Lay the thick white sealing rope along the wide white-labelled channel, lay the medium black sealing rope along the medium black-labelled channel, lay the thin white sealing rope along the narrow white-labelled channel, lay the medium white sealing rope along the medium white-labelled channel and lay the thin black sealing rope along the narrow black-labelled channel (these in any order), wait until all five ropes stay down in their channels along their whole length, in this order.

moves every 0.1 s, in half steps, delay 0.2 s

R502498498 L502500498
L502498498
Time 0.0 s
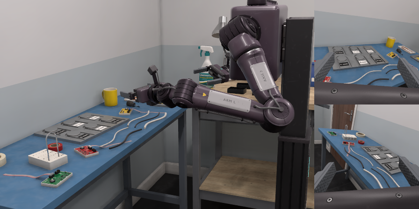C515 R544592712411507455455468583110e632515750 L471581606444507583582489556110e583590538

L501496504502502500500
L499494514504504501500
R500500498 L498492524506506499500
L496488536506508499500
L498484546508510499500
L500480555511512498500
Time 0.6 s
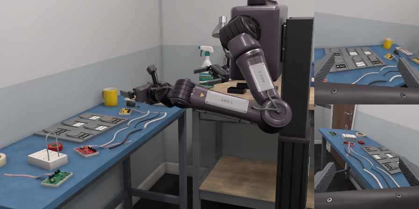C515 R544592712411507455455468583110e632515750 L471580611447505585584487553110e579592538

L503476564511514498500e451510499
L506474570511518498500e443508498
L509474577511520498500e436508505
L511474583509522497500e432506506
L517474586505522497500e426504507
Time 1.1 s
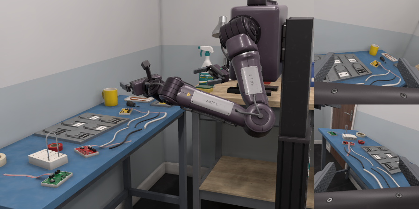C515 R544592712411507455455468583110e632515750 L471574629460497592590481539110e565595539

L525476588503524496500e423500509
L529482587501526496500e421494508
L532486583499524496500e418486505
L534494579495524495500e418480505
L536504573491524496500e416472505
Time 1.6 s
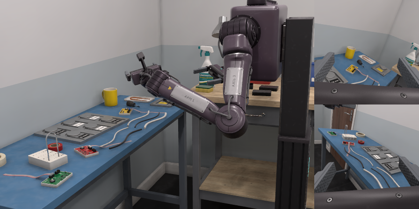C515 R544592713411507455455468583110e632515750 L476568652480495598595477519110e548595541

L533514565486520498500e418464504
L529524554482518497500e422458502
L523534543478514498500e426452503
L517544531476510500500e431446500
L513546517473510503500e436440495
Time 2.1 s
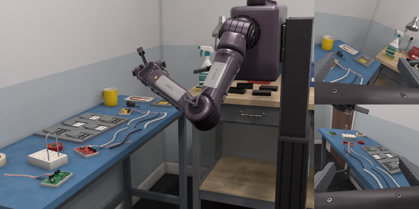C515 R544592713411507455455468583110e632515750 L484571672500505600597474501110e525586542

L511548498470510507500e443434488
L510546479471508513500e455428482
L508546465471508515500e463426477
L502544454469506515500e472428477
L492542446471502515500e482432476
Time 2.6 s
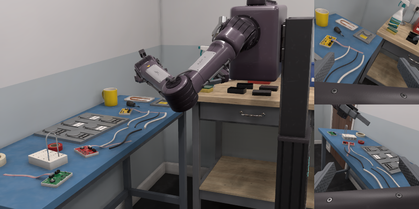C515 R544592713411507455455468583110e632515750 L487584675508531595598479499110e510569539

L485540438473498513500e490434474
L480536433474496511500e497440473
L476532431476494508500e502446476
L476526433479494506500e506450477
L477522435482492507500e510456479
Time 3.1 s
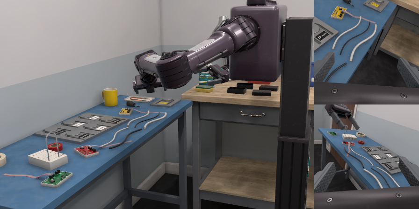C515 R544592712411507455455468583110e632515750 L484597658502558581600493503110e506547530

L477520437485490505500e514464478
L480516440485490503500e516472479
L483512446487490502500e516476480
L486510453492492501500e515482484
L489508459494492501500e515488486
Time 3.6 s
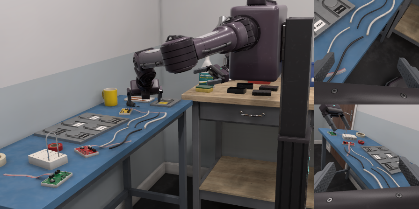C515 R544592712411507455455468583110e632515750 L477602641492570571599499512110e511537523

L492506468494492501500e510488490
L494504475
L497502481498498500500
L500500488498498500500
hold
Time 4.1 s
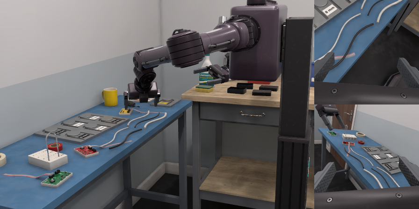C515 R544592712411507455455468583110e632515750 L474604633488574567598500518110e514535520

L500498498
hold
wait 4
L504498499
hold
hold
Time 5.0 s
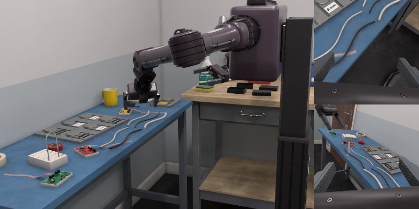C515 R544592712411507455455468583110e632515750 L474604631487574566598500519110e515534519

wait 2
R498502500498500498500
R492506499497502495500
R486510499493504493500
R482514499492504490500e517516497
R476516500490506488500e517520497
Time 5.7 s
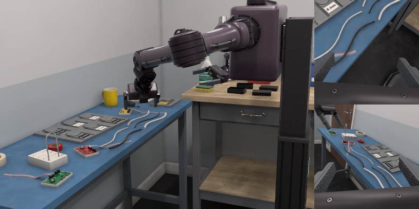C515 R542593712411508455455471584110e632515751 L474604631487574566598500519110e515534519

R470518497486506485500e514522499
R467524494485506481500e510528500
R463526491485506479500e510528500
R459526489486504477500e506532501
R456524484486504477500e502532502
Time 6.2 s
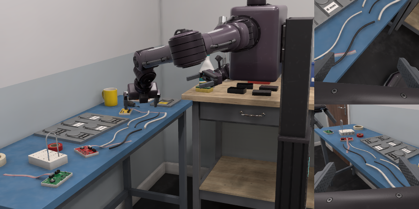C515 R534599712410516459457488589110e635521750 L474604631487574566598500519110e515535519

R457524480488504476500e497534504
R457522478489502474500e493534507
R456518474490500474500
R458516474495500473500
R462512475499500473500
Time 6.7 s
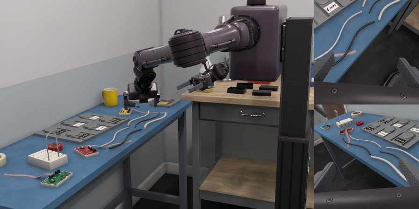C515 R521606707415531458459510591110e635531751 L474604631487574566598500519110e515535519

R466508476503500474500e466528510
R469506478507500475500e461520511
R469502482511500475500e455516512
R471498491514500478500e455516510
R478496498516500480500e458510509
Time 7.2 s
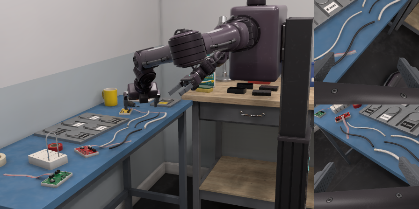C515 R510609700426553459463518591110e626540754 L474604631487574566598500519110e515534519

R483490503517502485500e460504507
R486488508516502489500e462500505
R488488510516502489500e460498505
R490488512516502491500e464492506
R492488513515502495500
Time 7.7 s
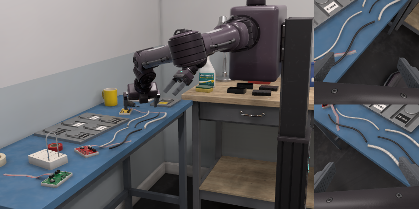C515 R504607702434569470467509594110e616541756 L474604631487574566598500519110e515535519

R494488511513502496500
R497490508509502497500
R499494504506502499500
hold
hold
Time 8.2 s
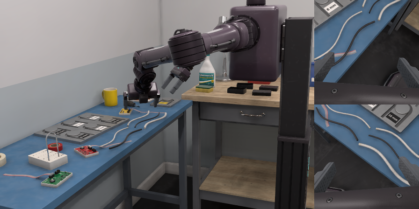C515 R502605704436574478468501595110e612539756 L474604631487574566598500519110e515535519

hold
R502498500
hold
R504496499
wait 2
R502500500
B503502499
B510508497
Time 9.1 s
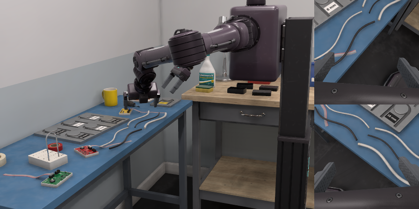C515 R503604704436574479469500595110e611539756 L474604631487574566598500519110e515535519

B519515495
B528522492
R493500495500500498500 B535528490
R495500495 B541532489
B545534488
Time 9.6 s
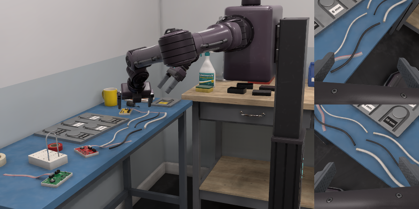C515 R493604704436574480471500596110e599539752 L463604631488574566598500517110e498535518

R504498499 B548536486
B548537486
B547536487
B544534488
B540531489
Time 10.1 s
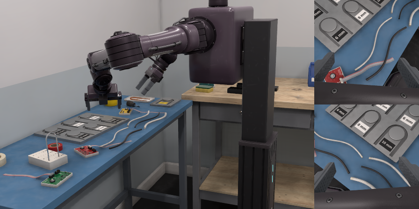C515 R465605701435574484475500597110e574539745 L431604630492574567599500512110e461535516

B534526490
B526520492
B517514495
B508507498
hold
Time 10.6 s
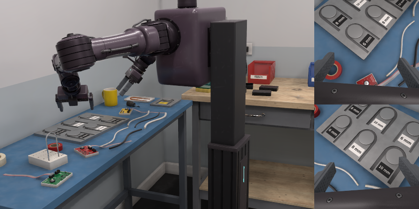C515 R445605700435575486479500598110e559539741 L409605631495574567600499509110e438535515

hold
hold
hold
hold
hold
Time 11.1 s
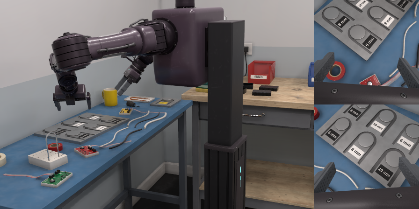C515 R444604700435574486479500598110e557539740 L408604631494574567600500508110e436535515

hold
hold
hold
R502502498500498500460 L504502499500502500460
R505518493500488498460 L513518498502514500460
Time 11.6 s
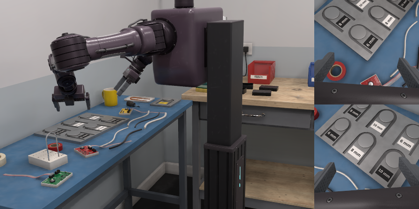C515 R443604700435574486479500598110e557539740 L407604631495574567600500508110e435535515

R510534488501476496460 L525534498504526501460
R515540484503472494500 L535540498504530501500
R518540481503472494460 L539538499504530499460
R518540479501472494460 L541538497504530499460
R518540479501472494460 L543538498506532499461
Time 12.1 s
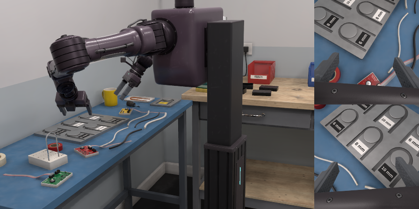C515 R445611698440576478465500594091e556541740 L412611631505573568600500492087e434536516

R520540481503472494471 L541540497504532499500
R520542481505472495500 L541542497504530499500
R518544481505472497500 L541544497504530499500
R518548481503472496500 L539548497504530499500
R517558483503474494500 L533556498504530499500
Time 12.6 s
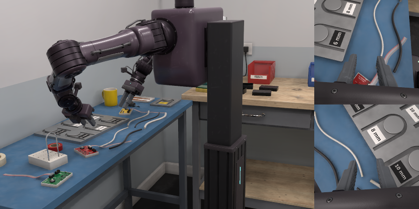C515 R450622693452580465441500581034e551544740 L423622630527569567593500463034e431540521

R513560486505476495500 L527558499502528498500
R508538491502484498500 L516538499500518498500
hold
L505500497
hold
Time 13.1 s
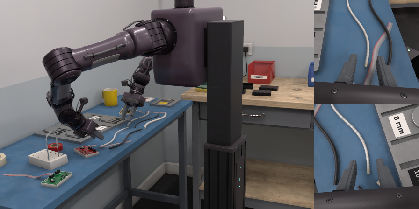C515 R453637689463583457424500565034e544549740 L430636630544567560580500440034e425546530

R502498500
hold
R498500502 L498500500
hold
hold
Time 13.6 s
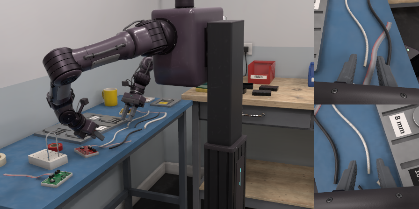C515 R453637689463583457424500565034e544549740 L431636630544567560580500440034e425546530

L502498500
hold
hold
R497510495500500500483 L507508505500498500486
R492520490 L512520510
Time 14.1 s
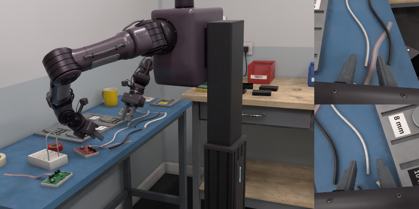C515 R453637689463583457424500565034e544549740 L430636630544567560580500440034e425546530

R492524488500502500500 L514524513
R492524490 L512522512
R494522491 L509522508e493508517
R497520493 L507520505e493506515
R499514496e484500499 L504514503
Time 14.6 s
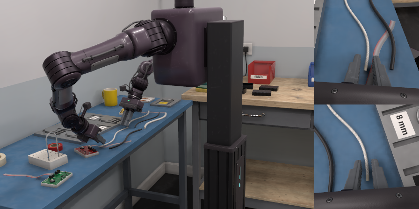C515 R450643687463583458425500566017e540552739 L433643633544567560581499441020e424549534

R500508498e488498500 L502510500
R502506500 L502506500
R504508499 L502506498
hold
hold
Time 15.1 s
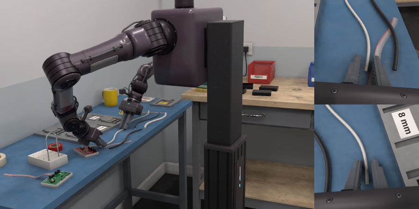C515 R450645686463582458425500566016e538553738 L433645634544567560581500441020e423550535

R502502498 L502502498
R502498498500500498484 L502498498500498502480
hold
L502498498500500500500
hold
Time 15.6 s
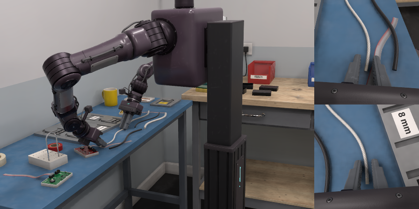C515 R450645686463583457425500566017e538553738 L433645633543567561581500442020e423550535

L502498500
R502498500
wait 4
R502498498
R505498497 L502498498
hold
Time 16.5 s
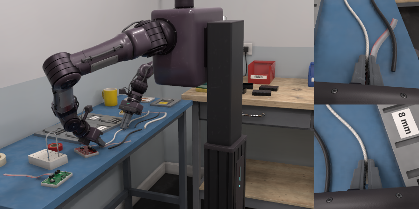C515 R450645686463583457425500566004e538553738 L433645633544567560581500442004e423550534

hold
hold
R500458500502506500500 L500458500500496502500
R500418500502514500500 L498418502498492502500
R498414500502522500500 L494414501498486502500
R492430501500530498500 L489430504498480502500
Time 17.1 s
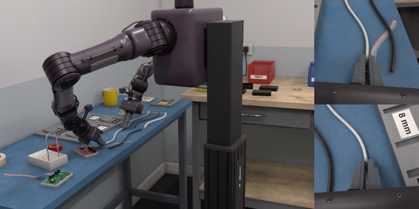C515 R449639686462583460427500569004e542549740 L433638634541567561583501444004e425546530

R481452503500532498500 L480452509498478500500
R473474503500534498500 L472474511498480500500
R467488504500534498500 L465488516498480502500
R465496504502534500500 L463496516498478502500
R463498503502534500500 L463500516498478502500
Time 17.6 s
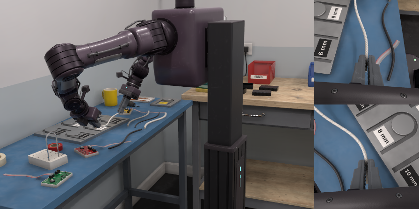C515 R445625687453584473450500587004e541547740 L427624636529569566592500460004e428542525

R461498503500534500500 L460498517496478501500
R457498502500534498500 L458498519496478501500
R455500502500534498500 L456500520498478502500
R455500502502534498500 L458500521498478502500
R455498500502534498500 L459498523496478501500e486500522
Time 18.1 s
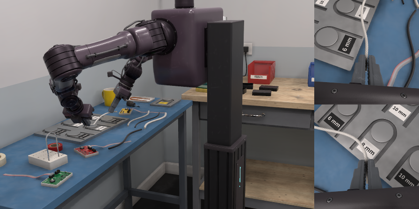C515 R434625688448585488478501597004e532550738 L417624640516571568598500478004e426543527

R458496498500534498500 L462498522496478501500e486500524
R460498499500534498500 L464498522496478501500e485504526
R462500497500534500500 L467498523496478501500e488508524
R464498496500534500500 L469498523498478502500e487506526
R471498493500534498500 L478500522498478500500
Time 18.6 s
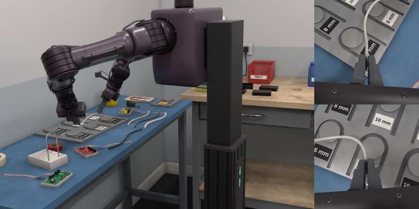C515 R420625688449586507514500599004e512555730 L404624647499574567600500501004e423544534

R475498489500534498500 L484498521496478499500
R482498489500534500500 L492498521496478501500
R490498488500532500500 L496498520498478502500
R496496491500518500500 L502498513498486500500
R501498496500506500500
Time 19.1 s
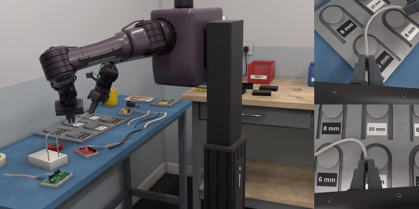C515 R413625686454586521542500591004e500557722 L398624653487576564598500520004e420545538

hold
hold
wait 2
R504498503
hold
hold
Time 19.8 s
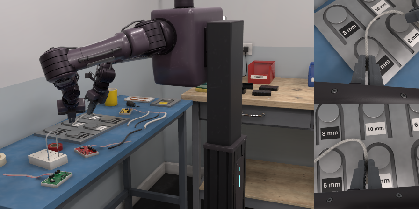C515 R412625684456586525550500587004e497558718 L398624654483577562597500526004e420546540

R504500501
hold
hold
R502498500
B503496500
B509486500
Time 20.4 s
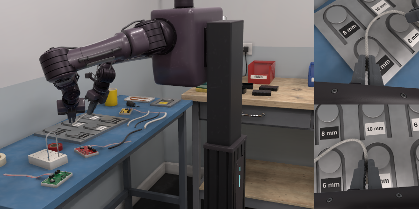C515 R412625685456586525550500587004e497558719 L398624654483577562597500526004e420546540

B516475501
B523465501
R504502511498500500500 B528457501
B531451501
R502498498 B532449501
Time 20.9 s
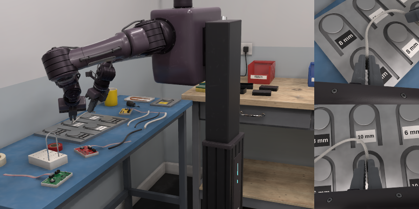C515 R411625699456586525550500587004e496558737 L397624669483576562596500526004e419546559

B532450501
B531453501
B528457501
B522465501
B516475501
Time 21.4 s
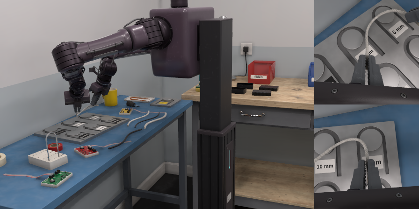C515 R409625729456587524549500587004e494558763 L396624698483577562596500527004e418546584

B510486500
hold
hold
hold
hold
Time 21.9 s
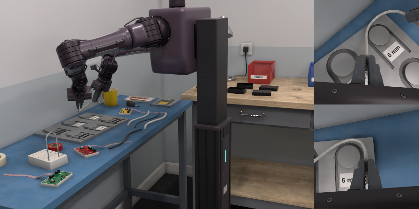C515 R409625744456587524549501587004e493558777 L395624713483577562596500527004e417546598

hold
hold
hold
hold
hold
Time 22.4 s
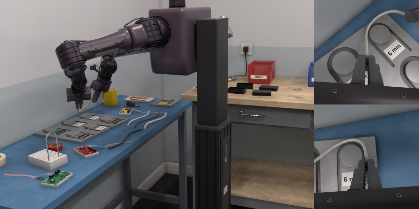C515 R408625743456587524549500587004e493558777 L395625712483577562596500527004e417546598

hold
hold
R500516500 L502516500
R498534498 L500534498
R498540498 L498542498
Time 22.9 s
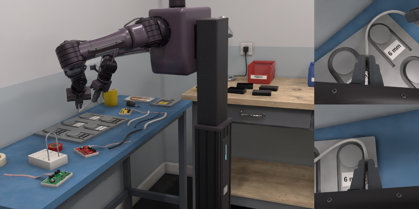C515 R408625742456587525549500587004e493559777 L394625712483576562596500527004e417547598

R499536496 L498538498
R500520498 L500522498
R504504499
hold
L504498501
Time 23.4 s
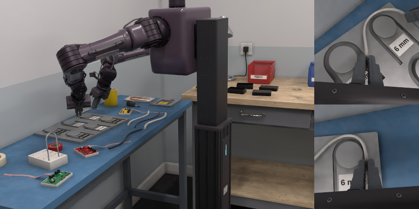C515 R407634742456587525549500587004e493561776 L394634711483577562596500527004e418550599

hold
hold
hold
R502498500 L504498503
hold
hold
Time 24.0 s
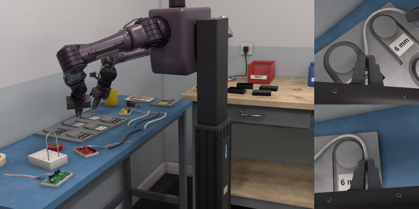C515 R407634742456587525549500587004e493561776 L394634711483577562596500527004e417550600

hold
R504512499497500493500 L502510498
R504524499492500486500 L505522497
R502528498491500484500 L505526497
R504524499492500486500 L505524497
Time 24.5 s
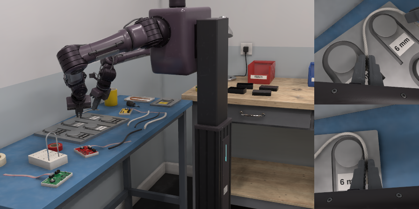C515 R408636741460589523549500587004e493561775 L394636711483577562596500527004e417550600

R507516493495500493500 L507514495
R510508492498500498500 L510504492
R512504490 L512500490
R512506490 L510502492
R509504494 L505502497
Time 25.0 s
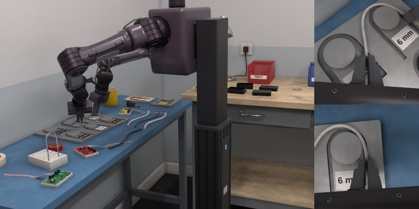C515 R408641740467593519549500587004e491563772 L395640710483577562596500527004e418552600

R509500497 L501500504
R509500497 L501498508
R509500497 L501496508
R509498497 L501496508
R509498497 L501498506
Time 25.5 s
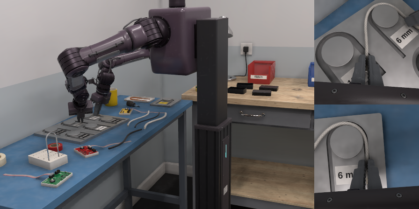C515 R410643738467593519549500587004e491564772 L396641710483577562596500527004e418553600

R509500496 L501498506
R509500497500500500514 L501498506
hold
hold
L502498500
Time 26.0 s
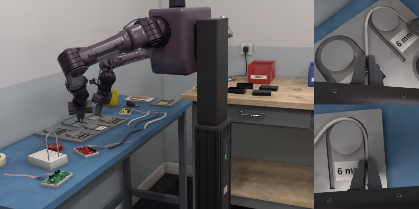C515 R412643738467593519549500587004e492564772 L395641712483577562596500527004e418553601

R502496500
R502482500
R502470500498502500540
R497478495489506496540
R490492490479512490534
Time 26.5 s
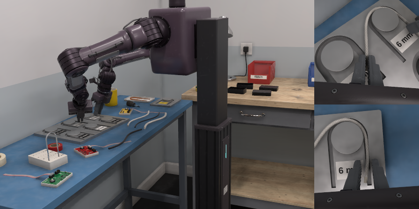C515 R412640737467593519549500587025e492564772 L395641712483577562596500527004e418553601

R486496489475516489500
R484494489475516491500
R486494489475514491500
R486494489473512493500 L504498501
R486496489472512495500
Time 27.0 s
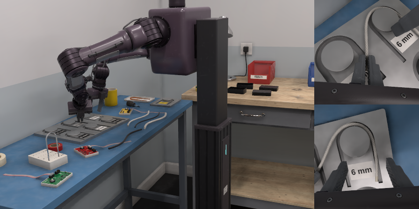C515 R408638735477597503560512579066e489563770 L395641712483577562596500527004e418553601

R486496489474512495500
R491504492484508497500
R498512498
R504516501
R504514501
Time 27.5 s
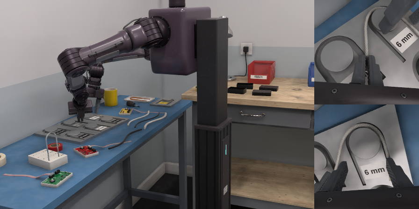C515 R404638732481597485568524569066e487564767 L395641712483577562596500527004e418553601

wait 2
R504500501
hold
L504498501500498500500
L513498504498486500500
L523500506498472500500
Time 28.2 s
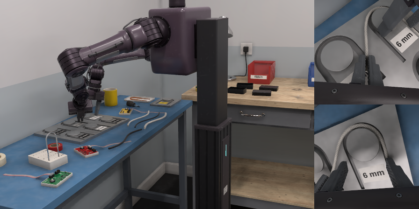C515 R404641732480597485568524569066e487565767 L395641712483577562596500527004e418553601

L527500509498466500500
L526498511498466500500
L524498514496466499500
L524502514496466499500
L521502516496468499500
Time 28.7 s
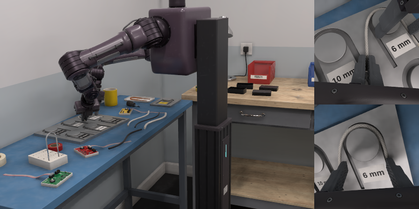C515 R404641732480597486568524569066e487565767 L400641714469578555587500549004e418557604

L522500514496468497500
L520500516498466498500
L517502517498466500500
L515502517498466500500e512538555
L514502515498468498500e517538554
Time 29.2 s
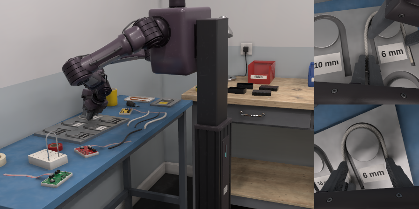C515 R404641732480597485568524569066e487565767 L405641718455580541567500574004e419564614

L508500510498480498500
hold
L500498502501500504500
R502500500502500498500 L496498501503502507500
R502506498510500490500 L497498504506500509500
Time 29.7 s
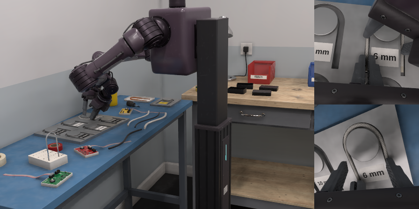C515 R404641732480597485568524569066e487565767 L408642721448581529549500587004e421572624

R500510498517500483500 L504498503508500512500
R500512498522500480500 L502496502508500514500
R502510498520500479500 L502498500506500511510
R502506500512500488500 L502498500503500507509
hold
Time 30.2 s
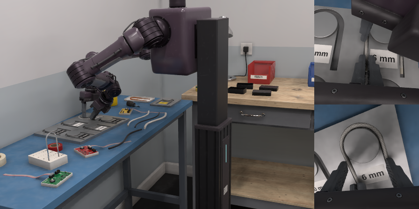C515 R404643732492600497570508571066e478560756 L407642722441574533549500587004e419568624

R504500501500500502497 L504498503
R504500503500500502490
R504500503500500500490
R502500500500500500490
R504500501500500500509 L507498495
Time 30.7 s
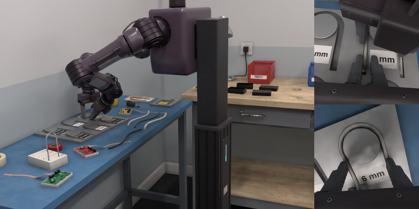C515 R404643732498600502570500571066e475558750 L407642722439572534549500587013e418566625

R504500501 L516498493
L518500491
L518498493
L516492493
L514484492500500500487
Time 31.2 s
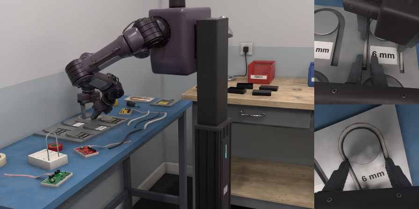C515 R404643732498600502570500571065e474558750 L410642720439572534549500587013e418566624

L505480493503500505500
L493480495504500509500
L486488501503500507500
L484498507
L491508506
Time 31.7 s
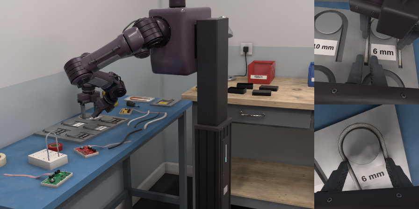C515 R404643732498600502570500571065e474558750 L410637718437569536549500587000e417563623

L497512504
L499512504
L501510504
L502508502
L502508500
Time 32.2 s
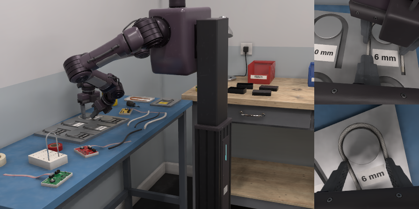C515 R404643732498600502570500571065e474558750 L408640720436569535549500587000e416563625

L502506500
L502506500
R502500500500496502500
R502500498500492502500 L502504498
R502500500500490500500 L505504497
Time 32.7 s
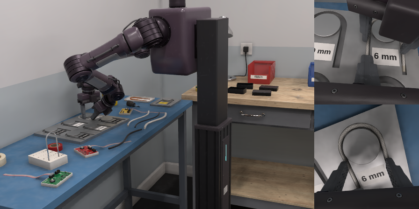C515 R404643732498600502570500572066e474558750 L408642720436568536549500587000e416562626

R502500500500490500500 L505504495
hold
R502502500 L503506496
hold
hold
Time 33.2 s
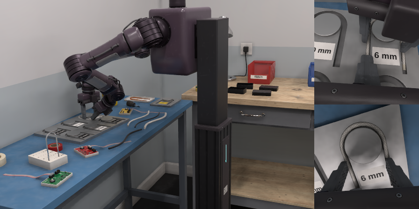C515 R404643732498600502565500576066e474558750 L408642720436568536549500587000e416562626

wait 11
L501502496
L501500496
L503496496
L502492498
R502498500 L502486498
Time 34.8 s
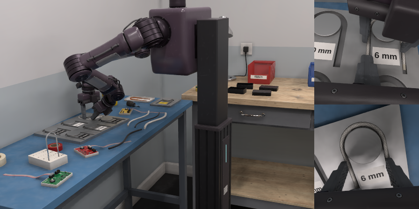C515 R404643732498600502565500576066e474558750 L408642720436568536549500587000e416562626

R502496500 L503480496
R502492500 L508472491
R504486501 L513466482
R504474501 L515466472
R504464503502498502500 L514472468500502500500
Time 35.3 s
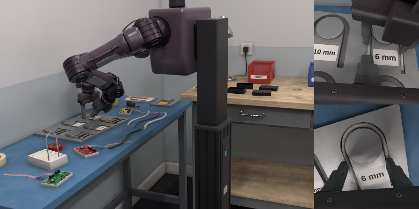C515 R403643732498600502565500576066e474558750 L409637718437569536549500587000e417562622

R505462515505490507500 L507480471498510498500
R505466527510484512500e516480548 L502486478497518495500
R506470536512482514500e521474555 L501488482497520495500
R506470536511482516500e525474555 L501488482495520495500
R506470534509482516500e527472554 L503488482495520495500
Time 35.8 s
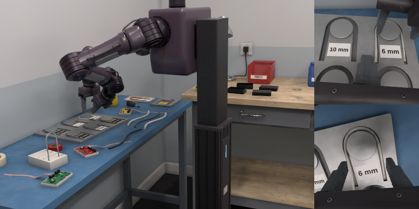C515 R404634736490599507558500582066e478553761 L411630710442571540557500582000e416555610

R506472532507482516500e524470547 L503490482495520495500
R505482519504490509500e515480527 L502494488
R503494505502496502500 L501496496500504498500
hold
R502500500
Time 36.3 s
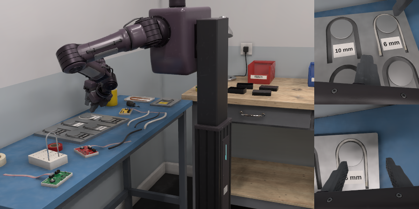C515 R404628744477597512547500588066e483547771 L411628706451574546568500573000e416550604

R504500499500502500500
R504504491497510495500 L504500501
R504508480494516491500e473496467 L504500503
R503518474492518488500e469492460
R501524472492520488500e466492453
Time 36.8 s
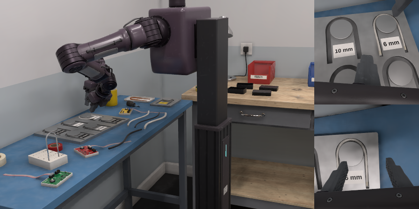C515 R404628743479597512549500587066e482548770 L411628706452574546569500572000e416549603

R501528472492520488500e468498450
R501528474492520488500
R502530476490520490500
R504530478490518490500 L504502503500498502500
R504526487 L503510519501486504500
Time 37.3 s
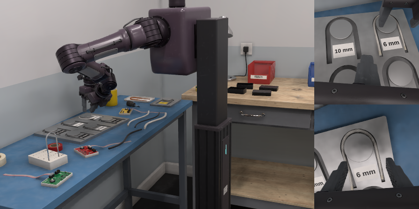C515 R404635735493600507564500576066e474547758 L411628706452574546569500573000e416550603

R503518496 L504516533505474507500
R504516503 L505520541506470509500
R506516503 L505518540506472509500
L504510523503482507500
L503502505502494502500
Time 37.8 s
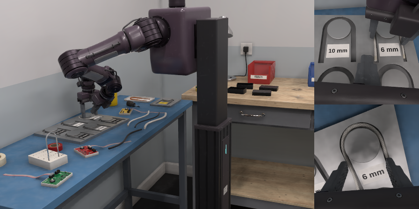C515 R404642732498600502570500571066e472550751 L411632712441571540556500583000e416557614

L502498498
R504500499500502500500
R504500501
hold
L499502504
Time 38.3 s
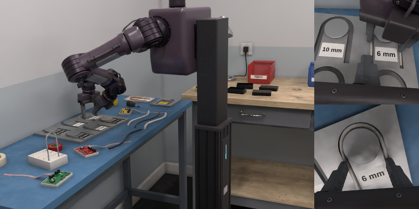C515 R404643732498600503571500571066e472551751 L411633715437568536550500587000e416561619

L491518515
L485530526
L490526523
L496518509
L502514502
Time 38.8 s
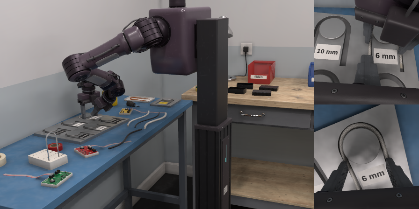C515 R404643732498600503571500571066e472551751 L409637718437568536550500587000e416561623

L502510502
L502508502
L500508502
L500506500
L502506498
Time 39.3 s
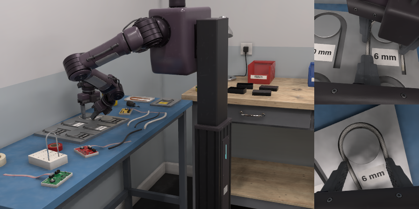C515 R404643732498600502571500571066e472551751 L408641720437568536550500587000e416561626

R504500501500496500500
R504502501500494500500 L503506496
R502500500500492500500 L505506495
R502500498500492500500
R502502498 L503506494
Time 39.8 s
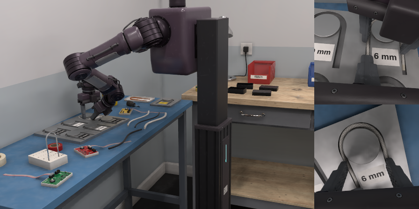C515 R404643732498600502569500572066e472551751 L408642720436568537550500587000e416561627

R504502499 L503508494
hold
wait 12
L503504494
L503500494
L503498496
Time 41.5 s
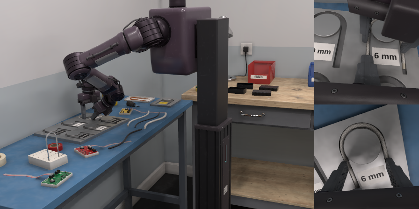C515 R404643732497600503567500574066e472551751 L408642720436568537550499587000e416560627

L503494496
R504500499 L503486496
R504496499 L503480494
R504492499 L508472491
R502488500 L511466484
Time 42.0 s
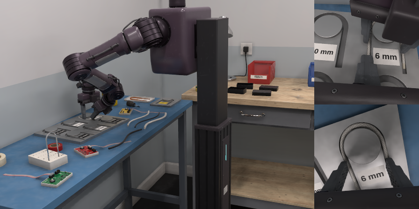C515 R404643732498600503567500574066e472551751 L408640719437568536550500587000e416561625

R504474501 L515466472
R506464503500498502500 L514472466500502500500
R505464515505492507500 L509480471498508498500
R505468529510484512500 L504486478497516495500
R504470535512478514500 L501488482495520495500
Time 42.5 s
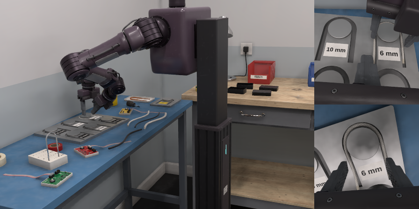C515 R404637733496600503566500575066e473549754 L411632712438569537551500586000e416559617

R506470536511478516500 L501488484495522495500
R506468534511480518500 L501490482495522493500
R506472532509480516500 L501490482495520495500
R505482519504488509500 L502492488498512498500
hold
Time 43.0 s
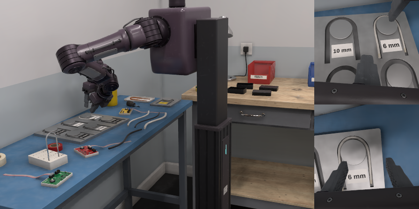C515 R404629742480597511550500587066e480544768 L411629707450574545567500574000e415550606

hold
hold
R502510486495508493500 L502500500
R503520472492518486500
R500530464491520484500
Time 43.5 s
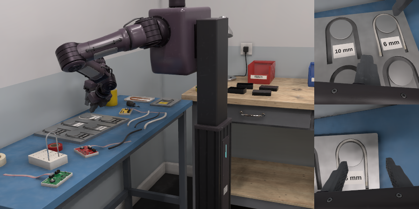C515 R404628743478597512548500588066e482542772 L410628706452574547569500572000e416548603

R501538462489520484500
R502544464489520484500
R501542470488520486500 L502500502500498500500
R503530482493512493500 L500508512501486504500
R505518495 L498516524505474507500
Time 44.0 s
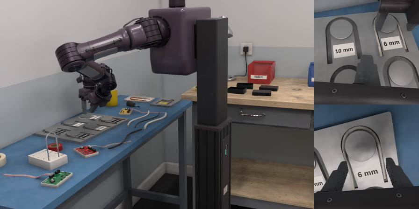C515 R404640733497600503565500576066e473549754 L410628706451574546569500573000e416549604

R506514501500500500500 L499520528506468509500
R504512503 L500518524506470509500
R504506501500504500500 L499510514503482507500
R504502501500508500500 L502502502502494502500
R504504501500510500500
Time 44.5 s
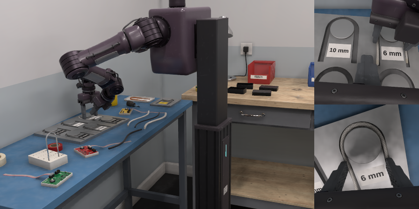C515 R404643732498600502567500574066e472551751 L409633712437568536550500587000e416559616

R504504501500510500500 L500500500
R504502501500510500500
R506502501500510502500 L502498502
R506504501
R506504501500502500500
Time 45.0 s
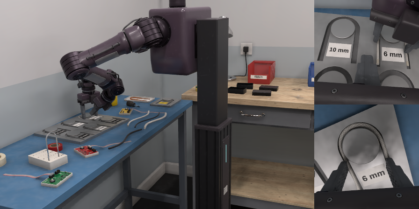C515 R404643732498600503573500568066e472551750 L409633712436568536549500587000e416558616

hold
hold
R504502501500504500500 L501508516
L501516531
R504504501500504500500 L501518537
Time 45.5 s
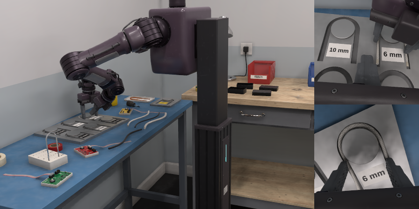C515 R404643732498600503575500566066e472552751 L409634713437568536549500587000e416559618

R504502501498506502500 L502518535
R504502501497504504500 L500516522
R506500501495502505500 L501514508
R506498501495500505500 L502512502
R504498499495500505500 L502512502
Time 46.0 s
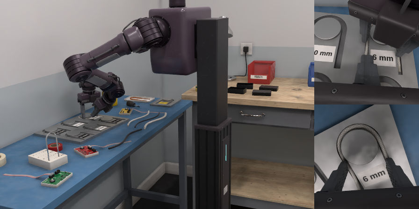C515 R404643732496600502576502564066e473552752 L409638720436568536549500587000e416562625

L502510502
L502508500
L502506500
R504500501500500502500 L502504500
L500504498
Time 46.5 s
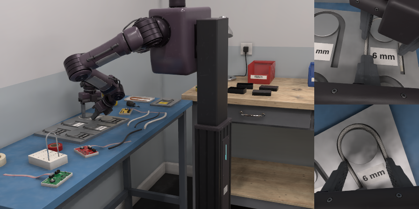C515 R404643732494600499576505564066e475552756 L409642721436568536549500587000e416562627

hold
L499504496
L499504494
L497504493
L497504491
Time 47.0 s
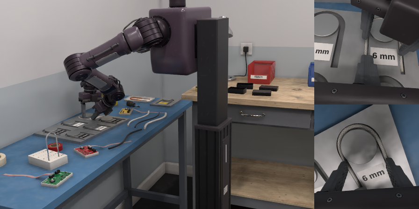C515 R404643733493600499576506564066e475552756 L409642721436568537550499587000e416561627

L496504489
R502502498
R502502498502500498500
R502504498503500494500 L497506491
R502506498505500495500
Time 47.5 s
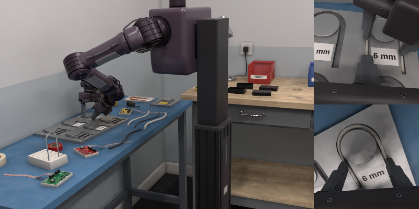C515 R404643733494600500576505564066e475552755 L408642720437568537550499587000e416561626

R502504498505500495500 L497508491
R502504498
hold
hold
hold
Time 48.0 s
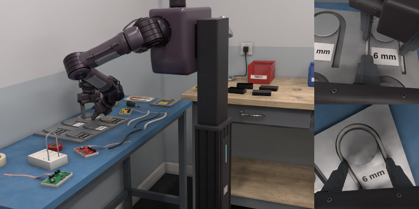C515 R404643733498600502577500564066e472552750 L408642720437568537550499587000e415560626

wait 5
L497504491
L497500491
L497498493
L499494496
R504500499 L501486496
R504498499 L503478494
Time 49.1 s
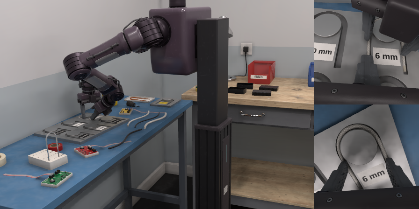C515 R404643732498600502577500564065e472552750 L408641719437568536550500587000e416561625

R502494498 L510472490
R502488498 L517466485
R504474499 L519466475
R506464503502498502500 L516472466
R506466513505490505500 L509482473498506500500
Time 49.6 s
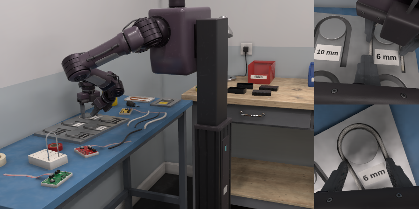C515 R404642732498600502577500564066e473550752 L410634716437568536550500587000e416561619

R504474521509480508500 L503488482496514497500
R504476525510476510500 L500492488497516495500
R506476525508474510500 L500492488497516495500
R508478526508474512500 L502492486497516495500
R506478525508476512500 L503490484497516495500
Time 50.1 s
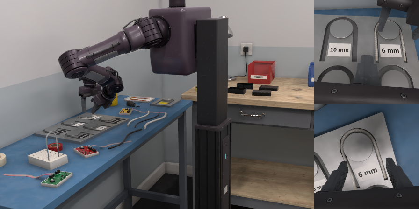C515 R404634736492599508568500574066e475547759 L411631710441570540556500583000e415555612

R504476525508476512500 L503490484497516495500
R504478523508476512500 L502492486497514495500
R503486515504486509500 L501496492496508497500
hold
hold
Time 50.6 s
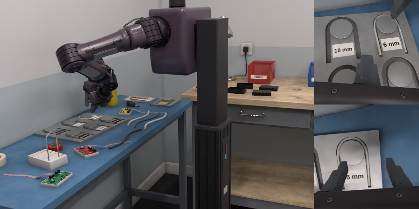C515 R405628743478597512548500588066e481543771 L411628706451574546568500573000e416549604

hold
R504508487495510493493 L501506514504490503500
R507518473490522486500 L501514531505480507500
R507532463489526484500 L500516533505480507500
R505540462489526484500 L501514529503482505500
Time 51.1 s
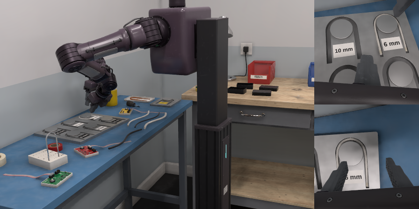C515 R405629742479597511549500587066e481544770 L411629707450574545567500575000e415550606

R507544463489526484500 L499516528503480507500
R508540467488524486500 L501518531505480507500
R507530481493514493500 L502516525503488505500
R505518497 L499514516
R504514501 L498514514
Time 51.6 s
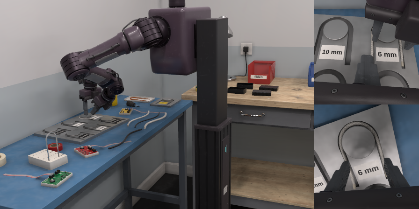C515 R406641732498600503570500571059e474551754 L410634717437568537550500586000e416561621

R504512501 L498512512500500500500
R504508501 L499514506
L502516502
L502514502
L502514502
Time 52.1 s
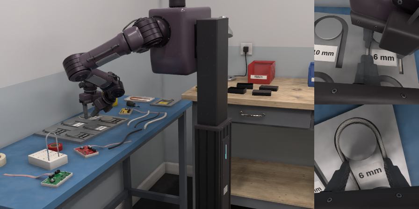C515 R406643732497600502570500571059e474552754 L409639719436568536549500587000e416561625

hold
hold
hold
R502504500500500500504
R502504498
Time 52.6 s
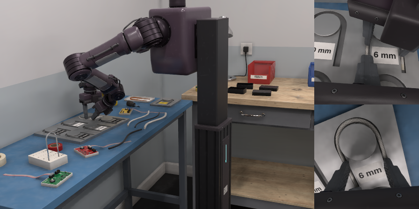C515 R406643732497600502570500571059e474552753 L409641720436568536550500587000e416561626

hold
L500500500
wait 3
R502504498500502500500
R502504498500504500500
R502504498500504500500
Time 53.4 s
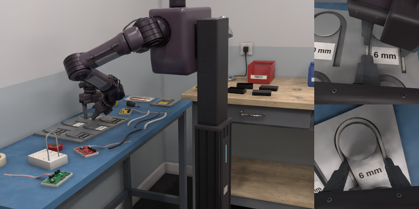C515 R406643732498600502571500571062e473552753 L409641720436568536550500587000e416561626

R502504498500504500500
R502504498500500502500
R501504496500494502500
R501504496500490500500
R503504496500492500500
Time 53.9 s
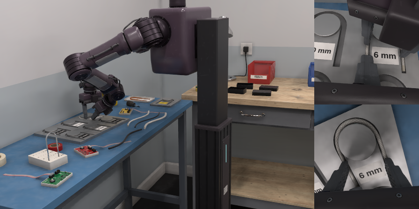C515 R406643732498600502572500569062e474552753 L409641720436568536550500587000e416561626

R503504496500498500500
R503504496500504500500
R503504494500508500500
R503504494500508500500
R501504496500500502500
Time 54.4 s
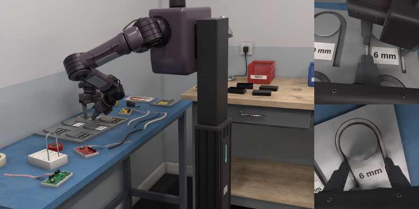C515 R406643732498600503571500571062e473552752 L409641720436568536550500587000e416561626

R501504496500494502500
R501504496500492500500
R501504494498492500500
R503504494498496500500
R503504494500502500500
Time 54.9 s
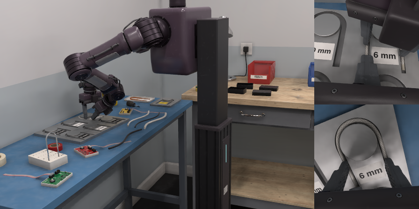C515 R405643732498600503569500572062e473552753 L409641720436568536550500587000e416561626

R503504494500506500500
R503504494500506502500
R501504494
hold
hold
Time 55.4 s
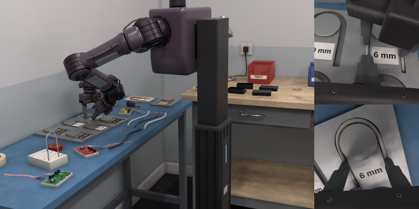C515 R406643732497600503571500570062e473552753 L409641720436568536550500587000e416561626

R502498498500500500500
hold
hold
hold
hold
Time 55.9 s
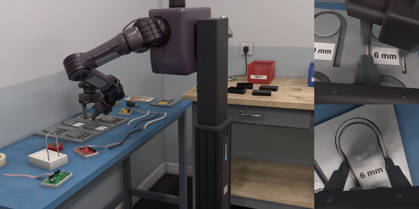C515 R405643731498600503571499570062e473552753 L408641720436568536550500587000e416561626

R502502498500498500503
R503504496
R503504496
R501504494498502500500
hold
R501504496500502502500
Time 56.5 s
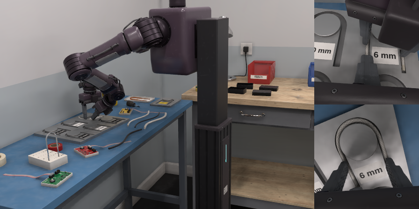C515 R406643732498600503571499571065e473552752 L409641720436568536550500587000e416561626

L500502498
L500504498
L500504498
L500506498
hold
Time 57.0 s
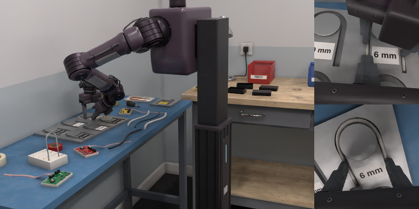C515 R406643731497600503572500570065e473552753 L409642720436568536550500587000e416561627

hold
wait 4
L500502498
L500500498
L500496498
L501492496
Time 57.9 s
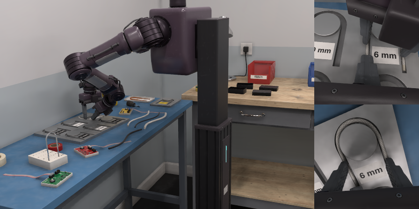C515 R406643731497600503572500570065e473552752 L409642720436568536550500587000e416561627

L501484494
L501478492
L503476482
L505476474
L503476470
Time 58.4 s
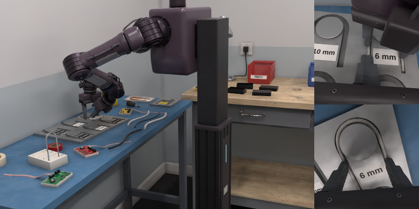C515 R406643731498600503572500570065e473552752 L409638718436568536550500587000e416561624

L503476470
L503486482
hold
hold
hold
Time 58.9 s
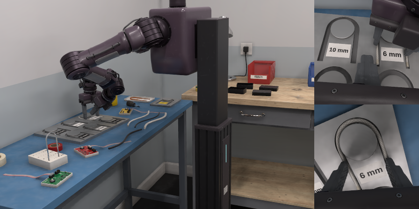C515 R406643731498600503572500570065e473552752 L410633712436568536550500587000e415558617

hold
hold
L500500498
hold
L500500498
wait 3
R503504496 L499508514
R504504499 L501518529
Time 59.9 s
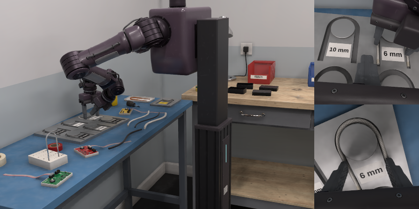C515 R406643731498600503572500570065e473552752 L409633712436568536550500587000e415558617

L502522535
R504504501 L500522533
L501518518
L501512504
L500510500
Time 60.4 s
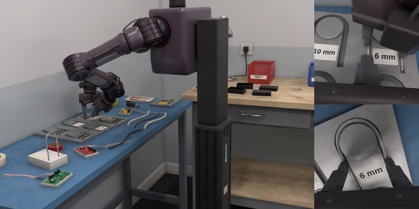C515 R406643732497600503572500570065e474552753 L409638719436568536549500587000e416561624

L500512500
L502510502
L502510500
R504504501500496500500
R504504501500492500500 L503504496
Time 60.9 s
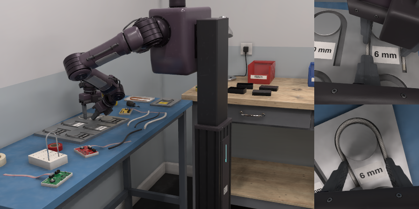C515 R406643732497600503572500570065e474552753 L409642720436568536550500587000e416561626

R504504501500492500500
R506504499500490500500
R506504499500490498500 L505506497
R506504501500490498500 L505506495
R506504501500490500500
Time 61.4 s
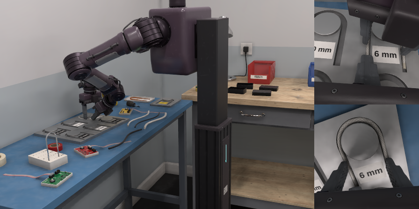C515 R405643731497600503567500574065e473552753 L409642719436568536549500587000e416561627

R506504501500490500500 L505506495
hold
L503508496
hold
hold
hold
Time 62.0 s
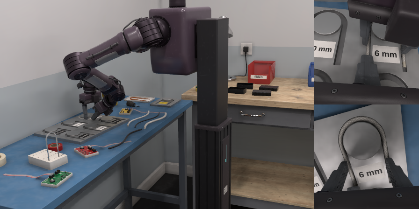C515 R405643731497600502563500578065e473551753 L409642719436567537549500587000e415560627

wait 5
L503504496
L503502496
R506504503 L503498496
L503494496
L503484496
L501476494
L501476484
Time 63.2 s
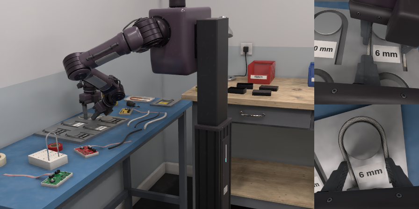C515 R405643731497600502563500578065e473551753 L409641719436568536550500587000e416561626

L502476476
L503476472
L503476472
L501486484
L501496496
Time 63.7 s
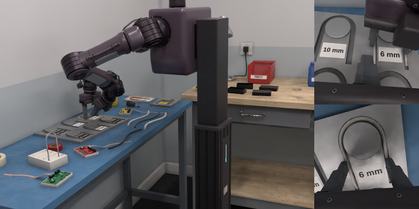C515 R405643731497600502563500578065e473551753 L409634713437568536550500587000e415558617

hold
hold
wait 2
L504498503
hold
hold
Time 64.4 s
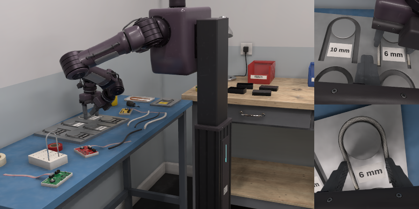C515 R405643731497600502563500578065e473551753 L409633712436568536550500587000e415558616

L504500501
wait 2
R506502503
R506498503
R506494503
R506488503
R504472501 L502498500
R504460503500498502500 L502498498500502500500
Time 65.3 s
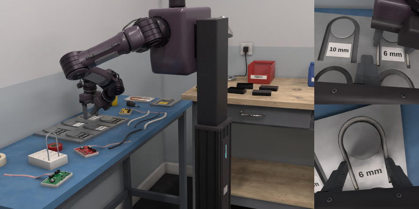C515 R406643731497600502562500578065e474551754 L409633712437568536550500587000e415558617

R503462517505492507500 L505492493498508498500
R503468531510488512500 L506486487497516495500
R500470535511484516500 L507484483497520495500
R500472536511484516500 L507484483495522493500
R501470537509484516500 L507484483495522493500
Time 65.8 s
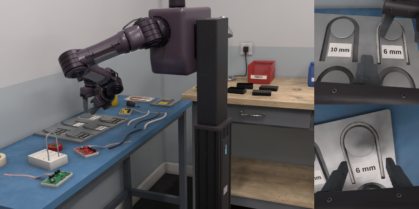C515 R405635735492600506558500581065e476547761 L410632710440570539555500583000e415555613

R502472533507486516500 L507486483495520495500
R503484519504492511500 L506492491496512497500
R503494507
hold
hold
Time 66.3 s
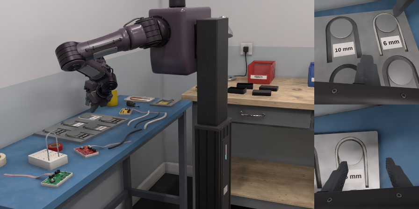C515 R405628743477597512547500588065e483544772 L411628706451574546569500572000e415548604

R508484499504484503469 L505486497500506500528
R516470499505470507500 L509472494498512500500
R525472498502466511500 L514472492498514500500
R533482500502464511500 L518482491498516498500
R535486500503464509500 L518486491498516498500
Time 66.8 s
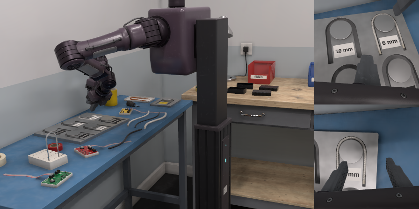C515 R407624743472595510533500594057e488541778 L412624705455575548573500568010e416545601

R535490500501464508500 L516490491498514500500
R535494500500464510500 L518494489498514500500
R536494500500466510500 L519494487498514498500
R541494499498466510500 L519494487498514498500
R541496499498464510500 L521496487498514500500
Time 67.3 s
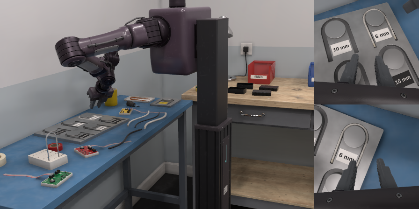C515 R415621743462593501502500600034e498540787 L416622703462576553582500558028e418542596

R540498501498464510500 L521498487498514500500
R540498501496466509500 L521498487498516498500
R540500501496466509500 L519498485498516498500
R541500499496464509500 L519500485498514500500
R541500499494464509500 L521502485498514500500
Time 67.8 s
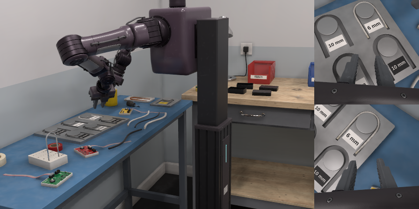C515 R427620743455588484466500594034e519540797 L421621699472578556590500544028e421540588

R542502502495464507500 L521502485498514500500
R542502502495464507500e541494507 L519502485498514500500
R541502499493466507500e537490507 L521502487498514500500
R541502499493466507500 L521502487496514499500e501492494
R540504501493464507500 L519504485496514499500e503492494
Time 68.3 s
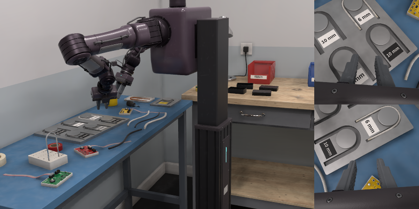C515 R437621744457584466438500579034e530539799 L426622695480579558594500533028e424539584

R540504503493464507500 L519504485498516500500e507494493
R542506502491464504500 L521506485498516498500
R540504501491464504500 L519504487498514500500
R538506501491466504500 L517506487498514500500
R538508501491466504500 L519508485498514500500
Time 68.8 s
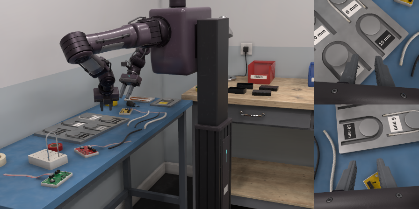C515 R449622744468577445414500550034e538538800 L432623691490581558598500517028e426538581

R536508500491464503500 L519508485498514500500
R535508500491464503500 L519508487498514500500
R532508502489466502500 L514510488498514500500
R528512501490466500500 L512512490498514500500
R522512500492466501500 L512512492496514499500
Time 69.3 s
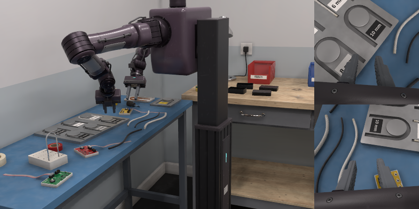C515 R459625745487571431402500519034e535537800 L436625688498582557600500504028e428538579

R512508500496480499500 L507508495
R504502501498494500500 L502502498500502500500
hold
hold
hold
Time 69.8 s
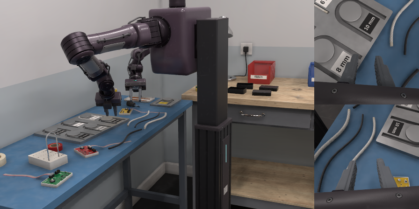C515 R462627745500567425400500500034e528537799 L438628687503583556600500496028e427538579

hold
R501500496
L500498498
L500498498
hold
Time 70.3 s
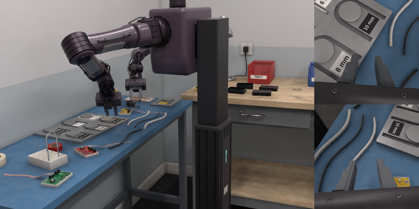C515 R462627745500567425400500500034e528538799 L438628687503583556600500496028e428538579

hold
B499496500
B495484501
B490470502
B487460502
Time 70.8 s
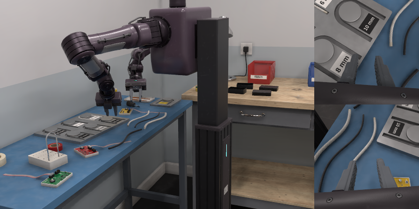C515 R463627745500567426400500500034e528538800 L438628687503583556600499496028e428538580

B487458501
R504498503500500500500 B488463501
B492476501
hold
hold
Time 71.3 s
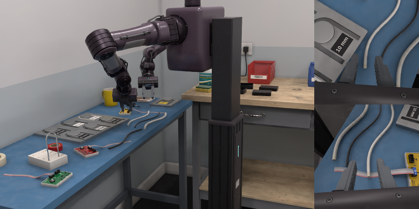C515 R480627761500566425400500499034e543537814 L456627703502583556600500497028e443538593

hold
R504500499
L511496506500502502500
hold
hold
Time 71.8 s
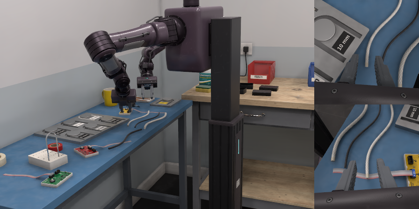C515 R478627760501567426400501499034e544538815 L454628701502583556600500496028e445538594

hold
hold
hold
R502510498 L502510498
R504522499 L504520499
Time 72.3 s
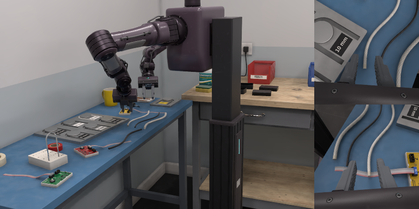C515 R479627760501567426400500499034e544538815 L455628702502583556600500496028e445538594

R502526500 L502526498
R500524500 L500526498
R502524498 L502526498
R502522498 L500522498
R502514498 L502512498
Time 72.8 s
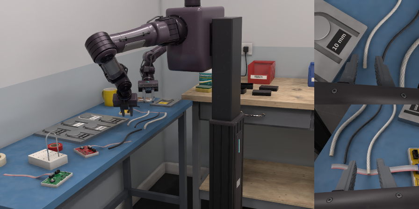C515 R479633760501567426400500499034e542540814 L455634702502583556600500496028e444540596

hold
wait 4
R502498500
hold
R502498500
hold
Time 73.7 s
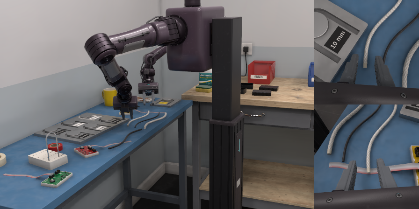C515 R479636760501567426400500499034e541541814 L455636701502583556600500496028e444541597

hold
R501510494500500500485 L501510508500500500491
R500520488500498500500 L501520516
R501524486500496500500 L501524518
R499524486 L499524514
R500522488 L502522511
R501520492 L503520507
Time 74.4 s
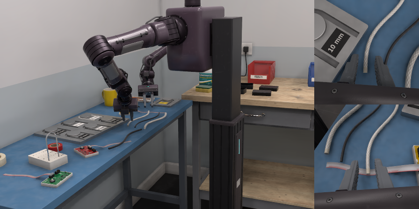C515 R479640758503567426400500497019e538544813 L455641705502583556600500496027e441545602

R505514497 L502514502
R502508498 L502508500
R500506498 L502506498
R502506498 L502506498
L500504498
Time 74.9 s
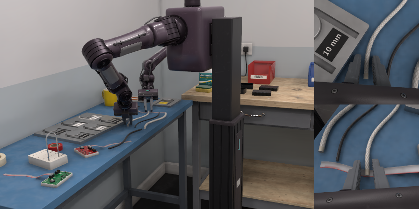C515 R479644757502567426400500497019e536546812 L455645706502583556600500496019e440547604

hold
hold
R502498498 L500500498
R502496498502500500481 L500496498500502500481
hold
R502496500
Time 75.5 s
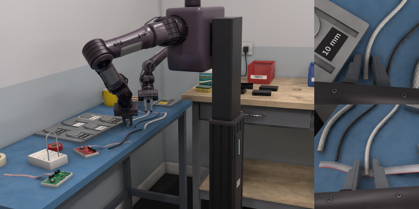C515 R479645757502567426400500497019e536546812 L455645706503583556600500496019e440547604

hold
hold
hold
hold
hold
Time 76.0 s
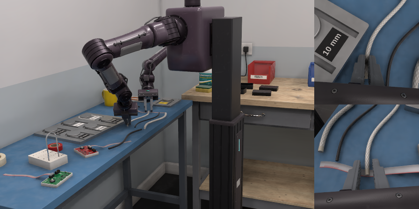C515 R479644757502567426400500497019e537546812 L455645706503583556600500495006e440546604

hold
hold
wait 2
R500454498500506500500 L500454500498494500500
R500412498502514500500 L498412502498486500500
R498408500504524501500 L493410503498480502500e503464484
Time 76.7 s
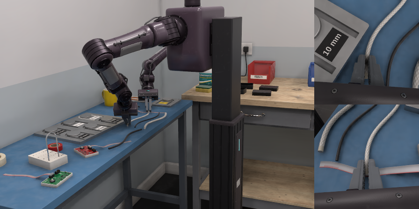C515 R479643757502567426400501498006e537546812 L455644706503583556600499496006e440546604

R492428499502532500500 L485428505498474502500e496474497
R480454500502534500500 L474454511498470500500e490486512
R471478503504536499500 L467478516498470500500e482494523
R463492503504536499500 L460492519498470500500
R459498503504536499500 L458498519498470500500
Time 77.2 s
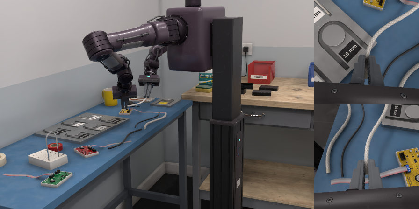C515 R475624757482570430403500525006e554539816 L450625708490584554598500519006e440539601

R457500500502536498500 L458498519498470500500
R455498502504538499500 L458498521498470500500
R455498502504536499500 L458500521498470500500
R451498501504536499500 L455500522498470500500
R451500499502536498500 L457500525498470500500
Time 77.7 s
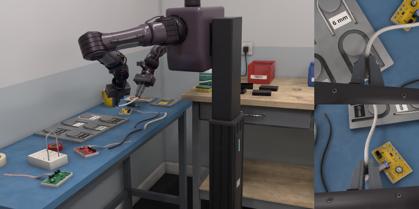C515 R461624758460573445420500559006e556541816 L436624715474585546587500549006e434540613

R454500498502536498500 L459498525498470500500
R456498496504536499500 L465498524498470500500e481498560
R458498495505536497500 L469498523498468500500
R463498491503536496500e460506495 L475498524498468500500
R467498490503536496500 L484498521498470498500
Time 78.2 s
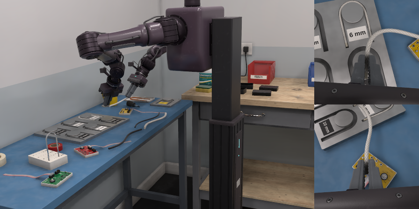C515 R449624758446575462442500582006e551544815 L426625721464586536571500570006e430541625

R474498487503538496500 L492498521498470498500
R482498485502534498500 L499498518500472500500
R492498490502520500500 L503498509500482500500
R499498496 L502498502
hold
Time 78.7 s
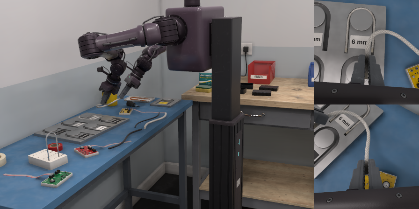C515 R441624755439578482472500596006e541547813 L422625727457587525550500587006e428543642

hold
hold
hold
B499503500
B496512500
B493525499
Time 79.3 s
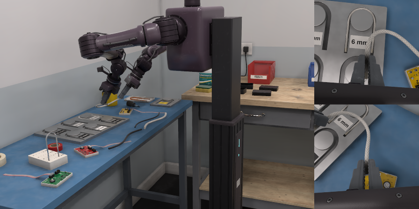C515 R441624755439578483473500596006e540547812 L422625727457587524548500587006e428543643

B490538499
B487548499
L498498489 B485553499
B485555499
B485554499
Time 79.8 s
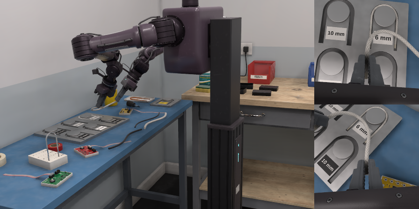C515 R437624736439578483473500596006e536547797 L418625709457587524549500587006e424543627

B486549499
B488541499
B492531500
B495519500
hold
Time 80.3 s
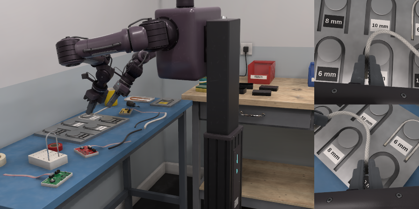C515 R430624709439578484473499596006e530547768 L411624681457587525549499587006e417543599

R505500507498500500500
hold
hold
hold
hold
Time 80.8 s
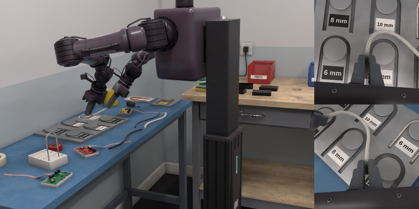C515 R430624708439578483473501596006e530547764 L411624680457587524549500587006e416543595

hold
hold
hold
R506518503 L506518503
R509536506 L509536504
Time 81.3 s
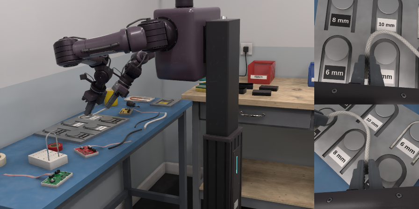C515 R430624707439578483473500596006e529547764 L410624679457587524549500587006e416543595

R509544508 L509542504
R508540510 L507538505
R508524503 L508524503
R504506501
hold
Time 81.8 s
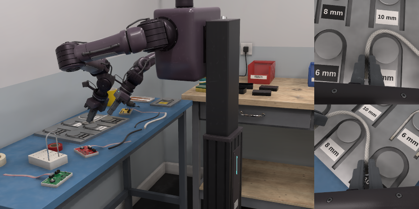C515 R431634709439578483473500596006e531551763 L412634681457587524549500587006e417548597

L501498496
hold
hold
R500498498
R499498496
hold
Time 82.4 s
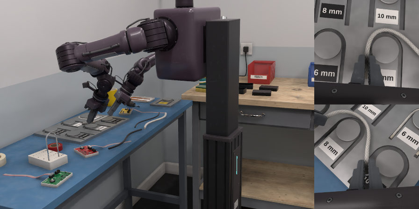C515 R431634709439578483473500596006e531551763 L412634681457587524549500587006e417548597

hold
R502500498
hold
R502506498 L503504496497502495500
R504516499 L505516497494502489500
R506524499 L504526499491500484500
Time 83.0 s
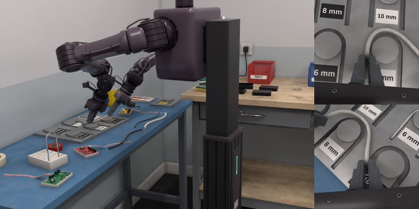C515 R431634708439578483473500596006e530551763 L412634681457587524549500587006e417548597

R506526499 L504528499489500482500
R506520499 L507522497492500486500
R511510498 L511512496
R513502496 L513506496
R515500495 L515506497
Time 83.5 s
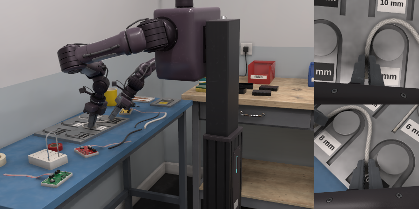C515 R432640709439578483473500596006e530554762 L413641681469594517550500587006e417550600

R511500496 L513506496
R501500496 L509502496
R494500497 L507500495
R492500497 L507500495
R494498497 L507500493
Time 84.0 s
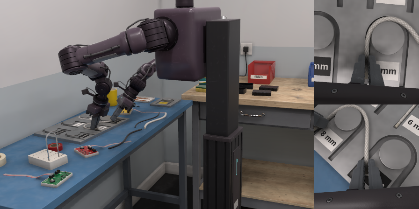C515 R434641708439578483473500596006e532554762 L416642680469594517550500587006e418551600

R497498495 L507498493
R497498495 L507498495
R494498497 L507500495
L507500497500500500514
R498500498
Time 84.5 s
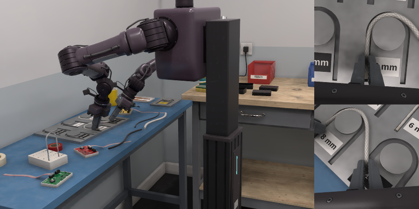C515 R433641707439578483473500596006e530554762 L418642679469594517550500587006e418551600

L502498498
hold
R502498498
L500498498
L500490498
L500474498
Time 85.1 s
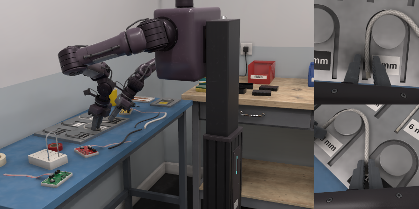C515 R432641707439578483473500596006e530555762 L418643679469594517550500587020e418552600

L501472504501496494540
L502484511503490484540
L503492519504486476540
L503496519505484474540
L503496519507486475540
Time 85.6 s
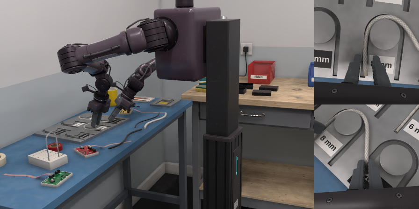C515 R432641707439578483473500596006e530554762 L418638680474595517546496588020e417550600

L502494521507486475540
L500494520509486475540
L502496521511488475540
L503500515507490481537
L503508507
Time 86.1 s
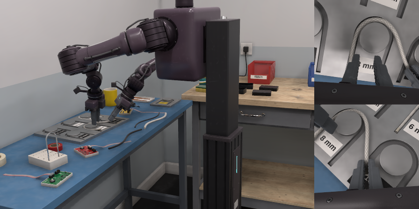C515 R432641707439578483473500596006e530554762 L418637687497598522529480594038e418552600

L502516500
L501518496
L501512496
hold
L502500498
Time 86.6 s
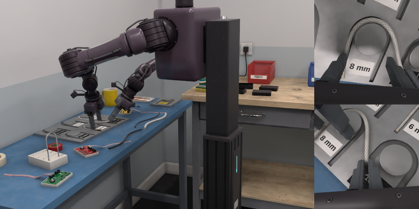C515 R432641707439578483473500596006e530554762 L419641688503597524525476594068e419554600

hold
hold
R504498489500516498500
R506500477500530498500
R505500470500534498500
R503498472500534498500
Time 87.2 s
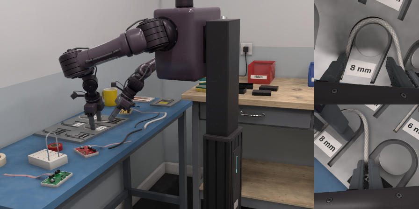C515 R432641707439578486478500598006e529555761 L419641688502597524525476594068e419554600

R503500474501534496500
R501500474501534496500
R498500475500534498500
R498500477500534498500
R498502477501534496500
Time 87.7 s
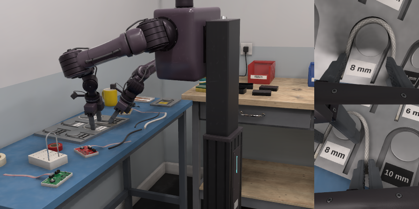C515 R433641699440580506511501599006e522563756 L419641688502597524525476594068e419554600

R496502477501532496500
R494502479500532498500
R493502481498532498500
R498502489498520498500
R501500496500506500500
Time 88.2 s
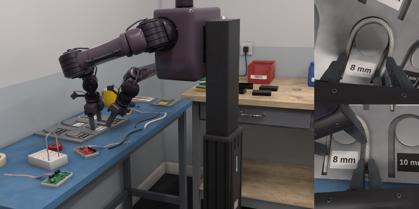C515 R431642693447581524542500591006e515578743 L419641688502597524525476594068e419554600

R498496502503500505500
R495498505505500507500 L502500500498500500500
R496498501506500511500 L502504500487500502500
R498496498508500514500 L502510500477500506500
R500496498508500514500 L502512502470500509500e513486584
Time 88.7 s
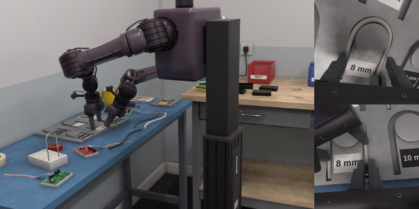C515 R430642692448580530550500587006e514581739 L419641688503597523525477594068e419554601

R502498498506500513510 L502510502472500509500e517480586
R502500500503498507507 L502506500483500505500e513486553
R502500498502498502500
hold
hold
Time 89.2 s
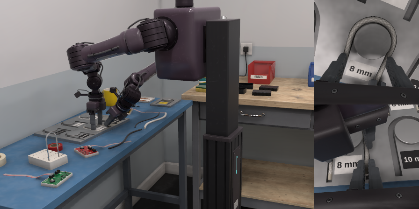C515 R430642692440572534549500587006e507572743 L419643689497600501525500597068e422551619

hold
hold
R509498496 L500500498500498502500
R514498492 L500500498500496502500
R516498491 L500500498500496500500
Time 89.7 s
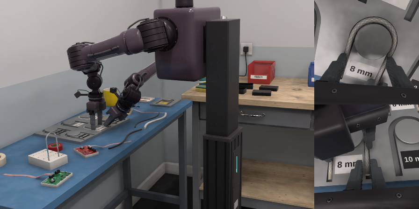C515 R430642692439572534549500587013e507571743 L419643689497600501525500597068e421551619

R516498491 L500502500500496500500
R516492491
R514484492500500500487
R508480501503500505500
R500480510506500509500
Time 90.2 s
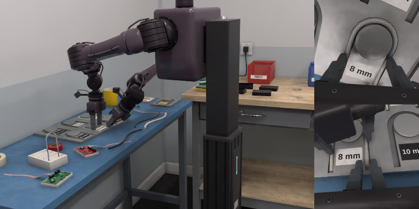C515 R434641690439572534549500587013e509573743 L419643689497600500523500597068e422551619

R489488514
R486498510
R489506504
R496512501
R498514500
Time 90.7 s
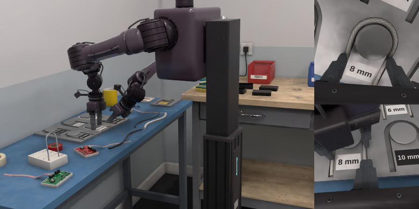C515 R432638692436568536549500587000e507569744 L419643689497600500523500597068e422551619

R498512498
R498508498
R500506500
R500508500
R500508500
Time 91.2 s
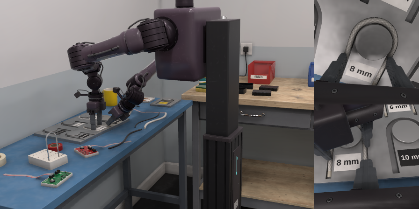C515 R431641692436568536549500587000e505568743 L419643689497600500523500597068e422551619

R502504498 L502502498502504500500
R504502499 L502502500502510500500
R504500499500500500500 L502502500500512500500
L502502500500512500500
R504500501 L502502500500514500500
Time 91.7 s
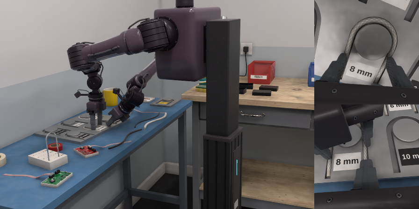C515 R431642692436568536549500587000e504568743 L419643689497600501526500597068e421551619

R504498501 L502502498500514500500
R502500500
R502504500
R502504500
R502506502
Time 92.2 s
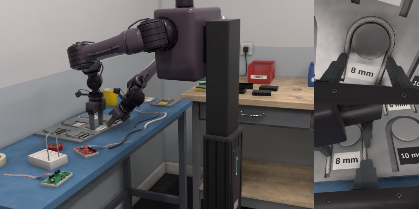C515 R432642692436568536549500587000e504568743 L419643689497600501535500594068e421550619

L502500498500502500500
hold
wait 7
R500504500
R500500500
R502496502
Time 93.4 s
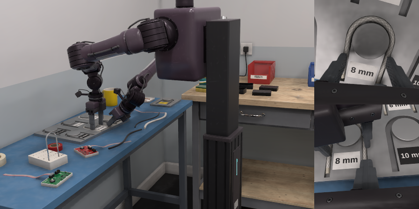C515 R432642692436568536549500587000e504567743 L419643689497600501536500593068e421550619

R502492502
R502486498 L502498500
R505478497 L502494500
R513472498 L500492498
R522466500 L500488498
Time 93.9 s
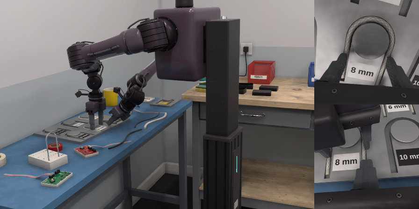C515 R432640692436568536549500587000e505568744 L419643689497600501536500593068e421550619

R532466504 L502476498e496478501
R535472506 L500464498502502502500e492464501
R531480508498492498500 L490462490503508509500e488464486
R523486508497482493500 L479468482505512515500
R517488507497480493500 L473470479507514518500
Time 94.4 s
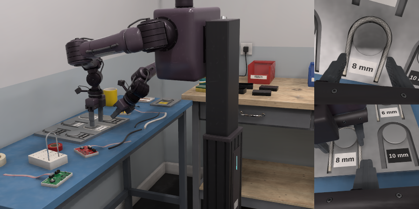C515 R438632693436568536549500587000e513571747 L419638689496600502537500593068e420545618

R517490507497480493500 L473470479509516516500
R517488507497478493500 L473470479509516516500
R517488505499480494500 L475472479509514516500
R511494504499488496500 L486482487506510511500
hold
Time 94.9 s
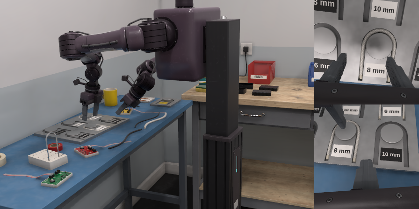C515 R444629696435573522532500595000e518560756 L411630684482598510549500587068e416539607

L500498498500500500500
hold
R502498498
hold
R504490499500492500534 L507492495502504502466
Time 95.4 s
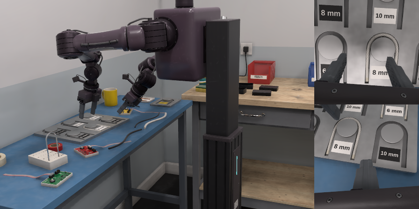C515 R445628697435574518527500596000e520556758 L409627682478597514553500585068e415537603

R508476501502478502500 L514478490501514504500
R513472504502468502500 L519472485503520505500
R517476505500464502500 L524478482505522505500
R522484504500462502500 L528484481505522505500
R521488506500462502500 L530488479503522505500
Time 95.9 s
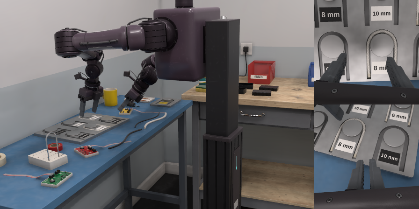C515 R447624697433574506509500600024e526543764 L412623680477596518562500579065e415535597

R521490506500464502500 L531492477503522505500
R523494508500464502500e572494507 L529494477506520503500
R523496508500464502500 L531496475506520503500
R525498509500464502500 L533498473506522503500
R525498507500464502500 L531498473505522505500
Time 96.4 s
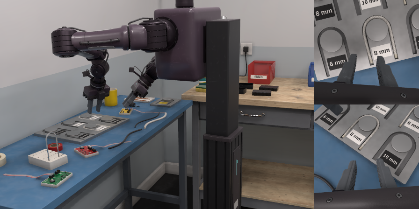C515 R452621699433572484477500597034e542538767 L419621675477594526575500566034e415534589

R525498507500464502500 L531500473506522503500
R525500509498464502500e539500497 L531500473506522503500
R525502509498464502500 L533500475506520503500
R527502509500464502500 L533502475506520503500
R525502509500464502500 L533504473508522503500
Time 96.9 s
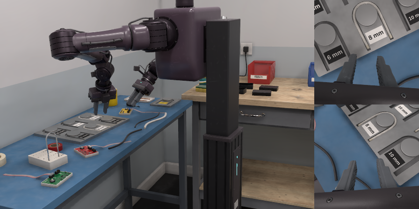C515 R459621702441571461445500584034e555536766 L428621668480591535588500548034e417535576

R525504509498464500500 L531504473508522501500
R525504507498464500500 L531504473506522501500
R525504507498464500500 L531506473506522501500
R525506509498464502500 L531506475508520501500
R523506508498464502500 L531506475508520501500e524496456
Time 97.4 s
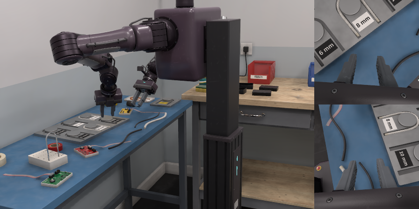C515 R466622705459569441418500557034e557534766 L438622661487588545596500527034e423537560

R523508508500464500500 L531508475506522501500e525500462
R523508510500464500500 L529508477506522501500e527506460
R523508508498464500500 L529510477508522499500e529502463
R521512506498464500500 L526512478508522499500
R517514505498464500500e437492499 L521514484506522499500
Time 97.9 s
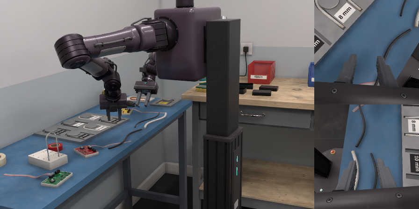C515 R472624707479568430404500529034e550533767 L445624655495586551600500509034e429538550

R512512502498472500500e443490500 L514512488504516501500
L505506495502508500500
hold
hold
hold
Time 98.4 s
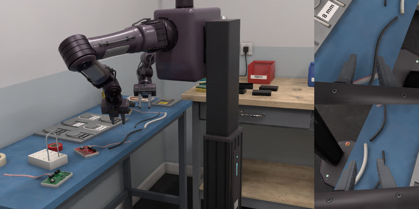C515 R475627709498566425400500502034e539531767 L449627651504583556600500492034e434538544

hold
B500499500
B499493500
B498481500
B497468500
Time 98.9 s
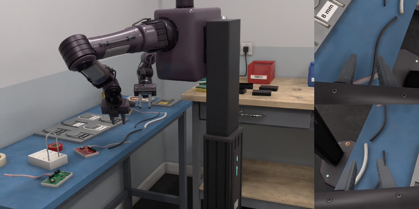C515 R476627709498567425400500503034e539531768 L449627651504583556600500492034e435538545

B497458499
B496451499
R503500505 B495447499
B495446500
B496450500
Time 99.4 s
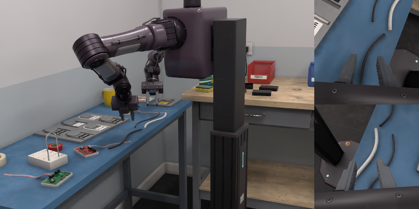C515 R488627727498566425400500503034e553531787 L462627670504583556600500492034e448538565

B496458499
B497467499
B498479500
B499492500
L497500491
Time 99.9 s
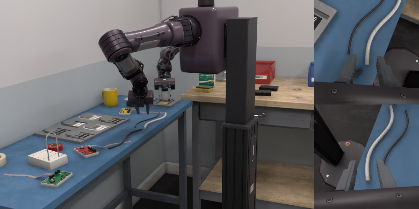C515 R502627746498566425400500503034e564531803 L475627689504583555600500492034e459538581

hold
hold
hold
hold
hold
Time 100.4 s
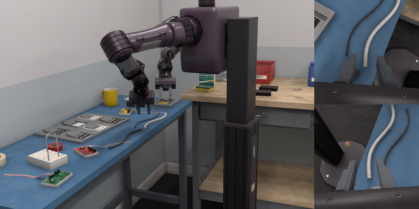C515 R502627746498567426400500503034e566531805 L475627689505583556600500492034e460538583

hold
hold
R500510498 L501510496
R500522498 L500522498
R500526498 L500526500
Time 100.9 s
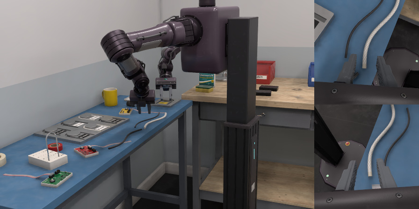C515 R502627747498567425400500503034e565532805 L476627690504583556600500492034e460538583

R500524500 L500526498
R502524500502498500500 L502526498
R502522498 L502524498
R500514498 L503514496
hold
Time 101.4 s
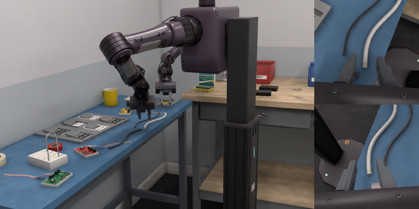C515 R502634747499567426400500502034e561535804 L476635690505583556600500492034e458541585

hold
hold
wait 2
R502498500
R504498501
hold
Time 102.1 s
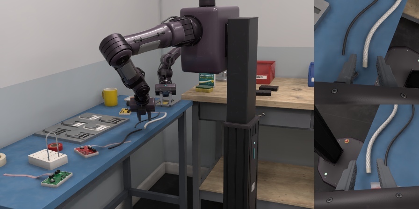C515 R502635747498567426400500502034e561535804 L476636689504583556600500492034e458541585

hold
hold
R499510494500500500487 L501510508500498500487
R498522489 L501520518
R498526487 L500524520
R498524487 L501524518
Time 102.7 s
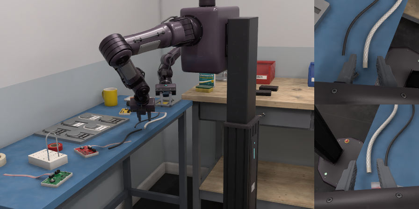C515 R502636747498567426400500502034e561536804 L476637690504583556600500493034e458542586

R502522490 L504522513
R503520492 L503520507
R503514494 L502514500
R501510496 L502510498
R500508498 L500508498
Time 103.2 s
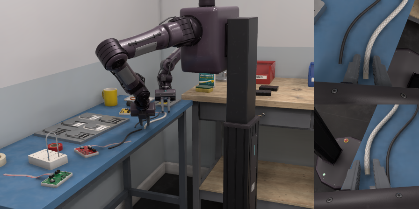C515 R502643744499567426400500502021e557540803 L476644695504583556600500493021e454546593

R502508500 L502506500
L502504500
hold
hold
R502500500 L502500500
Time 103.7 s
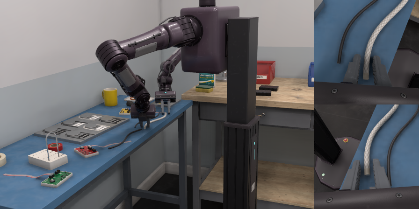C515 R501645744498567426400500502021e556541803 L476645694504583556600500493021e454547594

R502496500500500500479 L502496500500500500479
hold
R502496498 L502496498
hold
hold
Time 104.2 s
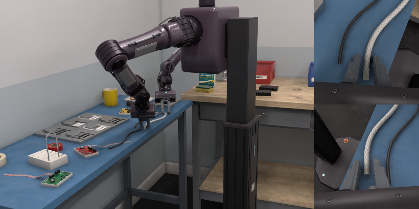C515 R501645744499567425400500502020e557541803 L476645695504583556600500493021e454547594

hold
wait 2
R502456498502506500500 L500456500500496500500
R498416500504514501500 L496414501500488500500e506460481
R489410502504522501500 L487412504498480502500e502464488
R481428503502530498500 L476430510498472502500e496476501
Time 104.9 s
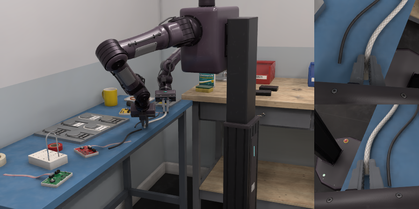C515 R501638744496568426400500506008e564536805 L475638695503583556600500496008e455543591

R466456508502534498500 L462454518498470500500e487484518
R453480512504536499500 L451478524498470500500e480494531
R443492512504536499500 L442494528496468499500
R439498513504534499500 L438498529496468499500
R434500515504534499500 L435498531498470500500
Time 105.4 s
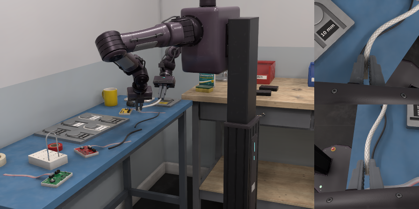C515 R494625746477570432405500532008e573534805 L467625698489584553598500519008e453539593

R428498514504536499500 L434498531498470500500
R426498513504536499500e460504499 L431498532498470500500
R425498513504536499500 L430498536498470500500
R425498513504536499500 L432498537498468500500
R427498511505536497500 L437498535498468500500
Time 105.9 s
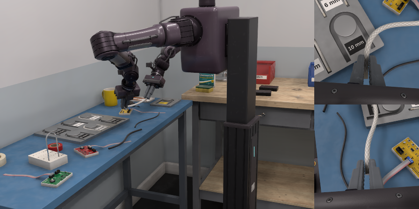C515 R474625750458573446421501562008e567536805 L448625707475586546588500547008e446539606

R433498508505534497500 L443498534498470500500e485498562
R438498505505534497500 L449498534498470500500
R445498502503536496500 L460498531498470500500
R454498498503536496500 L470500529500470498500
R465498492502534498500 L481498525500470498500
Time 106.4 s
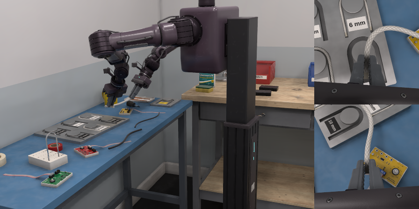C515 R454625753446577465447500585008e555538803 L430625718464587535570500571008e442540623

R476498488502532498500 L493496519498472500500
R487498492502520498500 L500498510498482500500
hold
hold
R503498496500500500500
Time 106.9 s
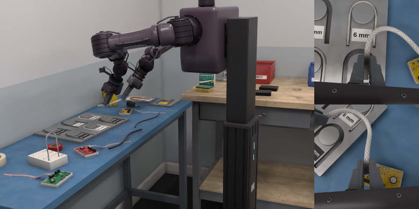C515 R445625752440579484473500596008e546540800 L425625724458588524550500587008e442542637

hold
hold
B504507500
B510518500
L497500495 B516530500
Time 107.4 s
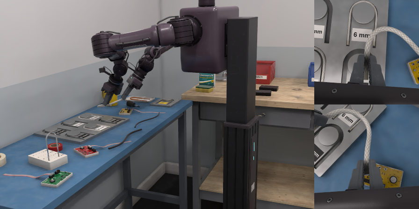C515 R445625752440579484474500596008e546540800 L425625724458588524550500587008e442542637

B522539500
B526547501
B528551501
B528551500
B526548500
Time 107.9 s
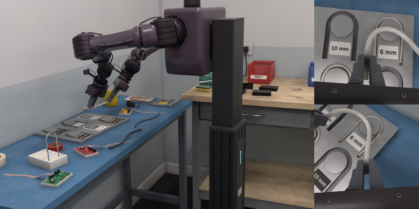C515 R421625737441579484473500596008e522540786 L402625710458588524550500587008e419542622

B523542500
B519534500
B513523500
B506511500
hold
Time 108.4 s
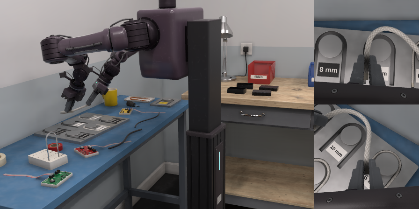C515 R400625724441579484474500596008e502540773 L381625697459588524550500587008e398542610

hold
hold
hold
hold
hold
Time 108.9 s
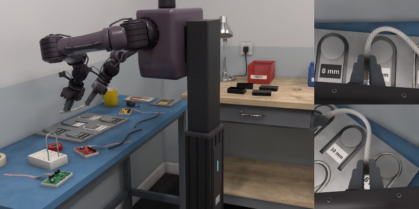C515 R401625725440579484474500596008e502540773 L382625698458588524550500587008e398542610

hold
hold
hold
hold
hold
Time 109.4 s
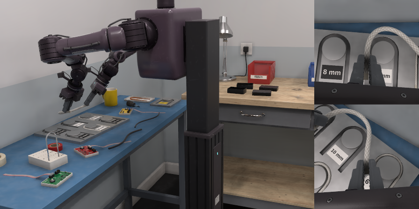C515 R401625725440579484473500596008e501540773 L381625697458588524550500587008e398542610

R502516498 L502518498
R504534501 L504534501
R504542503 L504540501
R504536503 L504536501
R502520500 L504522499
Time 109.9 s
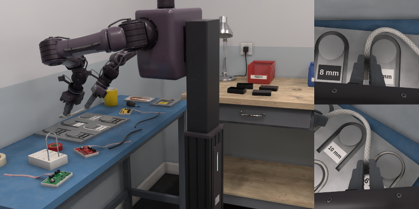C515 R401630725441579484473500596008e501542773 L382630698458588524550500587008e398544611

L502504498
R502498498
hold
hold
hold
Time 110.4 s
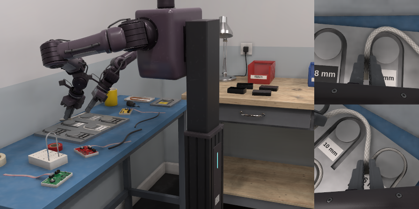C515 R401634726440579484473500596008e501545772 L382634698458588524550500587008e399546611

R502510498 L502510500495500493500
R505522497 L502522500491500484500
R505526497 L502528498489500480500
R506524499 L504526499491500482500
R511514498 L509518497494500489500
R513506496 L513508498
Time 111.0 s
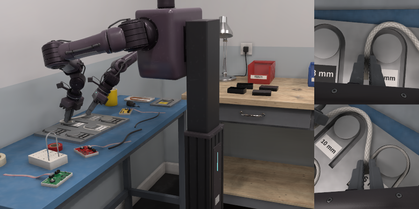C515 R402639725440579484473500596008e500547771 L382639698469593518550500587008e400548616

R513502496 L513506496
R513500496 L513506494
R507500497 L511504496
R498500498 L509500496
R494500497 L507500495
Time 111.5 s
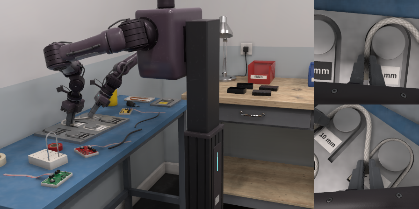C515 R404640725440579484473500596008e502548772 L385642698472595516550500587008e400549616

R495498495 L507500495
R495498495 L507498495
R494498497 L507498493
R494498497 L507498495
R494498497 L507500495500500500514
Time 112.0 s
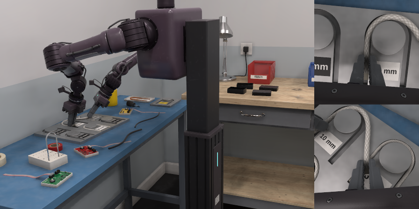C515 R403641725440579484473500596008e501548771 L386643697472595516550500587008e400550616

hold
hold
L502498498
hold
hold
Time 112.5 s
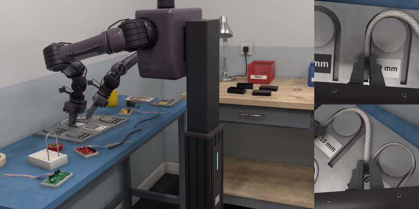C515 R402641724440579484473500596008e500548771 L387643696472595516550500587008e400550615

L502496498
L502482498
L502468500500498500540
L503474507502492490540
L503488515504488480534
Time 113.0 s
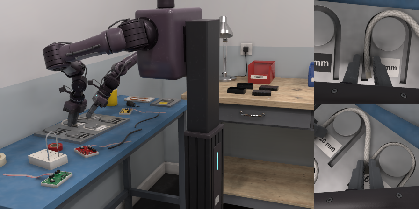C515 R402641724440579484473500596008e500548771 L387640696472595516549500587029e400548615

L502496521506486477500
L502496521506484477500
L503494519508484477500
L505494519508486477500
L505494519508488477500
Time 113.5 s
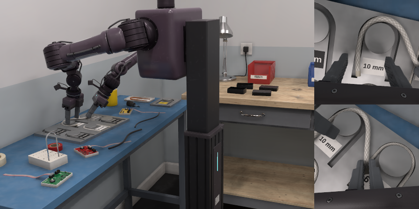C515 R402641724440579484473500596008e500548771 L388638701486597517538489592070e400549617

L505496519510488477500
L502506511506492487500
L502514502
L502516498
L503516496
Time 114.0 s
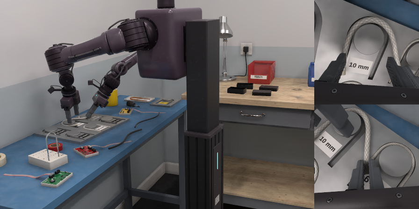C515 R402641724440579484473500596008e500548771 L388638706503597524524476594070e401552619

L501510496
hold
hold
hold
hold
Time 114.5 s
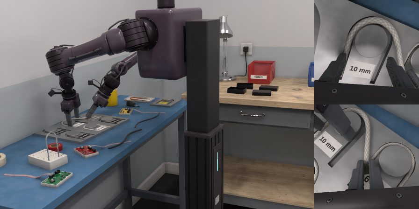C515 R402641724440579484473500596008e500548771 L388641706502597524525476594070e401553619

R501498496
hold
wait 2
R502500488500514498500
R506500477500530498500
R507500473500534498500 L502500498
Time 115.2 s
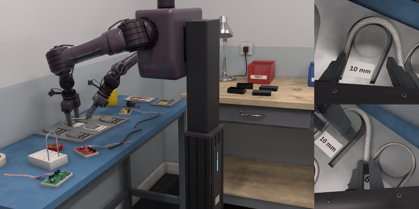C515 R402641723440579486478500597008e499549770 L388641706502597524524476594070e401553619

R503500472501534496500
R501500472501534496500
R501500474501534496500e462518473
R500500476501534496500
R498500477500534498500
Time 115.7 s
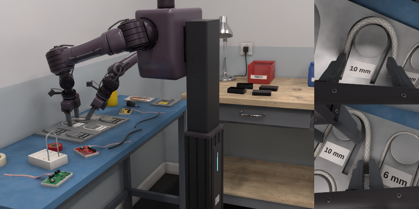C515 R402641717441581504507500600008e494553767 L388641706502597524525476594070e401553619

R496502477500532498500
R496502479498532498500
R493502481498534498500
R495502483501532496500
R498502487500520498500
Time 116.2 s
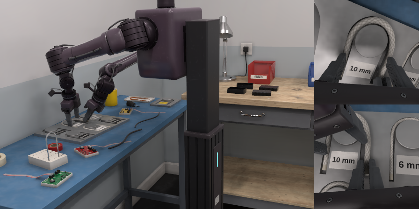C515 R401642711447582522539501592008e485561757 L388641706502597524525476594070e401553619

hold
R497498504502500502500
R495498505503500507500 L502502500498500500500
R495496503506500511500 L502506500487500502500
R498496500509498516500 L502510500477500506500
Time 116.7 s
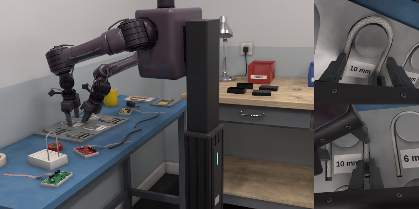C515 R400642710450582529550500587008e481567750 L388641706502597524525476594070e401553619

R500498498509498516500 L502512500470500509500
R502498498507500516510 L502512500472500509500
R503498496504500509506 L502506500483500505500
R503498496
hold
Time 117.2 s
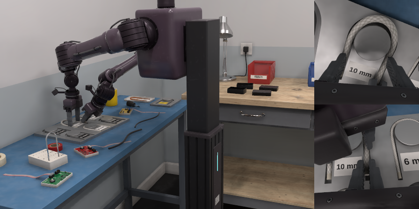C515 R399642710440572534549500587014e480564751 L389643706497600501525500597070e407551638

hold
R507498495 L501502496502498502500
R514498492 L500502498500496502500
R518498491 L500502498500496500500
R516496491 L500502498500496500500
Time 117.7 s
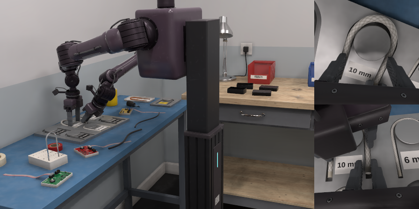C515 R400642709440572534549500587014e481564752 L388643706496600501524500597070e407551638

R516492491
R513486494500500502486
R508480501503500507500
R501478508506500509500
R492488509
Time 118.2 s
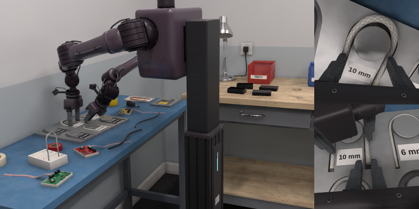C515 R404639707439571534549501587014e483565752 L388643706496600501522500597070e407551638

R486500510
R489506506
R496510499
R498512498
R498512500
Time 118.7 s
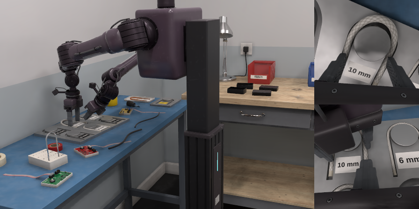C515 R402638709436568536549500587000e481562753 L388643706496600500523500597070e407551638

R498510500
R500508498
R500508498
R500506500
R502504500 L501502496500504500500
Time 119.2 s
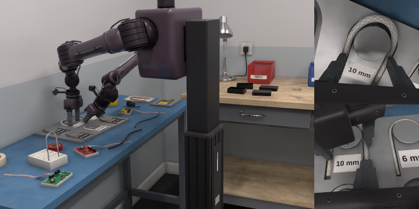C515 R401642709436568536549500587000e480562752 L388643706496600501522500597070e407551638

R504502499 L502502498500510500500
R504500499 L502502498500512500500
R504500499 L502502498500514500500
R504498499 L505502497500514500500
R504498499 L505502497500512500500
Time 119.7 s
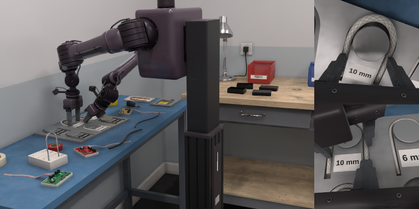C515 R401642709436568536549500587000e480562752 L388643706496600501530500595070e407550638

R504500501 L504502499500508500500
R502504500
R500506502
R502506502
hold
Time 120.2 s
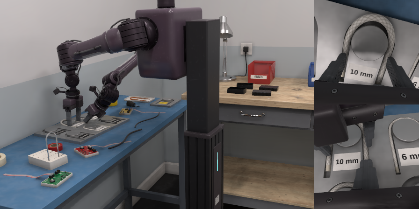C515 R402642709436568536549500587000e480562752 L388643707496600501535500594070e407550638

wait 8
R502502502
R502498502
R500496502
R502492502
R504484501 L505500497
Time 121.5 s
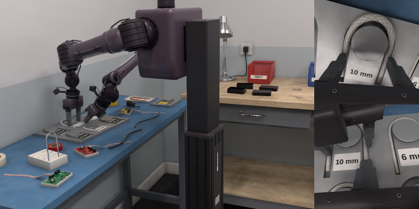C515 R402642709436568536549500587000e480562752 L388643707496600501536500593070e407550638

R506478499 L505496497
R513472498 L502492498
R523466498 L502488498
R532466502 L502476498
R535472506 L501464496502502500500
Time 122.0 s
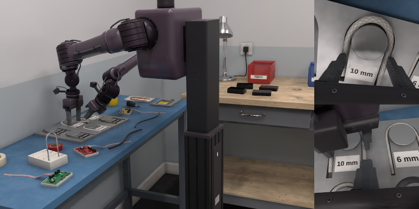C515 R403636710436568536549500587000e482562754 L388643706496600501536500593070e407550638

R531480508498492498500 L490462490503508507500
R523486506499484496500 L477466482505512515500
R517488507497480493500 L474470477509514518500
R517488505497478491500 L474470477509516516500
R519488506497478493500 L474470477509516516500
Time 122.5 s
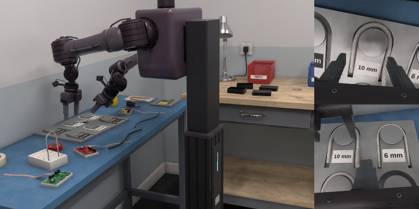C515 R411630711435570530542500591000e489560761 L385634704489599505542500591070e403546632

R519490506497480493500 L477472480509514516500
R512492502499488496500 L488482488506510511500
L497494495
R502500500 L500500500500500500500
hold
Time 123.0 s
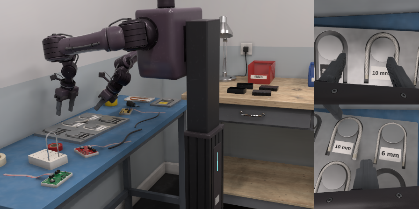C515 R415628713435574518527500596000e494549768 L379628699478596514553500585070e399542619

L506500501498498498500
R502498500 L517508505495494493500
L528518513492490486500
L535530519491486484500
L537540521491486482500
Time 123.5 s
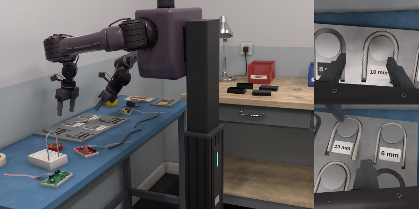C515 R415628713435574518527500596000e494549768 L381629701481598511550500587070e399542621

R502500500 L538544517491486482500
R500500500500502500500 L532542514493488484500
R490508498501514504500 L519530507496494491500
R478516496504526509500 L506518499
R473520493504530511500 L501514496
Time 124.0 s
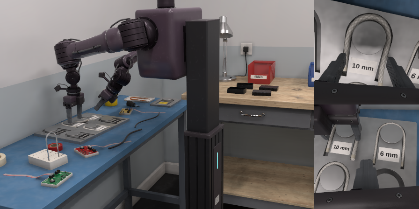C515 R414629714435573521531500595000e493551767 L390641706497600501539500592070e406549637

R475518493504530511500 L501514496502498500500
R487510496503518507500 L501508496502492500500
R498502498502506502500 L501504496500486500500
L501504496500484500500
L503504496500484500500
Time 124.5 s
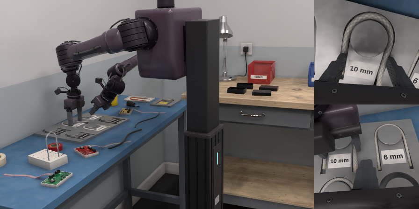C515 R409633713436568536549500587000e488561759 L390643706496600502535500594070e407550637

L501504496500482500500
L501504496500482500500
L501504496500482500500
L501504496500484500500
L501504496500490500500
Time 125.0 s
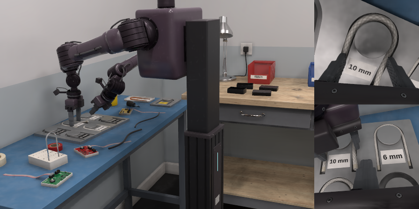C515 R409633713436568536550500587000e488562759 L390643706496600501521500598070e407551637

hold
hold
R490506490 L503504496500496500500
R479514482 L501504496500494500500
R476516477 L500504498500492500500
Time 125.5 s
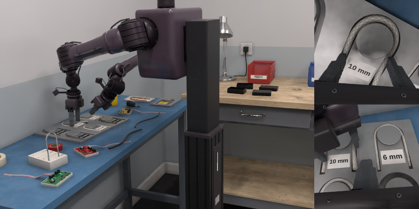C515 R408634713436568536550500587000e487562758 L390643706496600500515500599070e407552637

R477516480
R486516487 L500504498500496500500
R492514497
R498514500
R498514498
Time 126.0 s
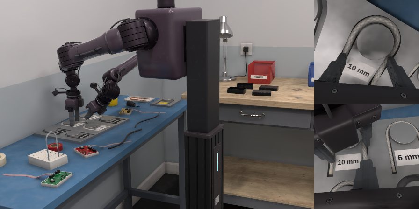C515 R403638709436568536550500587000e482563753 L389643706497600500512500599070e407552638

R500512498
R500508500
R500508500
R502508500
R502506498
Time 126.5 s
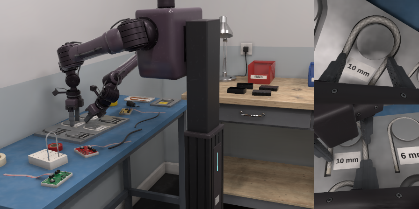C515 R402642709436568536550500587000e480562752 L389643706497600500511500599070e407552638

hold
R502504498 L500504498500502500500
R502502498 L502504498500504500500
L502504498500506500500
R504502499 L502504498500506500500
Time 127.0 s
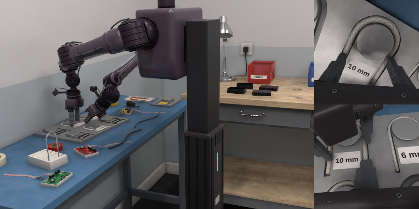C515 R402642709436568537550500587000e480562752 L389643706497600500512500599070e408552638

R504504499 L503504496500504500500
R504508499
hold
hold
hold
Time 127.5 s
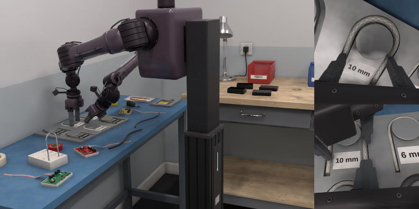C515 R402642709436567537550500587000e480562752 L389643706497600500515500599070e407552638

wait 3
R504502499
R504498499
R504494499
R504490501
R504482503
R507476505
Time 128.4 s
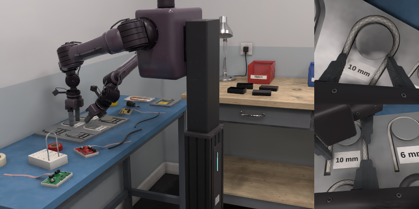C515 R403641709436568536549500587000e481562753 L389643706497600500515500599070e407552638

R516474511
R525478517
R527478519
R525478517
R517486509
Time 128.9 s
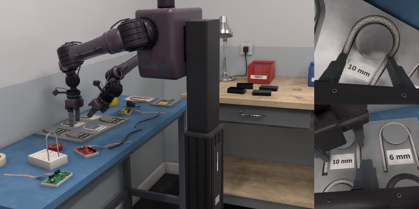C515 R408635713436568536549500587000e486561758 L389643706497600500515500599070e407552638

hold
hold
hold
L501500496
L501496496
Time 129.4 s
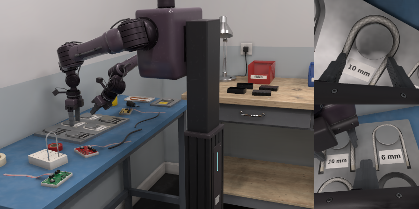C515 R409633714436568536550500587000e488561760 L389643706497600500515500599070e407552638

L502492498
L502486498
R502498498 L502474498
R502498498500498500500 L501464496502502502500e491478496
R506494499498492498500e499480508 L494464491503512507500
R513490498499488496500 L484472485502520511500
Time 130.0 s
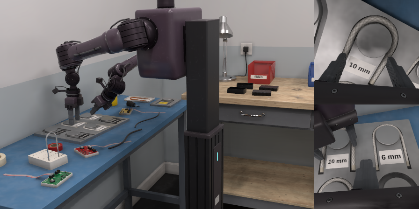C515 R409633714436568536549500587000e488561760 L389639706497600500516500599070e406549636

R513486498499486496500 L480478484504524513500
R515488497497484493500 L480480484503526515500
R515488497497484493500 L480478484505526515500
R514488499499484496500 L482478485506524513500
R513486498499484496500 L480476484506524513500
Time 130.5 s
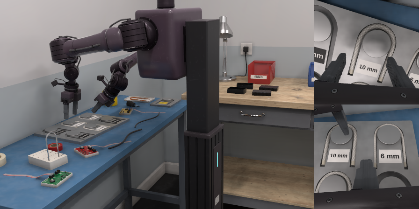C515 R412631714435571528539500592000e490555764 L385633703487599505534500594070e402545629

R513488496499486496500e508470514 L482478485506524511500
R509494497498492498500 L490488490505514507500
hold
hold
L502500498500500500500
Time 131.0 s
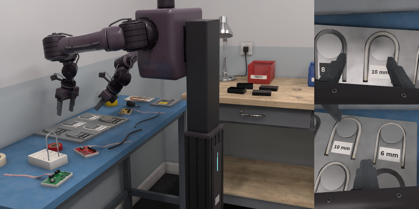C515 R415628713435574518527500596000e493547768 L380628700478597514552500585070e399541619

hold
R504496499500498500534 L505496497500502500464
R510482500500484500500 L510482492502510502500
R516470501502472500500 L517470487503518505500
R522472500502466502500 L526472482505522505500
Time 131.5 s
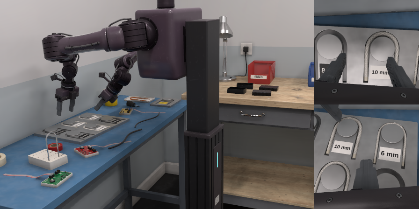C515 R415628713435574517526500596000e493547768 L380628699478597514553500585070e399541619

R526482501500464502500 L532480479505522505500
R526486503500464502500 L533486475503522505500
R528490503500464502500 L535490476503524505500
R530492503500464502500 L535494474505524505500
R531494506500466502500e569502512 L536496472505522505500
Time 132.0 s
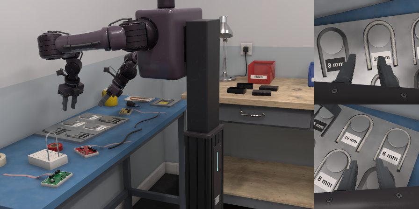C515 R421622714432573497496500600034e507536775 L387622695477595522569500573034e397538608

R532496504500466502500 L538498472506522503500
R532498504498464502500 L538498472506522503500
R532498504497464504500 L538498470506522503500
R533500506500466502500e547504500 L538500470506522503500
R534500504500466502500 L538502470506522503500
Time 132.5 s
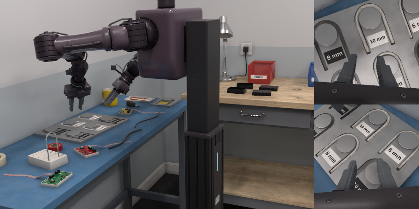C515 R429621715436572474462500593034e525535778 L397621687479592531583500556034e398538595

R534502504498464502500 L538502470506522501500
R531504506498464502500 L538502472506522501500
R531504506500466500500 L538504472506524503500
R532504504500466500500 L538506470508524501500
R534504504498466502500 L538506470508522501500
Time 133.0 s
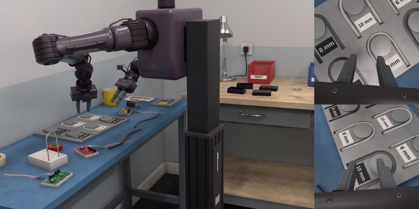C515 R439621718448570451431500572034e535534778 L408621679485590541594500535034e402539578

R533504506498464502500e496504501 L536504470506522501500e520494457
R531506506498464500500 L536506472506522501500
R532508504498466500500 L535508474508522501500
R530508505500466502500 L535510474508522499500
R530510503500464500500 L533508473506522499500
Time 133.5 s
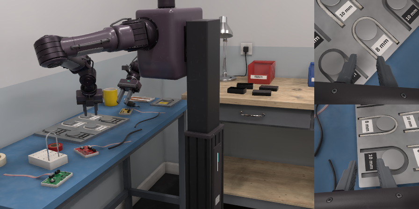C515 R447623719465569436412500548034e535534778 L417623672492587548599500515034e408539568

R528510503498464500500 L531510475506522501500
R522512504498464500500 L526514478506524499500
R520514504498468500500 L521514484506522499500
R512510500498480500500 L512508490504512501500
L505502497502504500500
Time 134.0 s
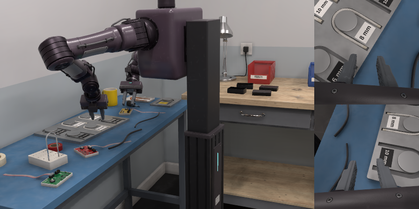C515 R454626721488567427401500516034e526533778 L426626666504584554600500493034e415540558

hold
L502500498
hold
hold
hold
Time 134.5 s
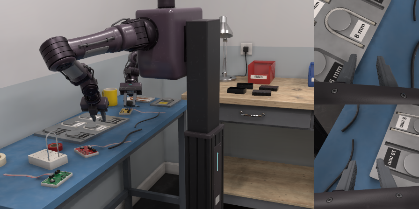C515 R456627721495567426400500507034e522532778 L427627665507583556599500487034e416540556

L502500498
hold
L502500498
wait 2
B499497500
B495488500
B490475500
B486462500
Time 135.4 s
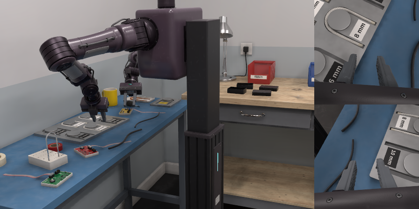C515 R456627721495567426400500507034e524532780 L427628665507583556599500488034e418540558

B483453499
B480448499
B479446499
B480448500
B483454500
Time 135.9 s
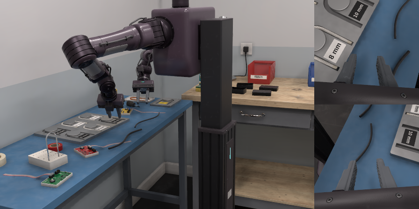C515 R477627738494566425400500508034e546532797 L448628682507583556599500487034e439540576

B486463500
B490474500
B495487500
hold
hold
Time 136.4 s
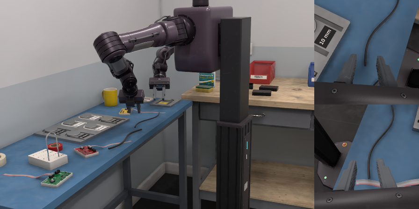C515 R494627752494566425400500508034e559532809 L465628696507583555599500487034e453540587

hold
hold
hold
hold
hold
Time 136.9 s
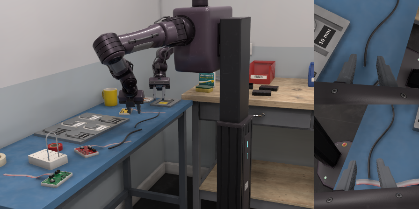C515 R493627752495567426400500508034e560532809 L464628695507583556599500487034e453540588

hold
R500500498 L500502498
R500510500 L500510502
R499520504 L499518504
R499524506 L499524504
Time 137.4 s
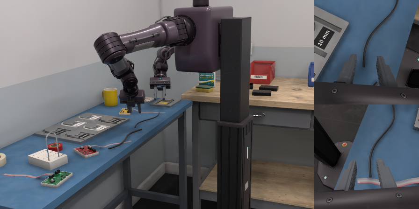C515 R494627752494567426400500508034e560532809 L465628696507583556599500487034e453540588

R499524504 L499526504
R500526500502500500500 L500526502
R500524498 L500522500
R502514500 L500514498
hold
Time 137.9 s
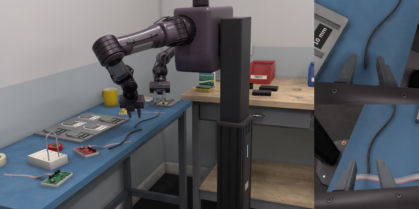C515 R493634753495567426400500507034e557535809 L464635697507583556599500487034e451543591

hold
hold
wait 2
L502496500
hold
hold
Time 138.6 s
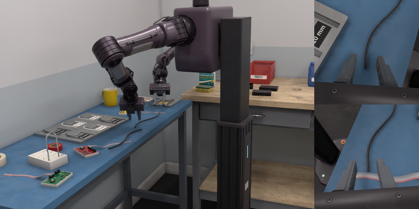C515 R493636753494567426400500508034e556536809 L464637697507583556599500487034e451544591

hold
R501510494500502500483 L503510507500498500483
R500520488500504500500 L503522515
R499524484500506500500 L503526517500498500500
R499524486500506500500 L503524515
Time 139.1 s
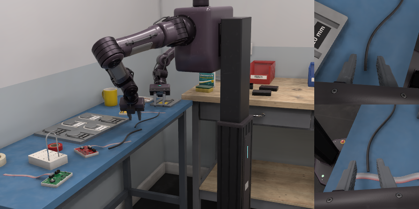C515 R493638752493567426400500509034e555538808 L464639699506583556599500488031e450545594

R500522488 L502522511
R501518492 L503520505
R501514494 L504514501
R503508496 L502508500
R502506498 L500506498
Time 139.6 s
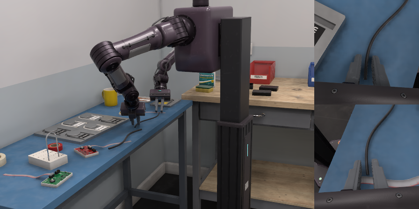C515 R492644750492567426401500511017e554541808 L465644702506583556599500489017e448549598

R502506500 L502504498
L502504498
hold
hold
R502500500 L502500498
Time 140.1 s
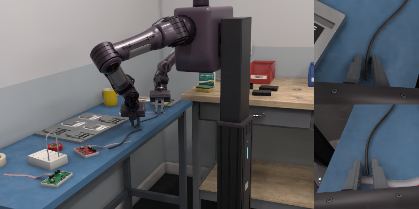C515 R493645749492567426401500511017e553542808 L464645702506583556599500489017e448549598

R502498500500502500483 L502498498498500500483
R502496500
hold
hold
hold
hold
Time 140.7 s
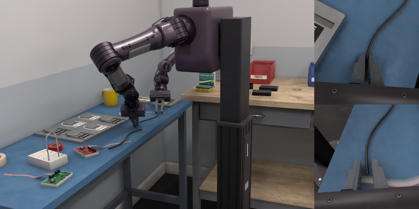C515 R493645750491567426401500512013e554542808 L465645702506583555599500489004e448549598

hold
hold
R500454498502506500500 L500454500500494500500
R498412500502512500500 L496412501500486500500
R492408501502522500500 L489406504500476502500e501462486
R484428501502532498500 L480426509498468500500
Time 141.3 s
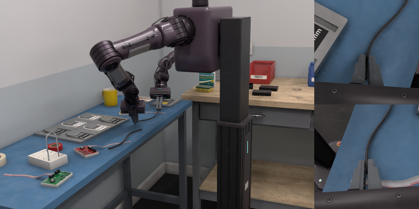C515 R492638750488567427401500516004e557540808 L464638702504583556600500492004e448548597

R469456505504536499500 L467454516498466500500
R454480506504536499500 L456482520498466500500
R446494508502536498500 L447496523498464500500
R442498508502536498500 L445498525498464500500
R438500507504538499500e473502501 L444498527498464502500
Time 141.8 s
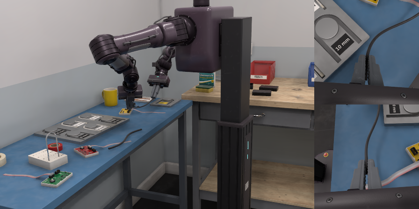C515 R482624751466570438412500548004e570536809 L454625706486584552596500526004e446542599

R436498507504538499500e467502500 L444498527498464502500
R436496507504536499500 L444498529498464500500
R436500505505536497500 L444498530498464498500
R436500503503538496500 L448500529498464498500
R439498501502538498500 L454500530498464500500
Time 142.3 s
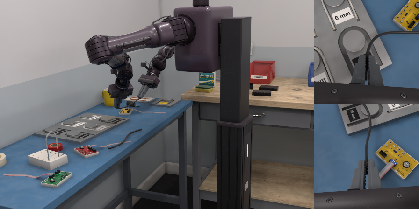C515 R464624753449573455435500576004e561537809 L437625715470585543582500558004e440544614

R445498498502536498500 L464498528498466500500
R454498494503536496500 L473498526498466500500
R465498490503536496500 L486498524498464500500
R474498487503534496500 L496498520498466500500e497508573
R488498490502520498500 L500498512500480500500e500500547
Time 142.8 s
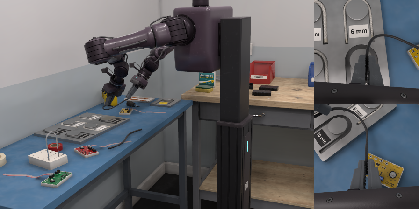C515 R449624753439576477465501594004e549540807 L428625723459586529558500582004e437547632

L502498502500494500500
hold
R502498498500500500500
hold
hold
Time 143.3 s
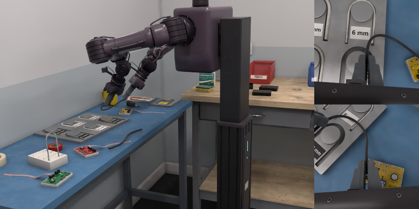C515 R447624752438577483474500597004e546541806 L428625724457587525550500587004e436547637

B499506500
B498515500
B497526500
B496536500
R498498489 B495544501
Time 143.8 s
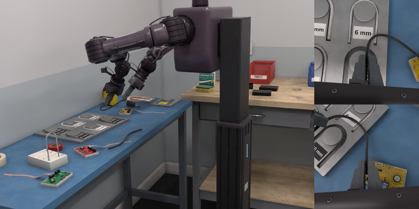C515 R445625747438576483474501597004e544541800 L426625720456587525550501587004e434547631

B494551501
B494556501
B494559500
B493560500
B493559501
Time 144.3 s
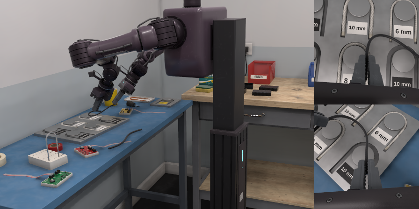C515 R434624722438577483474500596004e534541780 L415625695457587525550500587004e425547610

B493556501
B494552501
B495546500
B496538500
L503498505 B497529500
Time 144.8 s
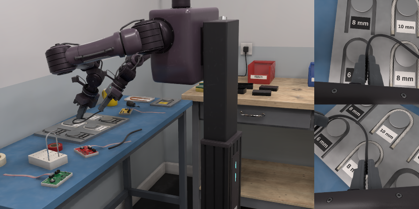C515 R422624692438577483473500596004e522541750 L402625665457587525550500587004e413547581

B498519501
B499509500
hold
hold
hold
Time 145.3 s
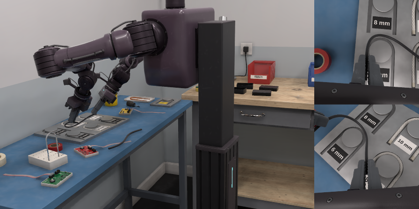C515 R417624682438577483473500596004e516541737 L398625654457587525550500587004e407547568

hold
hold
R499516494 L497516493
R499534494 L497534491
R499542494 L496542491
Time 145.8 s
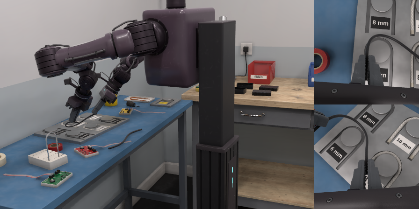C515 R417626682438577483473500596004e515542737 L398626655457587525550500587004e407548568

R499536492 L496538491
R501522494 L499522494
hold
hold
L502498498
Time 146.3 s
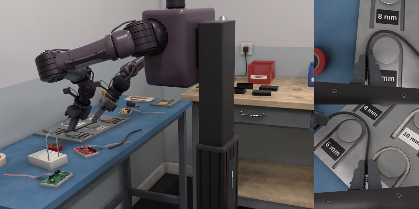C515 R416634681438577483473500596004e513546736 L396634654457587525550500587004e408551566

R502500500 L502500498500500498500
R502510500 L502512500497500493500
R504520501 L504522501492500488500
R506526499 L506526501491500484500
R506524499 L508526499493500484500
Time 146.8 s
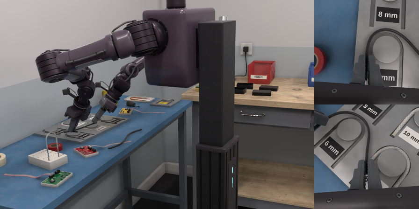C515 R417636681438577483473500596004e513547735 L397636654460588523550500587004e408551566

R509514497 L511518498496498491500
R513504496 L513508496
R515502497 L515504497
R513502496 L513506496
R505500497 L511504496
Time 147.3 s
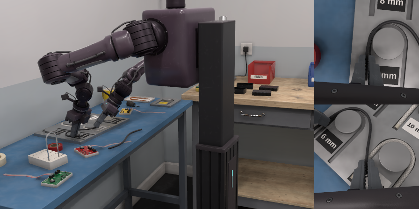C515 R419640681438577483473500596004e514549735 L399642653468593518549500587004e409554570

R496500497 L509500496
R494498497 L507500495
R494498497 L505500495
R494498497 L507500493
R494498497 L509498496
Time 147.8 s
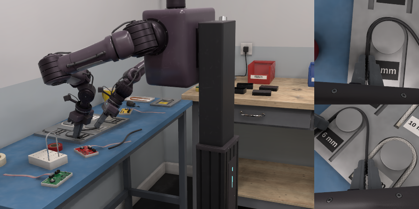C515 R419641680438577483473500596004e514550735 L401642653467593519549500587004e409554570

R496498497 L509498496
R496498497 L507500495500500500514
hold
hold
hold
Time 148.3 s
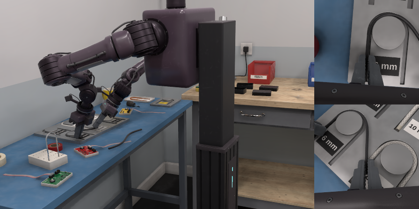C515 R417640680438577483473500596004e512550734 L403643652467593519549500587004e409554569

hold
hold
L500496498
L500484498
L502472500500500498540
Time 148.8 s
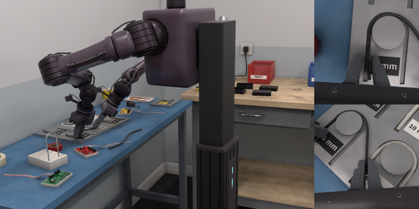C515 R417640680438577483473500596004e512550734 L403643652468593518549500587018e409554569

L503478509502494490540
L503488517504488480533
L503494519505486474500
L503496519505486472500
L503496519505486472500
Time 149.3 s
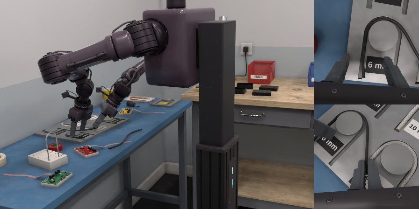C515 R417640680438577483473500596004e512550734 L403638655478596519542492590058e409553570

L503494519507486473500
L505494519509486473500
L503496519509488475500
L502504513505494485500
L502512502
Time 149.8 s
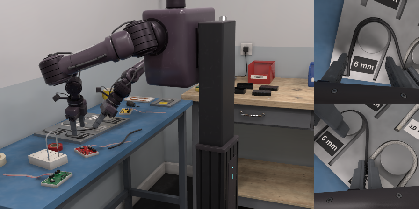C515 R417640680438577483473500596004e512550734 L403637661501597524526477594065e409555572

L502516498
L501516496
hold
hold
R500500498
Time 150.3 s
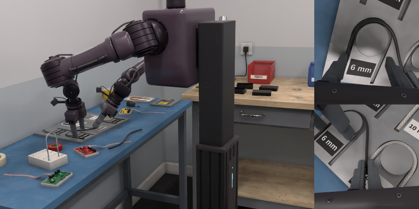C515 R417640680438577483473500596004e512550734 L403641661503597524525476594065e410557573

hold
R501498492502508498500
R505498483502522498500
R507500475500530498500
R505500472500534498500
R503500472501534496500e463522477
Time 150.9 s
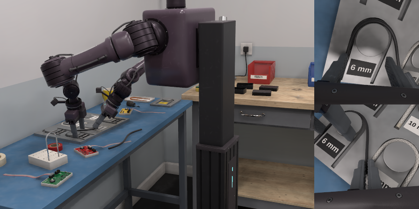C515 R418641678437577490484500599004e511551734 L403641661503597524525476594065e410557573

R501500474501534496500e460524473
R498500475500534498500
R499502473500534498500
R498502475501534496500
R496500477501534496500 L502500498
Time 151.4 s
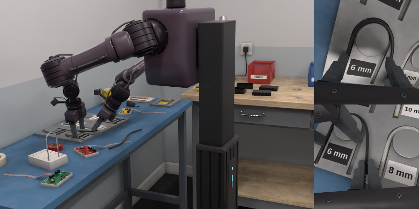C515 R418641671440579510517500599004e503558727 L403641661503597524525476594065e410557573

R494500479498534498500
R494502479498534498500
R497502485500526498500
R499500492
R498498500502502502500
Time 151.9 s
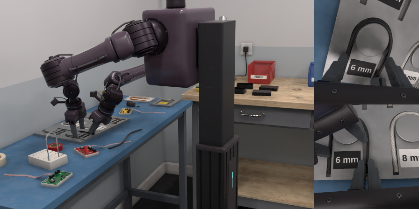C515 R416642665449581529549500587004e496576711 L403641661503597524525476594065e410557573

R497498504503500505500
R497498504504500509500 L502504500493500503500
R498498500504500511500 L502508500481500505500
R500498498506500511500 L502512500472500507500
R500498498506500511500 L504512501470500509500e513482586
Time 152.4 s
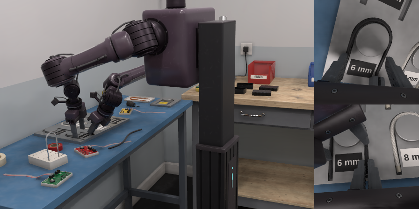C515 R415642665445577532550500587004e495574712 L403642661501598518525483595065e410556578

R501498496504500509510 L502510500476500508500e514482570
R503498496503500505509 Le508492536
hold
hold
hold
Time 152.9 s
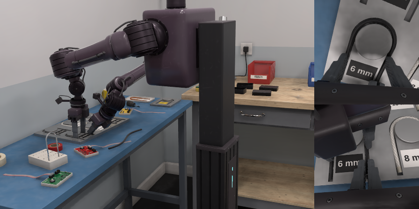C515 R415642664440572535550499587013e492571712 L403643662497600501525500597065e412553591

hold
R504498499 L502502498500498500500
R511498496 L500502498500496500500
R516498493 L500502500500494500500e501490506
R516498491 L500502500500492500500e500488510
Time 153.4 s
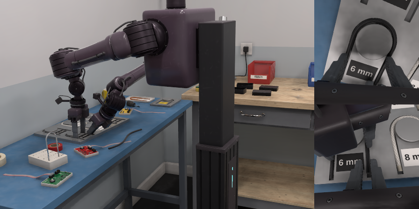C515 R416642664440572535550499587013e493571712 L403643662497600501524500597065e412553591

R516494491 Le501494506
R514488490
R511484498502500502487
R505480507505498507500
R498482512504500509500
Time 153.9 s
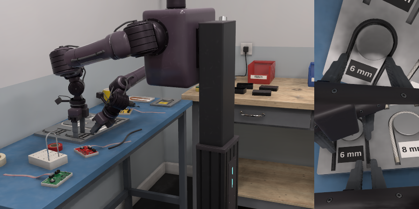C515 R419640662440572535550499587013e495574712 L403643662497600500521500598065e412551592

R490492512
R489504506
R494510501
R498512500
R498512498
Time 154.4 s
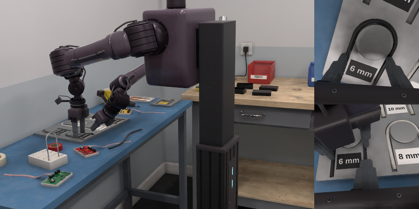C515 R418639664437568537550500587000e493569714 L403643662497600500521500598065e412551592

R500510498
R502508498
R500506500
R500506500
R502504500 L500504500502500502500
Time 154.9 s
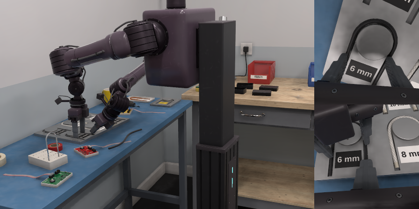C515 R417641664437568537550500587000e491568713 L403643662497600500521500598065e412551592

L500504500502506502500
R504500499 L500502500500512500500
L500504500500514500500
R504500499 L502504500500514500500
R504498499 L502504500500514500500
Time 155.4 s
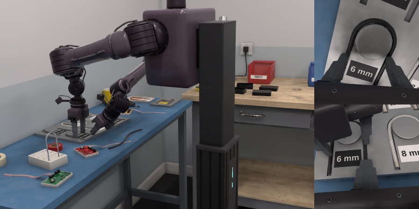C515 R417642664437568537550500587000e491568713 L403643662497600501527500596065e412551592

L502504498500512500500
R502502500 L504504499
hold
R502504502 L505502497
hold
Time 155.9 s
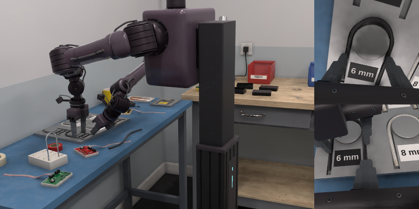C515 R418642664437568536550500587000e491568713 L403643662497600501535500594065e412550592

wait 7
R502502502
R502498502
R502494500
R500492500
R502486500 L504500499
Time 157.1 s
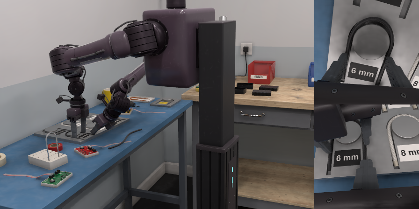C515 R418642664437568536550500587000e491568713 L403643662497600501535500594065e412550592

R506478501 L504496499
R510470500 L504494499
R518466501 L504488499
R528468505 L502474498
R535472506500498500500 L500464498502500502500e493472495
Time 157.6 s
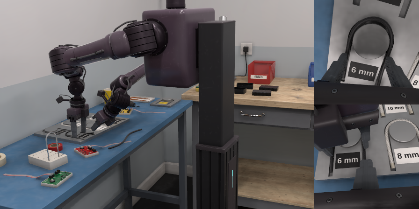C515 R419637665437568536550500587000e494570715 L403643662497600501535500594065e412550592

R531480508498490498500 L490464490504506509500e487462483
R521486510497484495500 L479468482505514515500e485468469
R517488509499480494500 L473470479507516518500e486476463
R517488509499478492500 L471470479509516518500
R517488509497480493500 L471470479509516516500
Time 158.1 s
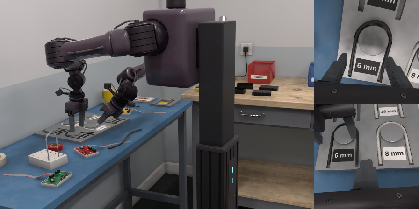C515 R426630667436571530542500591000e502566723 L400634660489599505542500591065e408541585

R517490507497482493500 L475472481509516516500
R511492504499488496500 L486482489
hold
L502498500
R500500500
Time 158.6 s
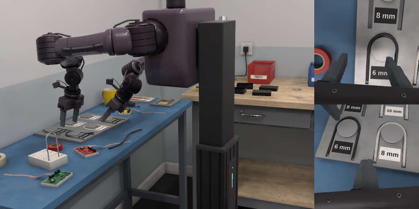C515 R430628669436574519527499596000e504556729 L394628655478597514552500585065e406538576

L504500501
R502500500 L513508506497492493500
L524520514492484486500
L531532520491480484500
L535540522491478482500
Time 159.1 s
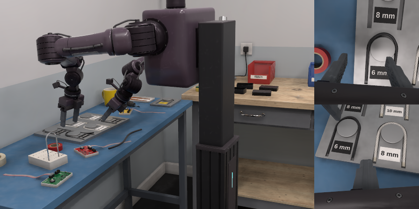C515 R430628669436574518527500596000e505556729 L395629656480597512550499587065e406538578

L533542520491478482500
R500500498500502500500 L528540515493480482500
R491508496501514504500 L517530507
R481516494503526509500 L508520501
R477520492504530511500 L501514496
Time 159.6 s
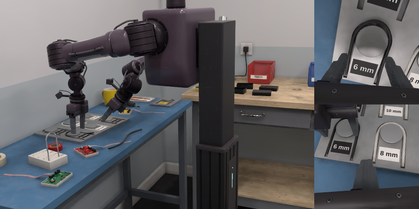C515 R430628670436574519528500596000e504556729 L403640662495600501532500595065e411546592

R477518494506528511500 L501514496500498500500
R487510496503518507500
L505504497500496500500
L505504497500496500500
L505504497500496500500
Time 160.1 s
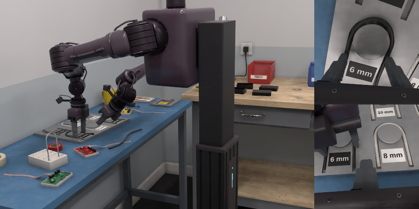C515 R424633669437568536549500587000e500568720 L403643662497600501530500595065e412548593

L507504497500496500500
L507504495500496500500
hold
hold
hold
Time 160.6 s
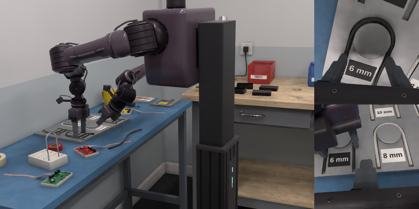C515 R424633669436568536549500587000e500569720 L404643662496600501526500597065e412548593

R490508490
R475518481
R469520478
R471518481
R484516489
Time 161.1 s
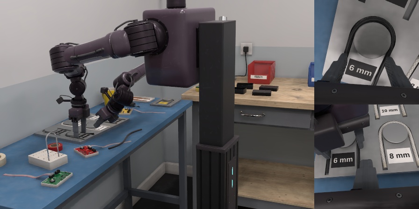C515 R420636666437568536549500587000e497569717 L404643662496600501526500597065e412548593

R495514495
R500512498
R500512500
R500510500
R500510500
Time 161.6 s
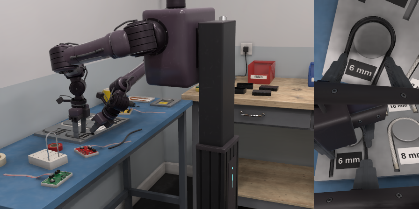C515 R417640664436568536549500587000e491568713 L404643662496600501526500597065e412548593

R502504498
L505504497500504500500
R504502499 L505504497500506500500
R504500499 L503504496500506498500
R504500499 L503504496500506498500
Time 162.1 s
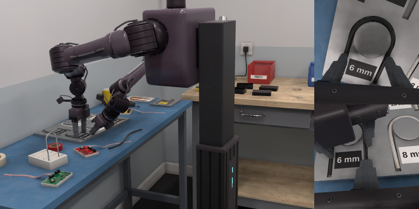C515 R417642664436568536549500587000e490567713 L404643662496600501527500596065e412548593

R505500497 L503504496500504500500
R504502499
R504504499 L505504497500502500500
hold
R504504499500500498500
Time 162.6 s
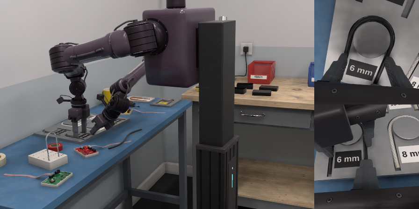C515 R417642664436568536549500587000e490567713 L404643662496600501530500595065e412548593

L503504496
hold
L503500496
L503496496
L503492496
L502486498
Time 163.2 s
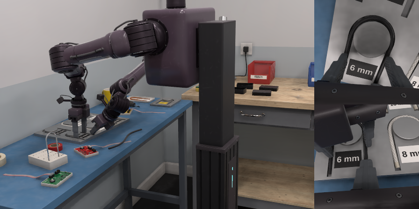C515 R417642664436568536550500587000e490567713 L404643662496600501530500595065e411548592

L502476498
L500468500500502500500
L487472504503514507500
L474482508506524511500
L468490508506528513500
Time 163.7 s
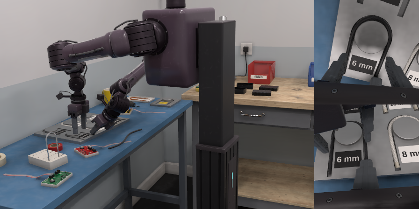C515 R417642664436568536550500587000e490567713 L404638662496600502532500595065e411546591

L466488508506530513500
L466488508508530514500
L470488507508528512500
L483492503505516507500
hold
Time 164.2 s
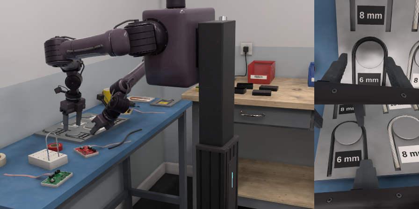C515 R417642664436568536550500587000e490567713 L394635664485598510557500582065e409542588

L502500500
hold
hold
R504502499
R504498499
R504496499
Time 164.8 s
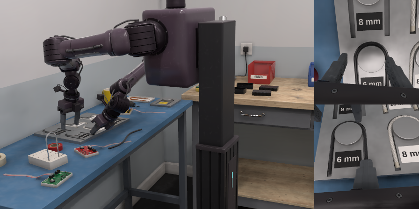C515 R417642664436568536550500587000e490567713 L393634665484598512561500579065e408541587

R504492499
R504484501
R509474506500498500500 L503496496502500502500
R526464513499488496500 L505486483503496505500
R543458518497474491500 L506474467503490505500
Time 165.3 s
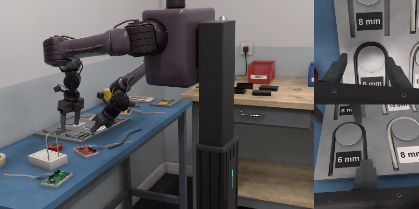C515 R418639665436569536549500587000e493568715 L393634665483598513561500579065e408541586

R551454521496468491500 L507470459503486505500
R549456521496472491500 L507472461503486505500
R530474512497482493500 L504482476
R510492502 L501494492
L500500498500500500500
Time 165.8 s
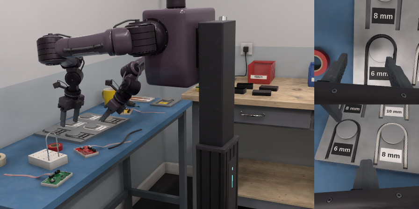C515 R429628669435574519528500596000e502556728 L394628656478597514553500585065e406539577

R500500500
R504496499500500500534 L504498499500502500468
R510486500500492498500 L511488494503514505500e498490487
R514476502500484498500 L518478489505528507500e495482469
R518476503500482498500 L523478486507534507500e497486459
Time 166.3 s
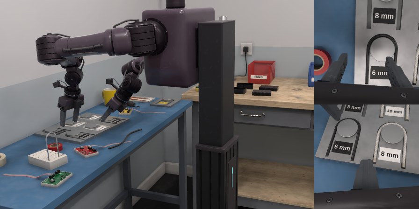C515 R430627670436575516524500597000e504553730 L395627656477596516557500582065e406537574

R522482504500482498500 L528484483509534508500
R525488507500480498500 L530488481509534508500
R525492507498480498500 L532490481507534507500
R527492507498480498500 L532494479509534506500
R527494507500480498500 L534496480509534504500
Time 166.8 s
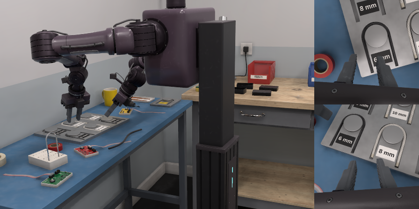C515 R435623671435576506508499600034e512545735 L401623651478593528578500562033e405535563

R527496507500482498500 L534496478509534504500
R529498507500482498500 L535498476509534504500
R529500507501480496500 L535500476509534504500
R529500507501480496500 L537500476511534504500
R531502508500482498500 L537500476512534502500
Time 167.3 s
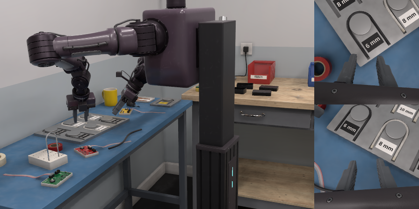C515 R443622673437578494489500599034e525540739 L410622646485589542594500533033e408535548

R531502508500482498500 L535502476510534502500
R529504507500480498500 L535502476510534500500
R529506509500480498500 L537504476512536500500
R529506509501482496500 L535506476512534500500
R529508507501482496500 L535506476511534498500
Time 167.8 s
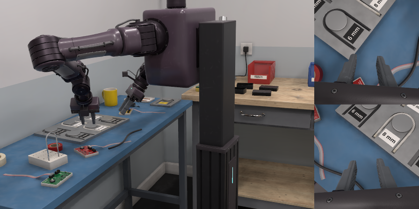C515 R451623676441579482471499596034e538537740 L420623639500584554600500501033e414536533

R531510508500480498500 L535508474511534498500e513498482
R531510508500480498500 L533510473511534498500
R529510507500482498500 L533508475511534496500
R527512509502482498500 L535512476509534496500
R527516507503480496500 L533514477509534496500
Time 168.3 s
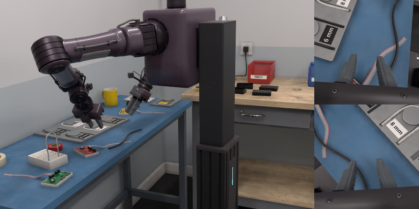C515 R458625678447580473454500589034e548536739 L429625632520578560595500468033e419537524

R527518507501480496500 L531516477509534496500
R525520507500482498500 L531520477509534494500
R525524507502482498500 L528524479509534494500
R522532504502480498500 L524530482507534493500
R518536503502482498500 L519536485505532493500
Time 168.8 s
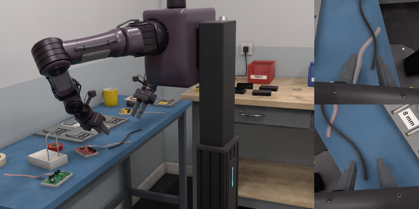C515 R465630680455582465438500579034e553536738 L438630626543571556579500439033e419538524

R510524502500490498500 L509524494505520497500
hold
L503498496500500500500
hold
hold
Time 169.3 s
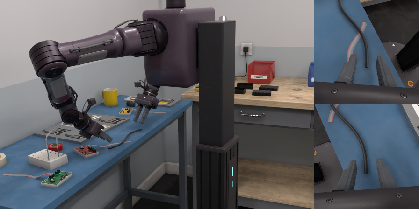C515 R468636681460583461430500572034e551537739 L441636624556567549566500425033e415541531

L500500500
L500502502
R500500500
hold
L502500498
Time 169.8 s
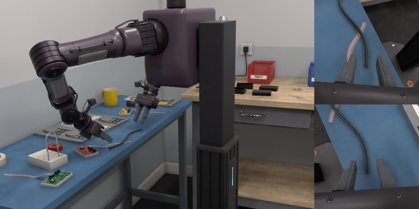C515 R468636681460583461430500572034e551537739 L441636624556567549566500425033e415541531

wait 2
R499510494500500500485 L508508503500500500485
R494520489 L513518506500498500500
R492522486 L515522509500496500500
R492522486 L513522508500496500500
R494522489 L511522506
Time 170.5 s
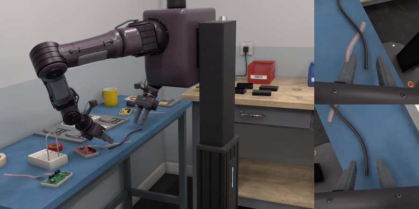C515 R467639680460583461430500572034e548538739 L442638625555567550567500426033e415542532

R497520491 L508520503
R498514498 L504514503e493504515
R500508498e496514497 L504510501
R502506498e504512499 L502508498
R504506501e500508498 L501506496
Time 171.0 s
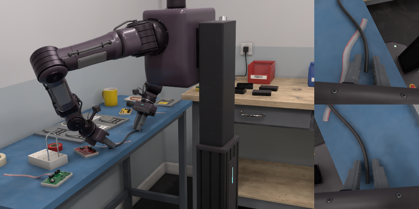C515 R465645678460583461430500572019e543542740 L444644627555567551568500427018e414545536

R502504500e498504500 L500504498
hold
hold
hold
R502500500 L500500498
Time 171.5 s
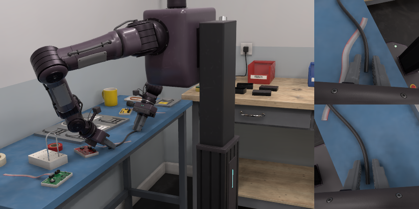C515 R466645678460583461430500572019e544543739 L444645627555566551568500427018e414545536

R502498500502498500481 L500498498498500502481
R502496500
hold
hold
hold
L502498498
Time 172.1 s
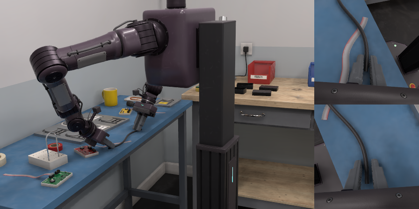C515 R466645678460583461430500571006e544542739 L444645627555567550568500427006e414545536

R500500498
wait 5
R502498498 L502498498
hold
hold
R502456498500506500500 L500456498500494500500
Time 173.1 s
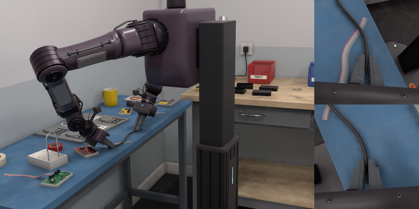C515 R466645678460583461430500571006e544542739 L444645627555567550568500427006e414545536

R498416500500514498500 L496414499500488500500
R490410500502524498500 L489410502500482502500
R475426502502532498500 L479426504497474504500
R459454505500534498500 L461452511496470501500
R446478507500534498500 L449478515496470501500
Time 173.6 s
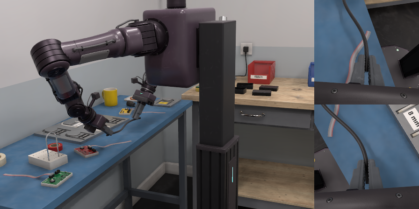C515 R464629678456584468441500580006e550538739 L442629627547568556576500435006e418539527

R434490506500536498500 L438492519498472502500
R428496507502536500500e414502505 L433498520497470504500
R426498507502536498500 L431500520497470504500
R422498506500536498500 L425498521498470502500
R418498505500536498500 L423498523496470501500e484496521
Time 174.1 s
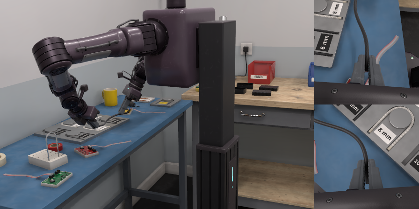C515 R446625680449585485471500596006e536538740 L426624632529571564592500460006e421537522

R416498505500536498500 L424500525496470501500
R418498505500534498500 L424498529495470503500
R420498504500534498500 L428498528496470501500
R425498501500536498500 L436498527496470501500
R431498498500536500500 L444500527496470501500
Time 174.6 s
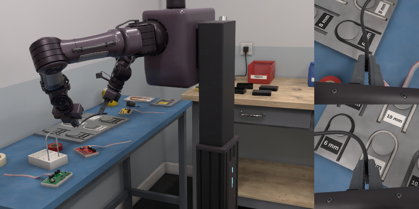C515 R422625682449586502504500600006e509540735 L404624639509574567599500487006e417537527

R442498494500536500500 L453498526496470501500
R453498491500536498500 L463498524496470501500
R463498489500536498500 L477496524496470501500
R476498488500532498500 L490498523496472499500
R491498492500520500500 L498498514498484500500
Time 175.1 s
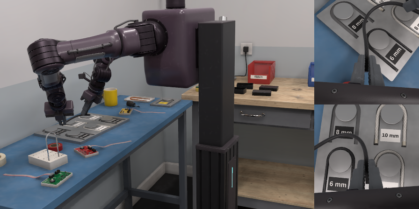C515 R405625680454587519538500592006e488544722 L390624647490577563599500516006e413539535

hold
R504498501
hold
hold
hold
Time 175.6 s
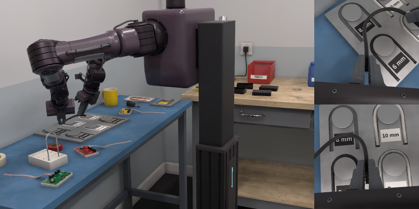C515 R402625679457587524549500587006e481545715 L389624649484578561597500526006e412540538

B503500500
B510501500
B520504500
B530506499
B536506499
B538507500
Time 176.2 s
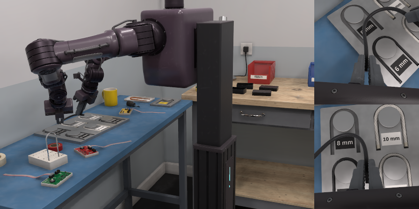C515 R397624681457587525549500587006e474546718 L384624651483577561597500526006e404540541

B537507500
B532505499
B523504499
B512502500
hold
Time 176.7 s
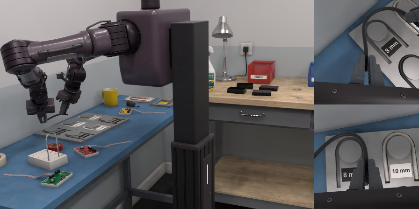C515 R379625688458587524550500587006e459545724 L365625658484578561597499526006e388540546

hold
hold
hold
hold
hold
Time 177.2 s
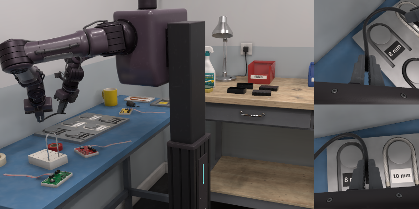C515 R377624688457587525550500587006e456545725 L363624658484577561597500526006e386540548

hold
hold
R506516499 L506516499
R504534499 L504536499
R504542499 L502542498500498502500
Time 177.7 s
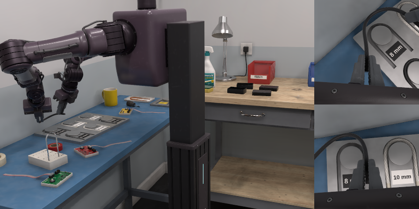C515 R377625689458587524550500587006e456545725 L363624659484578561597500526006e386540548

R504538499 L502538498
R504522499 L504522499
hold
L504498501
hold
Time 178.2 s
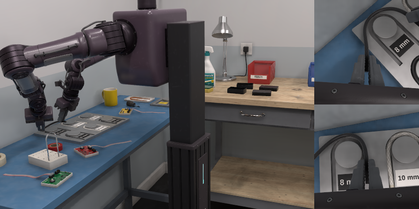C515 R377634688458587525550500587006e456550724 L363634658483578561596500527006e385544550

hold
hold
R504498501
L504496501
hold
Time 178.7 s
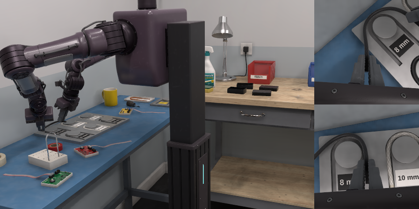C515 R377634688458587524550500587006e456550724 L363634658483578561596500527006e385544550

hold
hold
R502512500495500493500 L502510500
R502524498490500486500 L502524498
R504528499489500484500 L502528498
R505526497491500484500 L505524497
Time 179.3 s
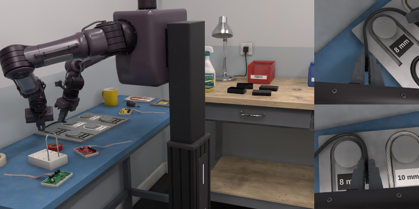C515 R377635688459588523550500587006e456550723 L363634658483577561596500527006e385544550

R507518493 L507514493
R510510492498500498500 L510506492
R512506490 L510500492
R512504492 L510500492
R509502494 L507500497
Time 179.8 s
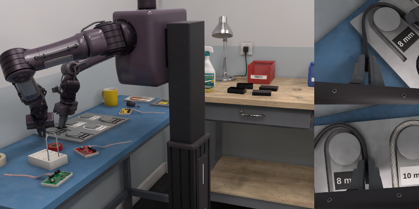C515 R378642687469594517550500587006e454553720 L364640657483577561596500527006e386547550

R507500497 L503500505
R509500497 L501498508
R509500497 L501498508
R509498497 L501498506
R509498497 L501498506
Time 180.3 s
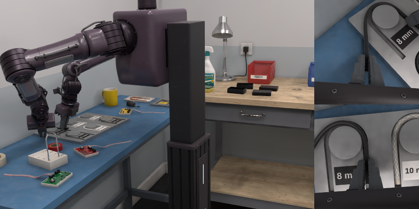C515 R380642685469594517550500587006e454553720 L365641657483578561596500527006e386547550

R509498496 L501498506
R509500497500500500514 L501498506
R506500499
hold
hold
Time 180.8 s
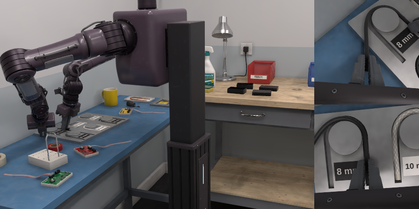C515 R382643684469594517550500587006e455554721 L364641658483578561596500527006e385547551

R502494500
R502482500
R502470500498500500540
R496476497491506496540
R489490492481512493534
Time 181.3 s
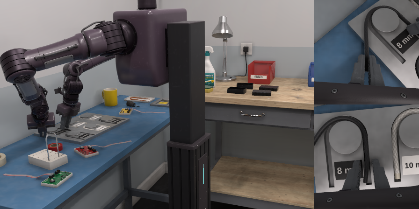C515 R382641684469594517550500587020e455553721 L364641658483578561596500527006e385547551

R486496487477514492500
R484496487475516491500
R486494489475516493500
R486494489475514493500
R486494489474512495500
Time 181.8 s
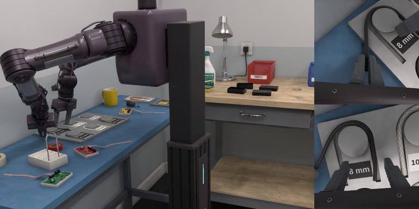C515 R378638682477597504559511580060e454553720 L364641658483578561596500527006e385547551

R486496487474512497500
R493504493484508497500
R500512498
R502516500
R504516501
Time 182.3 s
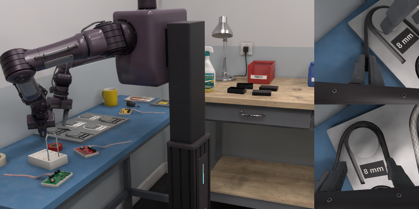C515 R374638679481597485568524569068e453555718 L364641658483578561596500527006e385547551

R504510501
hold
hold
L513500504498486500500
L523500508496470499500
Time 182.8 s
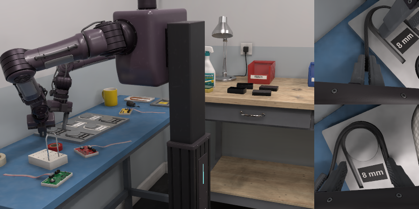C515 R374641679481597486568524569068e453556717 L364641658483577561596500527006e385547551

L526498511498466500500
L525498511498466500500
L524500512498466498500e492510535
L524502512496466497500e493516541
L520500514496466499500e496524544
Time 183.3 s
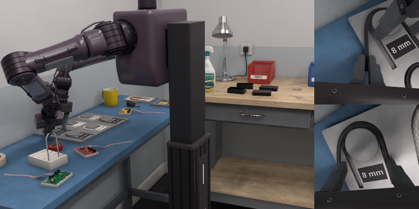C515 R374641679481597486568524569068e453556717 L369641660470579554587500549006e385550555

L522502514496466499500
L520500516498468498500
L517502517498468498500
L515502517496466497500
L514502515498468498500
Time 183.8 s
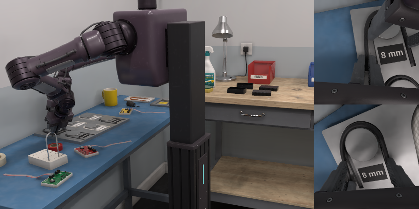C515 R374641679481597486568524569068e453556717 L374641664456581540567500574006e384556566

L509500508498480500500
L504498503
L498498502501500504500
L494498501505500507500
R502504498510500492500 L497498504506500509500
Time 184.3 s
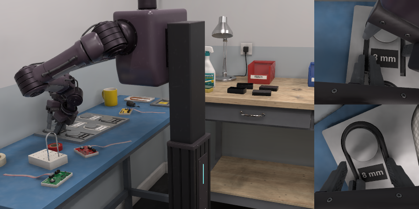C515 R374641679481597485568524569068e453557717 L377642667450582528549500587006e387564575

R502510498520500481500 L501498504508500514500
R500512498522500478500 L504498503510500514500
R500510498520500479500 L502498500508502512510
R502506498512500488500 L502498498505502507507
R504500501 L504496501501500504500
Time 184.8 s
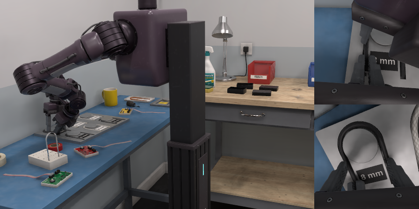C515 R373643679492600497570508571068e445554706 L376642668442575533549500587006e385562575

hold
hold
R504500501 L509500497
R502500500500502500500 L514500492
R504502501500504500500 L516498491
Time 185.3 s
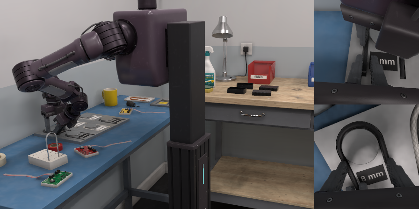C515 R373643679498600502570500571068e442553699 L376641668439572534549501587013e385560575

R504502501500504502500 L516496491
L518492493
L516486493
L508476489503500505500
L499470482504500509487
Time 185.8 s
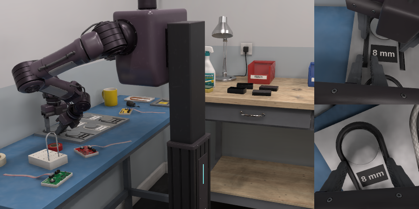C515 R373643679497600502572500570068e442553699 L380641666439572534549500587013e385561574

L489470472503500507500
L482474466
L488484477
hold
L502500500
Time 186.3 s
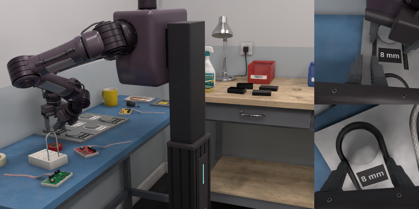C515 R373643679497600502572500570068e442553699 L378634659436568536549500587013e383554568

hold
hold
hold
R504502501500500500500 L503506515
R506502499500498500500 L505516529
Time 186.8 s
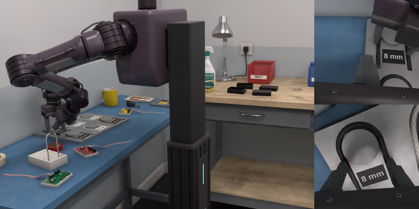C515 R373643679497600502572500570068e442553699 L377633658436568536549500587000e383554567

R506502499500496500500 L504520533
R506502499500496500500 L505518531
L505514519
L503512507
L502512502
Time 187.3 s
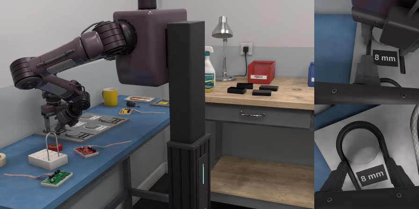C515 R373643678498600503570500571068e442553699 L378638666436568536549501587000e384557574

L502512502
L502510502
L502508500
R506502499500496500500
R506502499500494500500
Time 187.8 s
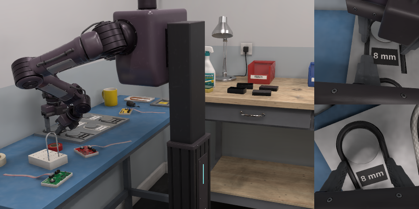C515 R373643678497600503570500571068e442553699 L378642666436568536549500587000e384557577

R506502499498494500500 L502500498
R506502499498494500500 L504500499
R506502499500494500500 L504500499
R506502499500494500500
L502502498
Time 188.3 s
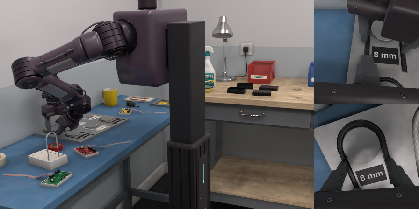C515 R374643678497600503566500575068e442553699 L378642666436568536549500587000e384557576

L502506498
L502506498500500500500
hold
hold
hold
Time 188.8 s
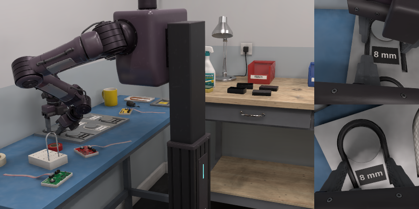C515 R374643678497600502565500576068e442553699 L378642666436568536549500587000e383557577

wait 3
L502502498
L502498498
L502496498
L502492498
R506498501 L501484496
R506496501 L501476496
R504492501 L505470493
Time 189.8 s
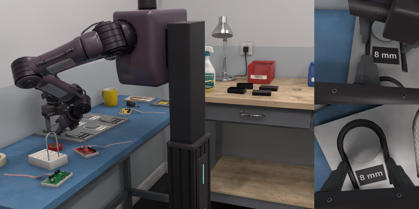C515 R374643678497600502565500576068e442553699 L378641665436568536549500587000e384557576

R504486501 L509468485
R504474499 L511468475
R504464501502498502500 L510472467500502500500
R503462515505492507500 L507480471498508498500
R505466529510484512500e513474543 L504486478497516495500
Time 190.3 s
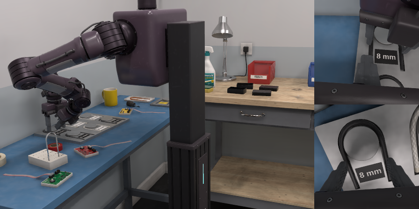C515 R374639678497600502565500576068e443550702 L379633661437568536549500587000e384555567

R508470536512480514500e517466550 L503488482495520495500
R508470534509480516500e520474548 L503488482495522495500
R506470534509482516500e526480547 L505488483495522493500
R506472532509482516500 L505490483495520495500
R505482517506490511500 L504494489498512498500
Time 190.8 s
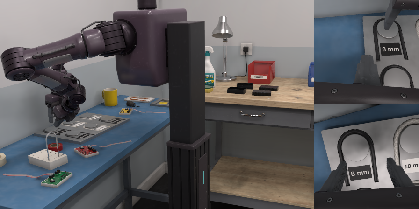C515 R375631686484598510552500585068e449543716 L380629655447572544563500577000e383544557

hold
L500498500
hold
hold
hold
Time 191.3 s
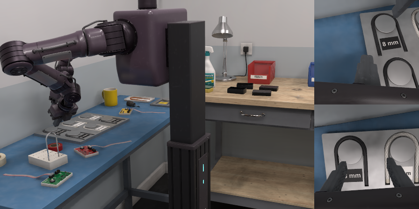C515 R375628689477596512547500588068e451542720 L380628653451574547569500572000e383542554

hold
hold
R504498501
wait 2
R500508488495510493500 L499512514502490502500
R498520475490520486500 L497524530503480505500
R498534465489524484500 L498524532503480505500
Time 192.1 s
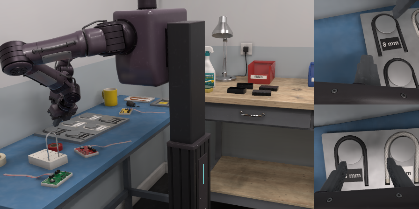C515 R375628689478597512548500588068e450543718 L380628653450574546568500573000e383543556

R499542463489526484500 L499520528505482507500
R498542465489526484500 L499520528505480507500
R501540470488524486500 L499522530503480507500
R503530482493514493500 L500522524501486504500
R503518496 L501518516
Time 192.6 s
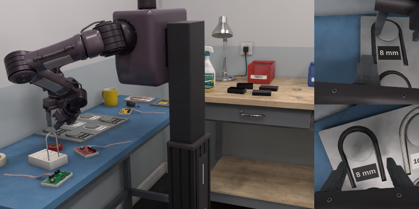C515 R374637681494600505565500576068e443548705 L379634661440570539554500584000e383552568

R504514501 L502516513
R504514501 L502516511
L501512506
L502510502
L502508500
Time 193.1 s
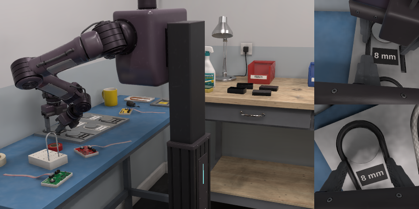C515 R374643678498600503570500571068e442551699 L378640665436568535549501587000e384557575

L502506500
R504502501500498500500
R504502501500496500500 L502504498
R504502501500494500500
R504502501500494500500
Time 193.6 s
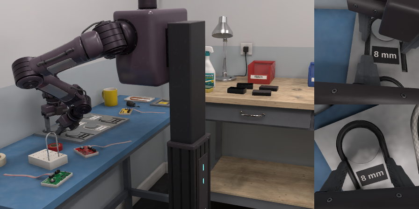C515 R374643678497600503570500572068e442551698 L378642666436568536549500587000e384557577

R506502501500492500500
R506502499500492500500 L504504499
L503506496
hold
hold
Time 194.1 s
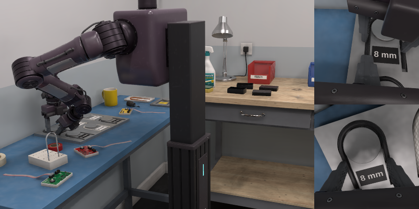C515 R373643678497600503566500575068e442551699 L378642666436568536549500587000e384557577

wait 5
L501504496
L500500498
L500496498
L500492498
R506500501 L500484498
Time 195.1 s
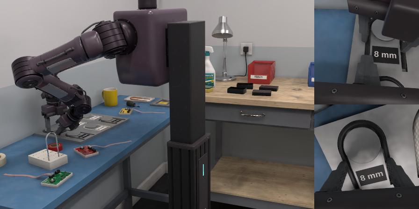C515 R373643678497600503566500576068e442551699 L378642666436568536549500587000e384557576

R506496501 L503478496
R504492501 L506472491
R504486501 L507468485
R504474501 L511468475
R504464503500498502500 L512472468500502500500
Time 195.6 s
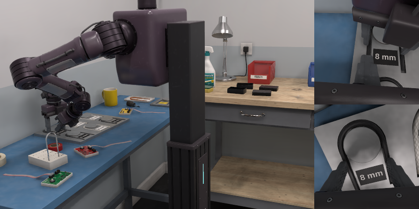C515 R374643678497600503565500576068e442550699 L378637664436568536549500587000e384557573

R501462506505492507500 L509478471498510498500
R499466514510484512500 L504486478497516495500
R499470514512480514500 L503490482495520493500
R497470516511480516500 L503488482495522493500e497454471
R497470516509480518500 L504488480495522495500
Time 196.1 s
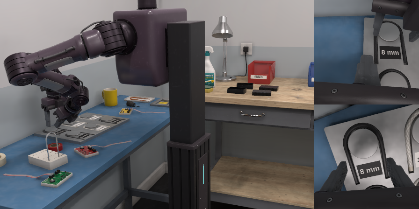C515 R373635679492600506560500580068e443546705 L380631657440570539555500584000e383551563

R498472514509482516500 L503490482497520495500
R501482508506490509500 L504492491498512498500
hold
hold
hold
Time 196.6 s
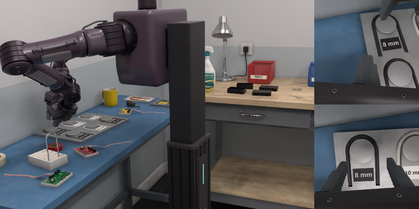C515 R372628683477597512546500589068e447542714 L380628653451574546569500572000e383541554

hold
hold
R521462508501490504492 L504464491498506498540
R541428520503480509500 L503430482496514497540
R560428529504474513500 L504428476496518499540
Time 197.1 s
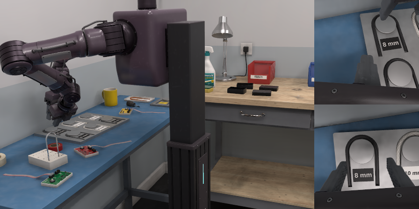C515 R372628683477597512546500589068e447542714 L380628653451574546569500572000e383541554

R575444536504472513500 L507444471496520497540
R580456539504472511500 L504454468496520497540
R582464541504474511500e595480572 L502464466496520497540
R584472542502474511500 L502472466496520497535
R586476542500472512500 L504474466496520497500
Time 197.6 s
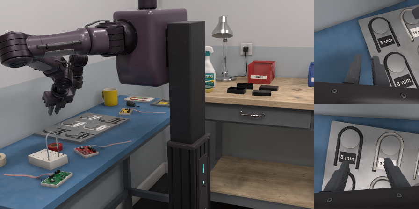C515 R388611691464593509524500597060e465535735 L381612645461577551580500560025e390533538

R588480542500472512500 L504476464496520497500
R590482543500472512500 L506480465496522499500
R588486542500472512500 L504484464496522499500
R586490542498470512500 L504488464494520497500
R578496539498468514500 L502494466494522497500
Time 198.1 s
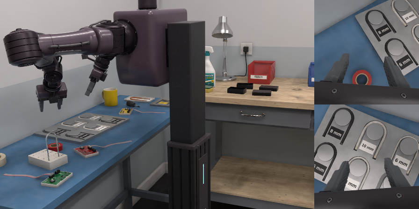C515 R412605703452588499498500600060e502533750 L381605636474579555591500542060e401531524

R567500532498470514500 L501500472496522499500
R539500519499482508500 L501502482498514500500
L501500494498504500500
R500500500
hold
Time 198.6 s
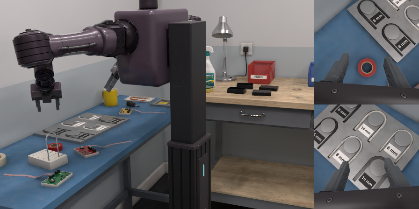C515 R430603712445582484473500596060e539533744 L382603628486581556597500525060e409532517

hold
hold
L505498495
R502498498
L503500496
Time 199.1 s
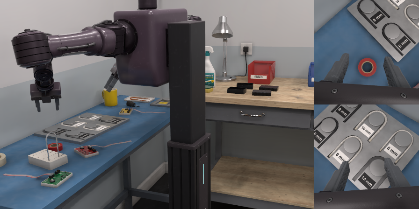C515 R430604712445582484473500596060e539533744 L382604628486582556597500525060e408532518

L502500498
hold
hold
hold
hold
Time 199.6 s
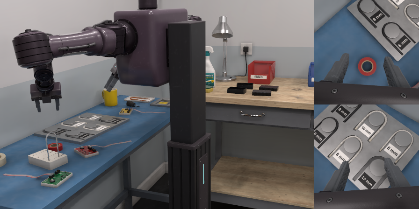C515 R430604712445582484473500596060e539533744 L382604627486582556597500525060e409532517

hold
hold
hold
hold
hold
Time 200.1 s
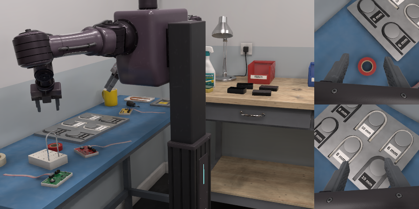C515 R430604712445582484473500596060e539533744 L382604627486582556597500525060e409532517

hold
hold
hold
hold
hold
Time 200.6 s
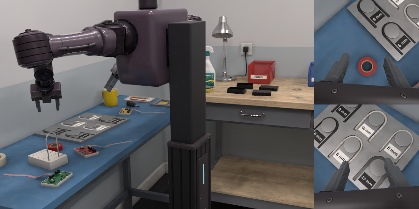C515 R430604712445582484473500596060e539533744 L382604627486582556597500525060e409532517

hold
hold
hold
hold
hold
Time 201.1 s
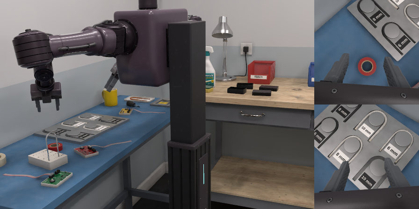C515 R430604712445582484473500596060e539533744 L382604627486582556597500525060e409532517

hold
hold
hold
hold
hold
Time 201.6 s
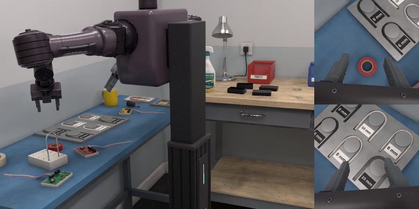C515 R430604712445582484473500596060e539533744 L382604627486582556597500525060e409532517

hold
hold
hold
hold
hold
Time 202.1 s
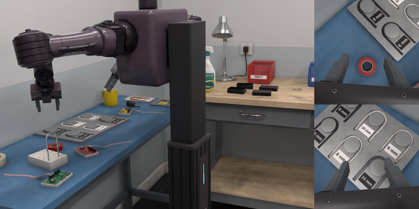C515 R430604712445582484473500596060e539533744 L382604627486582556597500525060e409532517

hold
hold
hold
hold
hold
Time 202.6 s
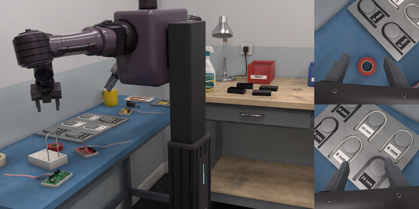C515 R430604712445582484473500596060e539533744 L382604627486582556597500525060e409532517

hold
hold
hold
hold
hold
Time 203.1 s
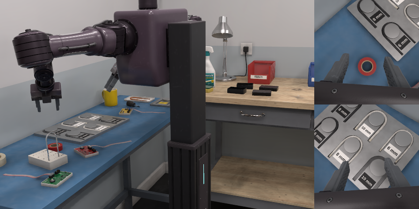C515 R430604712445582484473500596060e539533744 L382604627486582556597500525060e409532517

hold
hold
hold
hold
hold
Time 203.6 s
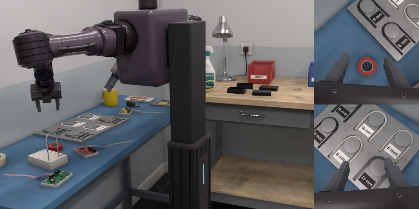C515 R430604712445582484473500596060e539533744 L382604627486582556597500525060e409532517

hold
hold
hold
hold
hold
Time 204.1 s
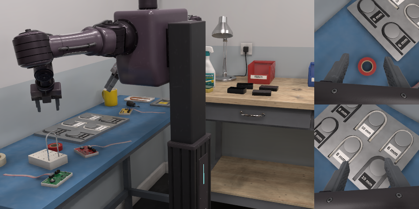C515 R430604712445582484473500596060e539533744 L382604627486582556597500525060e409532517

hold
hold
hold
hold
hold
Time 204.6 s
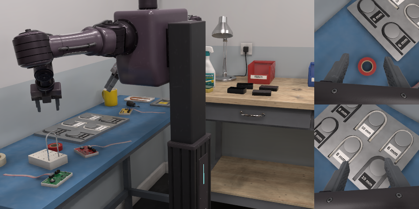C515 R430604712445582484473500596060e539533744 L382604627486582556597500525060e409532517

hold
hold
hold
hold
hold
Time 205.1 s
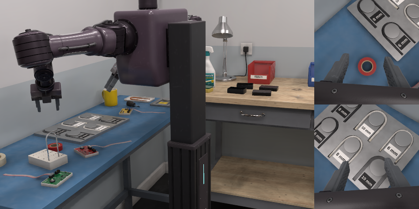C515 R430604712445582484473500596060e539533744 L382604627486582556597500525060e409532517

hold
hold
hold
hold
hold
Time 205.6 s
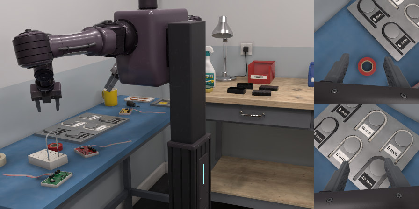C515 R430604712445582484473500596060e539533744 L382604627486582556597500525060e409532517

hold
hold
hold
hold
hold
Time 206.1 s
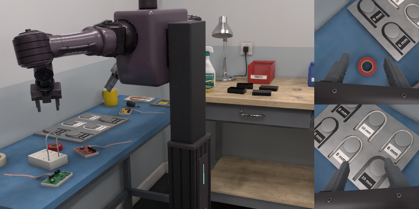C515 R430604712445582484473500596060e539533744 L382604627486582556597500525060e409532517

hold
hold
hold
hold
hold
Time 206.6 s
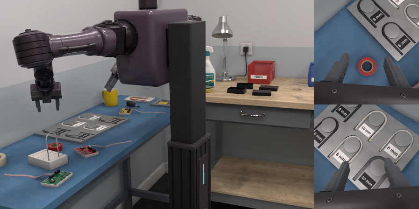C515 R430604712445582484473500596060e539533744 L382604627486582556597500525060e409532517

hold
hold
hold
hold
hold
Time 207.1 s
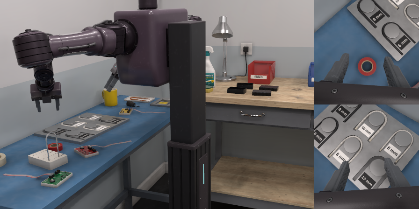C515 R430604712445582484473500596060e539533744 L382604627486582556597500525060e409532517

hold
hold
hold
hold
hold
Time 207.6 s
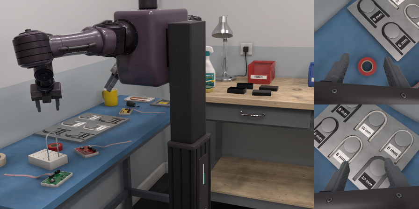C515 R430604712445582484473500596060e539533744 L382604627486582556597500525060e409532517

hold
hold
hold
hold
hold
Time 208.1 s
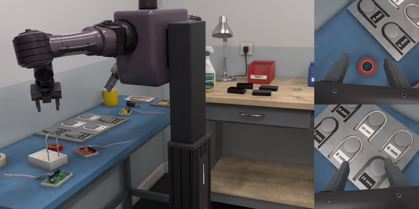C515 R430604712445582484473500596060e539533744 L382604627486582556597500525060e409532517

done
